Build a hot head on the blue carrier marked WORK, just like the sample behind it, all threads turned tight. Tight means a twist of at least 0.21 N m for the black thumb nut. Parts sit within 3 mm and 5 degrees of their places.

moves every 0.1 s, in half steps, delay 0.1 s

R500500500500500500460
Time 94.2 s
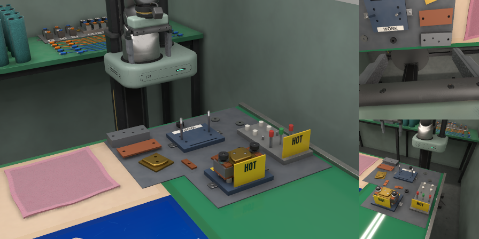C525 R479605576500600500412500452110e468502654

R514508503500500500460
R535522506500500500460
R563538512500500500460
R588552515500500500470
R603562519
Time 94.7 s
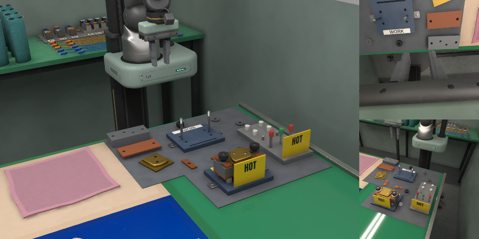C525 R491613578500600500413500452029e473503650

R606564520
R606564520
R607564519499502498500
R608564520
R607564522
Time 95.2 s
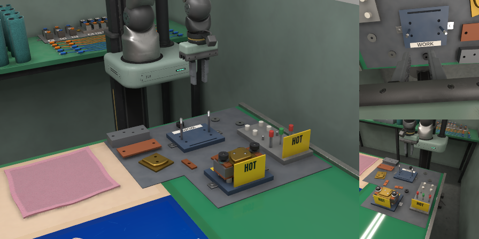C525 R521631584500600500412500453029e488510640

R607564519500500500500
R605564518
R599558517
R589552516
R571542514
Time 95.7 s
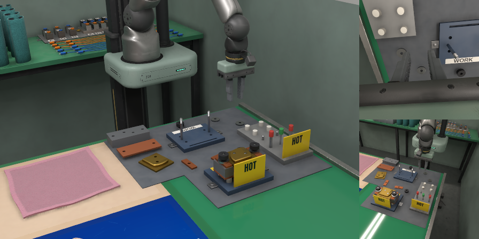C525 R548647589499600500412500453029e507522633

R549530509
R527516504
hold
hold
hold
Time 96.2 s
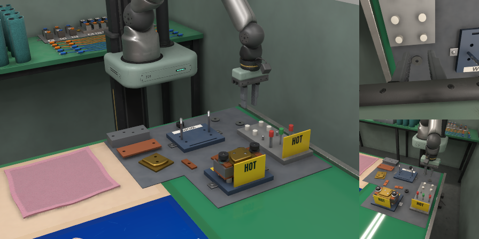C525 R555652590500600500412500453029e512526633

hold
R497516492
R495536484500502500500
R494552483
R497556488
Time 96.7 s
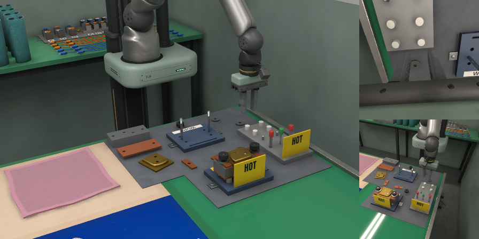C525 R555658587500600500412500453029e514530629

R498556494
R498550497
R499538498
R500526500
R500514500
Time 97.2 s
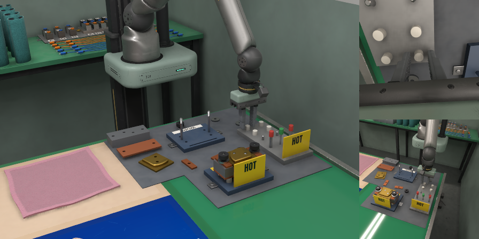C525 R554670586500600500412500453029e518537624

R500504500
hold
hold
R500500500500500500482
hold
hold
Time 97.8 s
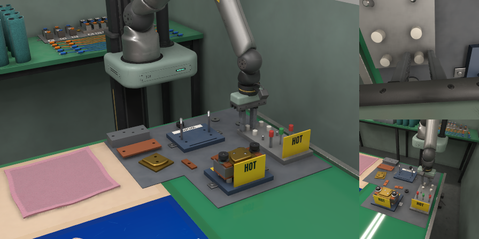C525 R554671586500600500412500453015e519538624

hold
R500498500
R500492500500500500495
R498486501
R492474498
R478464492
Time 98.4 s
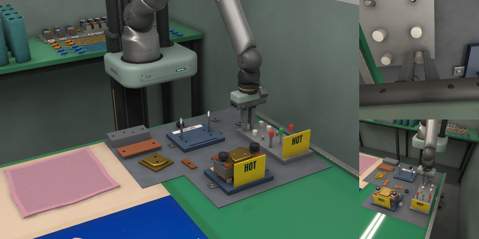C525 R554669587500600500412500453015e517536625

R443468478
R407480467
R389490460
R386496459
R387500461
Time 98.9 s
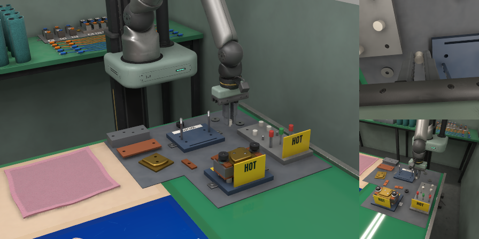C525 R533663579500600500412500453015e502528620

R390502462
R401506464
R417510470
R444516479
R469520489
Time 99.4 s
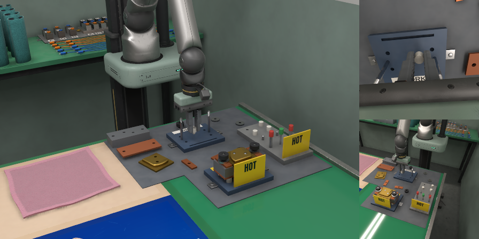C525 R506664570500600500412500453015e488528612

R488514496
R496504498
hold
hold
hold
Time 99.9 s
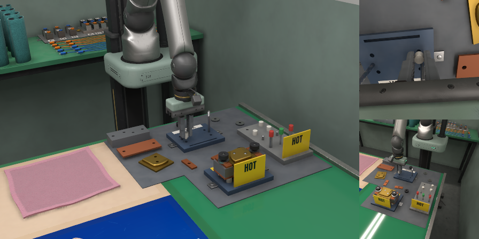C525 R504667569500600500412500453015e487529611

R501504502
R501508502500498500500
R501510502
R500510500
R500510500
R500510500
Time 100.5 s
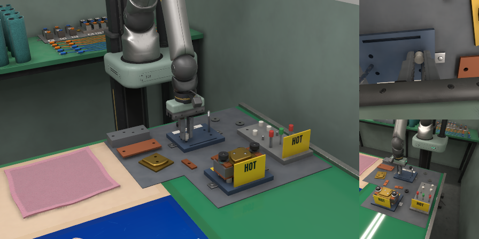C525 R504669569500600500412500452015e488531610

R500508500
R500508500
R500510500
R500508500
R500506500
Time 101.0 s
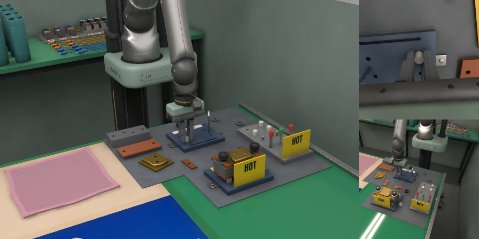C525 R504671569500600500412500452015e489533608

hold
hold
R500500500
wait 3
R500500500500500500513
hold
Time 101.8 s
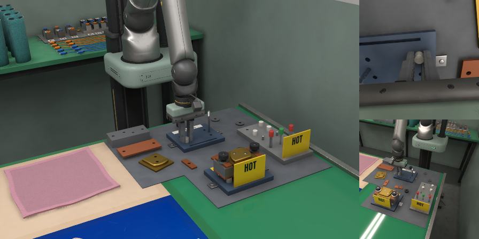C525 R504671569500600500412500452016e489533608

hold
hold
R500494500
R500476500
R511456502
R538438507
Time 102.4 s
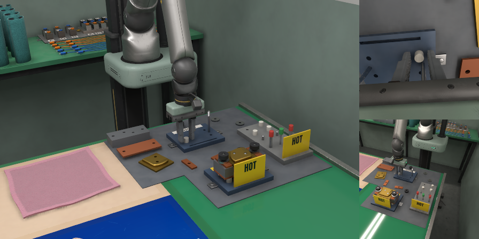C525 R504668569500600500412500453028e488529611

R567440512
R591458515
R605480518
R610494519
R610500519
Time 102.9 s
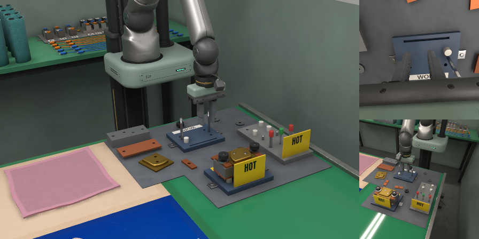C525 R526657573500600500412500453028e500526620

R609506518
R603508516
R589510516
R570510512
R550508508
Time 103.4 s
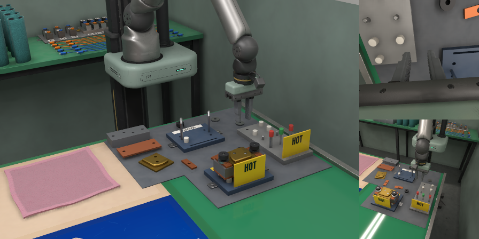C525 R553658577499600500412500453028e514534623

R531506504
R514504503
hold
hold
hold
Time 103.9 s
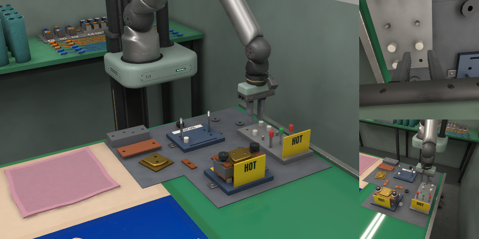C525 R559660578500600500412500453028e516535624

R501516494
R503532493
R502540496
R500540500
R500534500
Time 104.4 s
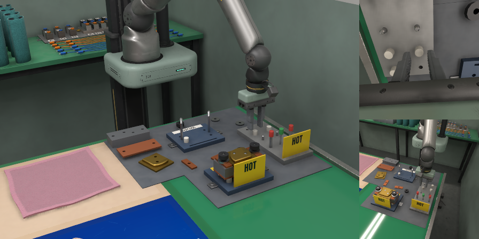C525 R559667577500600500412500453028e518541621

R500524500
R502510499
R500504500
hold
hold
R500500500500500500483
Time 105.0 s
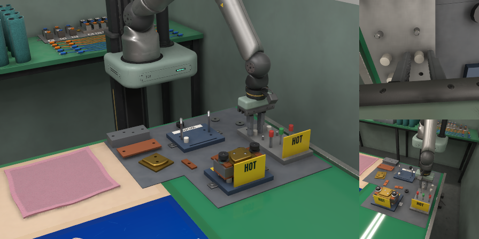C525 R559671577500600500412500453028e519543620

hold
hold
hold
R500498500
R500492500500500500495
R500484500
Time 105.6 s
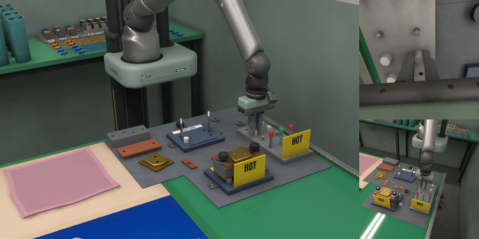C525 R559670577500600500412500453015e519542620

R500466500
R497446499
R483418499
R467400500
R439402501
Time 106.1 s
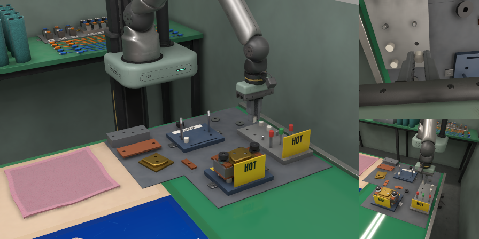C525 R556652577500600500412500452015e512530625

R415420500
R393446500
R382470502
R377488501
R377500501
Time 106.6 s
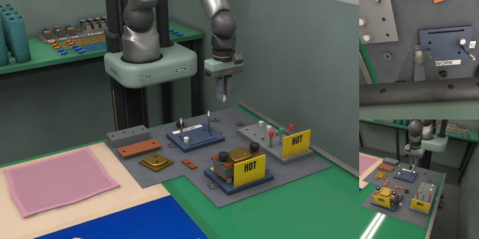C525 R527639578500600500412500452015e493516631

R377512501
R384526501
R410558501
R439586501
R471596500500500500500
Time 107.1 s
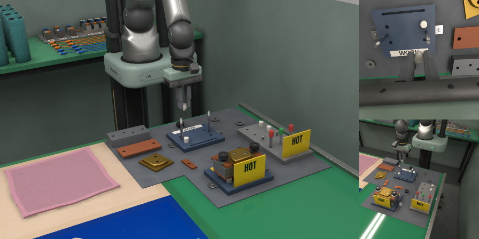C525 R500651578500600500412500452015e483517625

R491588501
R500570500
R502546499
R500522500
hold
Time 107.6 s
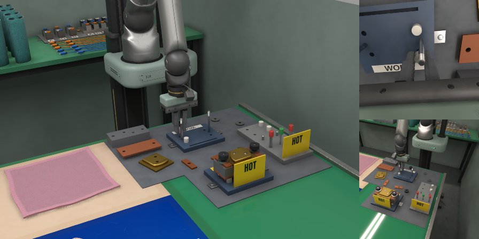C525 R499668578500600500412500452015e486526614

hold
hold
R500502500
R500506500
R500508500
R501508502
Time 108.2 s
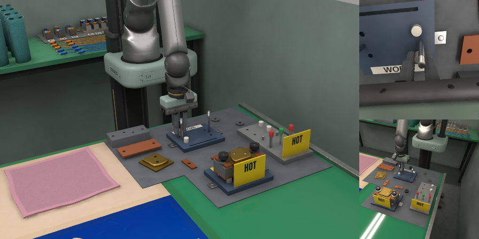C525 R499669578500600500412500452015e487527613

R500508500
R500510500
R500510500
R500508500
R500506500
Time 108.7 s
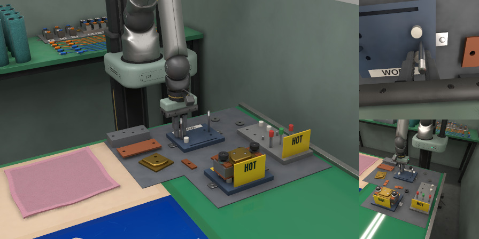C525 R499671578500600500412500452015e487529611

hold
hold
R500502500500500500513
hold
hold
hold
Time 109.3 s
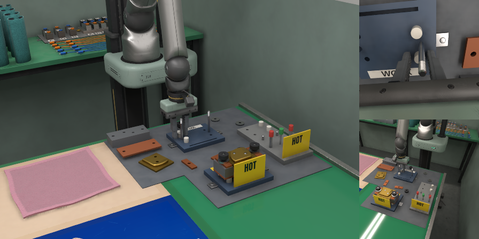C525 R499672578500600500412500452028e487529611

R500486500
R500462500
R500430500
R500400500
R519394504
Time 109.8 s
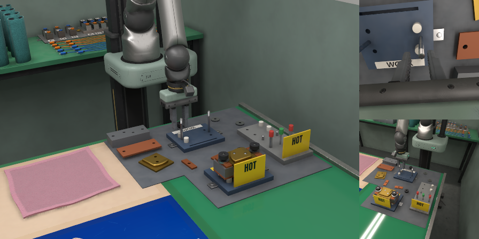C525 R499657578500600500412500452028e484520621

R553410511
R586436518
R607464526
R618484528
R621496529
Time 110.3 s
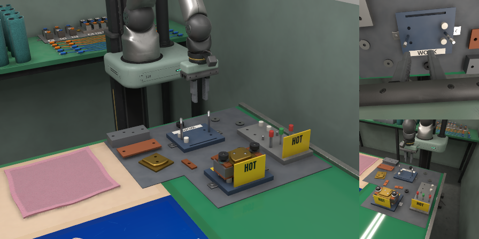C525 R522642584500600500412500452028e491514634

R621500529
R623504528
R620516527
R616530528
R599546524
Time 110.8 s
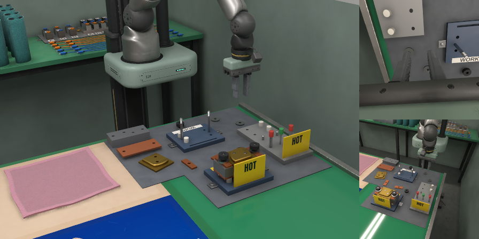C525 R555645591500600500412500453028e509522635

R573562517
R544566510
R519554504
R506532501
hold
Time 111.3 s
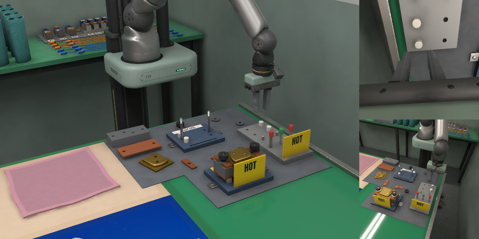C525 R566659594500600500412500453028e520533632

R500502500
hold
hold
R501516497
R503532493
R503542493
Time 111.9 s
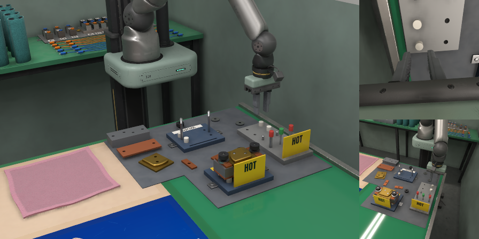C525 R566662594500600500412500452028e521535630

R501540497
R500534500
R500524500
R500512500
hold
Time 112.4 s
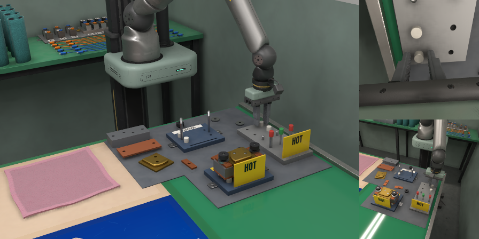C525 R567671593500600500412500452028e524540628

hold
hold
R498500501500500500483
hold
R500500500
hold
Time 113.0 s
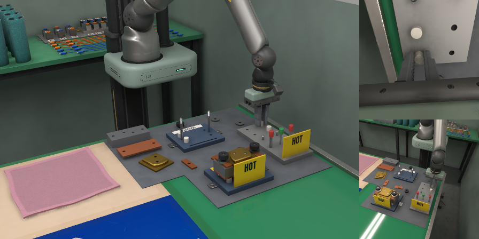C525 R567671593500600500412500452015e524540628

R500496500
R500490500500500500495
R494478499
R482466495
R453464485
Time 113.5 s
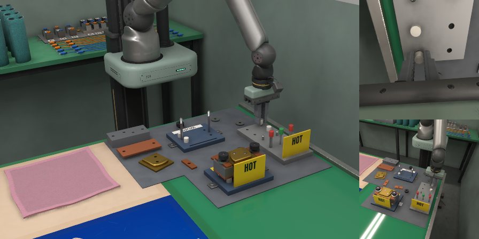C525 R565666593500600500412500452015e522537629

R413478473
R386490464
R377496460
R383502463
R397508469
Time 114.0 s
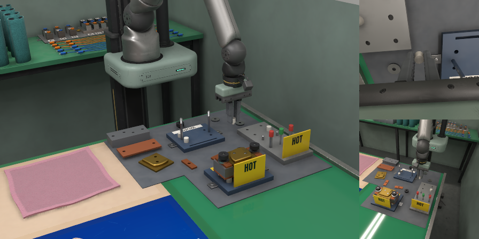C525 R536663584501600500412501452015e505529622

R421516477
R451522484
R478520492
R492510498
hold
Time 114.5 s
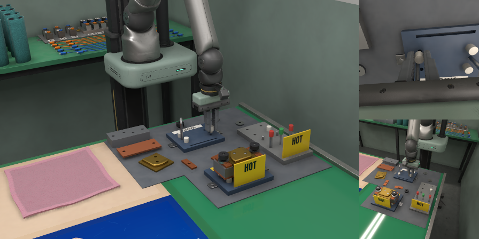C525 R524667580500600500412500452015e500530617

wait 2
R500502500
R500506500
R500508500
R500508500
R500510500
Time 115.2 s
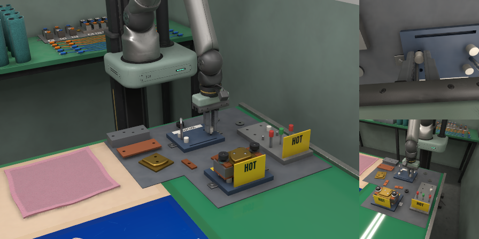C525 R524669580500600500412500452015e500531616

R500510500
R500508500
R500508500
R500508500
hold
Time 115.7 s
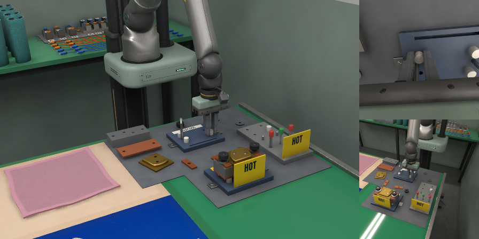C525 R524671580500600500412500452015e501532615

hold
R500502500500502500513
hold
hold
hold
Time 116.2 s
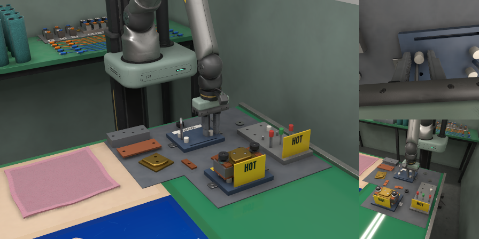C525 R524672580500600500412500453028e501532615

R500488500
R503468501
R523452502
R556448506
R588458507
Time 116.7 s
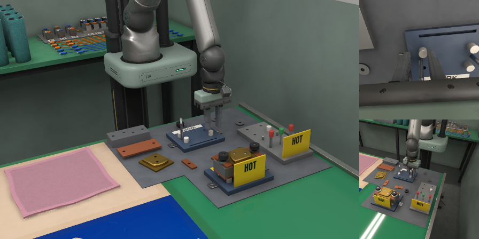C525 R530663581500600500412500453028e501528620

R605478511
R612492511
R612500511
R605500511
R592500510
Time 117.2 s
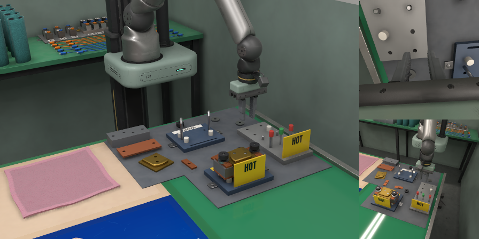C525 R559660583500600500412500453028e516534626

R571500507
R550502504
R530500502500498500500
hold
R503500501
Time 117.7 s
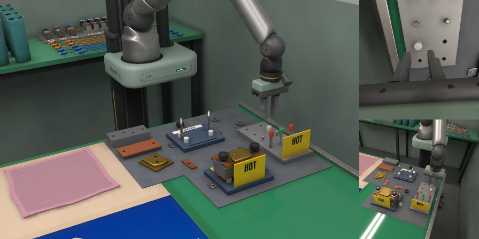C525 R571660585500600500412500453028e522538627

hold
hold
R501516497
R503532493
R503542493
R500540500
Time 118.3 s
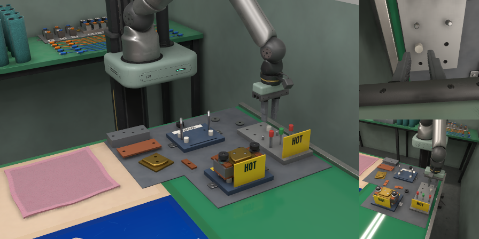C525 R572664584500600500412500453028e524542625

R498534501
R500524500
R500512500
hold
hold
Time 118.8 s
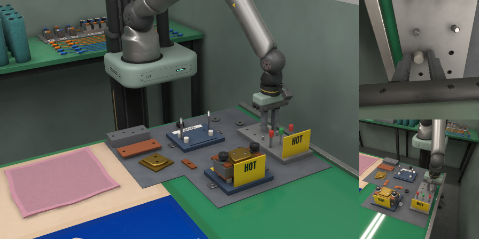C525 R572671584500600500412500453028e525545624

hold
R500500500500500500483
hold
hold
hold
R500496500500500500495
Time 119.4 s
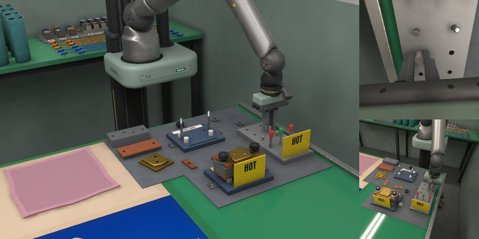C525 R572671584500600500412500453015e525545624

R500490500
R500476500
R500458500
R488430500
R472404501
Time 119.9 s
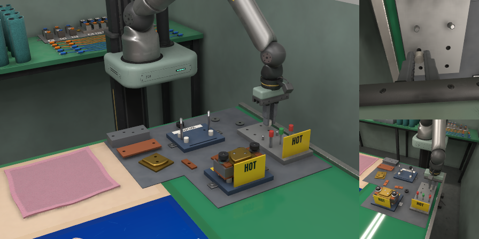C525 R571661584500600500412500453015e522539626

R446402504
R416420509
R393446512
R382472512
R376494511
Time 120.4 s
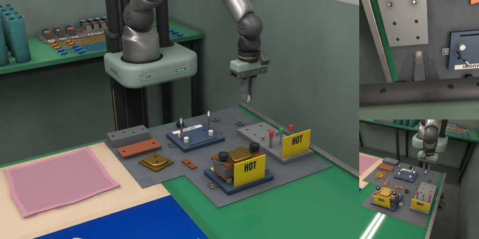C525 R547642586500600500412500453015e504520633

R374506512
R386528512
R406558509
R437580505
R473590503
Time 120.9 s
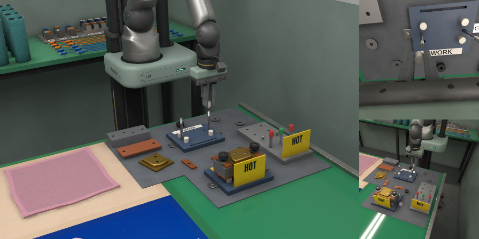C525 R520654589500600500412500453015e494518629

R496582500
R502560499
R500534500
hold
R500502500
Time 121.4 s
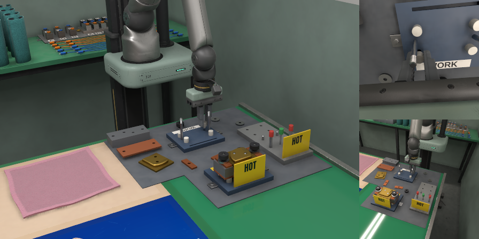C525 R519668589500600500412500453015e499526620

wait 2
R500502500
R500506500
R500508500
R500508500
R500508500
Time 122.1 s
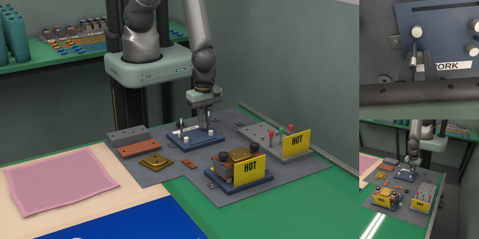C525 R519669589500600500412500453015e500527619

R500510500
R500510500
R500508500
R500506500
hold
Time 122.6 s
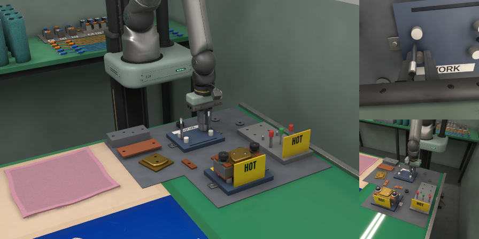C525 R519671589500600500412500453015e501529618

hold
R500500500
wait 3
R500500500500500500540
R500500500500500500540
R500500500500500500537
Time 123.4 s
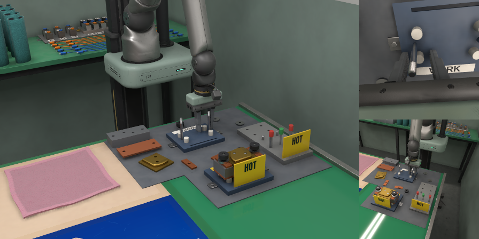C525 R519671589500600500412500453055e501529618

hold
hold
hold
R500492500
R500470500
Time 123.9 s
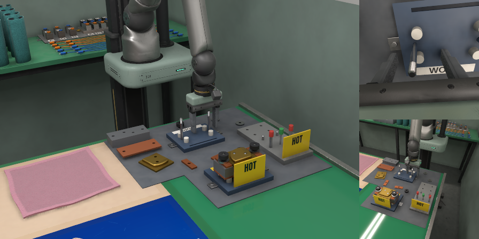C525 R519671589500600500412500453072e500528619

R497440499500496500500
R490410495500486500500
R471400485500470500500
R440418470500452500500
R418446458500440500500
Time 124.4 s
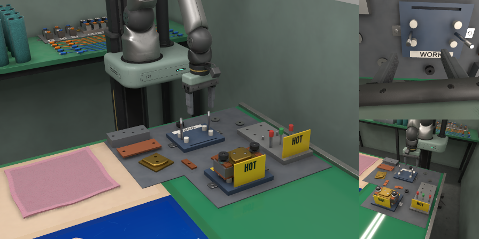C525 R512649585500600500425500434072e486515629

R410470453500436500500
R411486455501436502500
R412494457501436502500
R415500457500436500500
R414506455500434500500
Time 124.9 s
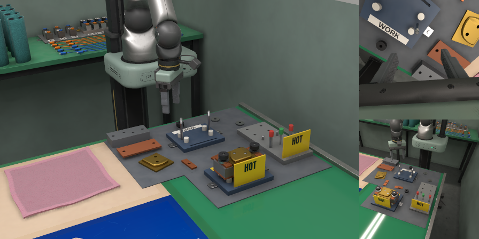C525 R488645573500600500476500403072e468514625

R414514455500434500500
R414526455500436500500
R421540458500438500500
R436560467500446500500
R455566479500458500500
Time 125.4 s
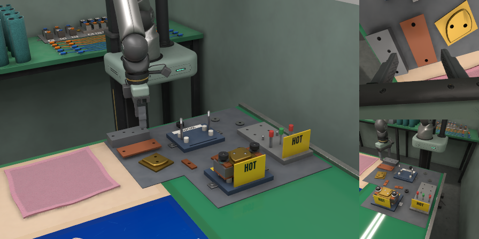C525 R466654562500600501533501406072e451523614

R478554488498472501500
R492536495498484501500
R499518498
R500506500500498500500
hold
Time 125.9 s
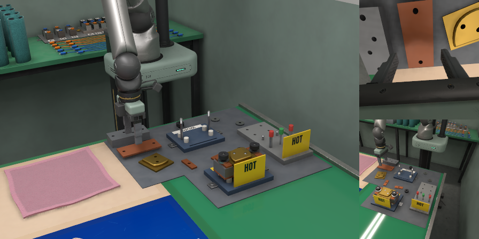C525 R463663561500600500547500412072e448529608

hold
R512512507
R520526513
R518538510
R509542506
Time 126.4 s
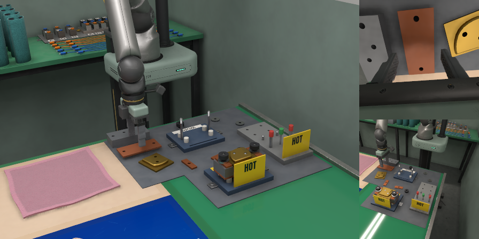C525 R466668562500600500547500412072e451531606

R504536502
R501526502
R500514500
hold
hold
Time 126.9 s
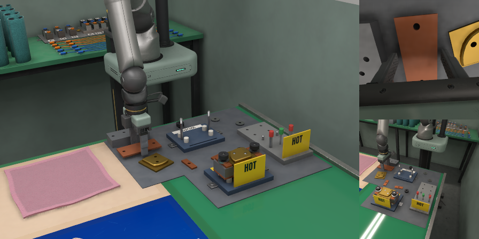C525 R467674563500600500547500412072e452535602

hold
R500500500500500500460
R500500500500500500460
R500500500500500500460
R500500500500500500490
R500488500499500498490
R500468500499500498490
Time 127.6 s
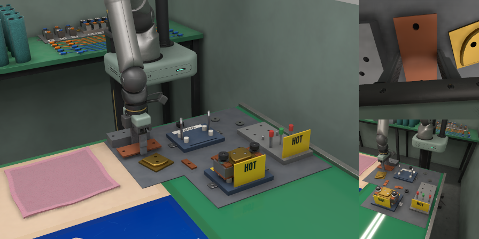C525 R467674563500600500547500412057e452534603

R507442503
R519416507
R538406514
R560416523
R582440531
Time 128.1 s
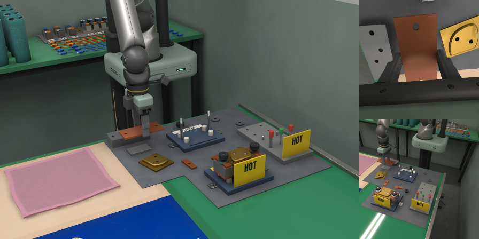C525 R472654565501600499547499412057e454521616

R597464535
R603484538
R606496539
R597504535
R583508530500500500500
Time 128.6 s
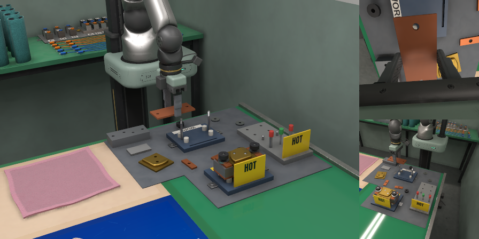C525 R499648575500600500547500412057e469517620

R562514522
R538518514
R517516508
R506508501
hold
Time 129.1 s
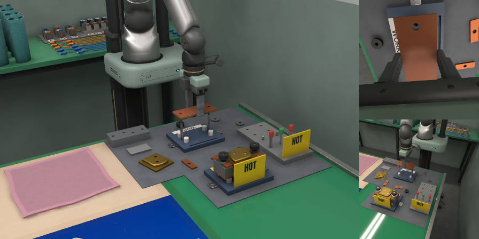C525 R511651579500600500547500412057e475520618

hold
hold
R500502500
R500506500
R500510500
R500510500
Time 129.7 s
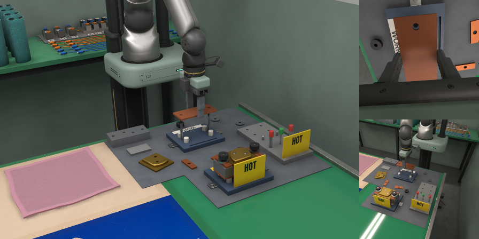C525 R511652579500600500547500412057e476520618

R500510500
R500510500
R500510500
R500510500
R498510501
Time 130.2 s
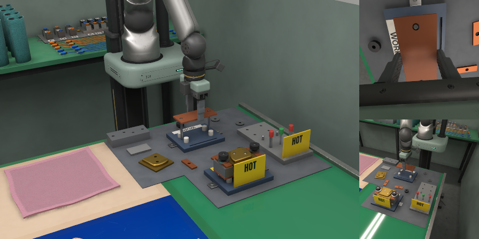C525 R511655579500600500547500412057e477522616

R498512501
R498510501
R498508501
R500506500
R502504496
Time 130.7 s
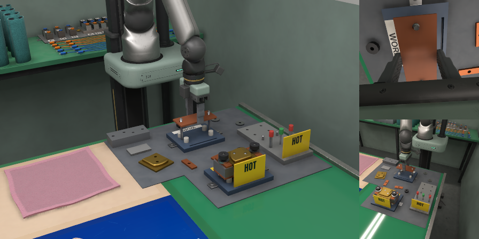C525 R511658579500600499547499412057e477523615

R503502498
R502502503
hold
R503500498
R502502496
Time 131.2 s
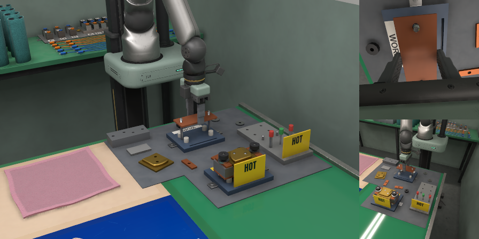C525 R512658579500600500547500412057e478523614

R500504500
R498508501
R498510501
R500510500
R500510500
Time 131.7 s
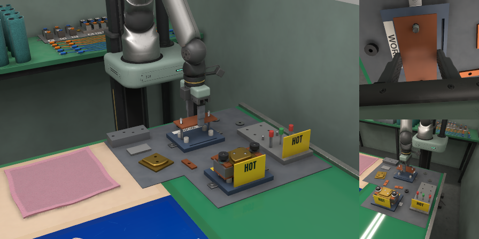C525 R512660579500600500547500412057e478524613

R499512498
R499512498
R500510500
R501510502
R500510500
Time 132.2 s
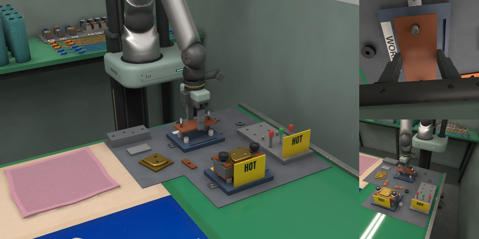C525 R511663579500600500547500412057e480526612

R500510500
R500510500
R500510500
R500510500
R500512500
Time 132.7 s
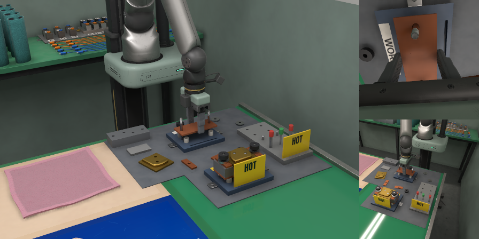C525 R512666579500600500547500412057e481528610

R500512500
R500510500
R500506500
R500504500
hold
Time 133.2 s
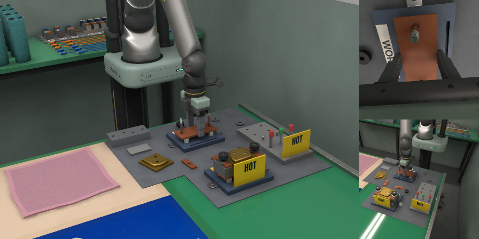C525 R511669579500600500547500412057e482530609

hold
R500502500500500500515
hold
hold
hold
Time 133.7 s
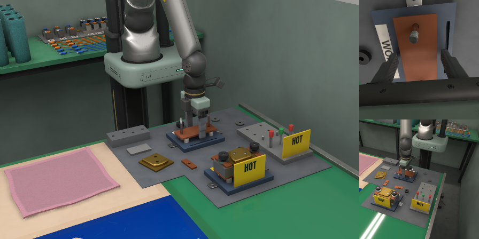C525 R511669579500600500547500412072e482530609

R500486500
R498460501
R484432501
R462408501
R432412501500502500500
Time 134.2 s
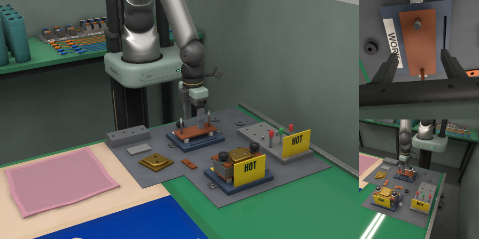C525 R508655579500600500547500412072e474521616

R401436502
R381468500501502502500
R374492500
R375512502502502499500
R377528501
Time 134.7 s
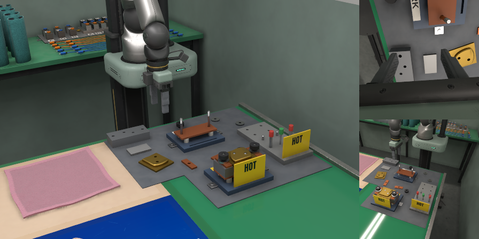C525 R477647580500600500545500411072e456514626

R387542502500502500500
R407552500
R431550500499502503500
R455540500
R477526501
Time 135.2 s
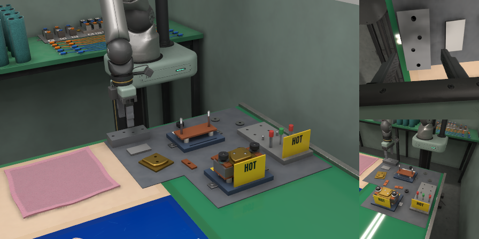C525 R454660580500600500544500410072e444520619

R490510499500500500500
hold
hold
R500500500
R507508503
R520522509
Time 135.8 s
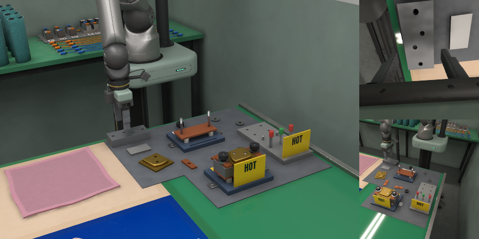C525 R453661580500600500544500410072e444521618

R521536510
R512546507
R502546503
R500536500
R500522500
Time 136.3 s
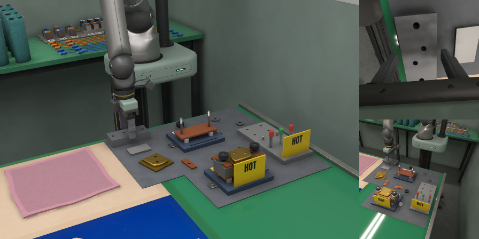C525 R456672582500600500544500410072e448528609

hold
hold
hold
R500500500500500500460
R500500500500500500460
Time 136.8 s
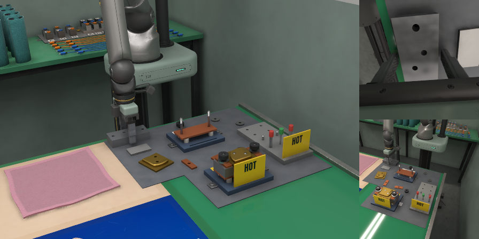C525 R456673582500600500544500410071e449529608

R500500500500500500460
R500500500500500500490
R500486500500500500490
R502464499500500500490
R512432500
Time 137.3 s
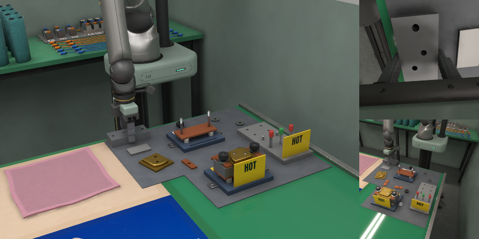C525 R456672582500600500544500410058e448526611

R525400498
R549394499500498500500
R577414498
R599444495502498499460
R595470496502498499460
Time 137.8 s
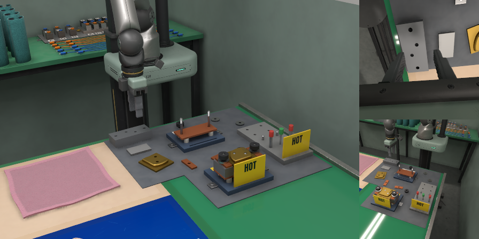C525 R469648581500600499545500411048e454513627

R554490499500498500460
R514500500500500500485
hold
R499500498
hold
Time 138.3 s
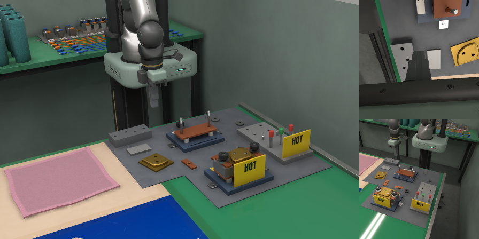C525 R479646581500600500546500411000e457513627

R500500500
R496502500500500500540
R481512500500500500540
R461524499500498500540
R435540499500496500540
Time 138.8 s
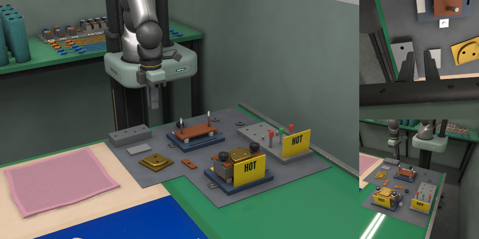C525 R476647580500600500546500411040e455514626

R419550500500496500532
R422548501500496500500
R433540500500496500500
R451530501
R467520500500498500500
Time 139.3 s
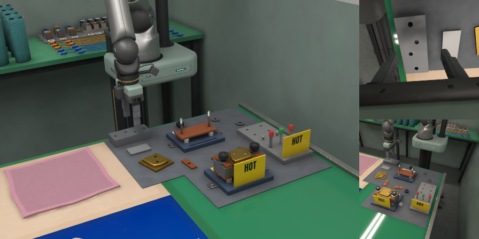C525 R457659580500600500549500413072e445520619

R486508500
hold
hold
R501502502
R512514507
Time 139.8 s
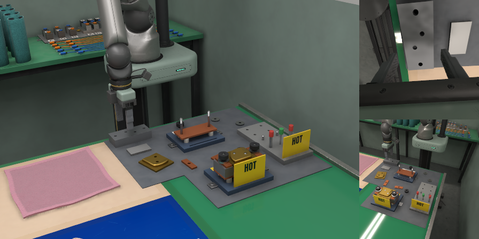C525 R454661580500600500550500413072e444521618

R522528512
R518542510
R506548506
R500542500
R500530500
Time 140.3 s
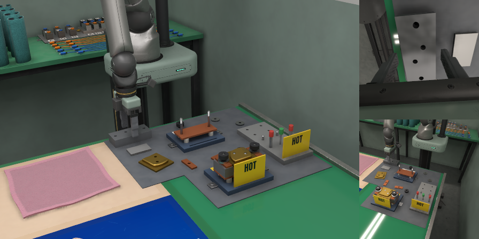C525 R457671582500600500550500413072e448527610

R500514500
hold
R500500500
hold
R500500500500500500460
R500500500500500500460
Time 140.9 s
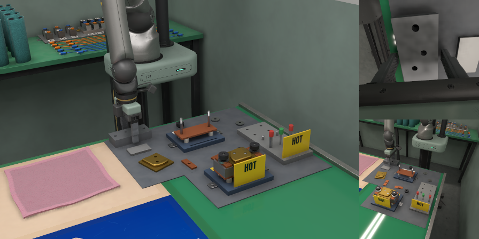C525 R458673582500600500550500413072e449528608

R500500500500500500460
R500500500500500500490
R500496500500500500490
R500476500500500500490
R504448500
R516416499
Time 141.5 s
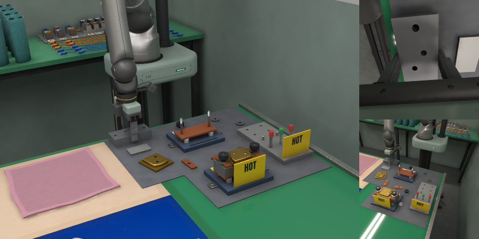C525 R458670582500600500550500413058e448525613

R534394497500502500500
R560400497
R587420494
R607448493500502500500
R617472493
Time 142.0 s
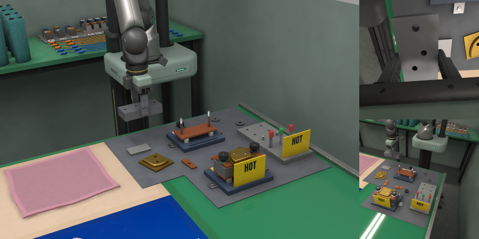C525 R473647581500600500549500413058e455513628

R622490493
R621498491
R607502493499502498500
R591506494
R562512496
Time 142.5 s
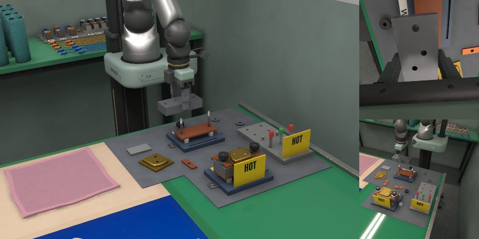C525 R505646579500600500547500412058e470516622

R535518499
R512510500
hold
R500496500
hold
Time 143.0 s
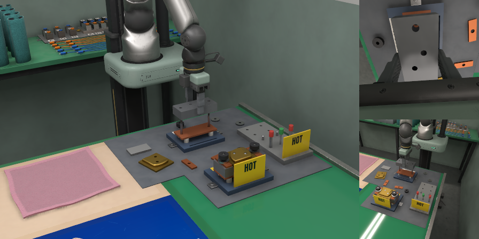C525 R511649579500600500547500412058e473519619

R500498500
R500502500
R500506500
R500508500
R500508500
R500508500
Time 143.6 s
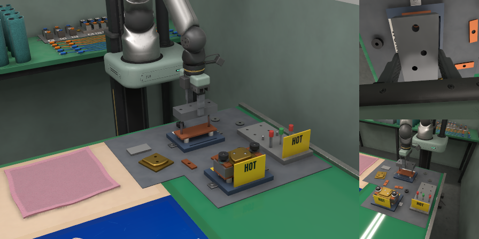C525 R511651579500600500547500412058e473520618

R498508501
R498508501
R500508500
R500506500
R498506501
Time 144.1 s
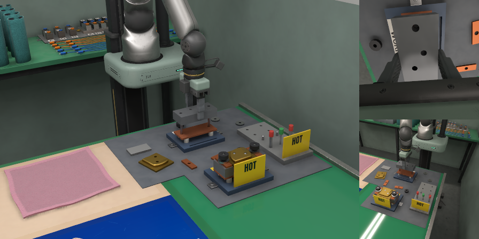C525 R511654579500600500547500412058e474521616

R497506502
R497506502
R500502500
R502500496
R502500499
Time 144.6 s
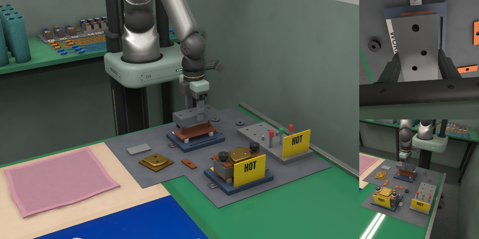C525 R511655579500600500547500412058e475522615

R500500504
R502496503
R505496497
R502500496
R498504501
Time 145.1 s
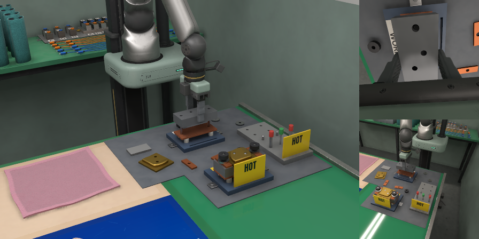C525 R512656579500600500547500412058e475522615

R498506501
R498506501
R500508500
R500508500
R500508500
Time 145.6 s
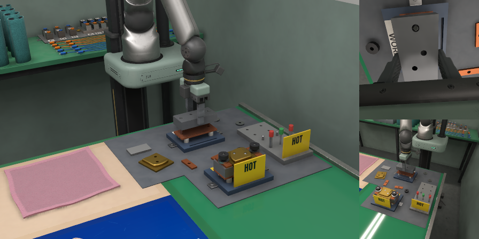C525 R511659579500600500547500412058e476524613

R500508500
R500508500
R500506500
R500506500
R500508500
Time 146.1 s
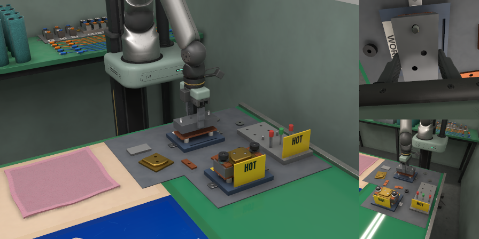C525 R511661579500600500547500412058e477526612

R500508500
R500508500
R500506500
R500506500
hold
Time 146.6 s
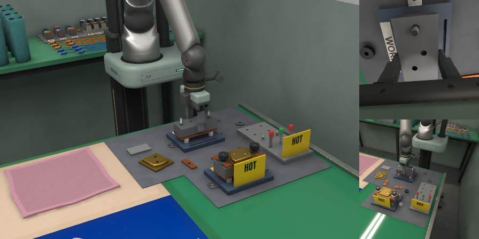C525 R511664579500600500547500412058e479527610

R500500500
hold
hold
R500496500
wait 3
R500500500500500500510
R500500500500500500507
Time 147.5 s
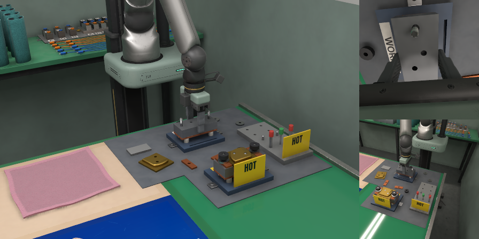C525 R511665579500600500547500412068e479527610

hold
hold
R500494500
R500476500
R504452500
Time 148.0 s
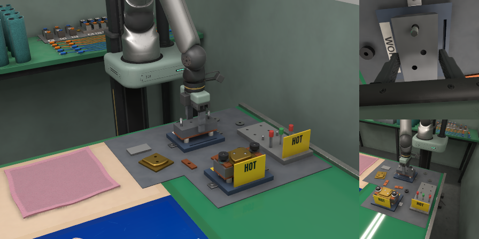C525 R511662579500600500547500412065e478526611

R522428498
R547424491
R579446482
R605476475
R617496475
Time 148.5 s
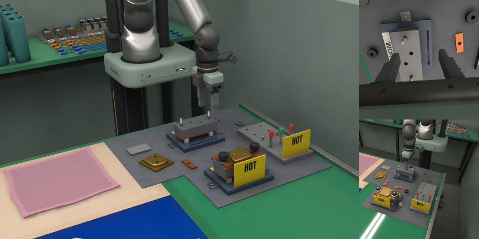C525 R528647575500600500547500412065e481523616

R615506476
R611520476
R605534478500500500500
R588544481
R567544485
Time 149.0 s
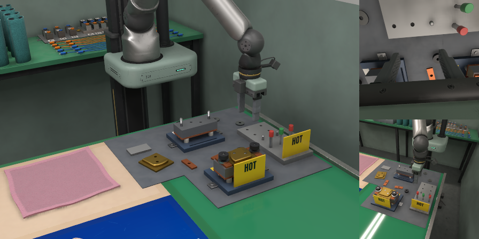C525 R557654569500600501547501412065e499538608

R543536489
R526526493
R511512498
hold
R500500500
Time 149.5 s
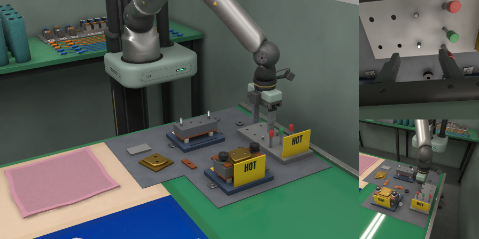C525 R563660568500600500547500412065e504545606

hold
R500506500500500500460
R504518502500500500460
R507532503500500500475
R506540501
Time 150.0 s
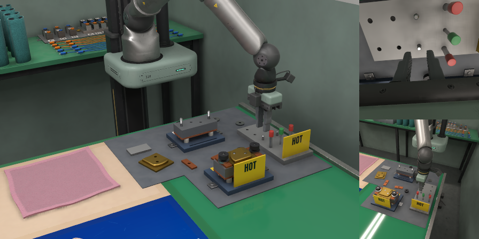C525 R564664568500600500547500412019e506547606

R500540500
R498532501
R500522500
R500510500
hold
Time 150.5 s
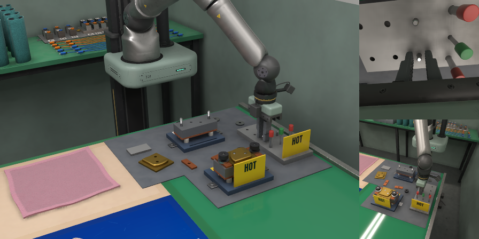C525 R564671568500600500547500412019e508552604

hold
hold
R500500500500500500481
hold
hold
hold
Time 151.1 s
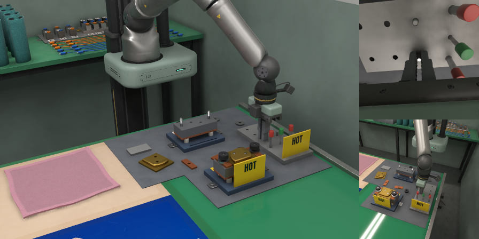C525 R564671568500600500547500412007e508552604

R500498500
R500492500
R500482500
R500464500
R489448502
R462432508
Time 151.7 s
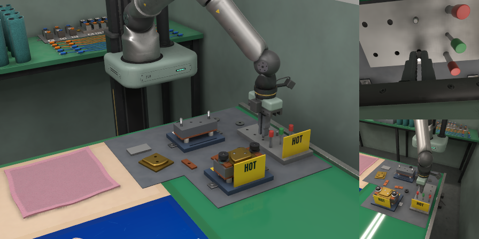C525 R564663568500600500547500412007e505546606

R432428513
R408446519
R393470522
R384486523
R382494524
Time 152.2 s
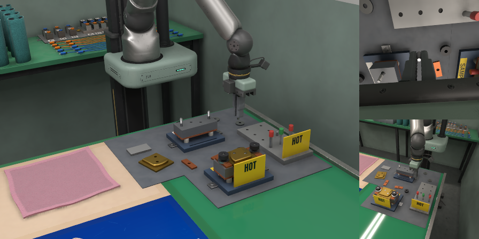C525 R538651573500600500547500412007e488528612

R384500523
R388502522
R402502521
R423508517
R453518509
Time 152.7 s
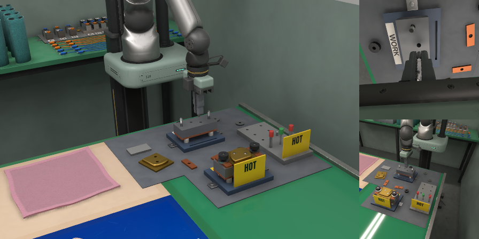C525 R510652579500600500547500412007e473520617

R481522503
R496516500
hold
hold
hold
R502502499
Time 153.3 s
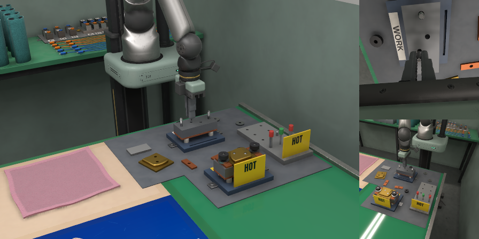C525 R508655579500600500547500412007e473521616

R502508499
R502510499
R500510500
R500510500
R500510500
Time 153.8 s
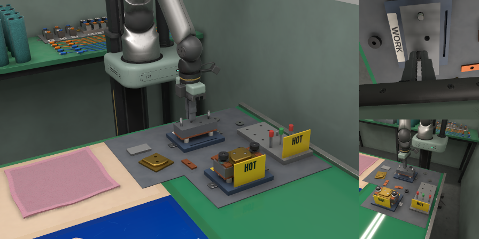C525 R508657579500600500547500412007e474523614

R500508500
hold
hold
R501512502
R501518502
R499522503
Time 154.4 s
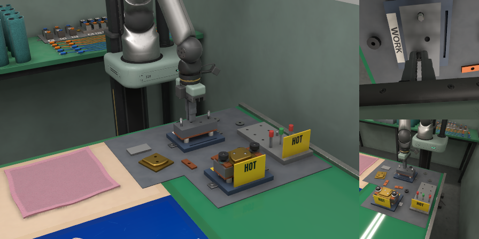C525 R508659579500600500547500412007e475523614

R499524503
hold
hold
R498508501
R500500500
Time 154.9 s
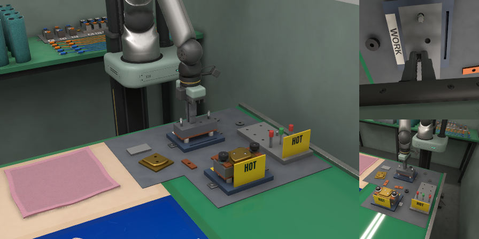C525 R508660579500600500547500412007e475524613

R500498500
hold
hold
R500498500500500500513
hold
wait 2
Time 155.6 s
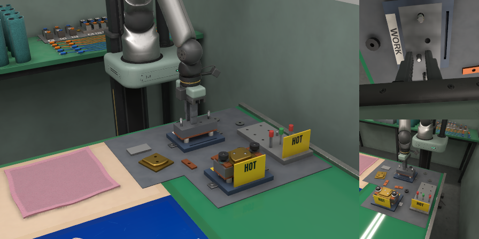C525 R508659579500600500547500412020e475524613

R500486500
R504462500
R529446498
R572446494
R609460492
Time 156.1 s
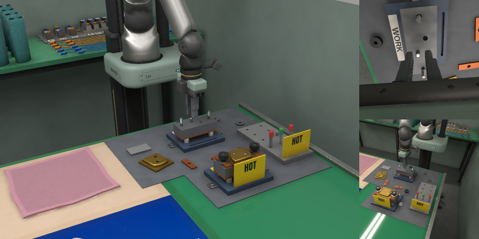C525 R513651579500600500547500412020e475520618

R623478492
R628494491
R629504490
R627514490
R625526491
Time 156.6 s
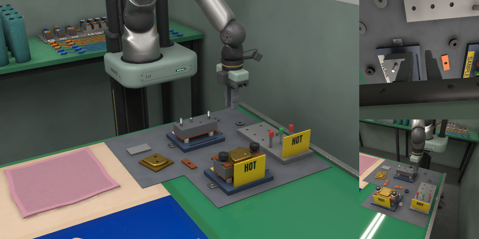C525 R547647576500600500547500412020e494529614

R616538492
R598546494
R575542494
R551536494
R527524497
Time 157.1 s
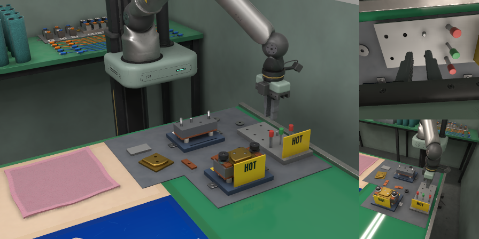C525 R574657574500600500547501412020e511546610

R511510498
hold
hold
hold
R501516502
R505532504
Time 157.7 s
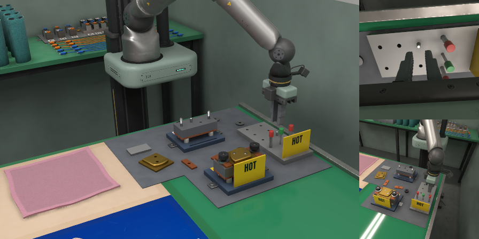C525 R576660574500600500547500412020e512548609

R505542504
R503540501
R499532498
R499524498
R500512500
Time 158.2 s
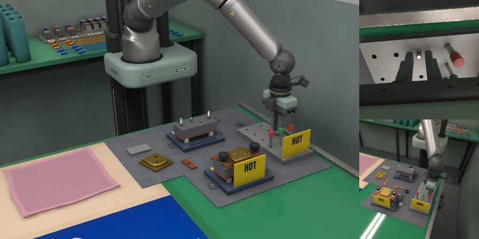C525 R577670575500600500547500412020e515554608

hold
hold
hold
R500500500500500500480
hold
hold
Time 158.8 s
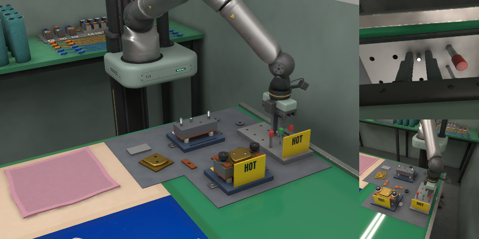C525 R577671575500600500547500412007e515554608

hold
hold
R500494500
R500484500
R498464501
R493444500
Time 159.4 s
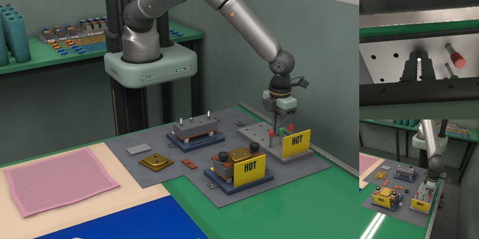C525 R577667575500600500547500412007e514552608

R468424502
R437416505
R407430508
R386458507
R376480506
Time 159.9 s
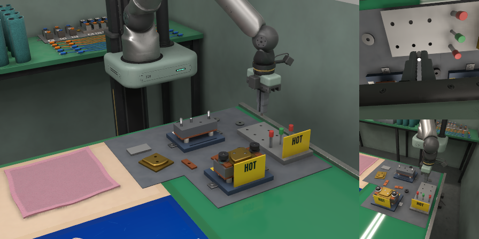C525 R557649576500600500547499412007e498532613

R372492509
R373500510
R375504509
R386512507
R404518507
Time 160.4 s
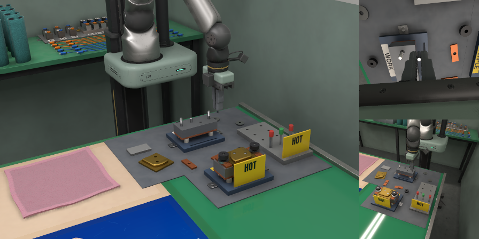C525 R523649578500600500547500412007e479521617

R443528504
R477532501
R494522499
R500508500
hold
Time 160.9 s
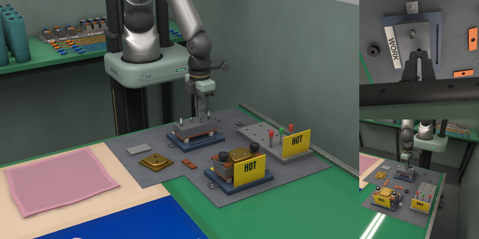C525 R515655579500600500547500412007e477522615

hold
hold
R500504500
R500508500
R500510500
R500510500
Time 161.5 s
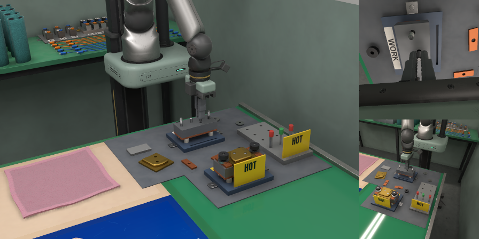C525 R516656579500600500547500412007e478523614

R500510500
R500510500
hold
R500506500
hold
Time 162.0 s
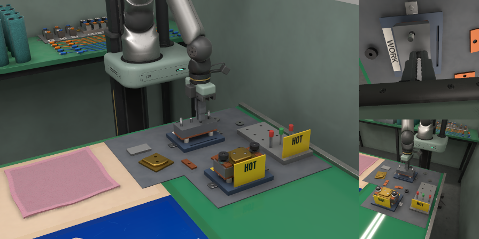C525 R516657579500600500547500412007e478524614

hold
R500512500
R500520500
R498524501
R498524501
R499522503
hold
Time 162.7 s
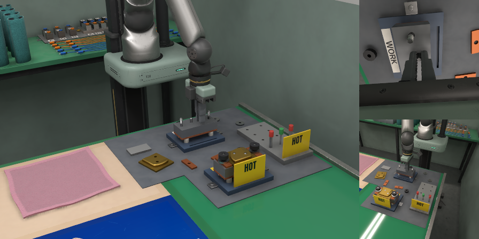C525 R516659579500600500547500412007e479525613

R498508501
R500500500
R500498500
hold
hold
R500498500500500500525
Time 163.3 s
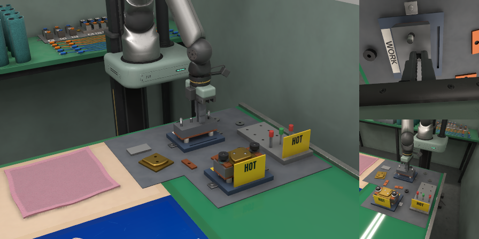C525 R516659579500600500547500412007e479525613

hold
hold
hold
R500488500
R500464500
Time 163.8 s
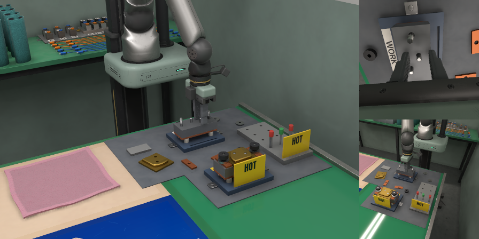C525 R516658579500600500547500412032e479524613

R509452477500496500500
R526458438500490500500
R540480407500486500500
R543508396500484500500
R539536406500484500500
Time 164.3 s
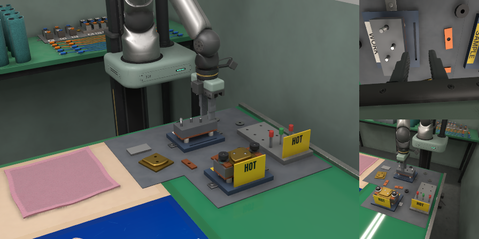C525 R523651561500600500556500417032e477529608

R530558426500486500500
R521560451497490499500
R512548471497494499500
R507530486
R501514494500498500500
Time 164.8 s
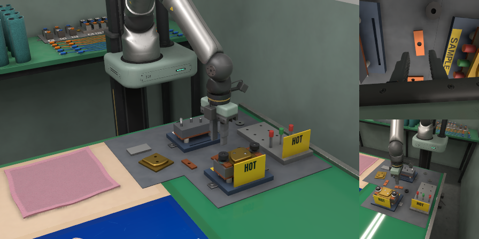C525 R528663549500600500562500422032e482544597

hold
hold
hold
R502516503
R504534507
R503542505
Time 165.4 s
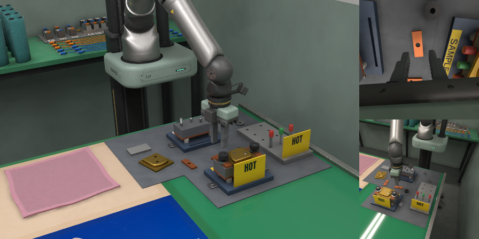C525 R528666549500600500563500422032e483546596

R502540503
R501534502
R502524499
R500512500
hold
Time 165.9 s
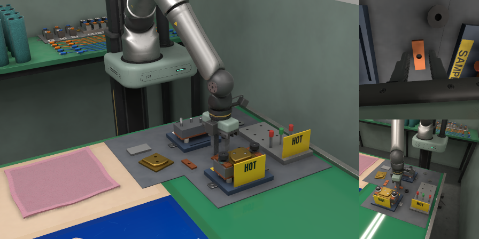C525 R529675550500600500563500422032e485551594

hold
hold
R499500498500500500468
hold
R500500500
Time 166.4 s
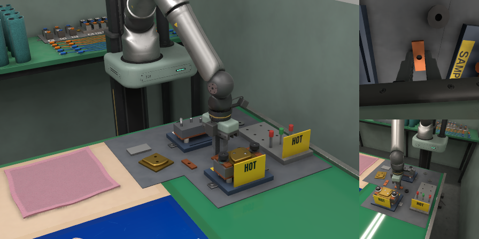C525 R529675549500600500563500422018e485551594

hold
R500496500500502500500
R500478500500510500500
R501456502500520500500
R499438506500536500500
R497430509500552500500
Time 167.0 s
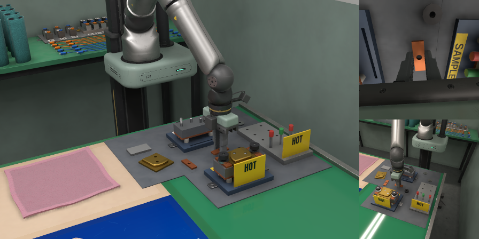C525 R529667550500600500549500413018e485545598

R498432516500560500500
R499440520500562500500
R496448527500560500500
R493456533500560500500
R493464540502560499500
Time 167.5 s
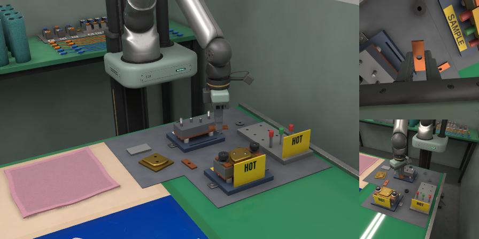C525 R528651556500600499494499400018e486531609

R492472546503560501500
R490482551501560502500
R493492555500560500500
R490498559500562500500
R489502560500562500500
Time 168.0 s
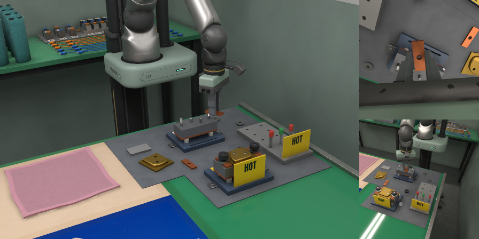C525 R525647571500600499440500420018e490521621

R489506564500558500500
R489508564502552499500
R491514549502538499500
R494520528501524502500
R498514511
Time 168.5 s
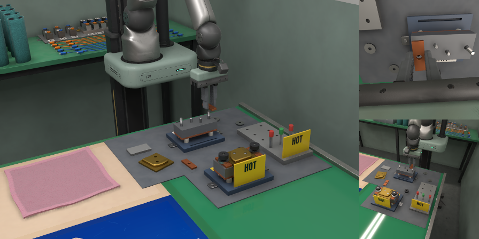C525 R523650584500600500412500452018e493518628

R500506504500502500500
R500500500
hold
hold
R500504500
R500510500
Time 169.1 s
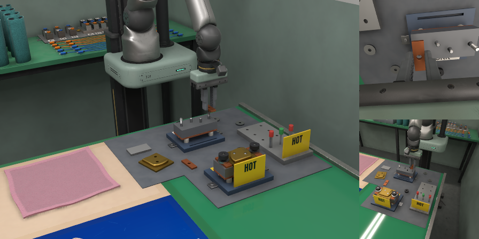C525 R523651585500600500412500453018e493518628

R498512501
R498510501
R500510500
R502510499
R500510500
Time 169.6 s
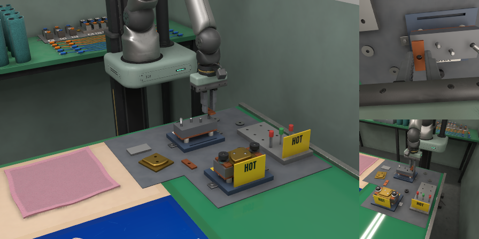C525 R523654585500600500412500453018e495520626

R500510500
R501510502
R502510503
R502510503
R501508502
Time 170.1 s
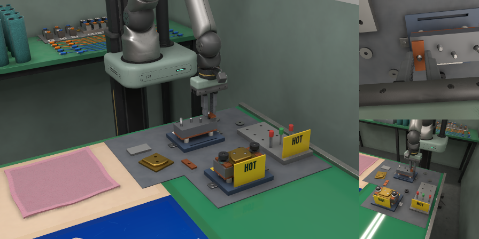C525 R523657585500600500412500453018e496521625

R499504498
R496502498
R499502498
R504502500
R503500498
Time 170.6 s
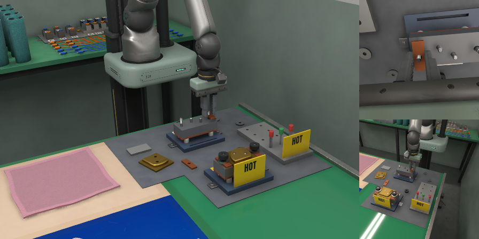C525 R523657585500600500412500453018e496522625

R497500495
R498502497
R501506502
R501508502
R500508500
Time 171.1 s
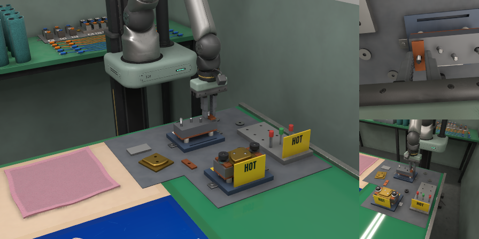C525 R523658585500600500412500453018e496522624

R500506500
R500506500
hold
hold
R500500500500500500514
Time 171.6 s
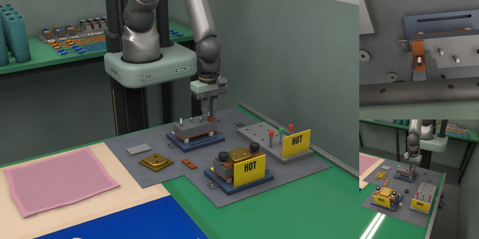C525 R523659585500600500412500453018e497523623

hold
R500498500
R499480498
R497456495
R489436472500498500500
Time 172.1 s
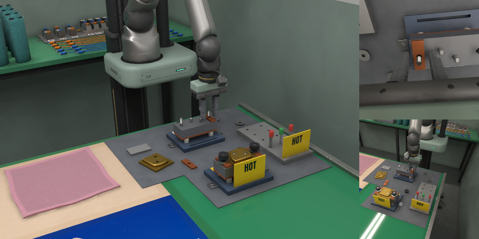C525 R522656585500600500412500453032e495520626

R479428442500496500500
R466444415500494500500
R459468400500494500500
R457492390500496500500
R457508390500496500500
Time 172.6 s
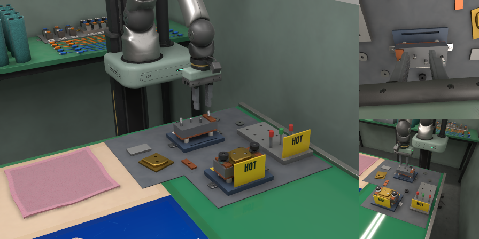C525 R515642564500600500414500449032e486521620

R460532397500494500500
R466556410500494500500
R478572436
R485578462498496501500
R494564483
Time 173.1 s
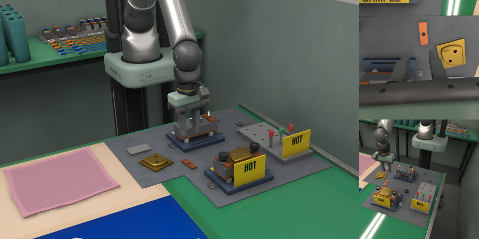C525 R505655541500600501416500445032e484537603

R498546494
R502524499
hold
hold
hold
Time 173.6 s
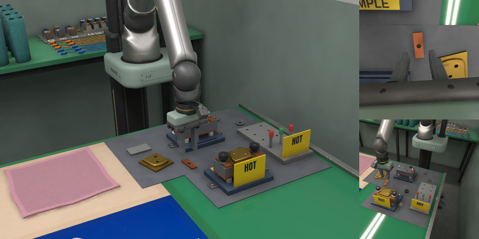C525 R505664540500600500417500445032e485541600

R502516499
R503532498
R502542496
R500540500
R500534500
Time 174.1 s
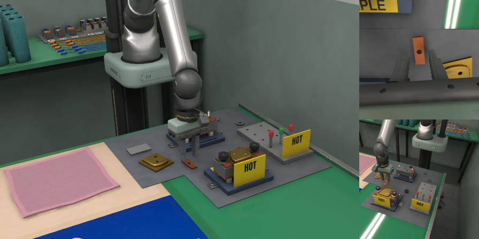C525 R505672539500600500417500445032e486546597

R500524500
R500512500
hold
hold
hold
R500500500500500500468
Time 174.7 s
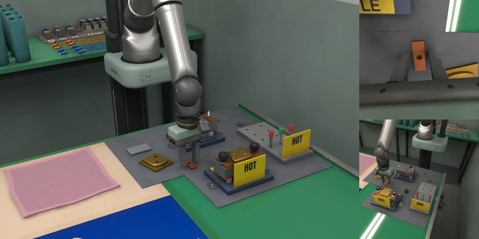C525 R505675539500600500417500445032e486548596

hold
hold
hold
R500488500
R500468500
R499438506500502500500
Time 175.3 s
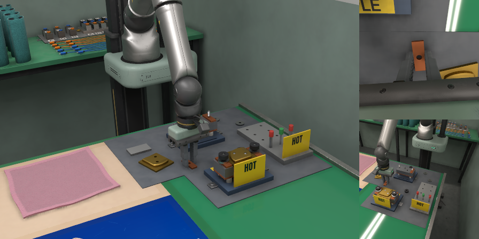C525 R505673539500600500417500445018e486546597

R497410514502504499500
R493398530502506499500
R491404553500508500500
R489430579500508500500
R485462598500506500500
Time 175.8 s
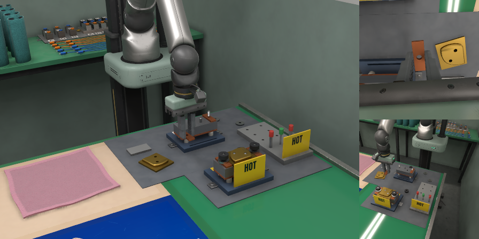C525 R504649548500600499414500449018e482526612

R482490602503506501500
R484504594503504501500
R490512569500502500500
R494520542500502500500
R496518519
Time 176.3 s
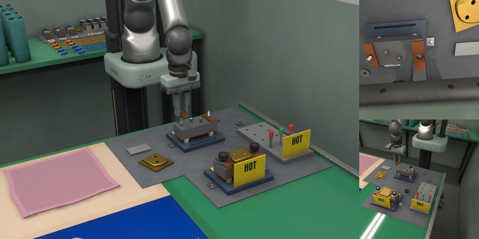C525 R500649572500600499412500452018e481518623

R499510506
hold
hold
hold
R500502500
R500506500
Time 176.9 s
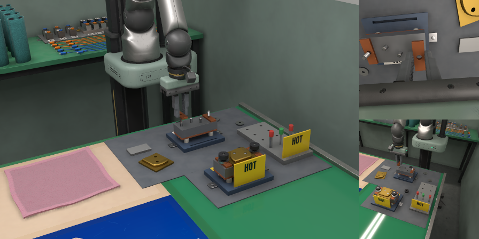C525 R500651573500600500412500453018e481518622

R500510500
R500510500
R500510500
R500510500
R500510500
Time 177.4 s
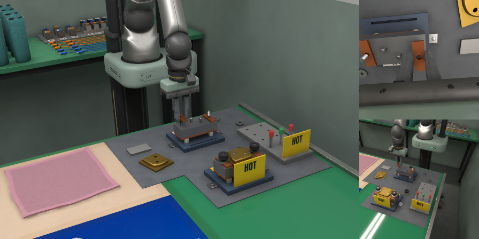C525 R500653573500600500412500453018e482520620

R500510500
R500512500
R501512502
R502510503
R502508503
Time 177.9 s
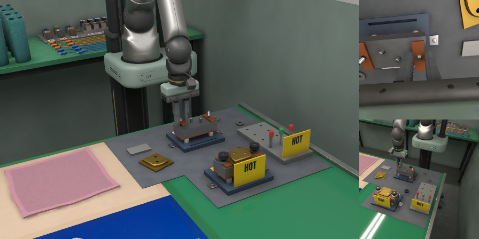C525 R500656573500600500412500453018e483521618

R500506500
R496502498
hold
R503502498
hold
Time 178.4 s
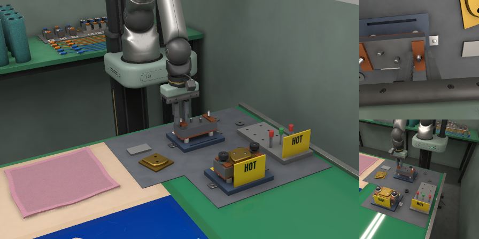C525 R500657573500600500412500453018e483522618

R500502496
R496502498
R500504500
R501508502
R501508502
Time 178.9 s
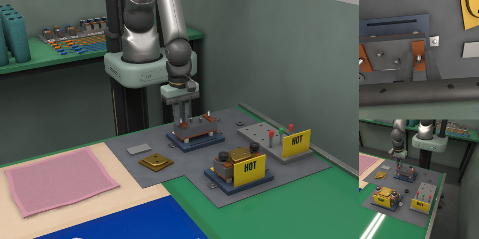C525 R500658573500600500412500453018e483522617

R500506500
R500504500
R500504500
hold
hold
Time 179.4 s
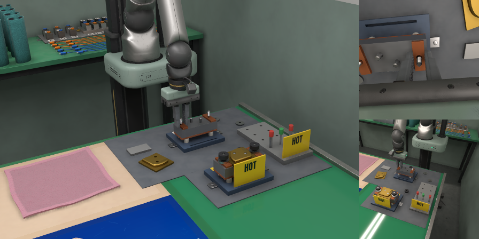C525 R500659573500600500412500453018e483523616

R500500500500500500510
hold
R500496500
R500476500
R497452495
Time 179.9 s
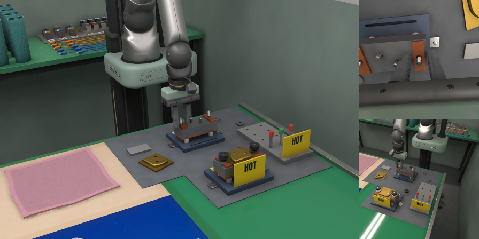C525 R500658573500600500412500453028e483522618

R482430476500494500500
R466422451500488500500
R448446424500482500500
R438482407500480500500
R436524405500480500500
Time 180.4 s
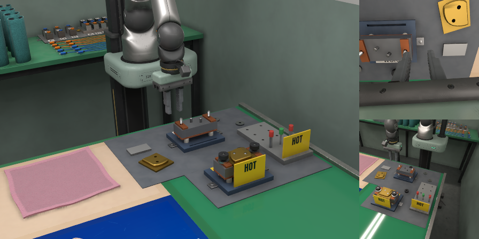C525 R491643560500600500417500444028e473519619

R442556418500480500500
R460576442500482500500
R477584467500484500500
R491570487498490501500
R498548497498494501500
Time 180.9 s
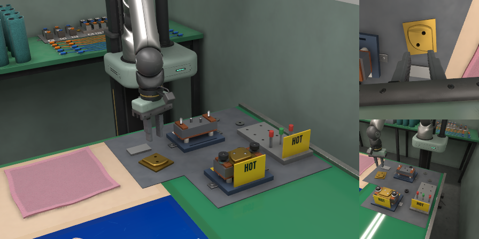C525 R480659544500600501428501431028e469534602

R500522500
R500508500
hold
hold
R501498502500500500540
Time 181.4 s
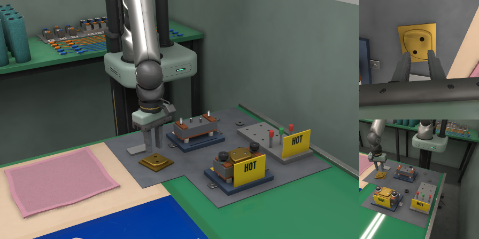C525 R480664544500600500429500430028e469536601

R501498502500500500540
R502500499500500500540
R502502499500500500525
R500500500
hold
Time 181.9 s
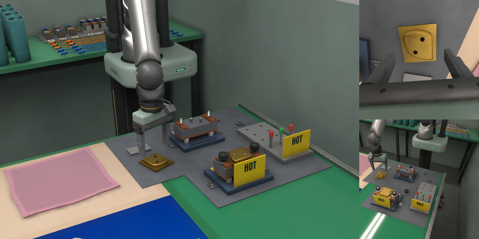C525 R480664544500600500429500430086e469536601

R500502500
R503516498
R504532495
R502540496
R502540499
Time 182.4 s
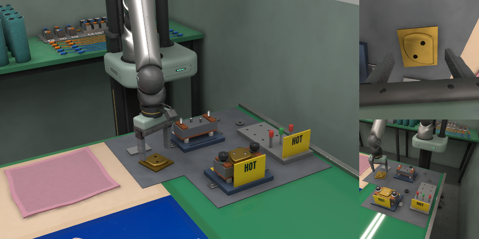C525 R481670543500600500429500430086e470540598

R502534499
R500524500
R500512500
R500504500
hold
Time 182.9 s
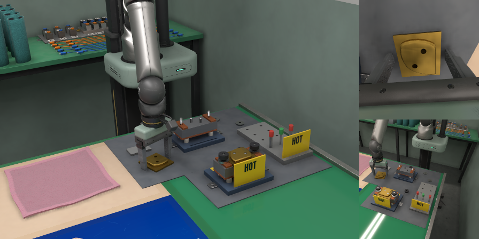C525 R481675543500600500429500430086e470544596

hold
R500500500500502500460
R500500500500502500460
R500500500500500500460
R500500500500500500490
R500496500500498500490
R501478502500494500490
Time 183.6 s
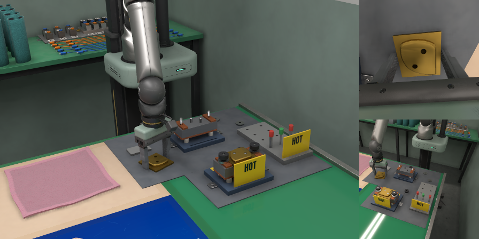C525 R481675543500600500429500430072e470544596

R501452502500488500500
R507422507499470498500
R515402516500454500500
R524406530500446500500
R536422541500442500500
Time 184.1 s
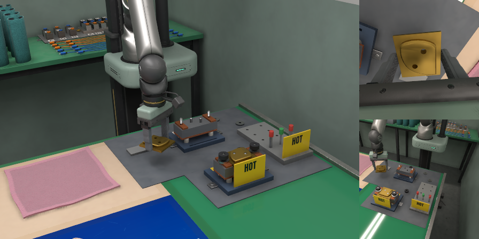C525 R484656547500600500455500411072e467530606

R544444553500440500500
R552462562500440500500
R557480566500440500500
R559492566500442500500
R563498571500442500500
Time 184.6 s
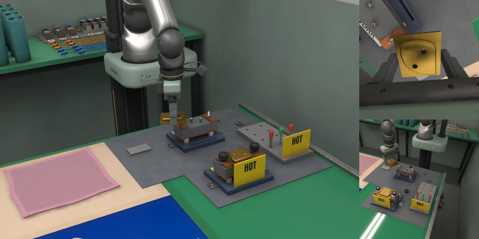C525 R498647563500600499511499401072e468521616

R563500576500444500500
R558510567500454500500
R545520552500468500500
R526526529502484499500
R508526512
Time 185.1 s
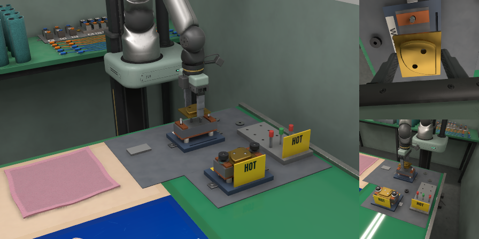C525 R512651579500600500546500411072e474520618

R500518500500500500500
hold
R500496500500500500500
hold
R499498498
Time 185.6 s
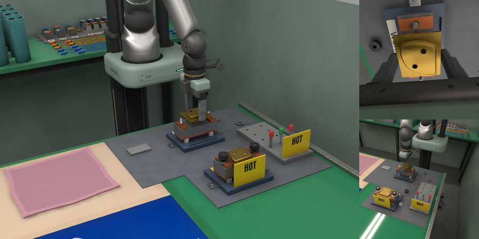C525 R512654579500600500546500411072e475521616

R499502498
R500506500
R500506500
R500508500
R500508500
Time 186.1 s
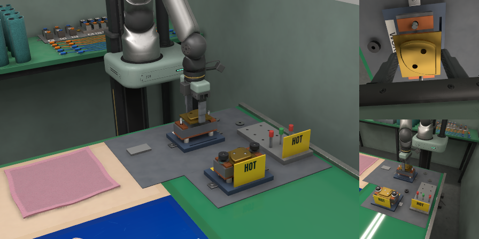C525 R512656579500600500546500411072e476522615

R500508500
R498506501
R498506501500498500500
R500508500
R500508500
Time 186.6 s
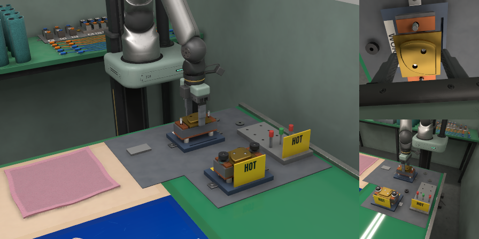C525 R511659579500600500547500412072e477524613

hold
hold
hold
R500500500500500500510
R500500500500500500508
hold
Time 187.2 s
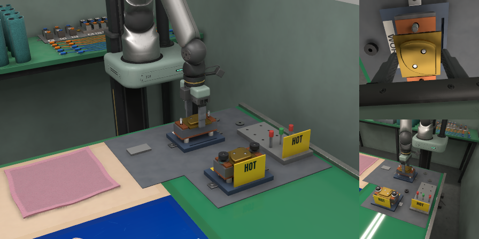C525 R511659579500600500547500412082e477524613

hold
R500496500
R500478500
R503456508
R518444536
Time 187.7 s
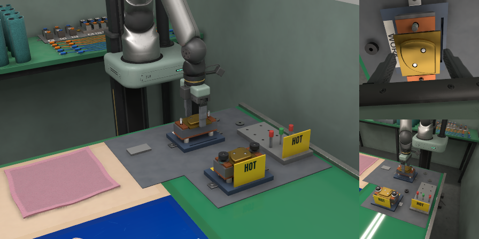C525 R511656579500600500547500412080e475521616

R533444567
R547462591
R552488602
R552516602
R545538592
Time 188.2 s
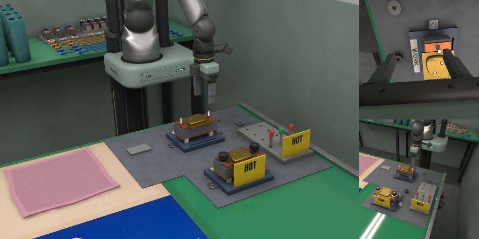C525 R523647600500600500547500412080e482513630

R535560568
R522570541
R510560520
R504542507
R501520502
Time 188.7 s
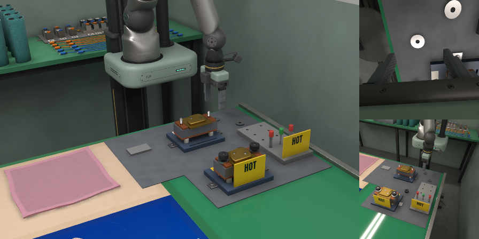C525 R529662614500600500547500412080e498521627

R500506500
hold
hold
R501516502500498500464
R503532505
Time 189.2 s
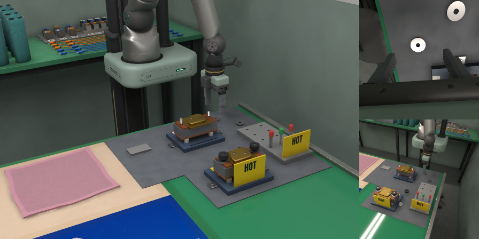C525 R529664614500600500547500412080e499522626

R505540504
R503540501
R500534500
R498524501
R500512500
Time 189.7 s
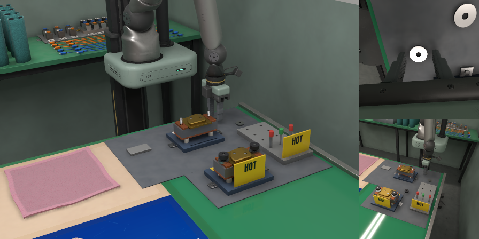C525 R530674614500600500548500412044e508529624

hold
hold
hold
R500500500500500500460
R500500500500500500460
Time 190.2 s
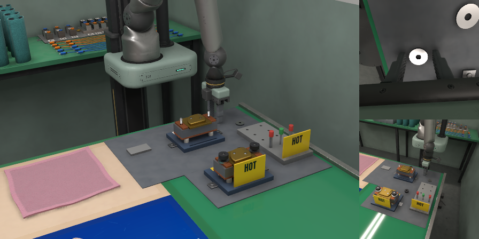C525 R530675614500600500548500412029e508529624

R500500500500500500471
hold
R500488500
R500468500
R498442497
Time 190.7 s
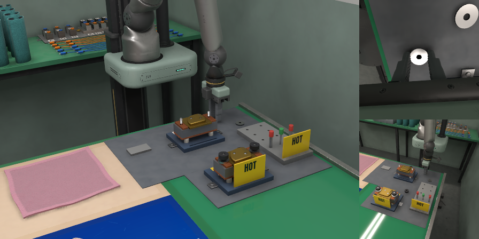C525 R530672614500600500548500412028e506527625

R497416492
R495404477
R489406457
R483426433
R479458411
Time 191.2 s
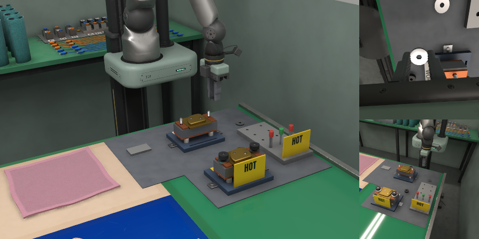C525 R527649605500600500548500412028e484514629

R477486405
R478504414
R485514436
R492520462
R496518483
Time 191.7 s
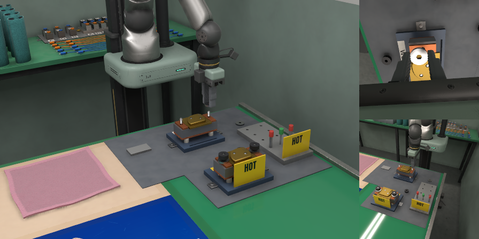C525 R523650586500600501548500412028e479519620

hold
R500502500
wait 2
R500502500
R500506500
R500510500
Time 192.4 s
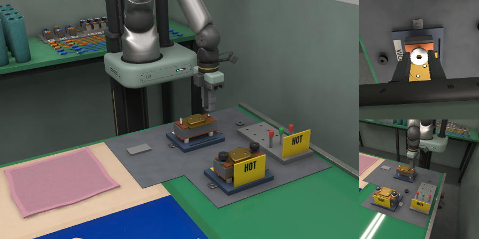C525 R522651585500600500548500412028e480520619

R500512500
R500510500
R500510500
R500512500
R500512500
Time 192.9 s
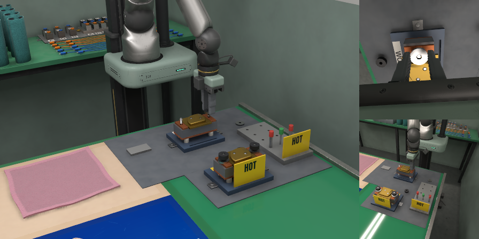C525 R522654585500600500548500412028e481522617

R500510500
R498510501
R498510501
R498510501500502500500
hold
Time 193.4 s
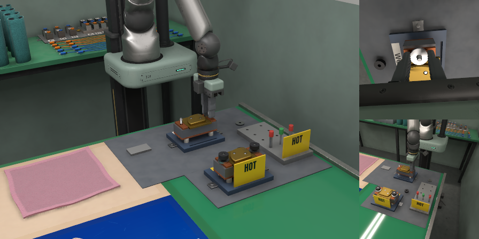C525 R522657585500600500548500412028e482523616

R501504497
R502502496
R501502502
hold
R502500499
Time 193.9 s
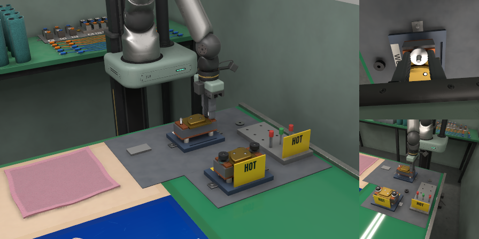C525 R522657585500600500547500412028e483523616

R503502498
R502504499
R500504500
hold
hold
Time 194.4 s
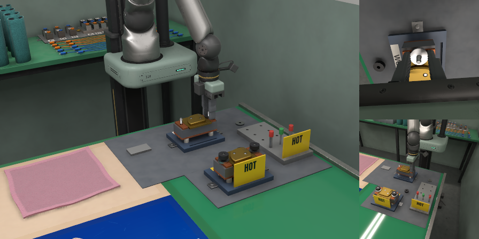C525 R523658585500600500547500412028e483524615

R500502500500500500512
hold
hold
hold
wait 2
R500498500
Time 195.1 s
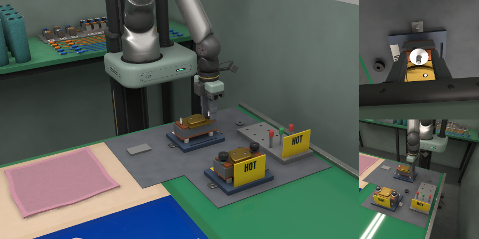C525 R523658585500600500547500412040e483524615

R506486506
R515474512
R541480531
R569494548
R583508558
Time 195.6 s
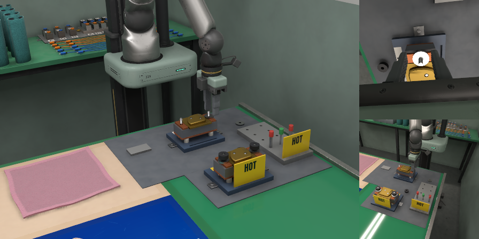C525 R529654590500600500547500412040e487522620

R581520559
R570530550
R555536538
R538534526
R524526518
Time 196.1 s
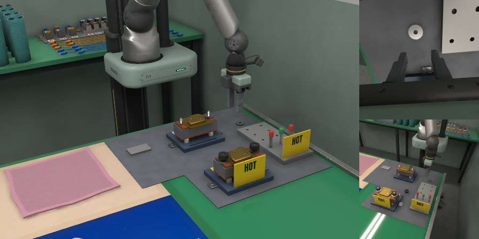C525 R548661603500600500547500412040e503528622

R510514508
hold
R500500500
hold
R500500500500500500504
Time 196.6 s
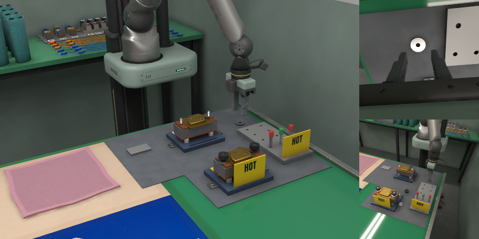C525 R550664605500600500547500412040e505529621

R502514503
R505530504
R505540504
R501540502
R501534502
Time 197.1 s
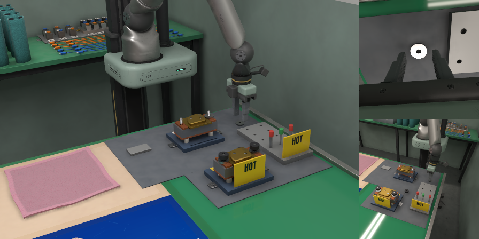C525 R551672605500600500547500412044e510534620

R500526500
R498514501
hold
hold
hold
R500500500500498500460
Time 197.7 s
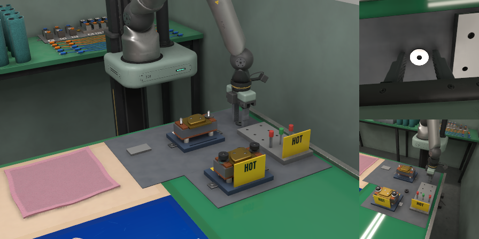C525 R551675606500600500547500412044e512536619

R500500500500498500460
R500500500500500500461
hold
R500490500
R499470498
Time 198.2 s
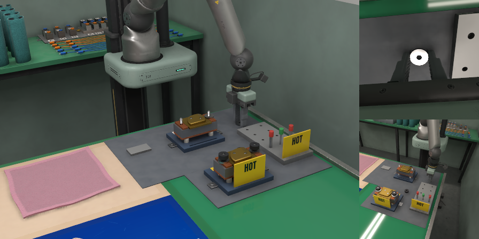C525 R551675606500600500547500412029e511535619

R495444496
R485418491
R468408480
R448414467500500500500
R430432455
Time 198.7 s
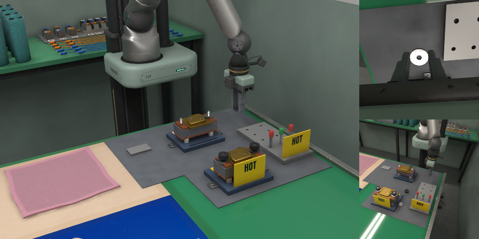C525 R545656602500600500547500412029e495522624

R418452446
R410472442
R406488439
R405498438
R406502439
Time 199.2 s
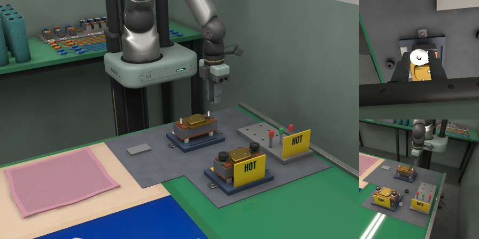C525 R522647587500600500547500412029e477517622

R414504444
R423508450
R442512461
R465518475
R482516488
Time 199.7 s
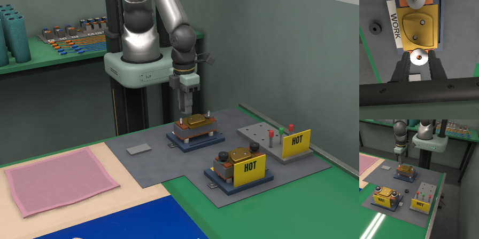C525 R502649574500600500547500412029e467519617

R493508497
hold
hold
hold
R500502500
R500506500
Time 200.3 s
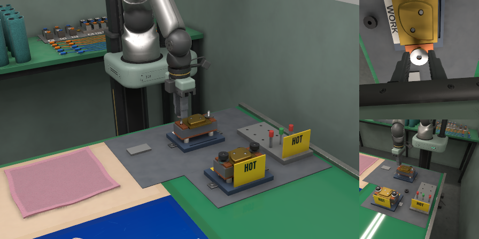C525 R500651573500600500547500412029e467520617

R500510500
R500512500
R500512500
R502510499
R500510500
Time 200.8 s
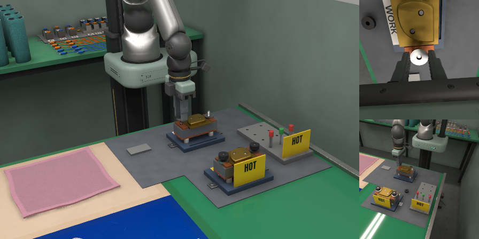C525 R500653573500600500547500412029e467522615

R500512500
R500512500
R498510501
R497510502
R497510502
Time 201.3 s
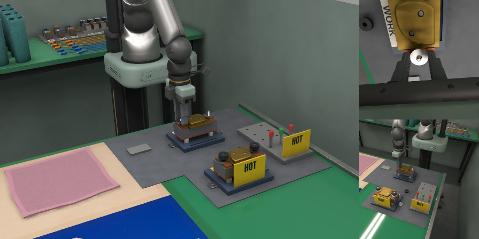C525 R500656573500600500547500412029e468523613

R500506500
R501502497
R502502496
R501502502
hold
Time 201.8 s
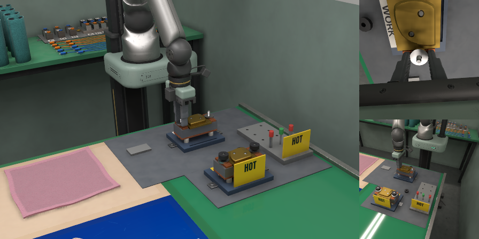C525 R500657573500600500547500412029e469524613

R503500501
R504500495
R501504497
R500506500
hold
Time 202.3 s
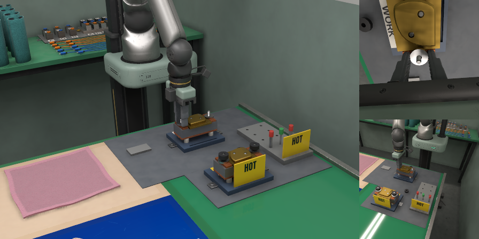C525 R500658573500600500547500412029e469524612

hold
R500500500500500500511
hold
hold
hold
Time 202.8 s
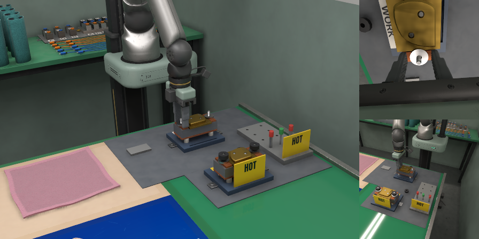C525 R500658573500600500547500412040e469524612

R500492500
R500470500
R498452516500494500500
R496450553500480500500
R496466586500466500500
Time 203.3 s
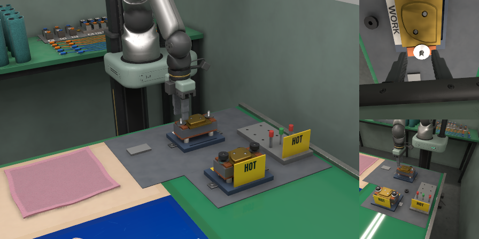C525 R500650578500600500553500415040e466518620

R493492607500454500500
R492524603500450500500
R494552575500456500500
R498564544501466502500
R499556520503478501500
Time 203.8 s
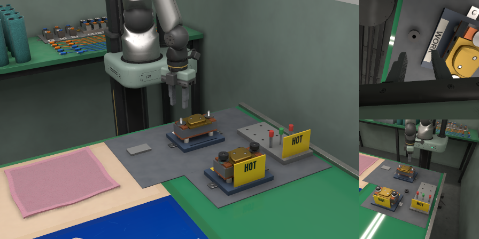C525 R498657600500600499582500443040e471515623

R500538507502488499500
hold
hold
hold
hold
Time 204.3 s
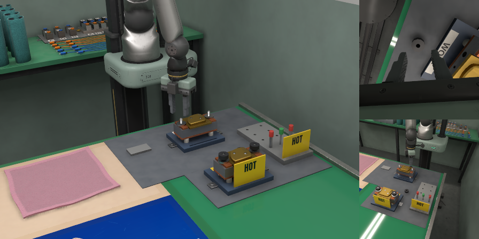C525 R498662601500600500585500447040e473518619

R502518503
R502534506
R502540506
R499540503498500501500
R500534500
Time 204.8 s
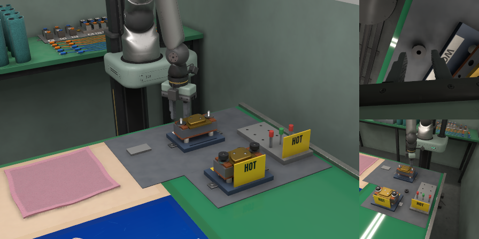C525 R498670602500600500585500447040e482524615

R500524500
hold
R502502499
hold
hold
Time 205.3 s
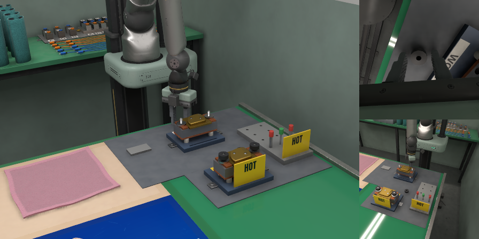C525 R499673602500600500585500447040e486526614

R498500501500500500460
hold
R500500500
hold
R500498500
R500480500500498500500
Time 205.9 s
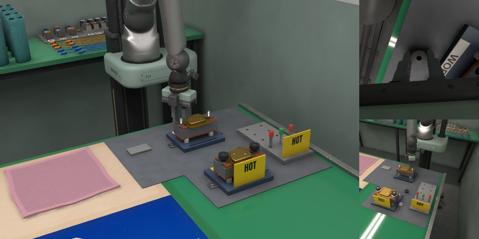C525 R499673602500600500585500447026e486526614

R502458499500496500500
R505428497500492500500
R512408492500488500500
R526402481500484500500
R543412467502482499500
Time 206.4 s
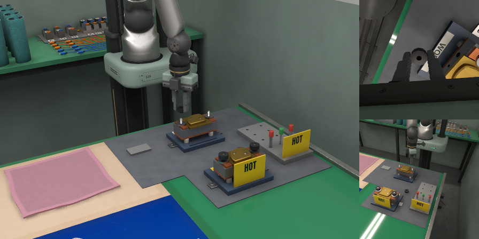C525 R502653600500600499590500455027e468514625

R563442454502480499500
R577472443500482500500
R577496446500486500500
R563508454500488500500
R540516470
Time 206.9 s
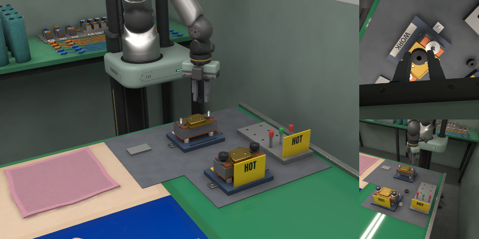C525 R520646587500600500595500470026e470519618

R521522484500496500500
R508514495
hold
hold
hold
hold
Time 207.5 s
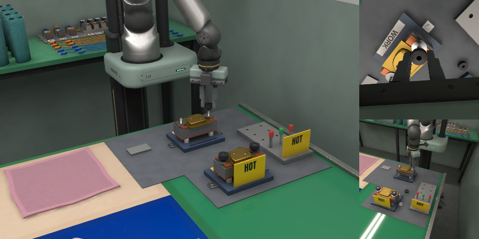C525 R522649585500600500596500471026e472522615

R500504500
R500508500
R500510500
R500510500
R500510500
R500508500
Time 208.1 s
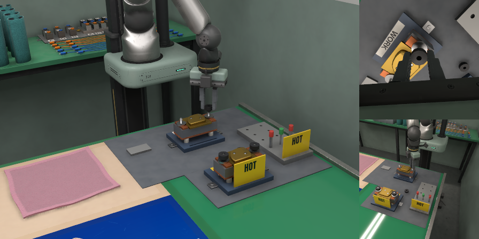C525 R522651585499600500596500471026e473523614

R500508500
R500510500
R500510500
R500508500
hold
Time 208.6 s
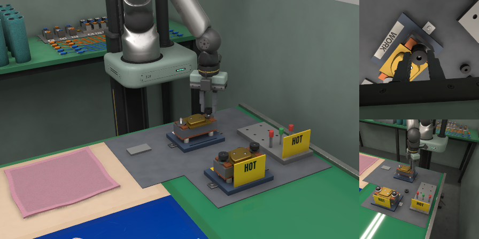C525 R522654585500600500596500471026e474524613

hold
R500502500499544498500
R500502500499588498500
R500502500500604500500
R500502500500604500500
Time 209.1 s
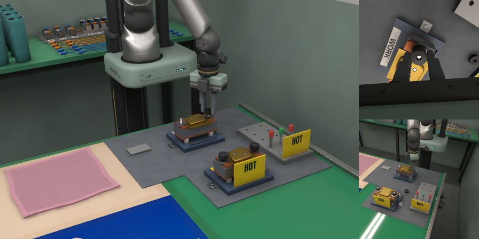C525 R522654585500600499576500434026e479522616

R502502499499604498500
R501502497499604498500
R501502497499604498500
R501502497499606498500
R501502497500606500500
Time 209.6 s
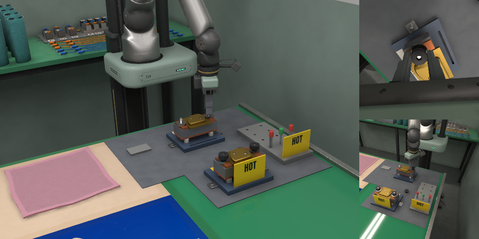C525 R522654585500600500487500401026e487520622

R501502497500604500500
R501502497497604499500
R501502497497604499500
R501502497499604498500
R500502496500606500500
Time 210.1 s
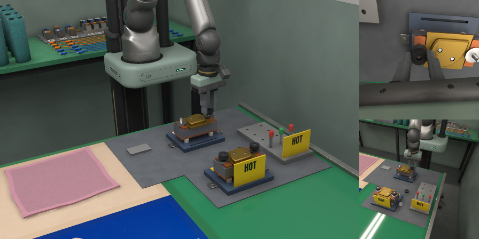C525 R522654585500600500410500456026e496520627

R500502496500604500500
R500502496499604498500
R500502496497604499500
R500502496498606501500
R499502498500604500500
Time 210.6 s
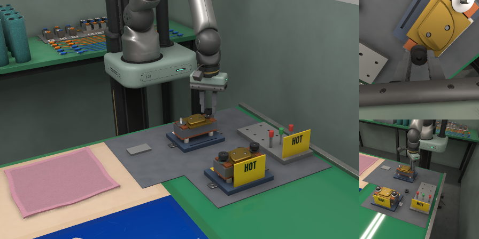C525 R523654585500600500414500551025e505521633

R499502498499604498500
R499502498500604500500
R499502498500604500500
R499502498497604499500
R499500498498604501500
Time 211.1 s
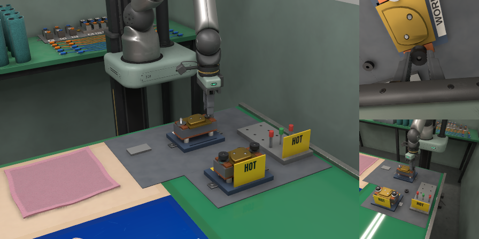C525 R522654585500600500496500600025e513523639

R501500497500604500500
R501500497499604498500
R501500497498604501500
R501500497498604501500
R501500497499604498500
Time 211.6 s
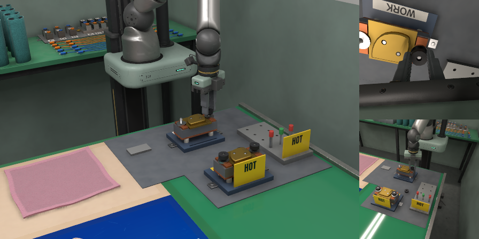C525 R522654585500600500581500558025e523528645

R501500497499598498500
R500500496498562501500
hold
hold
hold
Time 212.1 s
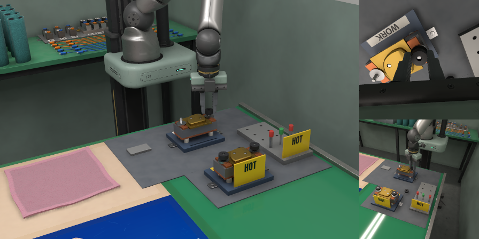C525 R523654585500600500600500505025e528531648

R500500500500500500500
hold
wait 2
R500500500500498500513
hold
R500500500500500500500
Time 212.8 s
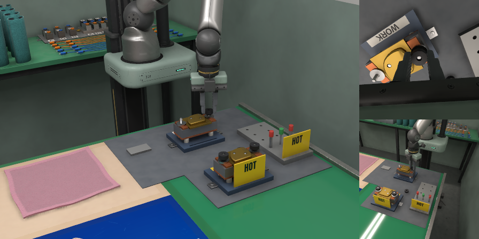C525 R523654585500600500600500505038e527531648

hold
R500500500500482500500
R499500498498438501500
R498500497498404501500
R499500498500392500500
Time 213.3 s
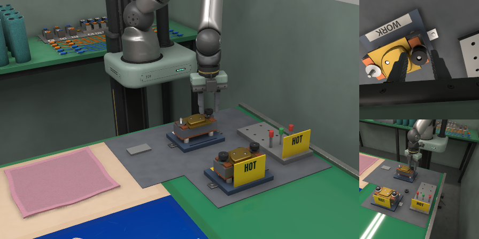C525 R522654585500600499594501535038e524528646

R500500500500390500500
R500500500500390500500
R500500500501390502500
R500500500501392502500
R503498501500390500500
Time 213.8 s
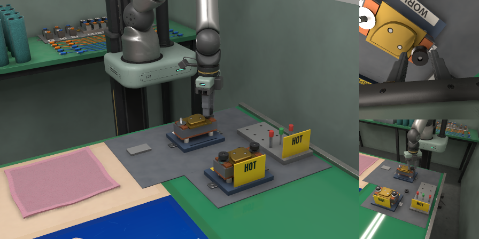C525 R522654585499600499516501599038e514523639

R500500500500390500500
R500500500500392500500
R500500500501392502500
R500500500501390502500
R500500500500390500500
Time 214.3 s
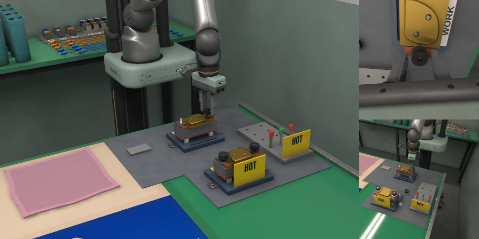C525 R522654585500600499423500564038e505521633

R500500500500390500500
R500500500501392502500
R500500500501392502500
R500500500500390500500
R500500500500390500500
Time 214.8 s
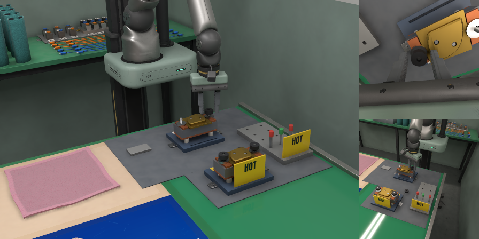C525 R522654585500600499406500466038e495520627

R500500500501390502500
R500500500501392502500
R500500500500392500500
R498500501500392500500
R498500501500390500500
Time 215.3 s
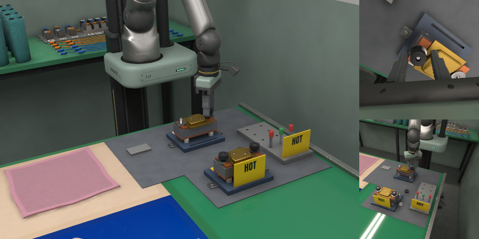C525 R522654585500600499482499402038e486520621

R500500500501390502500
R500500500501390502500
R502500499500392500500
R500502500500390500500
R500502500500390500500
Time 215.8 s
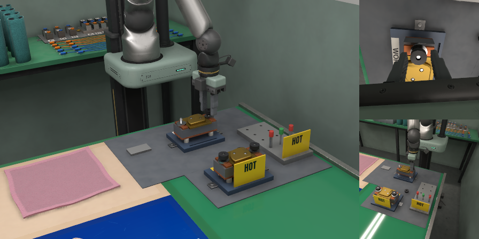C525 R522654585500600500576500435038e477523615

R500500500500392500500
R500500500500392500500
R500500500500390500500
R500500500500408500500
R500500500500452500500
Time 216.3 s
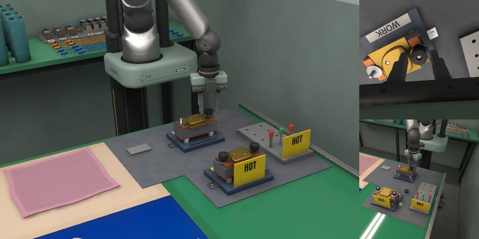C525 R522654585500600499595500532038e467527608

R500500500500486500500
hold
hold
R500500500500502500462
hold
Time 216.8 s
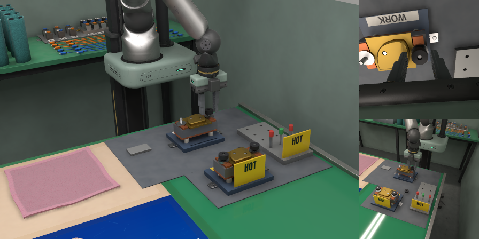C525 R522654585500600499590500544038e467528608

R501500502500500500500
hold
R498502501
hold
R498502501500516500500
R498502501500556500500
R498502501500590500500
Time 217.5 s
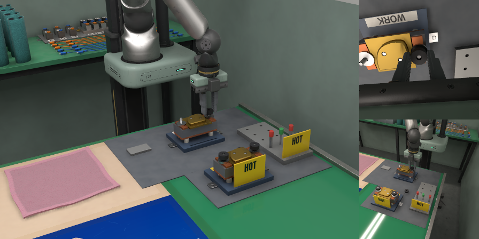C525 R523654585500600499594500534027e469527609

R499502503500604500500
R499502503500604500500
R501502502500604500500
R501502502499604498500
R501502502499604498500
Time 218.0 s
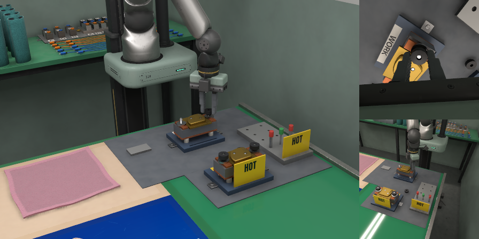C525 R522654585499600499582500443027e478523615

R501502502499606498500
R503502501499606498500
R503502501499604498500
R503502501499604498500
R502500499499604498500
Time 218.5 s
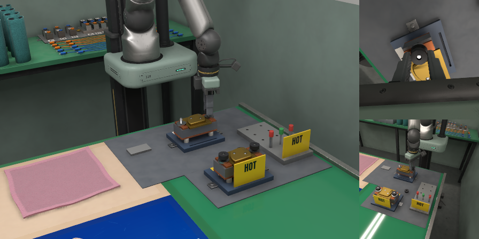C525 R522654585499600500497500400027e487520621

R502500499499604498500
R503500498497604499500
R503500498497604499500
R502500496497604499500
R502500496497604499500
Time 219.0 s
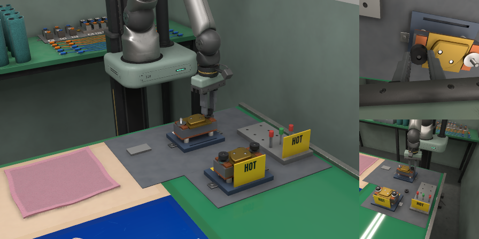C525 R522654585500600500415500448027e495520627

R501500497497604499500
R501500497497602499500
R500500496497604499500
R500500496500604500500
R500500496500604500500
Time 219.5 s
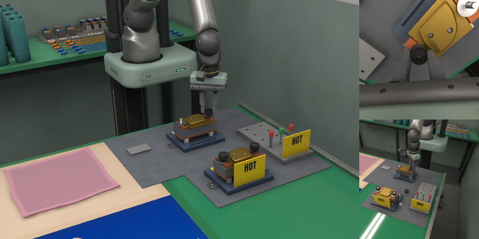C525 R523654585500600500409500542027e504521632

R498500497497604499500
R498500497498604501500
R498500497498604501500
R496500498498602501500
R496500498500604500500
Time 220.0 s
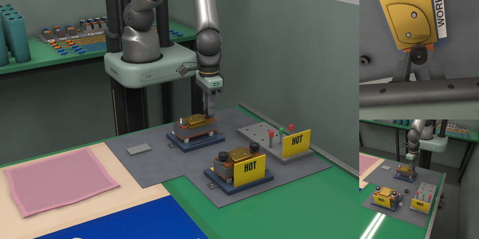C525 R523654585500600500485500599027e513523638

R497500499498604501500
R497500499498604501500
R497500499500604500500
R497500499500602500500
R498500501500602500500
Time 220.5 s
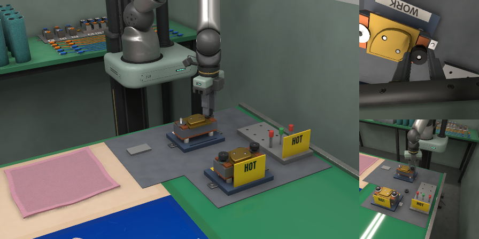C525 R523654585500600500574500567027e522527644

R498500501500604500500
R498500501500588500500
R498500501500548500500
hold
hold
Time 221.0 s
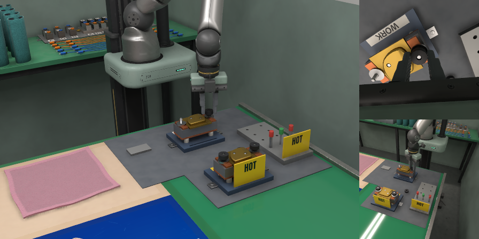C525 R523654585500600499600500503027e528531648

R499498503500500500511
hold
hold
hold
R501502497500496500500
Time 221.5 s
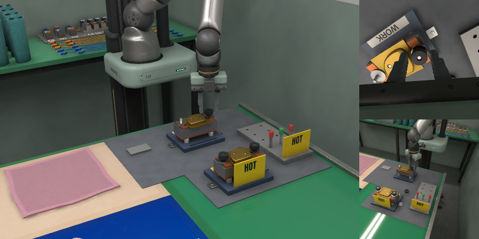C525 R522654585500600500600500503038e528531649

R499502498500462500500
R500500500500418500500
R500498500500396500500
R500500500500390500500
R500500500500390500500
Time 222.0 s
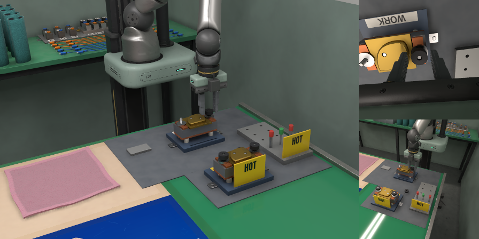C525 R522654585500600500580500560038e521527644

R500500500500390500500
R500500500498390501500
R500500500498390501500
R500498500501392502500
R500500500501392502500
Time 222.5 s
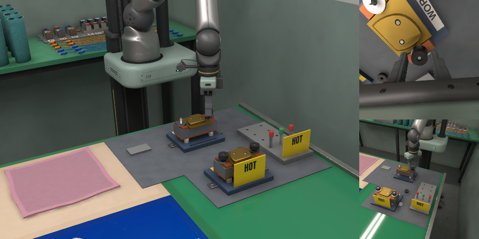C525 R522654585500600499488501599038e511522637

R500500500500390500500
R500500500500390500500
R500500500501392502500
R500500500501390502500
R500500500500390500500
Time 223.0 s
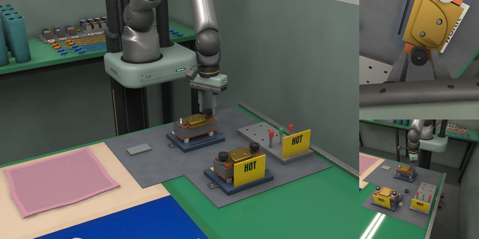C525 R522654585500600499408500539038e502520631

R500500500500390500500
R500500500501392502500
R500500500501392502500
R500500500501392502500
R500500500500390500500
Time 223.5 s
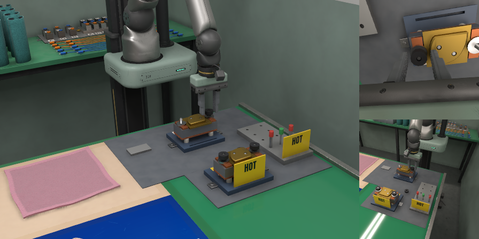C525 R523654585500600499420499440038e493520625

R500500500500390500500
R498500501500392500500
R501500502501392502500
R500500500501390502500
R500500500500390500500
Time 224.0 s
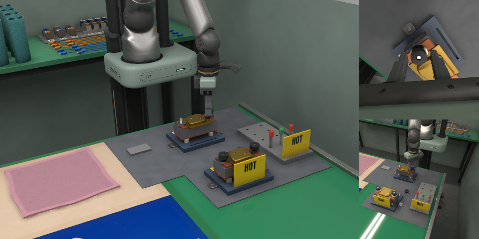C525 R523654585500600499512499401038e484521619

R500500500500392500500
R500500500500390500500
R500500500500390500500
R500500500500390500500
R500502500500392500500
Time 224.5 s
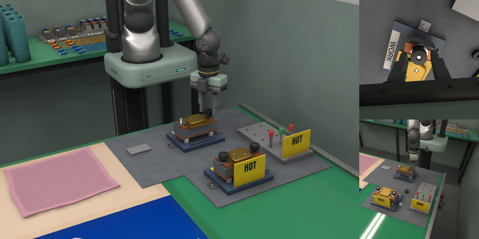C525 R523654585500600499592500460038e474524613

R500502500500392500500
R500500500500394500500
R500500500500428500500
R500500500500472500500
hold
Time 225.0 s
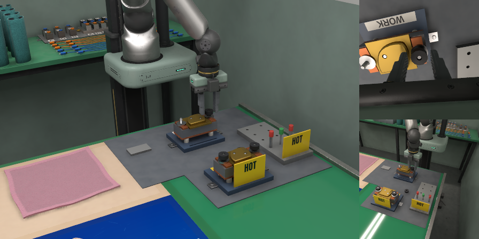C525 R522654585500600499591500542038e467528608

R500500500500500500500
hold
R500500500500500500462
hold
hold
hold
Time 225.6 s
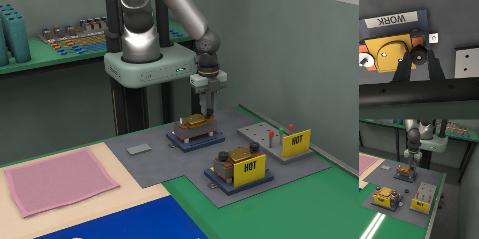C525 R523654585500600499591500542025e467528608

hold
R500502500
R500502500500504500500
R500502500500538500500
R500502500500582500500
R500502500500606500500
R500502500500610500500
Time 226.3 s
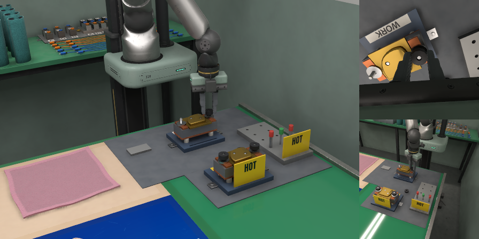C525 R523654585500600499600500492025e472525611

R500502500500610500500
R500502500500610500500
R500502500500610500500
R500502500499610498500
R500502500499610498500
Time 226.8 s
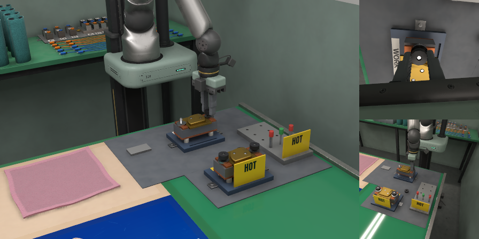C525 R522654585500600500543500410025e482522618

R500502500499610498500
R500502500500610500500
R500502500500610500500
R500502500500608500500
R500502500500610500500
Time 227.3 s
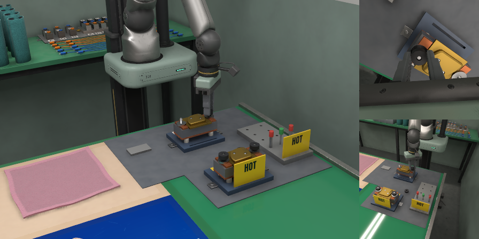C525 R522654585500600500444500417025e491520624

R499502498500610500500
R499502498500610500500
R499502498500610500500
R499502498500610500500
R499502498499610498500
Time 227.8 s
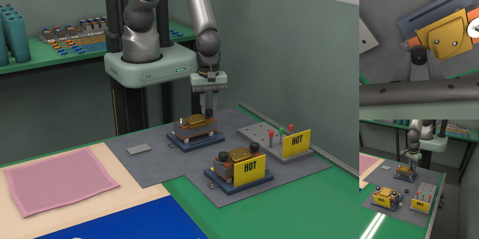C525 R523654585500600500400500507025e500520630

R499500498499610498500
R499500498500610500500
R499500498500610500500
R499500498500608500500
R499500498498608501500
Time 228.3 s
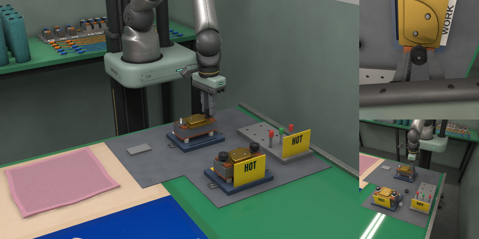C525 R523655585500600500456500590025e509522636

R499500498498610501500
R499500498500610500500
R499500498499610498500
R499500498498610501500
R499500498498610501500
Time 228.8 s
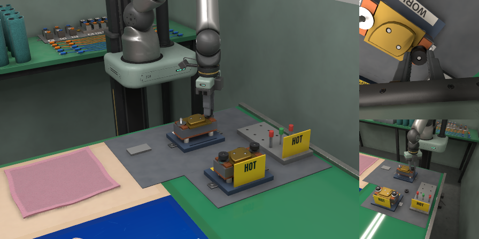C525 R523655585500600500556500583025e519526642

R499500498498610501500
R499500498500610500500
R499500498500606500500
R500500500498572501500
R500500500498528501500
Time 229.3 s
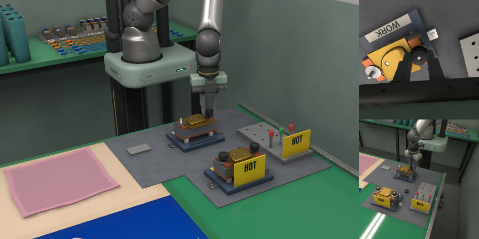C525 R523655585500600500600500505025e528531648

hold
hold
R500500500500500500513
hold
hold
hold
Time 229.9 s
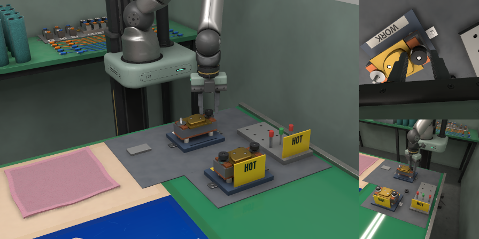C525 R523655585500600500600500503038e528531648

R500500500500482500500
R500500500500440500500
R499500498498404501500
R500500500498392501500
R501500502501390502500
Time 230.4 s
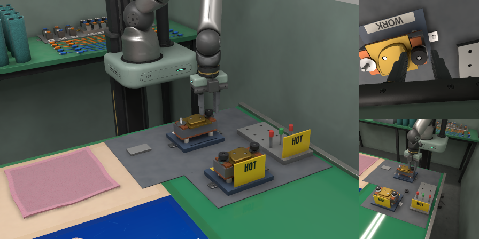C525 R523655585500600499586501551038e522527645

R500500500501390502500
R499500498500390500500
R498498501500390500500
R500500500500390500500
R500500500501392502500
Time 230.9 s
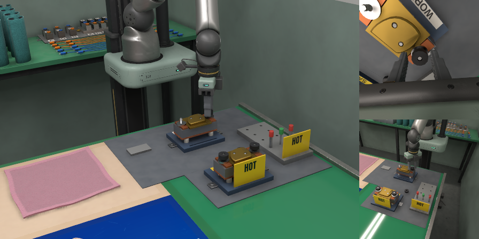C525 R522655585500600499498501600038e512523638

R500500500501392502500
R500500500500390500500
R500500500500390500500
R500500500501390502500
R500500500501390502500
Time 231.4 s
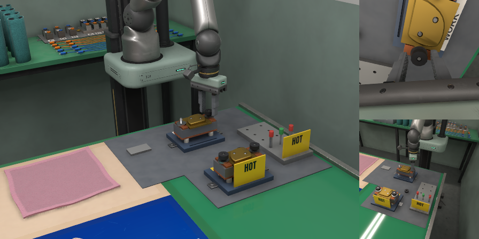C525 R522655585500600499413500549038e503521632

R500500500500392500500
R500500500500392500500
R500500500501390502500
R500500500501390502500
R500500500500392500500
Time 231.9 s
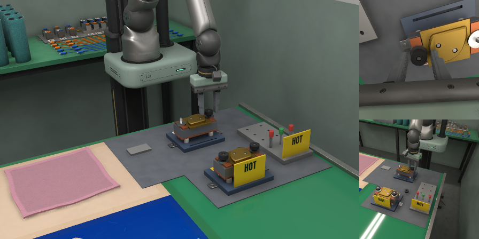C525 R523655585500600499414499449038e494520626

R500500500500392500500
R500500500501390502500
R500500500501390502500
R500500500500392500500
R500500500500392500500
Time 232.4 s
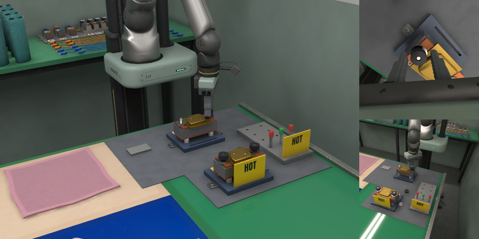C525 R523655585500600499500499400038e485521620

R498500501500390500500
R500500500500390500500
R500500500500392500500
R500500500501392502500
R500500500500390500500
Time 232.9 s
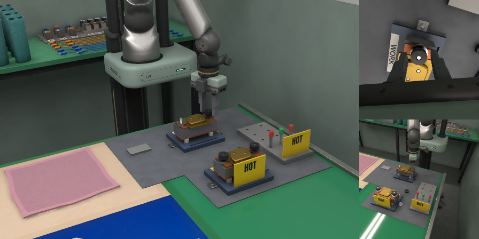C525 R522654585500600499586500450038e476524613

R500502500500390500500
R500500500500390500500
R500500500500408500500
R500500500500450500500
hold
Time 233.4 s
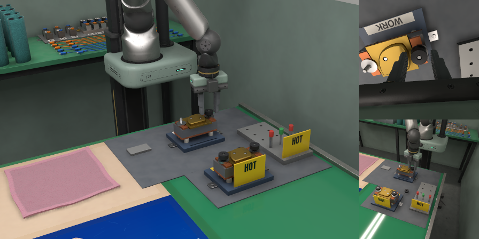C525 R522655585500600500592500540038e467528608

hold
hold
R500500500500502500462
hold
R500502500
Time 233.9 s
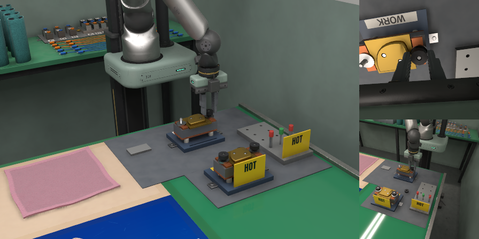C525 R523655585500600500591500541027e467528608

hold
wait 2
R500502500500516500500
R500502500500560500500
R500502500500596500500
R500502500500608500500
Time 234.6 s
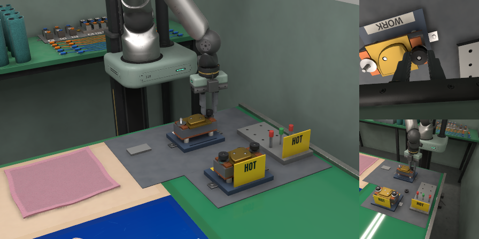C525 R523655585500600500599500512027e471526611

R500502500500610500500
R500502500500610500500
R500502500499610498500
R500502500499610498500
R500502500500610500500
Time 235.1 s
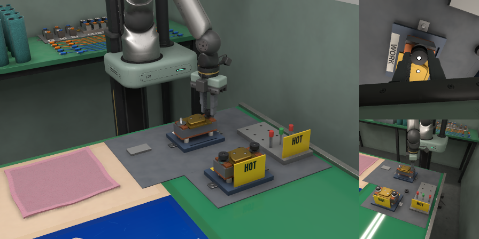C525 R522655585500600500561500421027e481522617

R500502500500610500500
R502502499500610500500
R502502499500610500500
R502502499498608501500
R502502499500608500500
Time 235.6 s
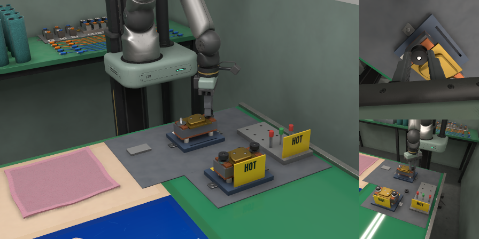C525 R522655585500600500462500408027e490520623

R501502497499610498500
R501502497497610499500
R501502497500610500500
R501502497500610500500
R501502497500610500500
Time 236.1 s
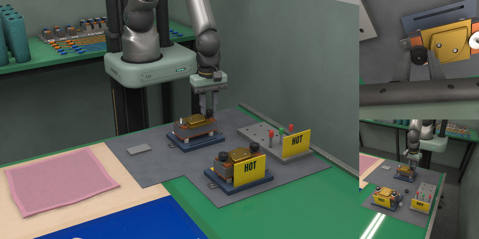C525 R522655585500600500401500486027e499520629

R501502497497610499500
R499502498497610499500
R499502498500610500500
R499502498499610498500
R499502498499610498500
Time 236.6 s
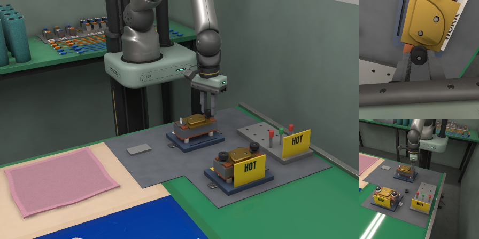C525 R523655585500600500439500579027e509522635

R499502498500610500500
R499500498500610500500
R499500498498610501500
R499500498500610500500
R499500498500598500500
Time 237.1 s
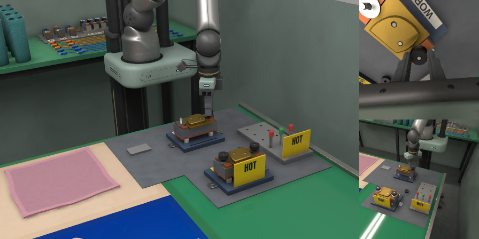C525 R523655585500600500537500593027e518525642

R499500498500570500500
R499500498500548500500
R500500500500500500500
hold
hold
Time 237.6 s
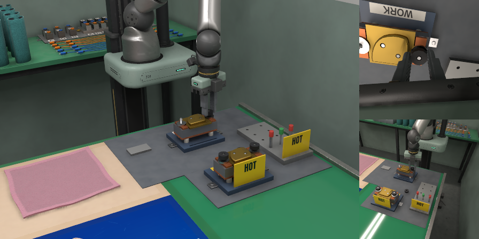C525 R523655585500600500570500571027e521527643

hold
hold
R500500500500502500500
R500500500500522500500
R500500500500540500500
R500500500500532500500
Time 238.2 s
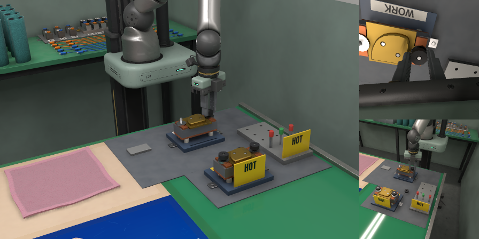C525 R523655585500600500576500565027e523528644

hold
hold
R500500500500502500511
hold
hold
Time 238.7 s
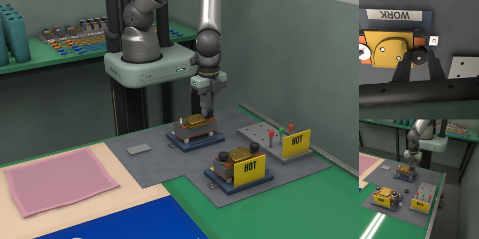C525 R523655585500600500582500557038e523528645

hold
R500500500500494500500
R500500500500456500500
R500500500500414500500
R498500501500396500500
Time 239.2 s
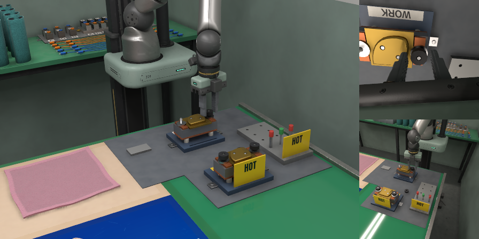C525 R523655585500600500567500574038e520526642

R500500500500402500500
R500500500500438500500
hold
hold
hold
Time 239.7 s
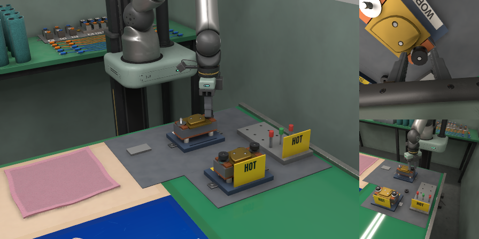C525 R523655585500600500516500599038e515524639

R500500500500500500462
hold
hold
hold
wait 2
R500500500500522500500
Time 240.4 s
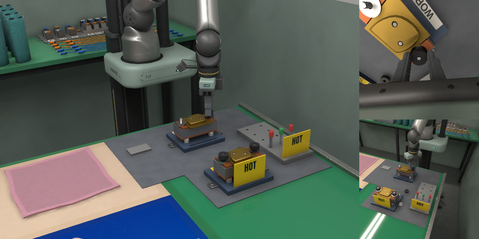C525 R523655585500600500515500599027e515524639

R500500500500558500500
R500500500500584500500
R500500500500470500500
hold
hold
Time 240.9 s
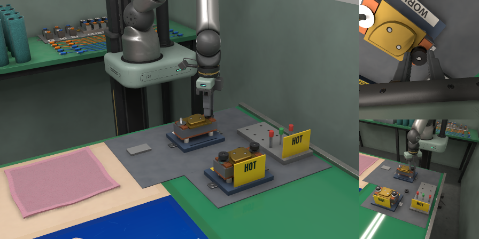C525 R522655585500600500523500597025e516524640

hold
hold
R500500500500522500500
R500500500500542500500
R500500500500532500500
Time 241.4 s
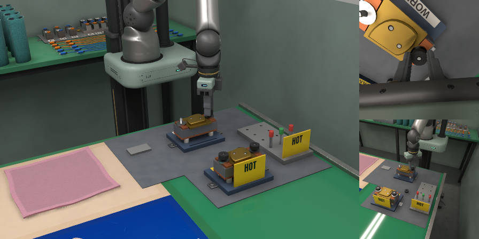C525 R522655585500600500536500593025e517525641

hold
R500500500500504500500
hold
R500500500500510500500
R500500500500544500500
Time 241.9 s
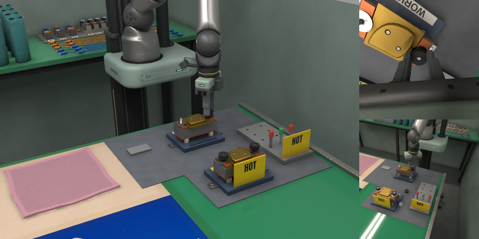C525 R522655585500600500543500590025e518525641

R500500500500580500500
R500500500500598500500
R500500500500598500500
R500500500500500500500
hold
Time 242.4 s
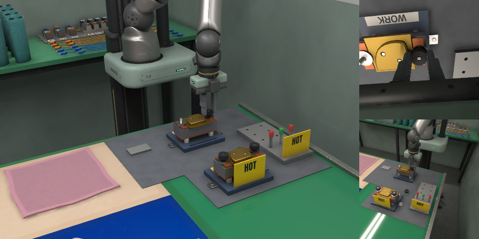C525 R523655585500600500584500554025e523528645

hold
hold
hold
R500500500500500500500
R500500500500520500500
R500500500500540500500
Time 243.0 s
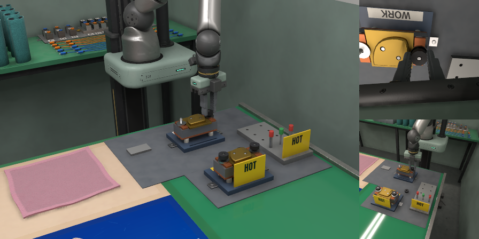C525 R523655585500600500581500559025e523528645

R500500500500534500500
hold
hold
R500500500500506500517
hold
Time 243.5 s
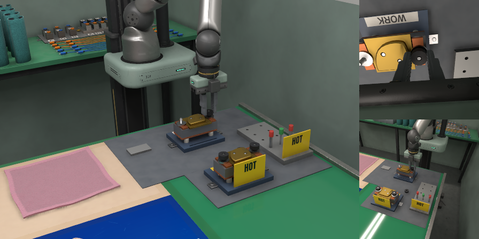C525 R523655585500600500589500545025e524529646

hold
hold
R500496500500498500500
R502482496500492500500
R506468491500482500500
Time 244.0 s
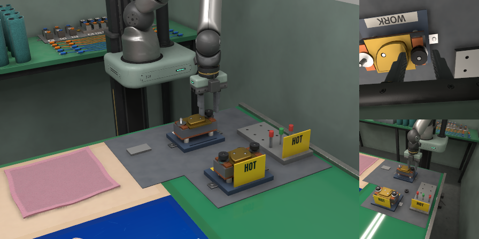C525 R523654585500600500589500545042e524528646

R514474481500462500500
R522486471500444500500
R524496468500438500500
R524500470500438500500
R520500473500436500500
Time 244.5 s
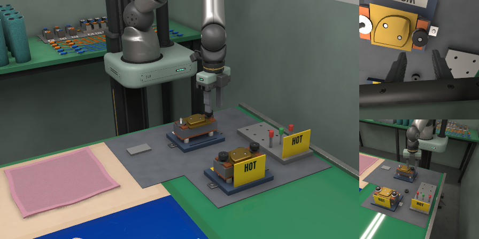C525 R527649579500600500562500579042e521527642

R520500473500436500500
R520502475500438500500
R518504476500438500500
R518504476500436500500
R518504476500436500500
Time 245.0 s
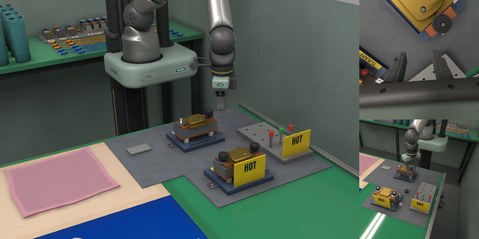C525 R533650571500600500505500600042e519529635

R518506476500438500500
R518506476500438500500
R519508478500436500500
R518510479499436498500
R516512477499438498500
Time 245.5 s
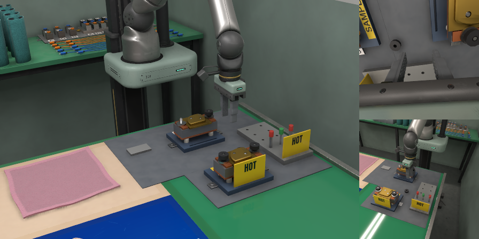C525 R538652565500600500447500585042e516532628

R516514477500438500500
R518516476500436500500
R518520476500436500500
R516524477500438500500
R516526477500438500500
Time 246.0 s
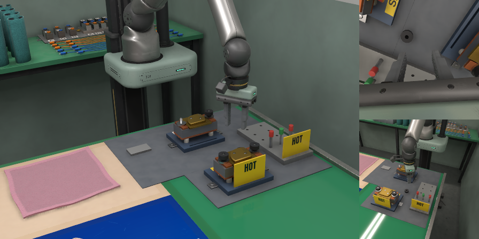C525 R543657559500600500408500540042e514538619

R515528479500444500500
R514526484500456500500
R508516490500474500500
hold
hold
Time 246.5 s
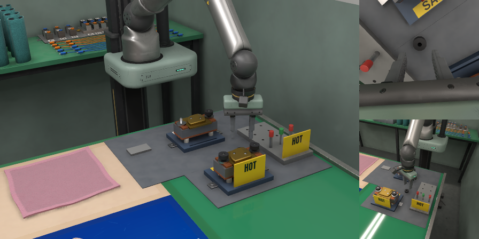C525 R546662555500600500400500501042e513543614

hold
R498516497
R497532492
R498540494500502500500
R501540497
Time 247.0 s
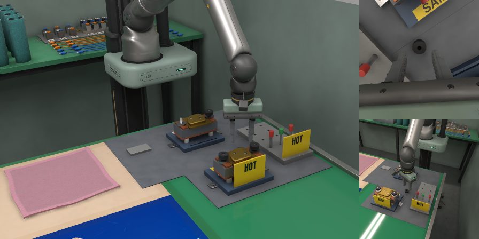C525 R545667553500600500400500502042e514547612

R500534500
R500526500
hold
R500504500
R500500500
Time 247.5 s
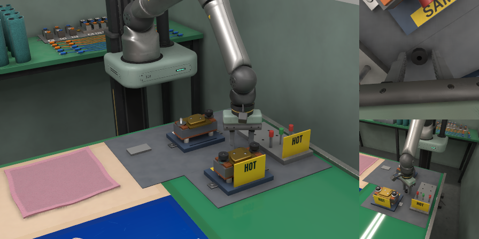C525 R545674553500600500400500502042e515551610

hold
R500500500500500500460
R500500500500500500460
R500500500500500500463
hold
R500496500500498500500
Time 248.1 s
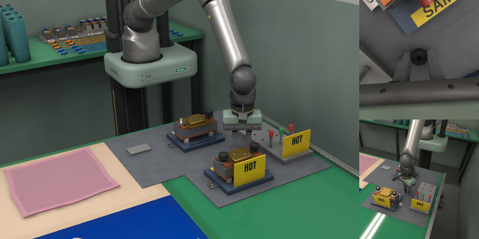C525 R545674553500600500400500502026e515551610

R500476500500488500500
R498456501500474500500
R495444503500458500500
R492442503500444500500
R486444504500438500500
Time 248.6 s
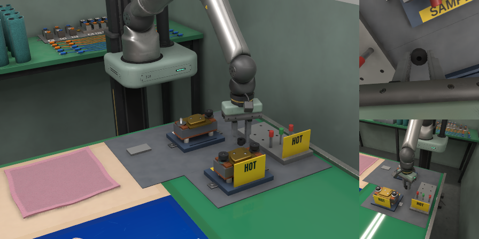C525 R544662554500600500404500472026e510543612

R483450506500436500500
R479456509500436500500
R476460511500436500500
R472466511500436500500
R468472513501438502500
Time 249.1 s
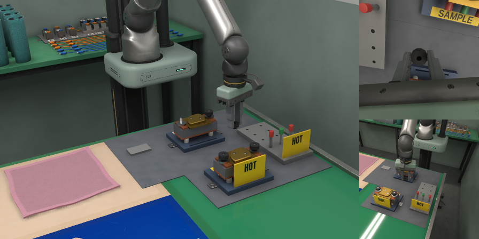C525 R538650556501600499438500422026e499533613

R467478514501438502500
R465480516502436499500
R462486515502436499500
R462490515500438500500
R463494517500438500500
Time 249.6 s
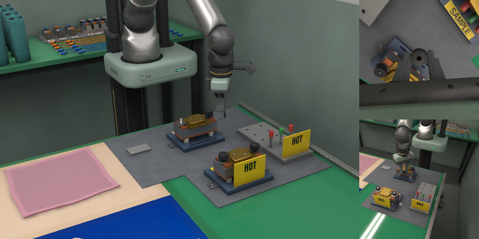C525 R528646561501600500493500400026e487526614

R460494516500436500500
R459498517500436500500
R459500517500438500500
R457502518500438500500
R457500518500436500500
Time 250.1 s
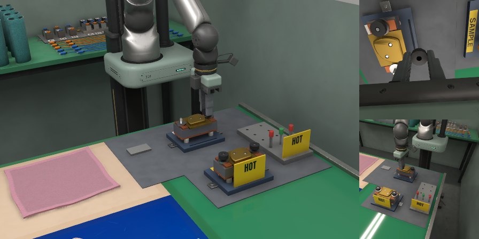C525 R517645565501600500551500414026e476523615

R455500519500436500500
R451504520500436500500
R448506522500436500500
R448508522500440500500
R459514517500454500500
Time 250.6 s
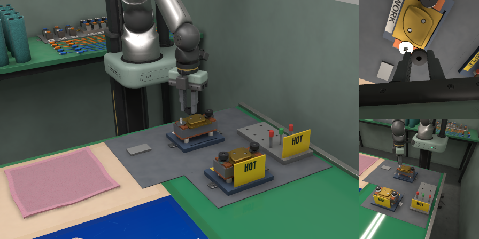C525 R504646571500600500591500458026e464520616

R473520513500470500500
R487514506500486500500
R497504502500496500500
R500500500
hold
hold
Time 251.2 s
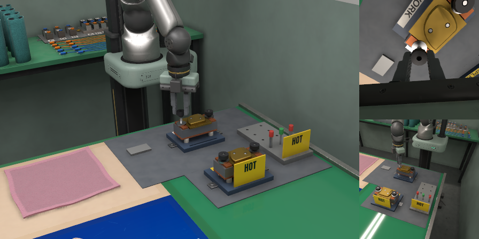C525 R500649573500600500596500472026e461521616

R500504500
R500508500
R500510500
R500510500
R500510500
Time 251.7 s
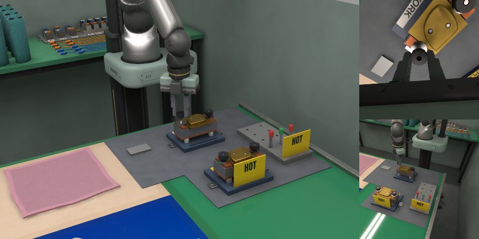C525 R500651573501600500596500471026e461522614

R500510500
R500512500
R500508500
R500508500
R500508500
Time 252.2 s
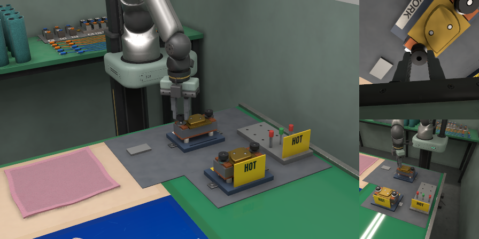C525 R500653573500600500596500471026e462523613

hold
R500502500
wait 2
R500502500500546500500
R500502500500592500500
R500502500500610500500
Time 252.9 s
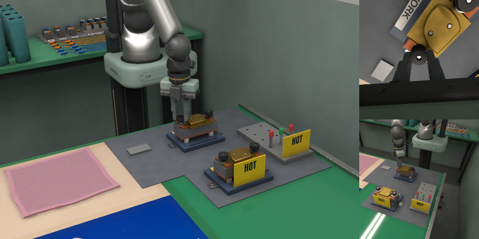C525 R500654573501600500587500450026e466522614

R500502500500610500500
R502502499501610502500
R502502499501610502500
R502502499500612500500
R502502499500612500500
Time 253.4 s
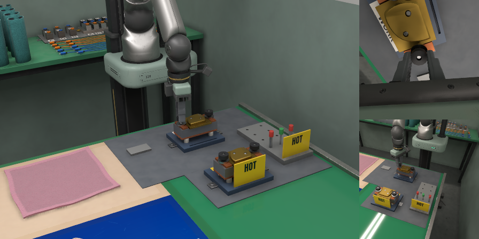C525 R500654573500600500500500400025e476520618

R502502499500610500500
R501502497500610500500
R501502497500610500500
R501500497500610500500
R501500497500610500500e546504516
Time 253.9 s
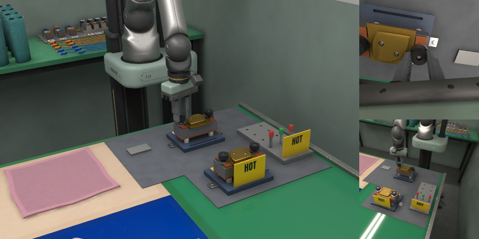C525 R500654573500600500414500450025e486520621

R501500497500610500500
R501500497500610500500
R501500497500612500500
R501500497500612500500
R500500496500610500500
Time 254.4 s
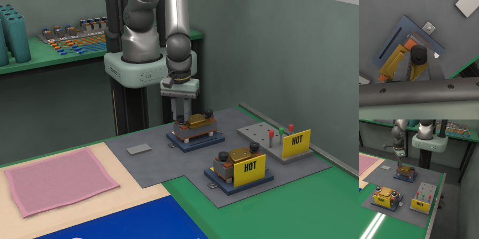C525 R500654573500600500413500550025e498522626

R498500497500610500500
R498500497500610500500
R499500498500612500500
R499500498500610500500
R499500498500610500500
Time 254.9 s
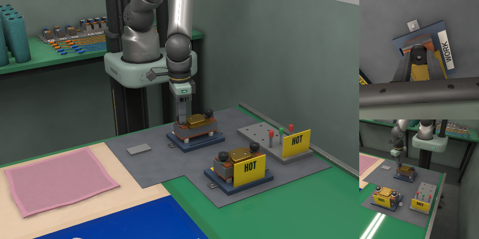C525 R500654573500600500499500600025e508525629

R499500498500610500500
R499500498500610500500
R499500498501610502500
R499500498501610502500
R499500498500610500500
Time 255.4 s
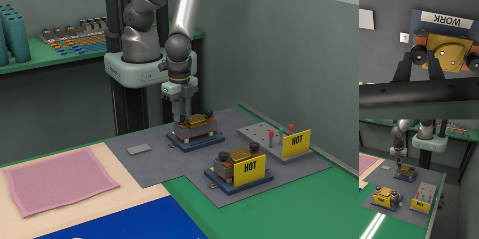C525 R500654573500600500586500551025e519531633

R500500500500610500500
R500500500500602500500
R500500500500562500500
R500500500500522500500
hold
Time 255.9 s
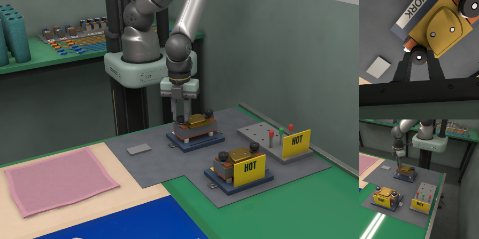C525 R500654573500600500596500474025e526536636

hold
R500500500500500500513
hold
hold
hold
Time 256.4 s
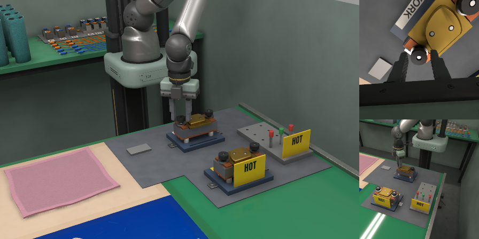C525 R500654573500600500596500473038e526536636

R500500500500492500500
R500500500500454500500
R500500500500414500500e475482490
R500498500500396500500
R500500500500392500500
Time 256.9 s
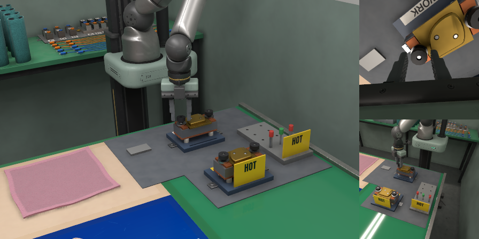C525 R500654573500600500599500517038e521532634

R500500500500392500500
R500500500500392500500
R500498500500392500500
R500500500500392500500
R500500500500392500500
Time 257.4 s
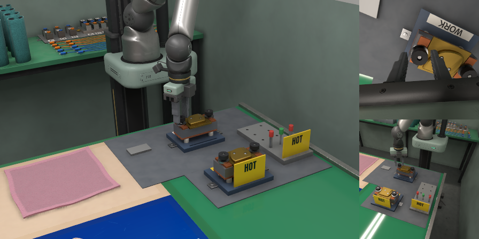C525 R500654573500600500537500593038e510526630

R500500500500392500500
R500500500500392500500
R500500500500392500500
R500500500502392499500
R500500500502392499500
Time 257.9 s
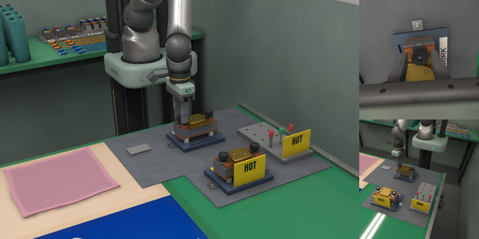C525 R500654573500600500439500579038e499522626

R500500500500392500500
R500500500500394500500
R500500500500394500500
R500500500500392500500
R498500501500392500500
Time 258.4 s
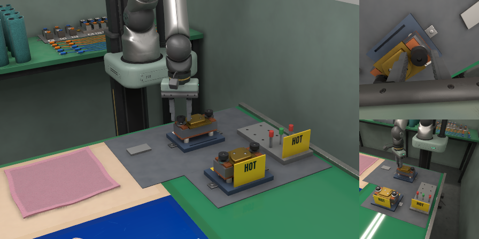C525 R500654573500600500401500489038e489521622

R500500500500394500500
R500500500500394500500
R500500500500392500500
R500500500500392500500
R500500500500392500500
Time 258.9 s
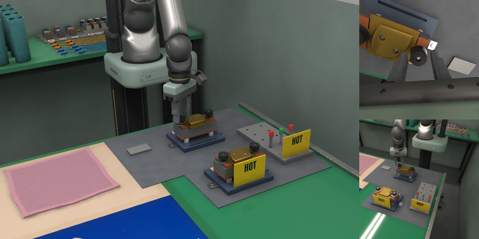C525 R500654573500600500458500409038e479520619

R500500500500392500500
R500500500500392500500
R500500500502394499500e468504487
R500500500502394499500
R500500500499392498500
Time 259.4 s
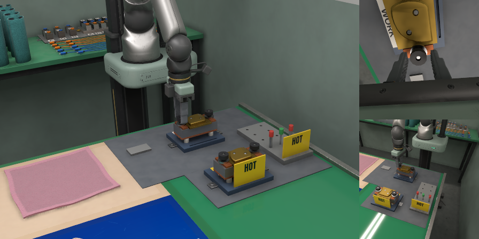C525 R500654573500600501556500417038e469522615

R498500501499392498500
R498500501500392500500
R500500500500400500500
R502500499500438500500
hold
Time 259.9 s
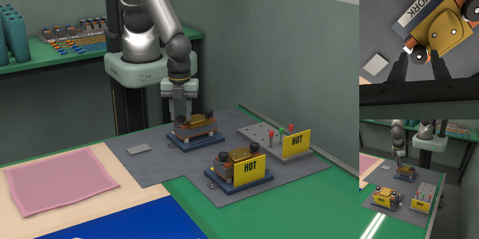C525 R500654573500600500600500499038e460524612

hold
R498500501
R498500501500500500462
hold
hold
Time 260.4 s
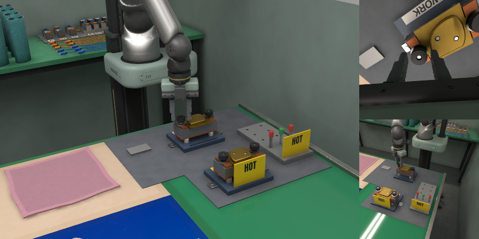C525 R500654573500600500600500503027e460524612

hold
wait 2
R500502500500508500500
R500502500500546500500
R500502500500586500500
R501502502500606500500
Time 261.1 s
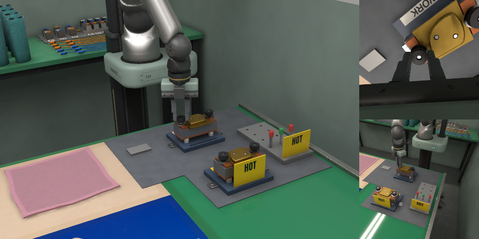C525 R500654573500600500598500479027e463523613

R501502502500608500500
R501502502500608500500
R501500502500608500500
R500500500500608500500
R502500499500608500500
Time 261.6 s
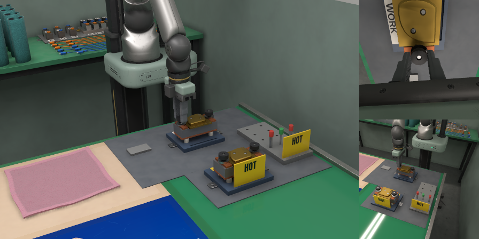C525 R500654573500600500532500405027e474521617

R502500499500608500500
R502500499500608500500
R502500499500608500500
R502500499500608500500
R502500499500608500500
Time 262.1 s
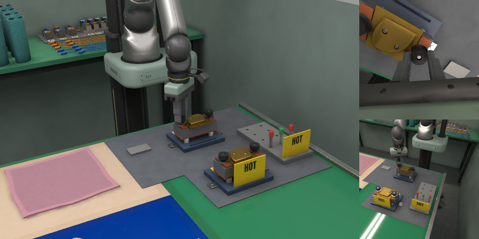C525 R500654573500600500436500423027e484520620

R502500499500608500500
R501500497500608500500
R501500497500608500500
R501500497500608500500
R501500497502608499500
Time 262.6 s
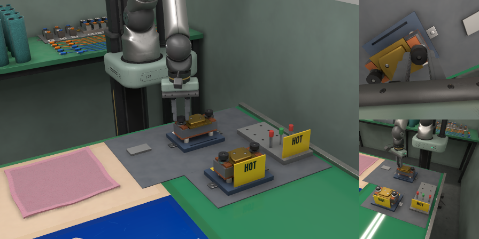C525 R500654573500600500401500516027e494521624

R499500498502608499500
R499500498500608500500
R499500498500608500500
R499500498500608500500
R499500498501608502500e548516519
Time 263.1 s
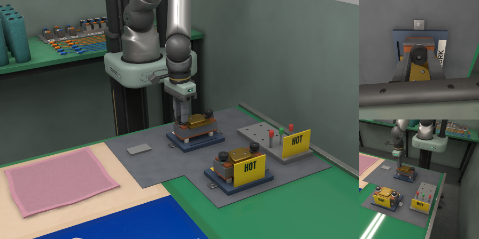C525 R500654573501600500462500593027e503523627

R499500498501608502500
R497500499501608502500
R497500499501608502500
R498500501501608502500
R498500501501608502500
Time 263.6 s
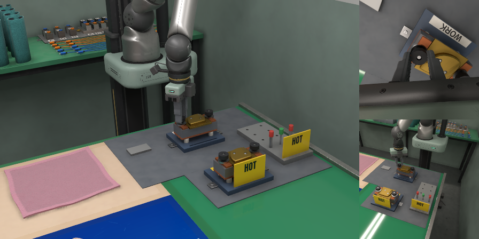C525 R500654573501600500560500580027e515529632

R498500501501608502500
R498500501501608502500
R498500501501608502500
R500498500500600500500
R500498500500562500500
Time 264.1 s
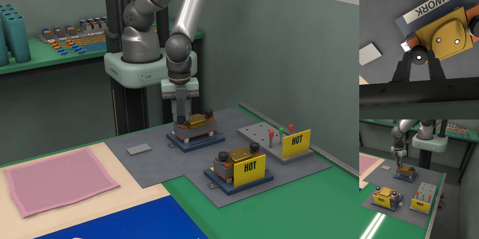C525 R500654573500600500600500491027e526536636

R500498500500522500500
hold
hold
hold
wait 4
R500496500500500500511
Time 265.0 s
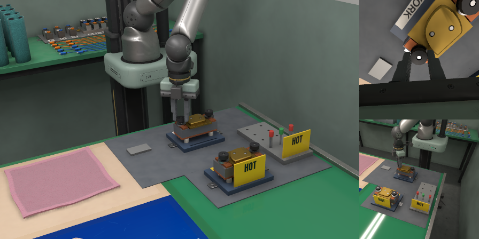C525 R500654573500600500596500473027e527536636

hold
R501498502
hold
R500500500502476499500
R500500500500432500500
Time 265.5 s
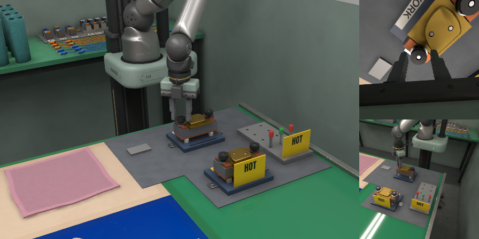C525 R500654573500600500598500480038e526536636

R500500500500402500500e472478490
R499500503500392500500
R499500498500392500500
R499500498500392500500
R500500500500392500500
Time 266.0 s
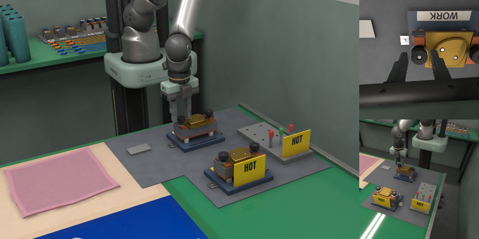C525 R500654573500600500571500570038e516529632

R500500500500392500500
R500500500500392500500
R500500500500392500500
R500498500500394500500
R500500500502394499500
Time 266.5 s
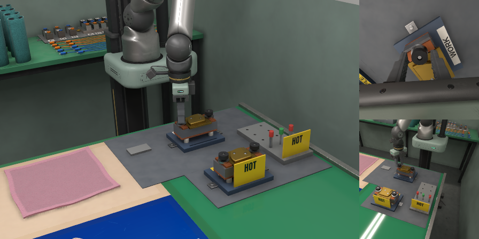C525 R500654573500600500477500597038e505524628

R500500500502392499500
R498500501500392500500
R501500502499392498500
R500500500500392500500
R500500500500392500500
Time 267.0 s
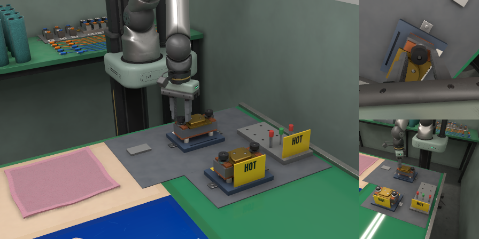C525 R500654573500600500405500530038e494521624

R500500500500392500500
R500500500500392500500
R500500500500394500500
R500500500500392500500
R500500500500392500500
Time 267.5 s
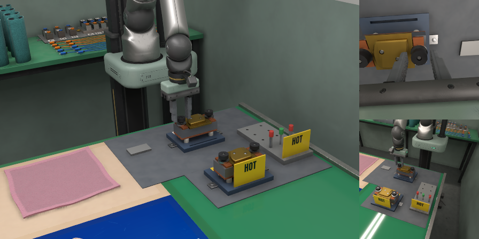C525 R500654573500600500425500434038e484520621

R500500500500394500500
R500500500500392500500
R500500500500392500500
R500500500500392500500e469502489
R500500500500394500500
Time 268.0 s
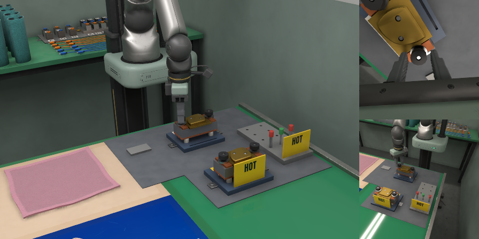C525 R500654573500600500518500402038e475520617

R500500500500392500500
R498500501500392500500
R500500500500392500500
R500500500500394500500
R500500500500394500500
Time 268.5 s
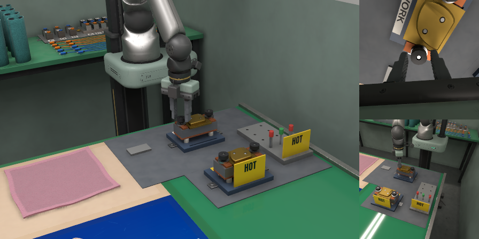C525 R500654573500600500593500464038e464523613

R500500500500418500500
R500500500502460499500
hold
hold
hold
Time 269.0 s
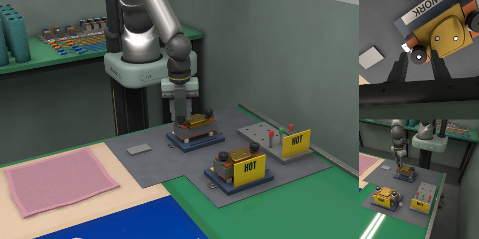C525 R500654573500600501600500502038e460524612

hold
R500502500
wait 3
R498500501500500500462
R498502501
R500502500
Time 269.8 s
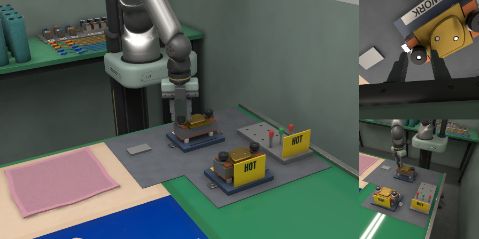C525 R500654573500600500600500502026e460524612

hold
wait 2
R500504500500524500500
R500504500500568500500
R500504500500598500500
R500504500500608500500
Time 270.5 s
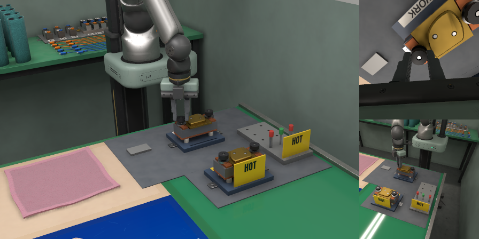C525 R500654573501600500595500469026e464523613

R500502500500594500500
R500502500501564502500
R500502500501544502500
R500502500500538500500
R500502500500536500500
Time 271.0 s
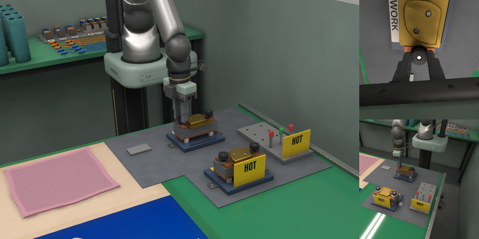C525 R500654573501600500555500416026e470521616

R500502500501536502500
R500502500501536502500
R500502500500536500500
R500502500500536500500
R500502500500536500500
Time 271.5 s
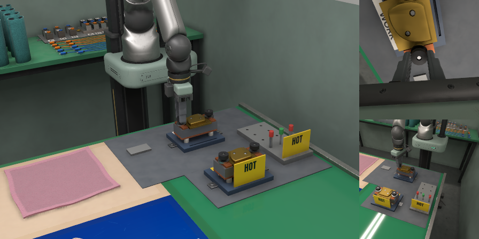C525 R500654573500600500524500403026e474521617

R500502500500536500500
R500502500500536500500
R500502500500536500500
R500502500500536500500
R500502500500536500500
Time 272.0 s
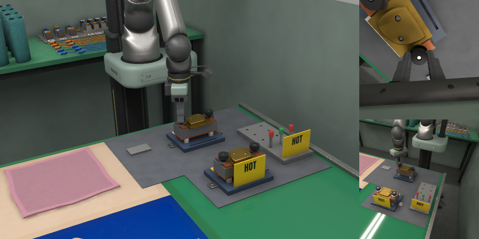C525 R500654573500600500489500401026e477520618

R500502500500536500500
R500502500500534500500
R500502500500536500500
R500502500500552500500
R500502500500580500500
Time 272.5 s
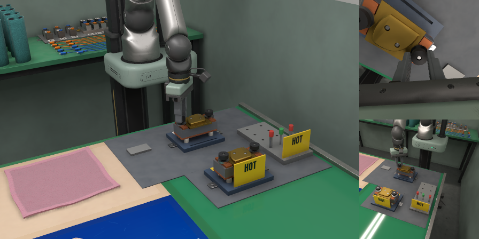C525 R500654573500600500455500411026e481520619

R500502500500600500500
R500502500502608499500
R500502500502610499500e544504512
R500502500500608500500
R500502500500592500500
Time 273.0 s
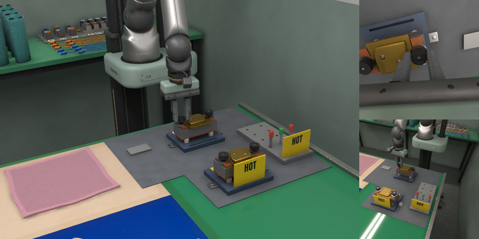C525 R500654573500600500401500485026e492521623

R500502500500562500500
R500502500500542500500
R500502500500536500500
R500502500500536500500
R500502500500536500500
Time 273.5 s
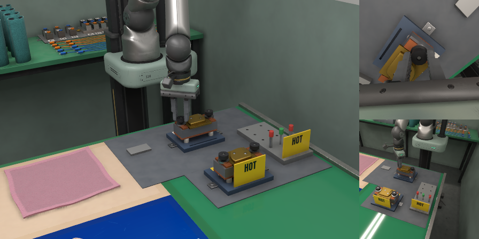C525 R500654573500600500407500537026e496521625

R500502500500552500500
R500502500500580500500
R500502500500584500500
R500502500500560500500
R500502500500542500500
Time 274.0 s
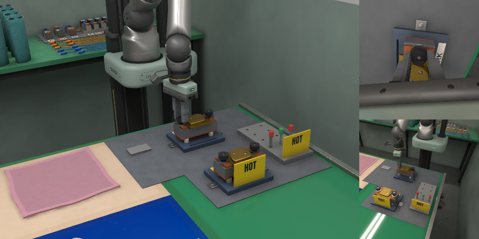C525 R500654573500600500445500584026e503523627

R500502500500536500500
R500502500500536500500
R500502500500536500500
R500502500500552500500
R500502500500580500500
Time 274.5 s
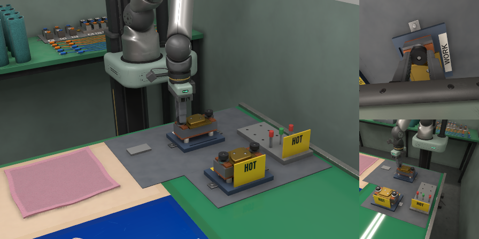C525 R500654573500600500479500598026e507524629

R500502500500584500500
R500502500500562500500
R500502500500542500500
R500500500502536499500
R500500500502536499500
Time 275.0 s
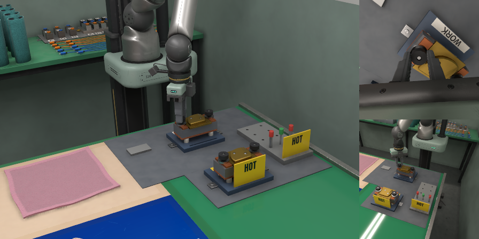C525 R500654573500600500538500593026e513527631

R500500500500534500500
R500500500500550500500
R500502500500580500500
R500500500502602499500
R500500500502608499500
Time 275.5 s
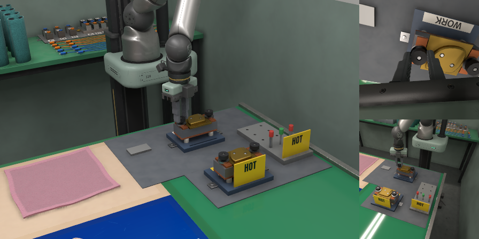C525 R500654573500600500581500558026e519531633

R500500500500592500500
R500500500500562500500
R500500500500542500500
R500500500500536500500
R500500500500536500500
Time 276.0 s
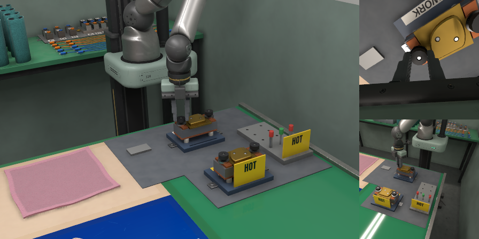C525 R500654573500600500600500495026e525535635

R500500500500536500500e519516507
R500500500500526500500
R500500500500512500500
hold
R500500500500498500500
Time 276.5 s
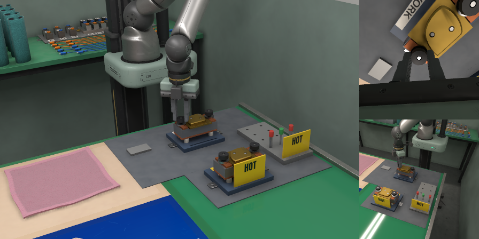C525 R500654573500600500596500473026e528537636

hold
hold
hold
hold
R500500500500500500512
hold
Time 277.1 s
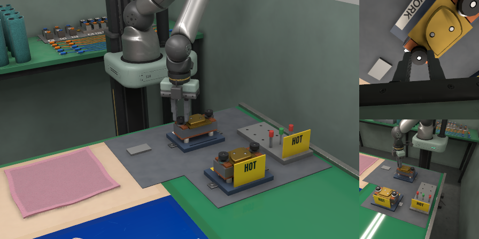C525 R500654573500600500596500473038e528537636

hold
hold
R500500500500484500500
R500500500500442500500
R500500500500406500500
R500500500500394500500
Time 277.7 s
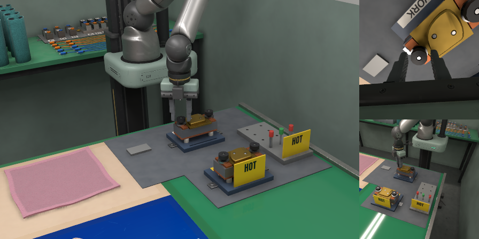C525 R500655573500600500600500502038e524534635

R500500500500392500500
R500500500500392500500
R500500500499392498500
R500500500499392498500
R498498501500392500500
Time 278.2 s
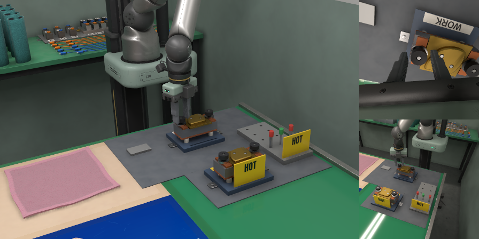C525 R500655573501600500550500587038e512527630

R500498500500392500500
R500500500500392500500
R500500500500392500500
R500500500500394500500
R500500500500394500500
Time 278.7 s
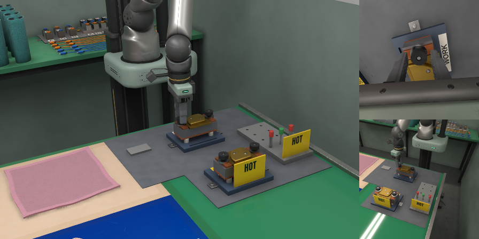C525 R500654573500600500451500587038e501523627

R500500500500392500500
R500500500500392500500
R500500500500394500500
R500500500500392500500e469496489
R500500500500392500500
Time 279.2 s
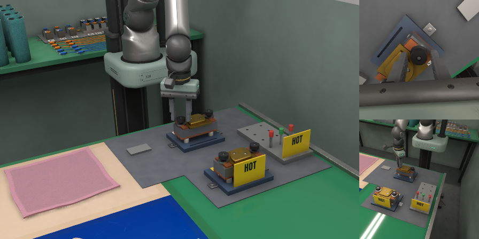C525 R500654573500600500400500504038e492521623

R500500500500394500500
R500500500500394500500
R500500500500392500500
R500500500500392500500
R500500500500394500500
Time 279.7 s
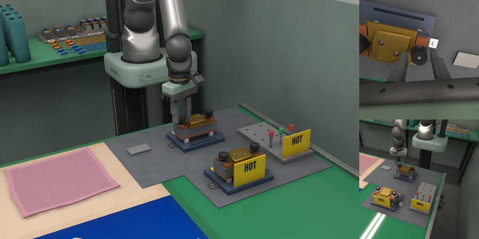C525 R500654573500600500445500416038e482520619

R500500500500394500500
R500500500500392500500
R500500500500394500500
R500500500500394500500
R498500501500392500500
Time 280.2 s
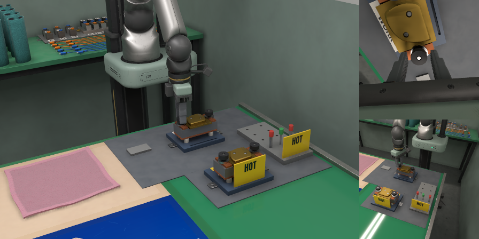C525 R500654573500600500542500409038e472521616

R498500501500392500500
R500502500500392500500
R500502500500394500500
R500500500500410500500
R500500500499450498500
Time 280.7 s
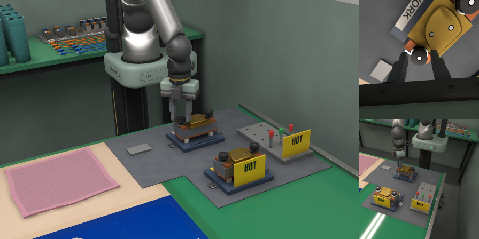C525 R500655573500600500599500488038e462524612

hold
hold
hold
R500500500500502500462
hold
hold
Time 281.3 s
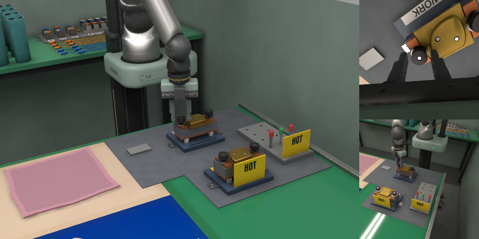C525 R500655573501600499600499500038e461524612

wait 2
R500500500
hold
R500502500
R500502500501516502500
R500502500503558501500
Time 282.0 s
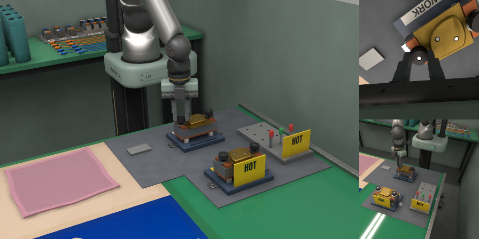C525 R500655573501600499600499499026e461524612

R500502500500594500500
R500502500500608500500e546488516
R500502500500610500500
R500502500500608500500
R500502500500608500500
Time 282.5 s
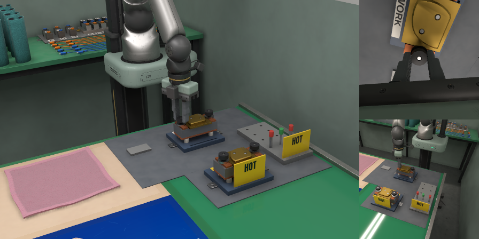C525 R500655573500600500561499421026e472521616

R500502500500608500500
R500502500502608499500
R500502500502608499500
R500502500501608502500
R500502500501608502500
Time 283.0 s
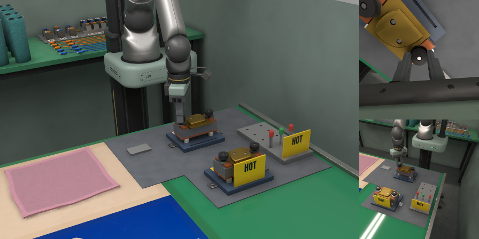C525 R500655573501600500464500407026e482520619

R500502500502608499500
R500502500502608499500
R500500500502608499500
R500500500500608500500
R500500500500608500500
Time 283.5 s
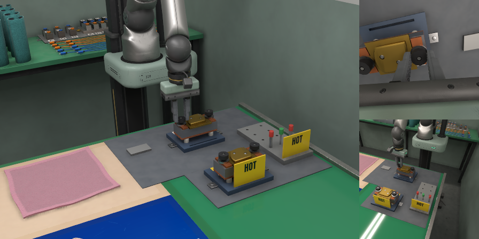C525 R500655573500600500401500483026e491521623

R500500500502608499500
R500500500502608499500
R500500500500608500500
R500500500500608500500
R500500500500608500500e546514516
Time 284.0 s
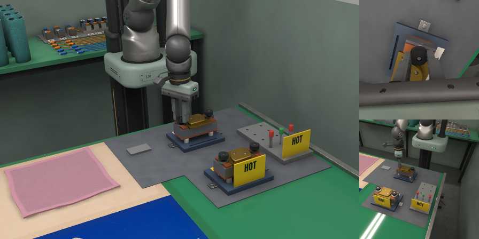C525 R500655573500600500435500576026e502523626

R500500500500608500500
R500500500500608500500
R500500500500608500500
R500500500500608500500
R500500500501610502500
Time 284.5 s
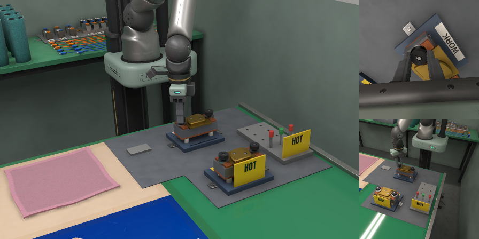C525 R500655573501600500531500595025e513527631

R500500500501610502500
R500500500500600500500
R500500500500464500500
hold
hold
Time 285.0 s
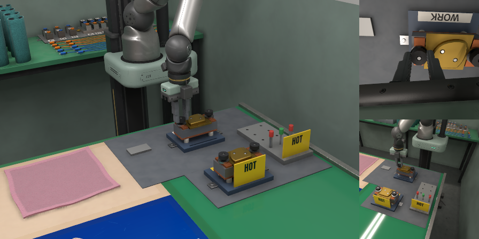C525 R500655573500600500564500577025e516529632

hold
hold
R500500500500520500500
R500500500500540500500
R500500500500534500500
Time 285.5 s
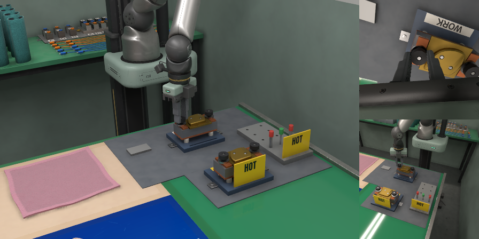C525 R500655573500600500568500573025e517530632

R500500500500516500500
hold
hold
R500500500500518500500
R500500500500532500500
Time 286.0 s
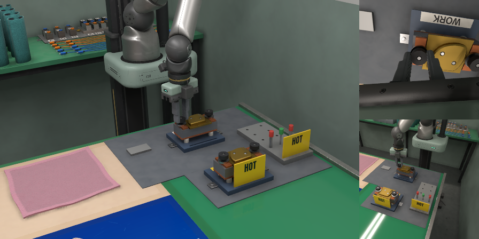C525 R500655573500600500576500565025e518530632

R500500500500538500500
R500500500500536500500
R500500500500524500500
R500500500500512500500
hold
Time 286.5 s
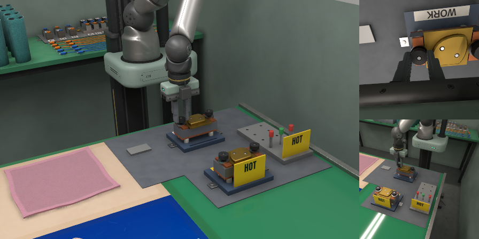C525 R500655573500600500589500545025e520532633

hold
R500500500500504500513
hold
hold
hold
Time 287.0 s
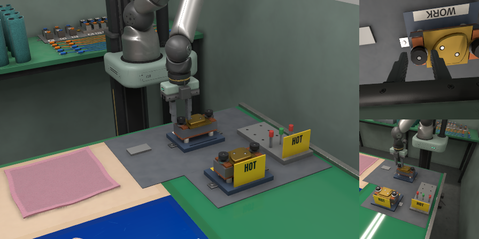C525 R500655573500600500590500543038e520532633

R503488501500498500500
R509468499500494500500
R536460489500482500500
R576468474500466500500
R605480468500450500500
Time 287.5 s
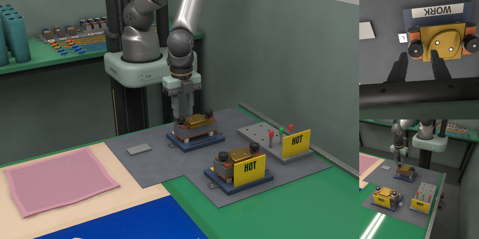C525 R506648571501600500585499552038e521530637

R611490466500442500500
R611496466500438500500
R607498467500436500500
R601498468500436500500e523534488
R599500469499438498500
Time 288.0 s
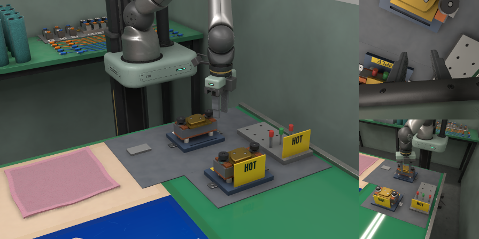C525 R536646562500600501544500590038e528538636

R602502470499436498500
R601500468499436498500
R604500466499438498500
R609500466500438500500
R607500467500444500500
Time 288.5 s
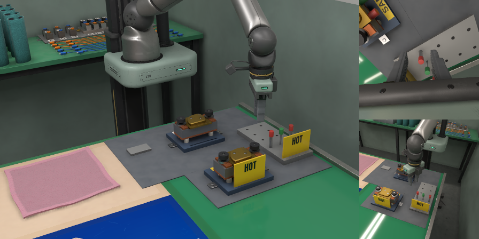C525 R564646553500600500485500599038e533552627

R598500470499454498500
R576500474499466498500
R556500480499478498500
R533500488499488498500
R514498496
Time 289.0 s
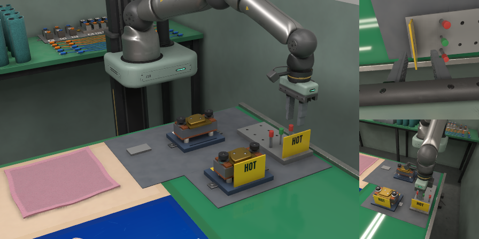C525 R585646546499600500452500588038e534569618

R504500500
hold
hold
R495514496502500499480
R493532493
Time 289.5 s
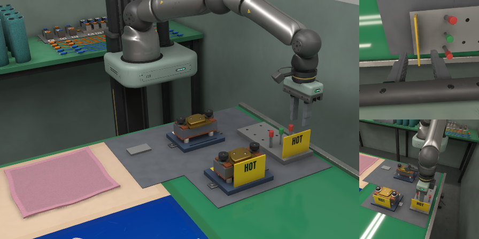C525 R586646546500600500451500587038e534570618

R494542494500502500500
R497542499
R500532500
R501524497
R500512500
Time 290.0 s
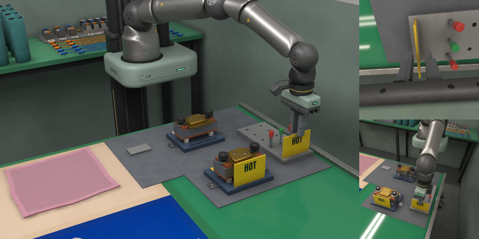C525 R585656545500600500452500588018e534575616

hold
R500500500
hold
R500500500500500500482
hold
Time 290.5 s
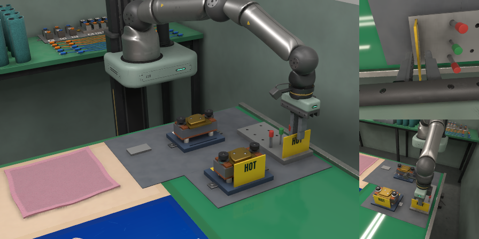C525 R585658545500600500452500588016e534575616

hold
hold
hold
R500492500
R500484500
R498468501
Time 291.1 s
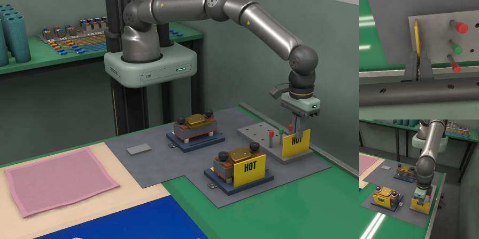C525 R585656545500600500452500588003e534574617

R497452502
R483428506501500502500
R463412512502500503500
R433420522502500503500e487404539
R410444530503500505500
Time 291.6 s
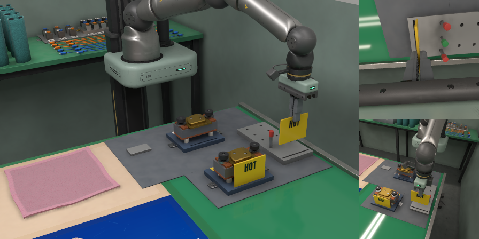C525 R579639547499600501452499588003e532557622

R396468534504500507500
R391482534504500507500
R388492537504500507500
R388498537504500507500
R389508534503500505500
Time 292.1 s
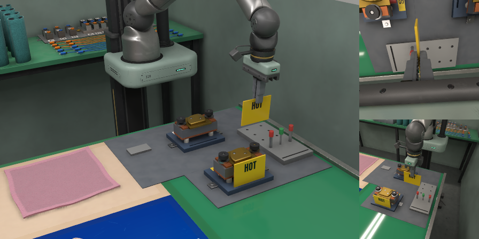C525 R550633557494600504452494588003e523535632

R390516536503498505500
R396532534503498508500
R409548528503500508500
R432562520
R458566513502500503500
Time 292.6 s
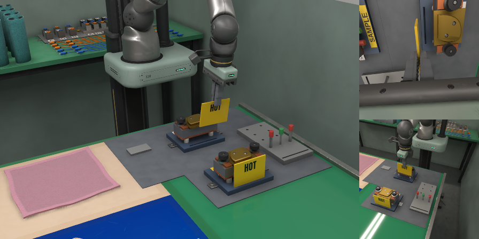C525 R523641565489599506452489587003e517529633

R481556507
R495540503
R498520501
hold
hold
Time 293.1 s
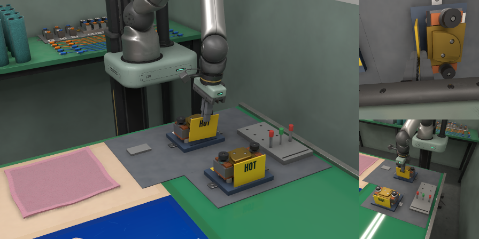C525 R519653567488599507452488587003e519533629

hold
R500500500
R500504500
R500508500
R500510500
R502506499
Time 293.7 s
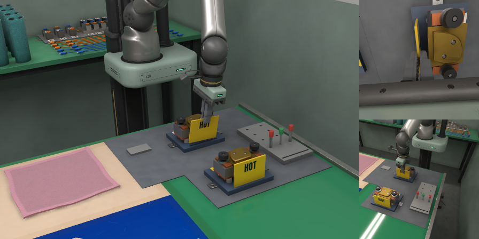C525 R519654567488599507452488587003e519534629

R501504497
R502502496
R503502498
R504502500499500498500
R502500503495502496500
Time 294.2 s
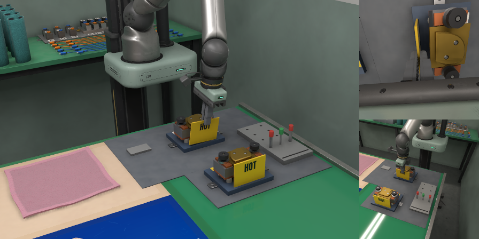C525 R519655566488599507452488587003e520535628

R500500507491502494500
R498502508492500491500e492484510
R496502505493500490500
R495504503495500492500
R495504503495500492500
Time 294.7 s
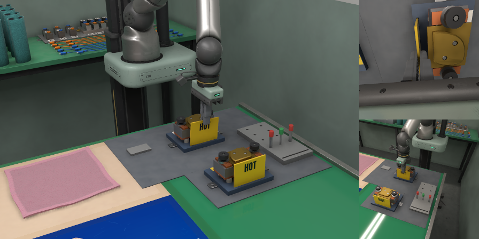C525 R518656568496600501452498588003e517531630

R494504502497500492500
R496504500501500494500
R497506499
R499508498502500499500
hold
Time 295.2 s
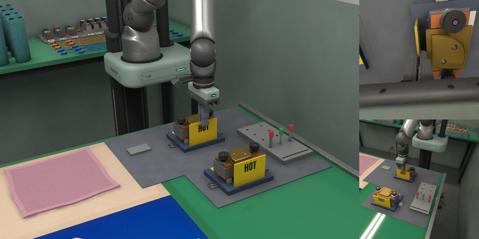C525 R518657568500600500452500588003e514530627

hold
R500500500500500500510
R500500500500500500505
hold
hold
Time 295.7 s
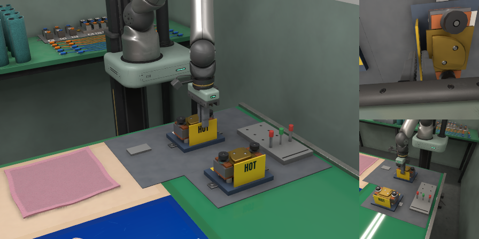C525 R518657568500600500452500588006e514530627

hold
hold
hold
R500490500
R500474500
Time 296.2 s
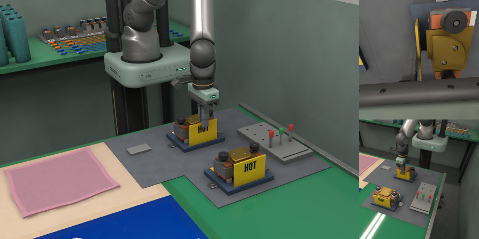C525 R518657568500600500452500588006e514530628

R500466500
R501468502
R500478500
hold
R500498500
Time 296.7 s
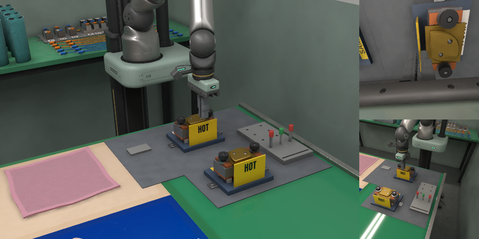C525 R518650568500600500452500588006e512527631

hold
hold
R529502493502506489520
R560502485506514477500
R581502478509524463500
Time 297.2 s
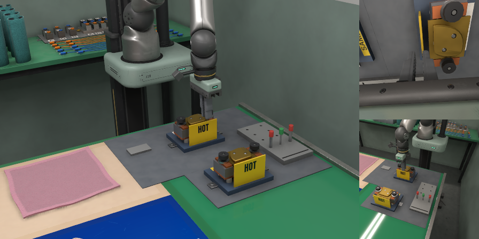C525 R524650567509600502457502590026e511527628

R596500476511532450500
R601500473514536444500
R600500471514536444500
R598502470512534445500
R591506472511532450500
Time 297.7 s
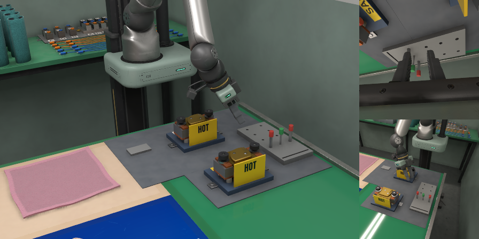C525 R551651560555583503489504599026e501533614

R572510475509524463500
R549512483505514475500
R525508491
R508502497500502496500
hold
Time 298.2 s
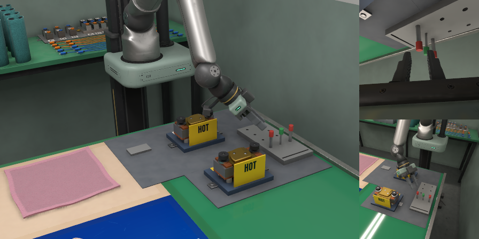C525 R562653556571571499501500600026e498539607

hold
R510512501
R520522501
R524528501e523522495
R523524499e521522496
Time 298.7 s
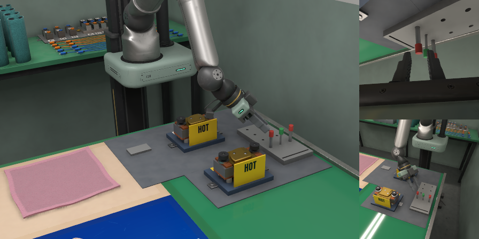C525 R566656556571570499501500600026e501543606

R522522500
R516514499
R507508500
hold
hold
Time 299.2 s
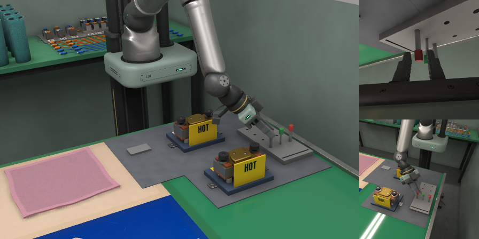C525 R569660556571571499501500600026e503546605

hold
R500500500500500500474
hold
hold
hold
Re490498495
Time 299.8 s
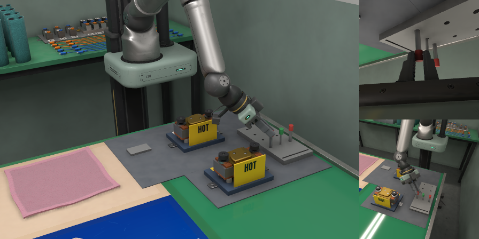C525 R569660556571570499501500600013e503546605

Re468500483
Re452502474
Re449504473
Re449508473
Re449510476
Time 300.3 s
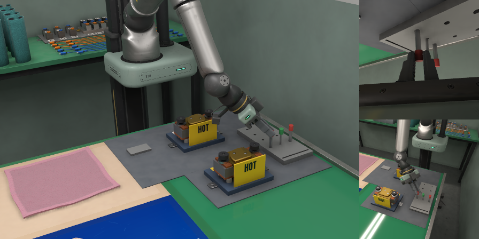C525 R569660556571571499502500600013e492547599

Re452514477
R500498500e456512480
R500492500e472504490
R500482500e486492500
R499468503e497474514
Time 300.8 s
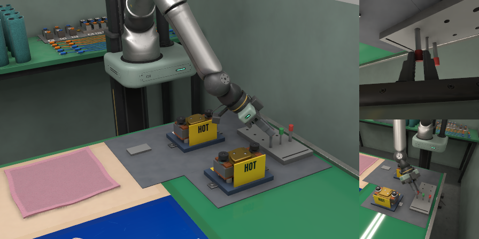C525 R569658556571570499502500600013e482548595

R497458514495494503500e502460525
R490468547480480513500e501448535
R483484577466468522500
R482494586461460525500
R480502580461458525500
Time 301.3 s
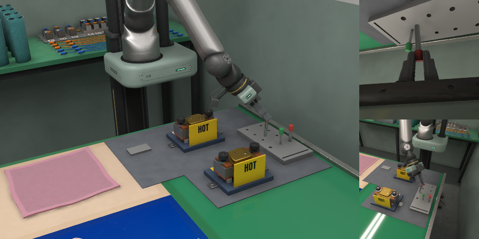C525 R566651570561579496479521596013e483535604

R483506573461458525500
R482504569461460525500
R485504565461460525500
R482504561460460523500
R484506560460460523500
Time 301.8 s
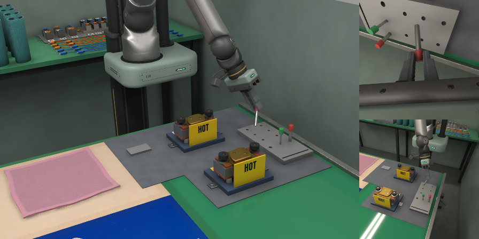C525 R561652588545588485439542567013e489525616

R486504559461460525500
R487504558460460526500
R486506556459460524500
R485510557460462523500
R485510557461462525500
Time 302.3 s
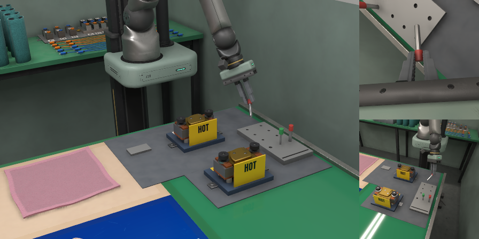C525 R557654604534588466412542521013e502519632

R486512559460460526500
R487516561460460526500
R488520563460460523500
R487524565460460523500
R488528567462464522500
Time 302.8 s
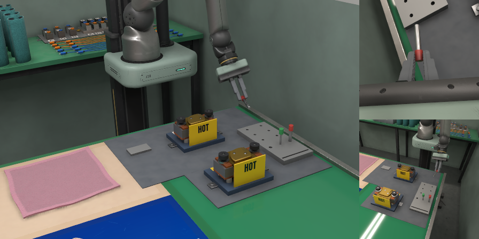C525 R554659621531578446406519472013e520524647

R491532563466468522500
R493528548476476515500
R493520530487486509500
R496512517493494504500
hold
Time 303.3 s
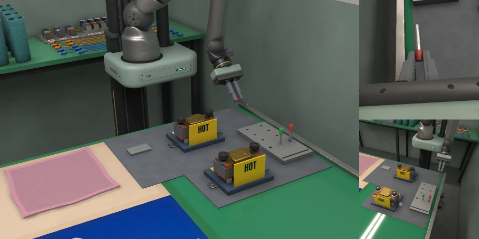C525 R552665633533571438412500452013e534534658

R502500499
hold
hold
hold
B500497500
B500487500
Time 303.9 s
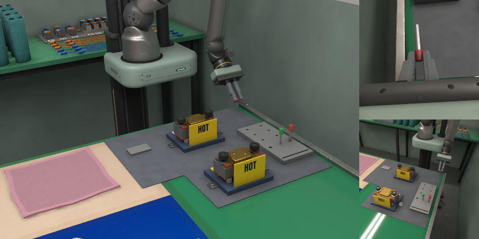C525 R552665632533571438412499453013e534534657

B500475500
B499463500
B499453500
B500445501
B499439501
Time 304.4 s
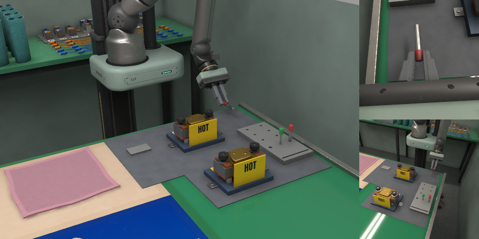C525 R533665622533571438412500452013e515534647

B499437500
B499437500
B499439500
B500444501
B499452501
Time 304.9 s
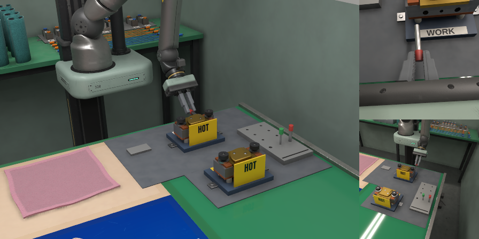C525 R503665606534571438412500452013e485534631

B499461500
B500472500
B500484500
hold
hold
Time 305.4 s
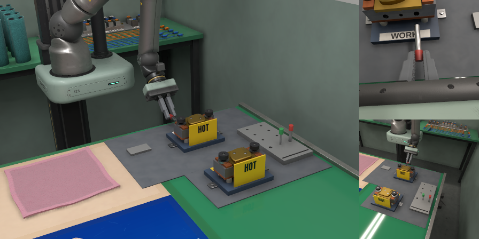C525 R491665600534571438412500452013e473534625

R506500491 B500500500
R510500482
R510502479
R509502485
R503500491
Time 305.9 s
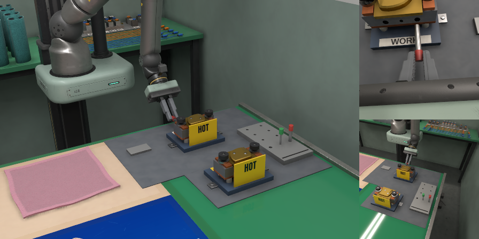C525 R494665597533571438412500452013e473534623

hold
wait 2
R502500499
R504500495
R505500490
R505500490
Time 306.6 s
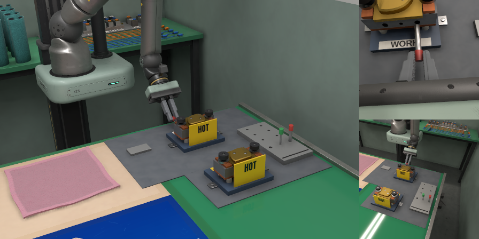C525 R494665595533571438412500452013e472534622

R506500491
R506500491
R506500491
R506500491
R506500491
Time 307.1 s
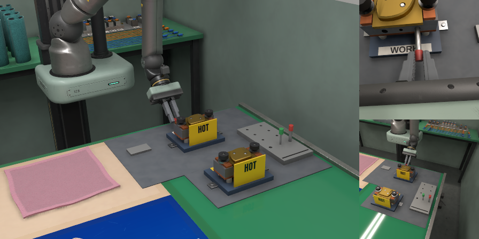C525 R496665593533571438412499452013e472534621

R505500490
R505500490
R506500491
R506500491
R506500491
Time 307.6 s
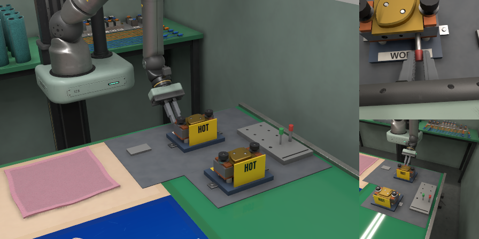C525 R497665590533571438412500453013e472534620

R505500490
R506500491
R506500491
R506500491
R505500490
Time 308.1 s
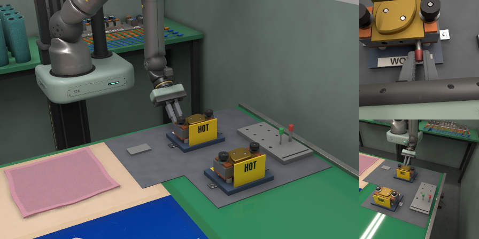C525 R498665587533571438412499453013e471534619

R505500490
R506500491
R505500492
R505500492
R505500490
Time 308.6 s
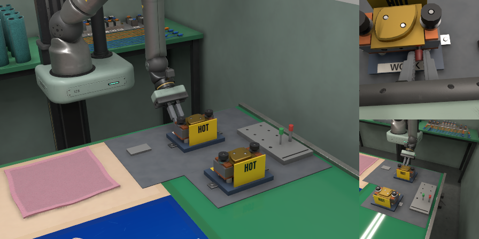C525 R500665585533571438412500452013e471534617

R505500492
R502500496
hold
hold
R502500499500500500510
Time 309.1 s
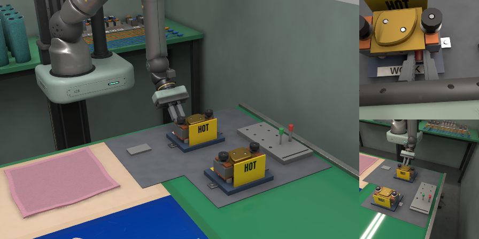C525 R500665584533571438412500452013e471534617

R502500499500500500509
hold
hold
R495490508501502497500
R488472522502504496500
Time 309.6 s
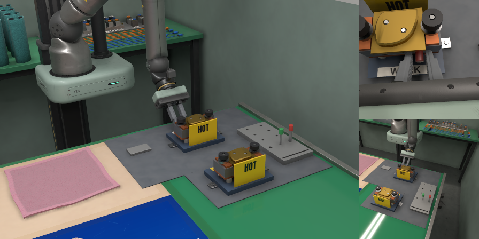C525 R500665584533571438412500453022e470533617

R485448529512514490500
R491424523526530481500
R510422505535542473500
R541442490538544471500
R561466477538544471500
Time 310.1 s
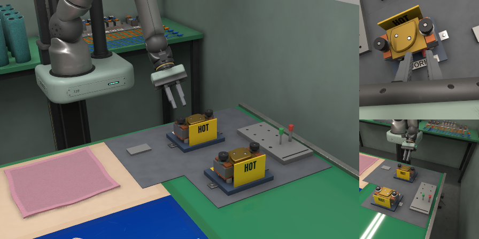C525 R502648587531579447405526483022e453517621

R569482474537544469500
R567492475537544469500
R567496475538544471500
R566498477537544469500
R566498477537544469500
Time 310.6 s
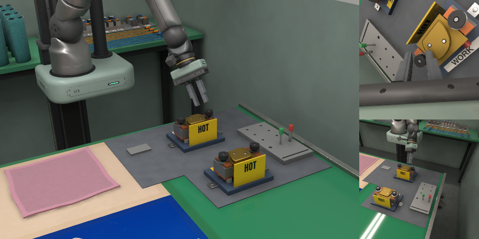C525 R521645581536585462420549535022e452519614

R563500476537542469500
R564500478537542469500
R566500477538544471500
R567502475538544471500
R569502474535544470500e516534461
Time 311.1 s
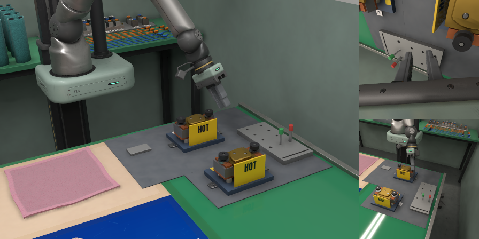C525 R539645574547585476459545579022e456526605

R571504473535544470500e511540450
R573508472537544469500
R576512470537544469500
R579514468535542470500
R581518467534540471500
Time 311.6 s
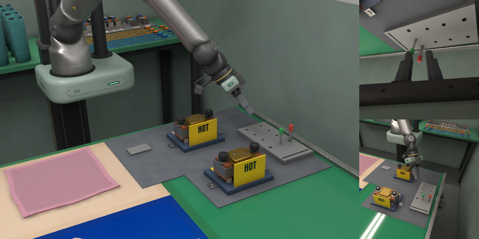C525 R559649567561577481507518598022e457542586

R570520472527534475500
R551520479520524483500
R530514488511514488500
R513506494
hold
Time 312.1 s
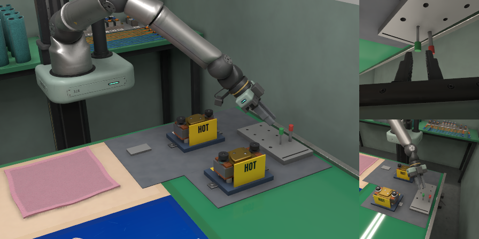C525 R570653561568571480528500596022e458557576

hold
hold
R508512495504500500504
R520520490509500499500
R524526489507498500500
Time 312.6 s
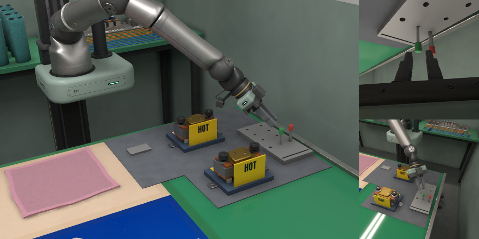C525 R573655560568571483528496596026e460559577

R523524492
R521520496502500499500
R517514496
R509506496
hold
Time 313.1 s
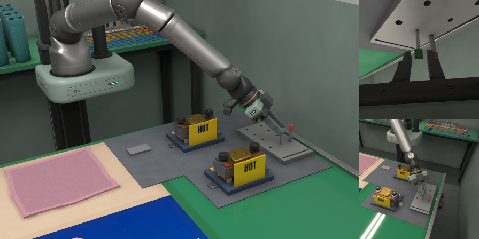C525 R577660559569571484528495596026e467563581

hold
hold
R500500500500500500474
hold
hold
hold
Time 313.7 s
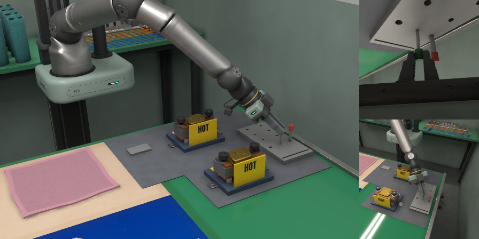C525 R577660559569571484528495596013e467563581

hold
R500494500e494500494
R500484500e491494494
R497468499498500501500e487480499
R494448502495496503500e476472492
R472430516484482513500e455456482
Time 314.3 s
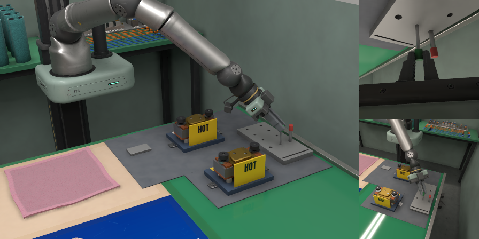C525 R577654559568571484527496596013e463559580

R447422532474468522500e440436484
R425438546467460526500
R412466555464456528500
R410484556464456528500
R412494555465456530500
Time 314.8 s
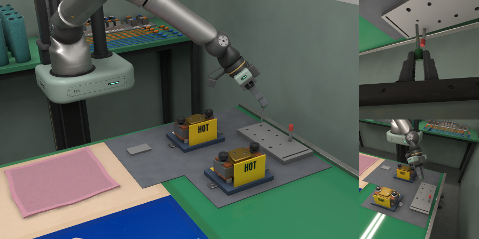C525 R560639570558580483493526596013e450540582

R416502550463456531500
R419504548462456529500
R421504547462456529500
R419502545463456531500
R421502544463456531500
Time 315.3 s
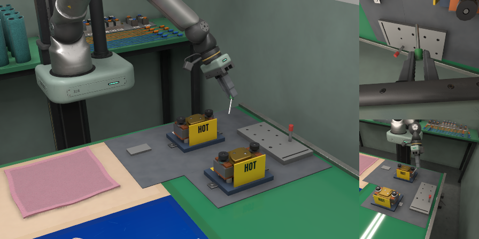C525 R537639583543586474447548570013e445526592

R424502544464456528500
R426502543464456528500
R426502543462458529500
R424506544462458529500
R421510544464458528500
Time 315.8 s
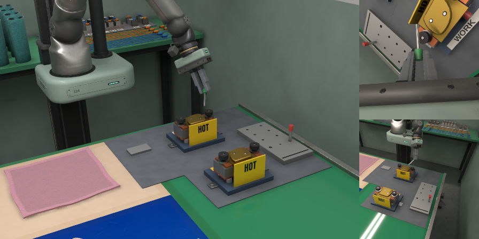C525 R516639595533585459414545523013e444517605

R423520543464458528500e517498527
R429536541464458528500
R447564532463456531500
R465586520464458528500
R488592500469464525500
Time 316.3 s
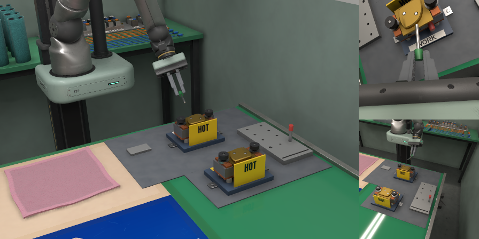C525 R498651605531577444406518473013e459526609

R505582485474472519500
R513554475484482513500
R515524471493490507500
R509506480497496502500e497508485
Re498504489
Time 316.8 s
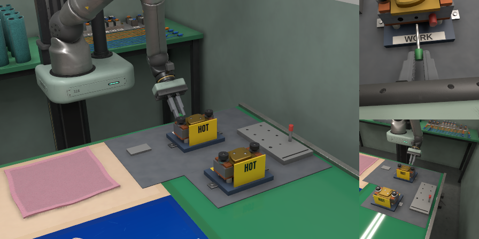C525 R500666600533571437412500453013e471540606

hold
hold
R500500500
R502500496
R505498492
R505498490
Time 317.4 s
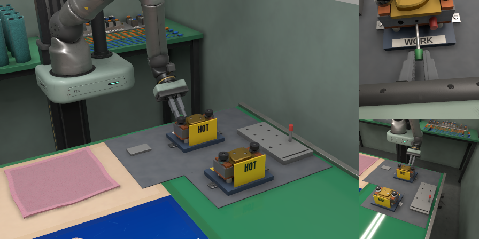C525 R500666599533570437412500453013e470540605

R505500490500498500500
R506500491
R506500491
R506500491
R505500490
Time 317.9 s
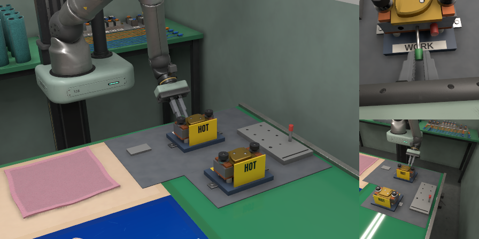C525 R502666597534570437412500452013e469540604

R505500490
R505500490
R506500491
R506500491
R505500492
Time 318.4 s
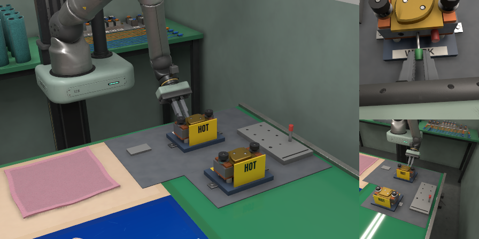C525 R503666594534570437412500452013e469539603

R503500491
R505500490
R506500491
R506500491
R505500490
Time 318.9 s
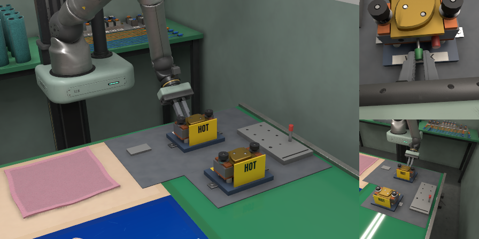C525 R505666592534570437412500452013e468539602

R505500490
R505500490
R505500490
R505500490
R505500490
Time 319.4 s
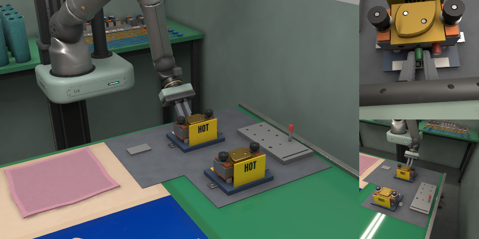C525 R506666589534570438412500452013e467539601

R506500491
R504500495
hold
hold
R500500500
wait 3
R500500500500500500510
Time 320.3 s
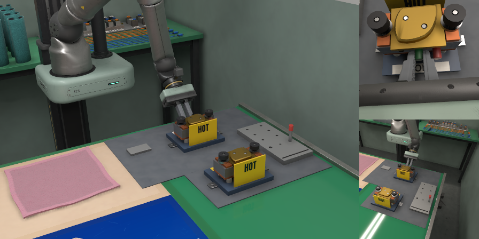C525 R507666588534570438412500452013e467539601

R500500500500500500509
hold
hold
R498494504
R490480518502502499500
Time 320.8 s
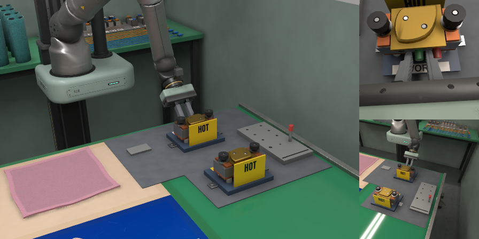C525 R507665588534570438412500452022e467538601

R486456526508510495500
R489428524525524486500
R505418511535534480500
R533436493540540477500
R560460478541540476500
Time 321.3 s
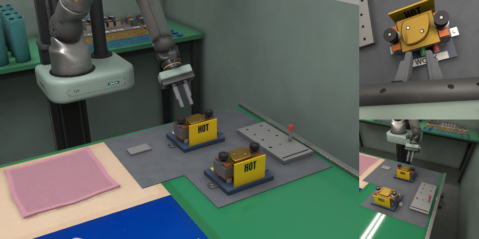C525 R508649592530579448405521477022e451522606

R571478473540540474500
R571488473539540475500e489514462
R571496473541540476500
R568498473541540476500
R567498478539540475500
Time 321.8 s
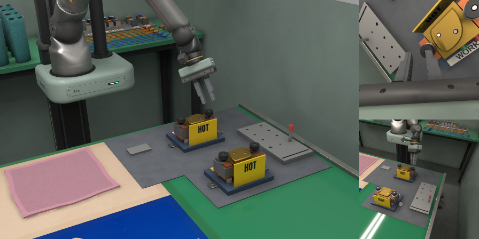C525 R527645584534589468413543526022e448525596

R569500477539540475500
R567500475540540474500
R566502474540540474500
R569502474540540474500
R571504473541540476500
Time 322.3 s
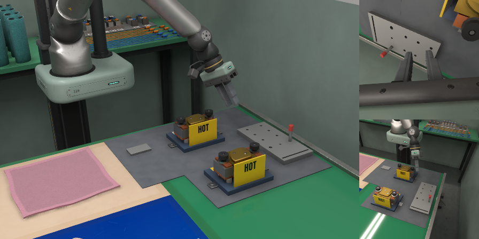C525 R546645578546588487443541572022e449536584

R571506473540540477500
R575508473539540475500
R580512472539540475500
R579516468539538475500
R578522469535536477500
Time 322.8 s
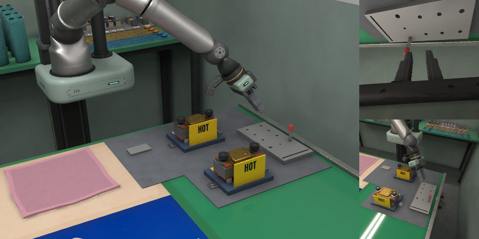C525 R567648570563578498483516597022e453554574

R570524472530530480500
R553520482519520485500
R532516487511512491500
hold
R503502498
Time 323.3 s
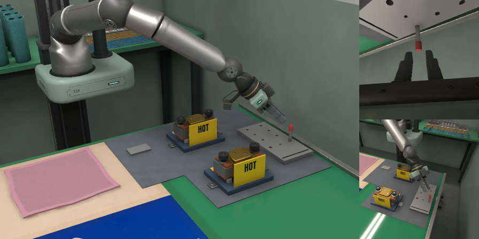C525 R579653564571571499502500600022e458567572

hold
R501500502500500500500
hold
R500502500500500500504
R507510500
R517518501
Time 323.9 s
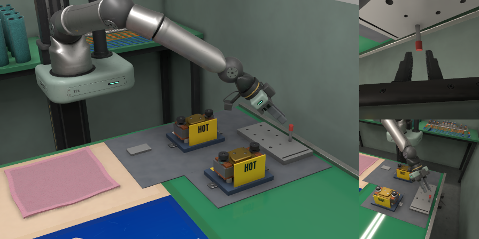C525 R579653565571571499502500600026e459568572

R524524501
R526526500
R523522499
R516516499
R509508499
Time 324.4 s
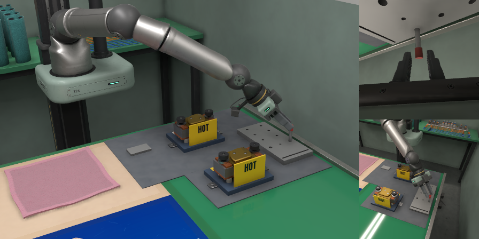C525 R585659565571571499502500600026e463577573

hold
hold
hold
R500500500500502500474
hold
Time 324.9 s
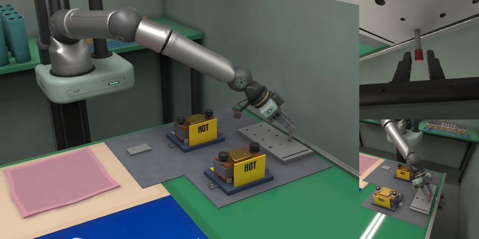C525 R586660565571571499502500600024e464577573

hold
hold
R500498500
R500492500
R500478500498498501500
R498458501
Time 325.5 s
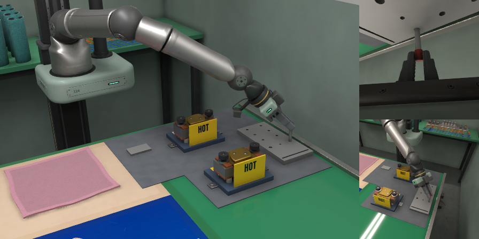C525 R586658565571571498502500600013e464576573

R485444507492492505500
R455434527480478513500
R427438545468466521500
R406458554461460525500e463392524
R401484557460458526500
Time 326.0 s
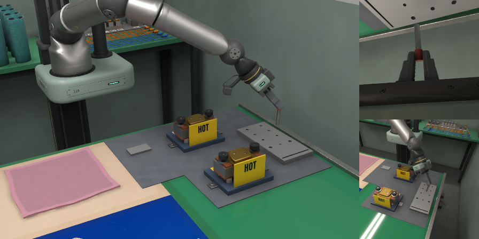C525 R572643573561579497478521595013e456554576

R403496556458458527500
R407500551458458527500
R410504549458456527500
R412504548458456527500
R416502547458458527500
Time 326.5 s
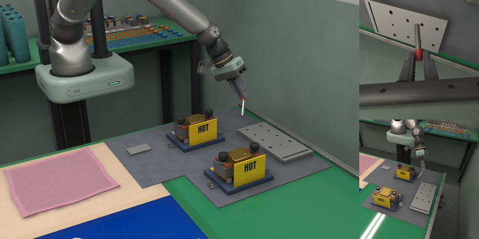C525 R546642587545588484437543564013e450533589

R417502544456458528500
R417502544456458528500
R417502544458458527500
R415504545458458527500
R415508545458458527500
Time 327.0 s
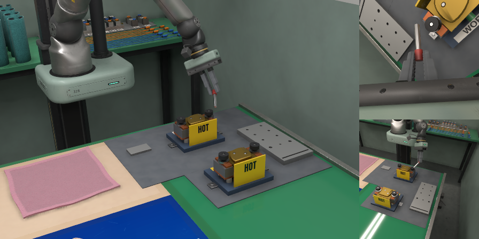C525 R524642599533587463410540515013e449521604

R416514547458458527500
R419530545458458527500
R433558536458458527500
R455580522461460525500
R484588501466466522500e594590499
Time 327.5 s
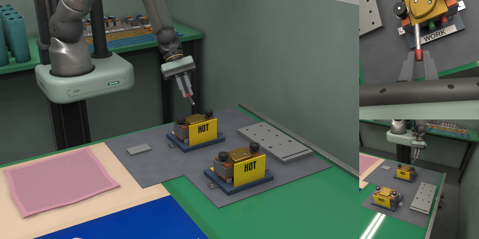C525 R505654609531576444407513466013e462527613

R504576483475474516500e576584492
R515546471485484510500e540552491
R514516474492492503500
R507504486
hold
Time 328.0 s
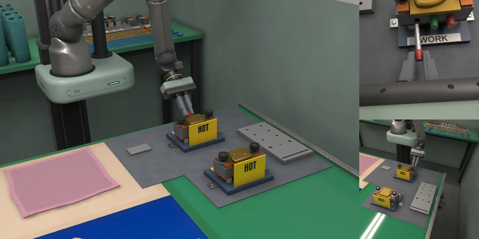C525 R507665604534571438412500452013e473539611

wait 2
R501500497
R503500493
R505500490
R505498490
R506498491
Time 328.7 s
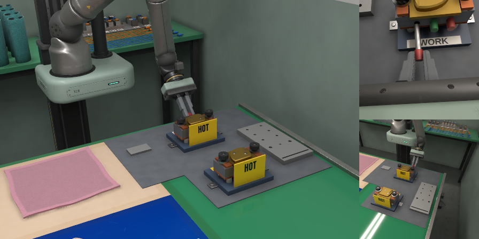C525 R508665602534571438412500453013e472539611

R506500491
R507500488498500501500
R505500490
R505500492
R506500491
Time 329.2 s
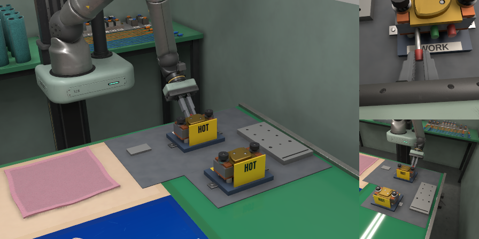C525 R509665599533571437412499453013e472539610

R506500491
R506498491
R505498490
R505500490
R505500490
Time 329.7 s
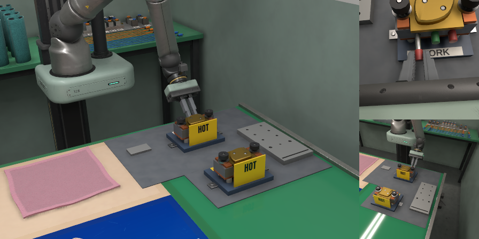C525 R510665597533571438412499453013e471539609

R505498490
R505498490
R506498491
R506498491
R505498490
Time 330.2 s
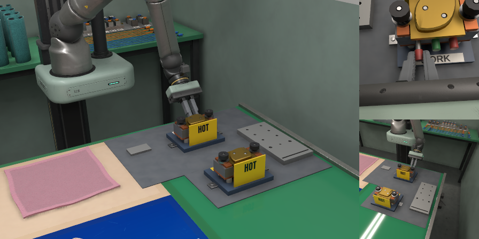C525 R512665594533571438412499453013e471539608

R505498490
R506498491
R506498491
R506498491
R503496493
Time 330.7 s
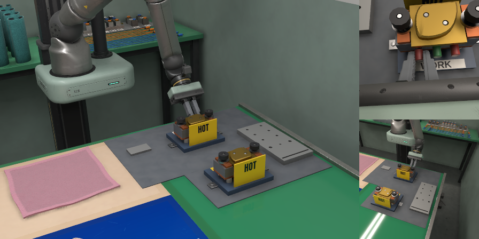C525 R513665591533571438412499453013e470539607

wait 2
R500498500
R498498501
R498500501
R498500501499500498500
R500500500
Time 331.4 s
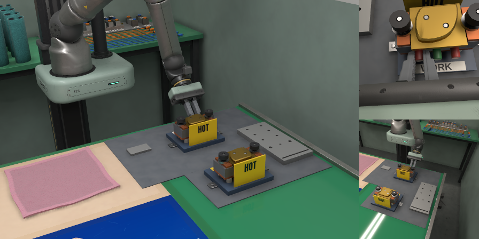C525 R514665591533571438412500453013e470539606

R502500496
R504500495
R501500494
R500500496
R501498497
R502498496
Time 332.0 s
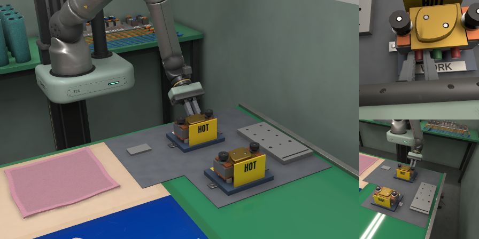C525 R514665591533571438412500453013e470539606

R500498496
R501498494
R502498492
R503500491
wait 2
R505500490
hold
R503500491
R505500492
R503498493
hold
R500500493
hold
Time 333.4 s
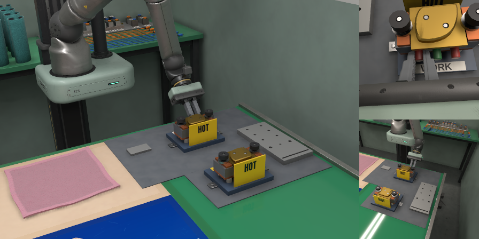C525 R514665591533571438412500453013e470539606

R502500492
R502502492
hold
R503502493
R504502495
hold
R506502494
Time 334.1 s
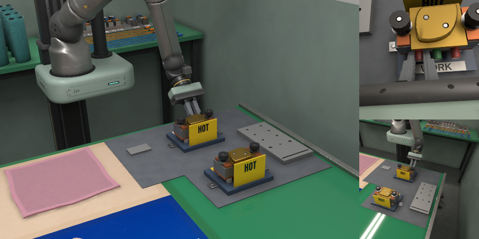C525 R514665591533571438412500453013e470539607

R506500494
R506496494
R504496495
hold
R503494493
R502494492
R500494493
R499494491
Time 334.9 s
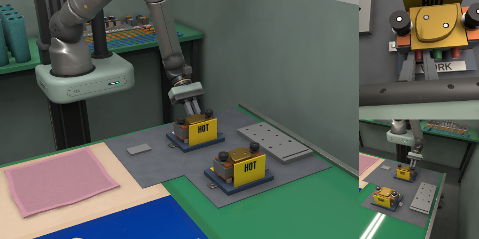C525 R514665591533571438412500453013e470539607

hold
R498494489
R497496488
R498498489
R498498489
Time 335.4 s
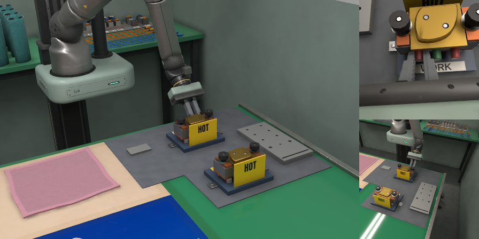C525 R513665591534571439412500452013e470539606

R498500489
R499502491
R502502492
R502504492
hold
R503504493
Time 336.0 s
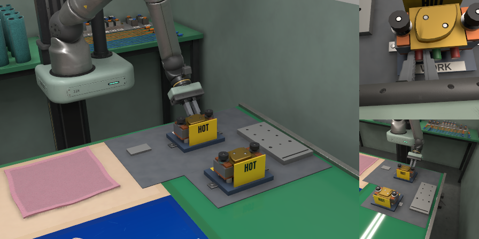C525 R513666591534571438412500452013e470539606

R506502494
R507500496
hold
R508498497
R507496496
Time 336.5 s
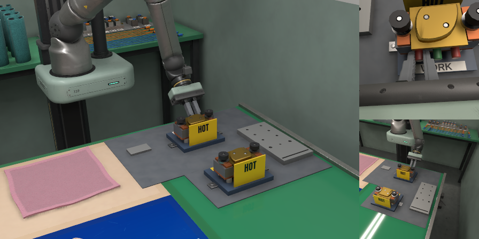C525 R514666591533571438412500453013e471539607

R507494496
hold
R506492494
hold
R504492495
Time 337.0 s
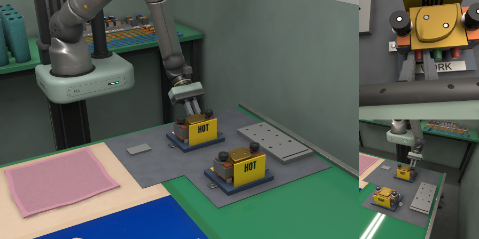C525 R514665591533572438412500453013e470539607

R503492493
R502492492
R499492491
hold
R501494490
R501496490
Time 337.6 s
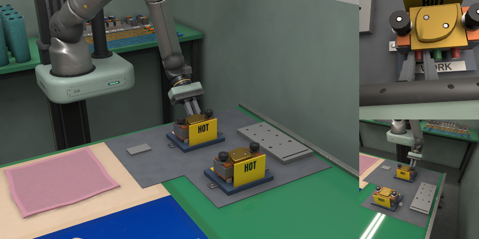C525 R514665591533571439412500452013e470538606

hold
R500494493
R502496492
R499496491
R502496492498502497500
R502496492500502496500
R502496492496500498500
R499496491495500503500
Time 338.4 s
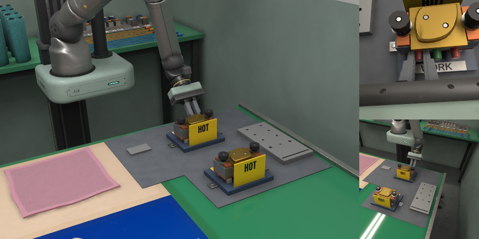C525 R514665591534571439412501452013e470539606

R502496492493502504500
R502496492496502500500
R502494492500500496500
R503496493502500492500
R502496492500502496500
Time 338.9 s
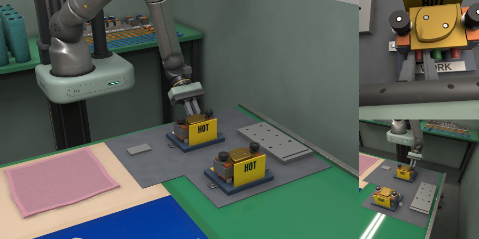C525 R513665591534571439412501452013e470539606

R502496492495502503500
R502496492493500504500
hold
R502496492498500497500
R503498493500502493500
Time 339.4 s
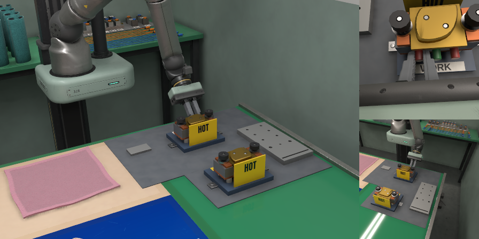C525 R513665591533571438412499452013e470539607

hold
R503498493498500501500
R503498493496500505500
R504498495495500503500
R506498494497500499500
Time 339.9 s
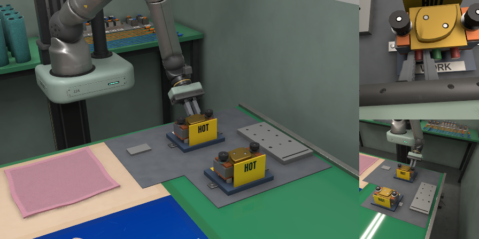C525 R513665591532571437412498453013e471539608

R507498496501500494500
R507496496502500492500
R507496496499500498500
R506496494495500503500
R504496495495500503500
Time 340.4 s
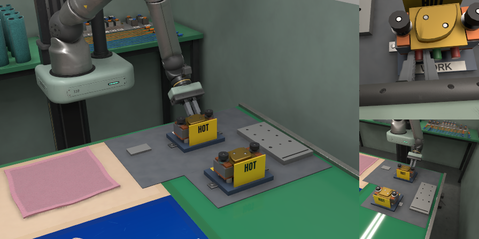C525 R514665591532571437412499453013e471539608

R504494495497500499500
R507494496501500494500
R506494494502500492500
R503496493
R503496493494500502500
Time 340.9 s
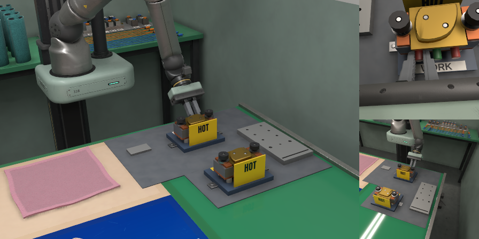C525 R514665591534571439412502453013e470539607

R503496493493500507500
R502496492497500502500
R503498493501500494500
R504500495502500492500
R506500494
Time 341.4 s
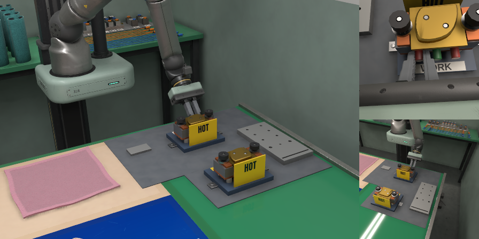C525 R514665591534571438412501452013e470539607

R504500495497500502500
R504500495494500506500
R507500496
R507500496501500497500
R507498496502500492500
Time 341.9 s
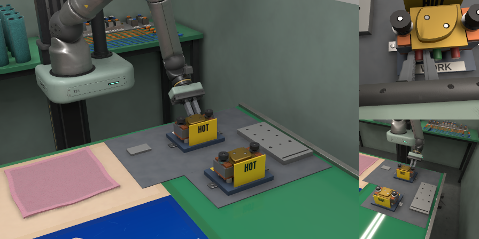C525 R514665591532571437412499453013e471539608

R508498497
R507496496499500498500
R507494496496500505500
hold
R504494495498498497500
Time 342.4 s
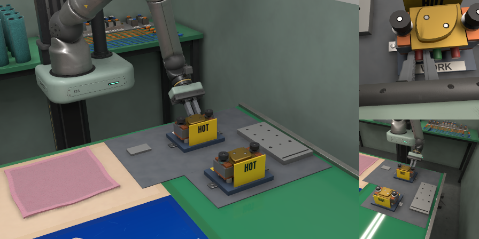C525 R514665591531571437412498453013e471539608

R506492494500498493500
R506492494500500493500
R503492493498500497500
R500492493494500502500
R499492491493500504500
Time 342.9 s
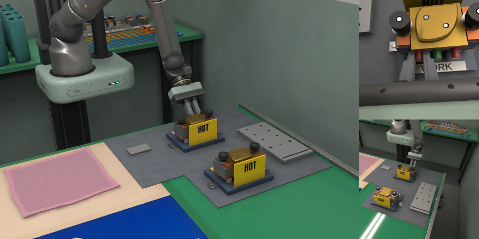C525 R514665591533571438412499452013e470538608

R499492491496500500500
R499492491498502494500
R499494491501502490500
R498496489498502494500
R498496489494502502500
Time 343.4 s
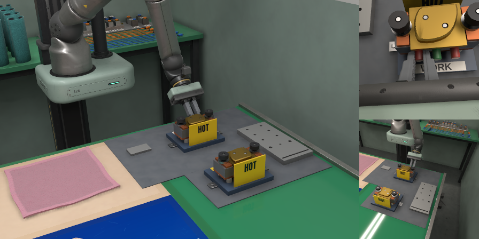C525 R513665591535571439412502452013e470538607

R499498491493502507500
R499500491495502503500
R501500490498502497500
R502502492501502494500
hold
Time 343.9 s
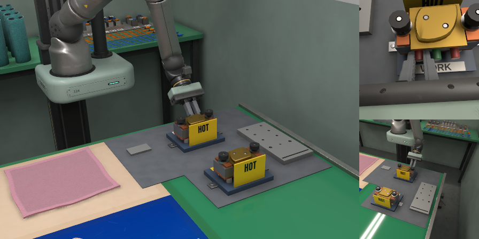C525 R513665591534571438412501453013e470539608

R503502493498500501500
R503504493496500505500
hold
R506500494499500498500
R507498496501500494500
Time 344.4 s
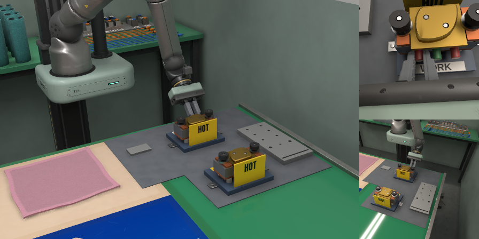C525 R513666591533570437412499453013e471539608

R506498494503500493500
R503498493499500498500
R503498493496500505500
R504498495496500505500
R503498493497500499500
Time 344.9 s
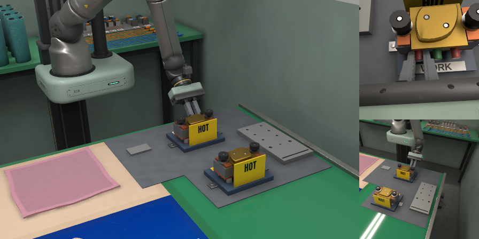C525 R514665591532571437412498453013e471539609

R503498493501500494500
R503498493502500492500
R503498493500500496500
R503498493496500505500
R500498493494500506500
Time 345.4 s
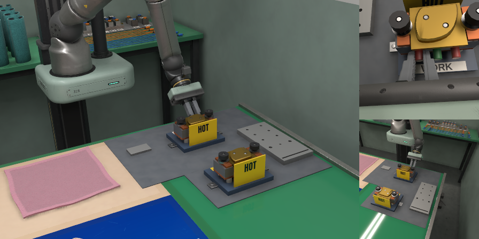C525 R514665591533571438412500452013e471538608

hold
R503498493500500496500
R503500493503500493500
hold
R502498492497500502500
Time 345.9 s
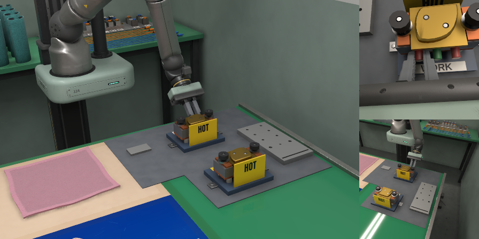C525 R514665591535571438412501452013e470538608

R503498493494502506500
R503500493
R503500493500500496500
R505498492502500492500
R506496494
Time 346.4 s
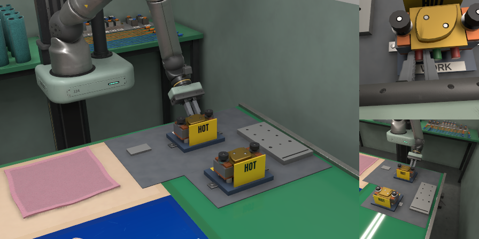C525 R514665591534571438412501453013e471538608

R503498493498500501500
R503498493496500505500
R503496493495500503500
R503496493499500498500
R503496493501500494500
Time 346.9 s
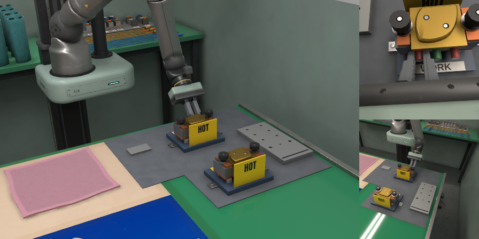C525 R514665591533571438412499453013e471538609

R503498493500500493500
R502498492498500497500
R502496492495500503500
R500498493494502506500
R502500492497502502500
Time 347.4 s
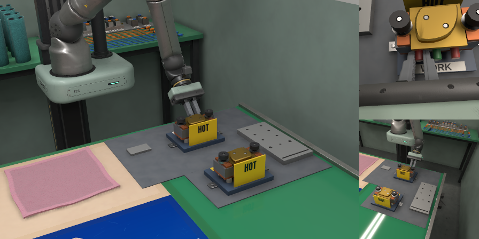C525 R513665591532571437412498453013e471538609

R503500493501500494500
R503500493502500492500
R506500494
R504500495497500502500
R506500494494500506500
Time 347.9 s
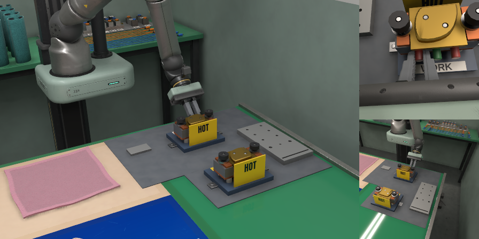C525 R514665591534570438412500453013e471538609

hold
R507498496501500497500
R507496496503500493500
R504496495
R504496495497500499500
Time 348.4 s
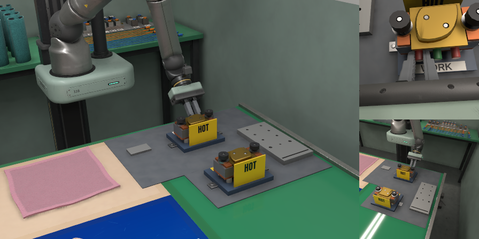C525 R514665591534571438412500453013e471538609

R503494493495500503500
hold
R502494492498500497500
R502494492500500493500
R502494492500500493500
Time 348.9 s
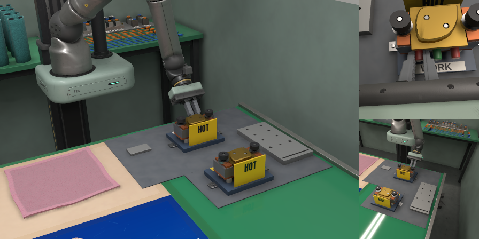C525 R514665591534571438412500452013e471538609

hold
hold
hold
R502494489493502500500
R504496483489502502500
hold
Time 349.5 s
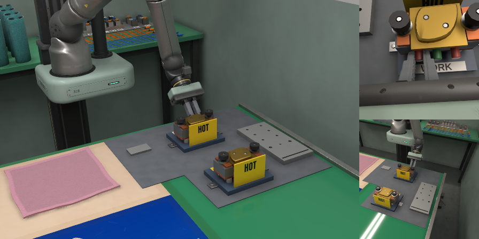C525 R514665591533570437412499452013e471539609

hold
R503494486
R501494490494502499500
hold
hold
R500498500500500500500
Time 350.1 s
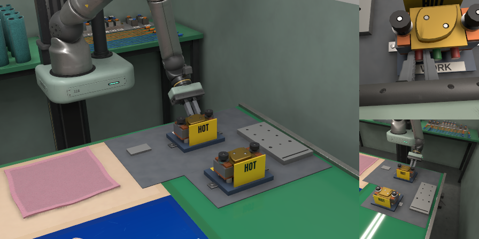C525 R514665591533570437412498453013e471539610

hold
hold
hold
R500500500500500500510
R500500500500500500509
hold
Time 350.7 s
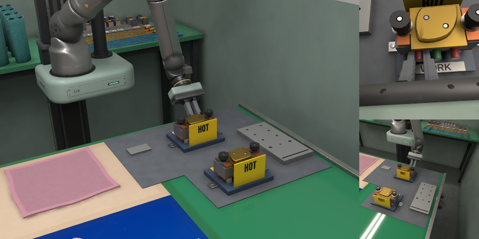C525 R513665591533570437412498453023e471538609

hold
hold
R494486509496500498500
R487466520
R481438536
R474416548
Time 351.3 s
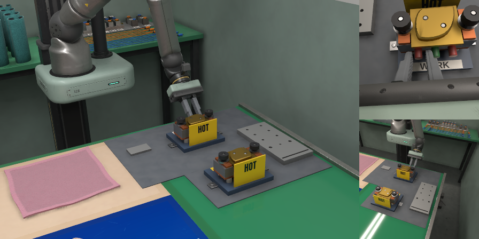C525 R512660594534569436412498453022e468532614

R475410550
R479420542498502501500
R485438531
R488458522
R495478510
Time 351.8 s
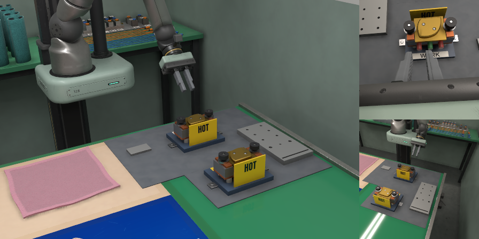C525 R506639605533568435412498453022e454516625

R499492503
hold
hold
hold
hold
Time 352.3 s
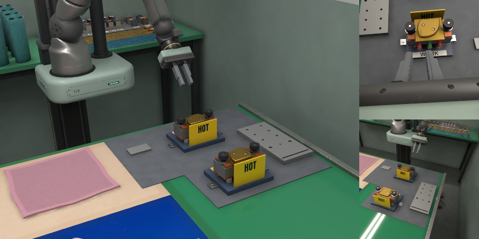C525 R506638606533569435412498453022e453516625

hold
hold
hold
hold
hold
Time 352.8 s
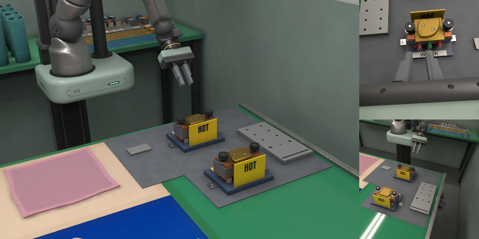C525 R506638606533569435412498453022e453516625

done
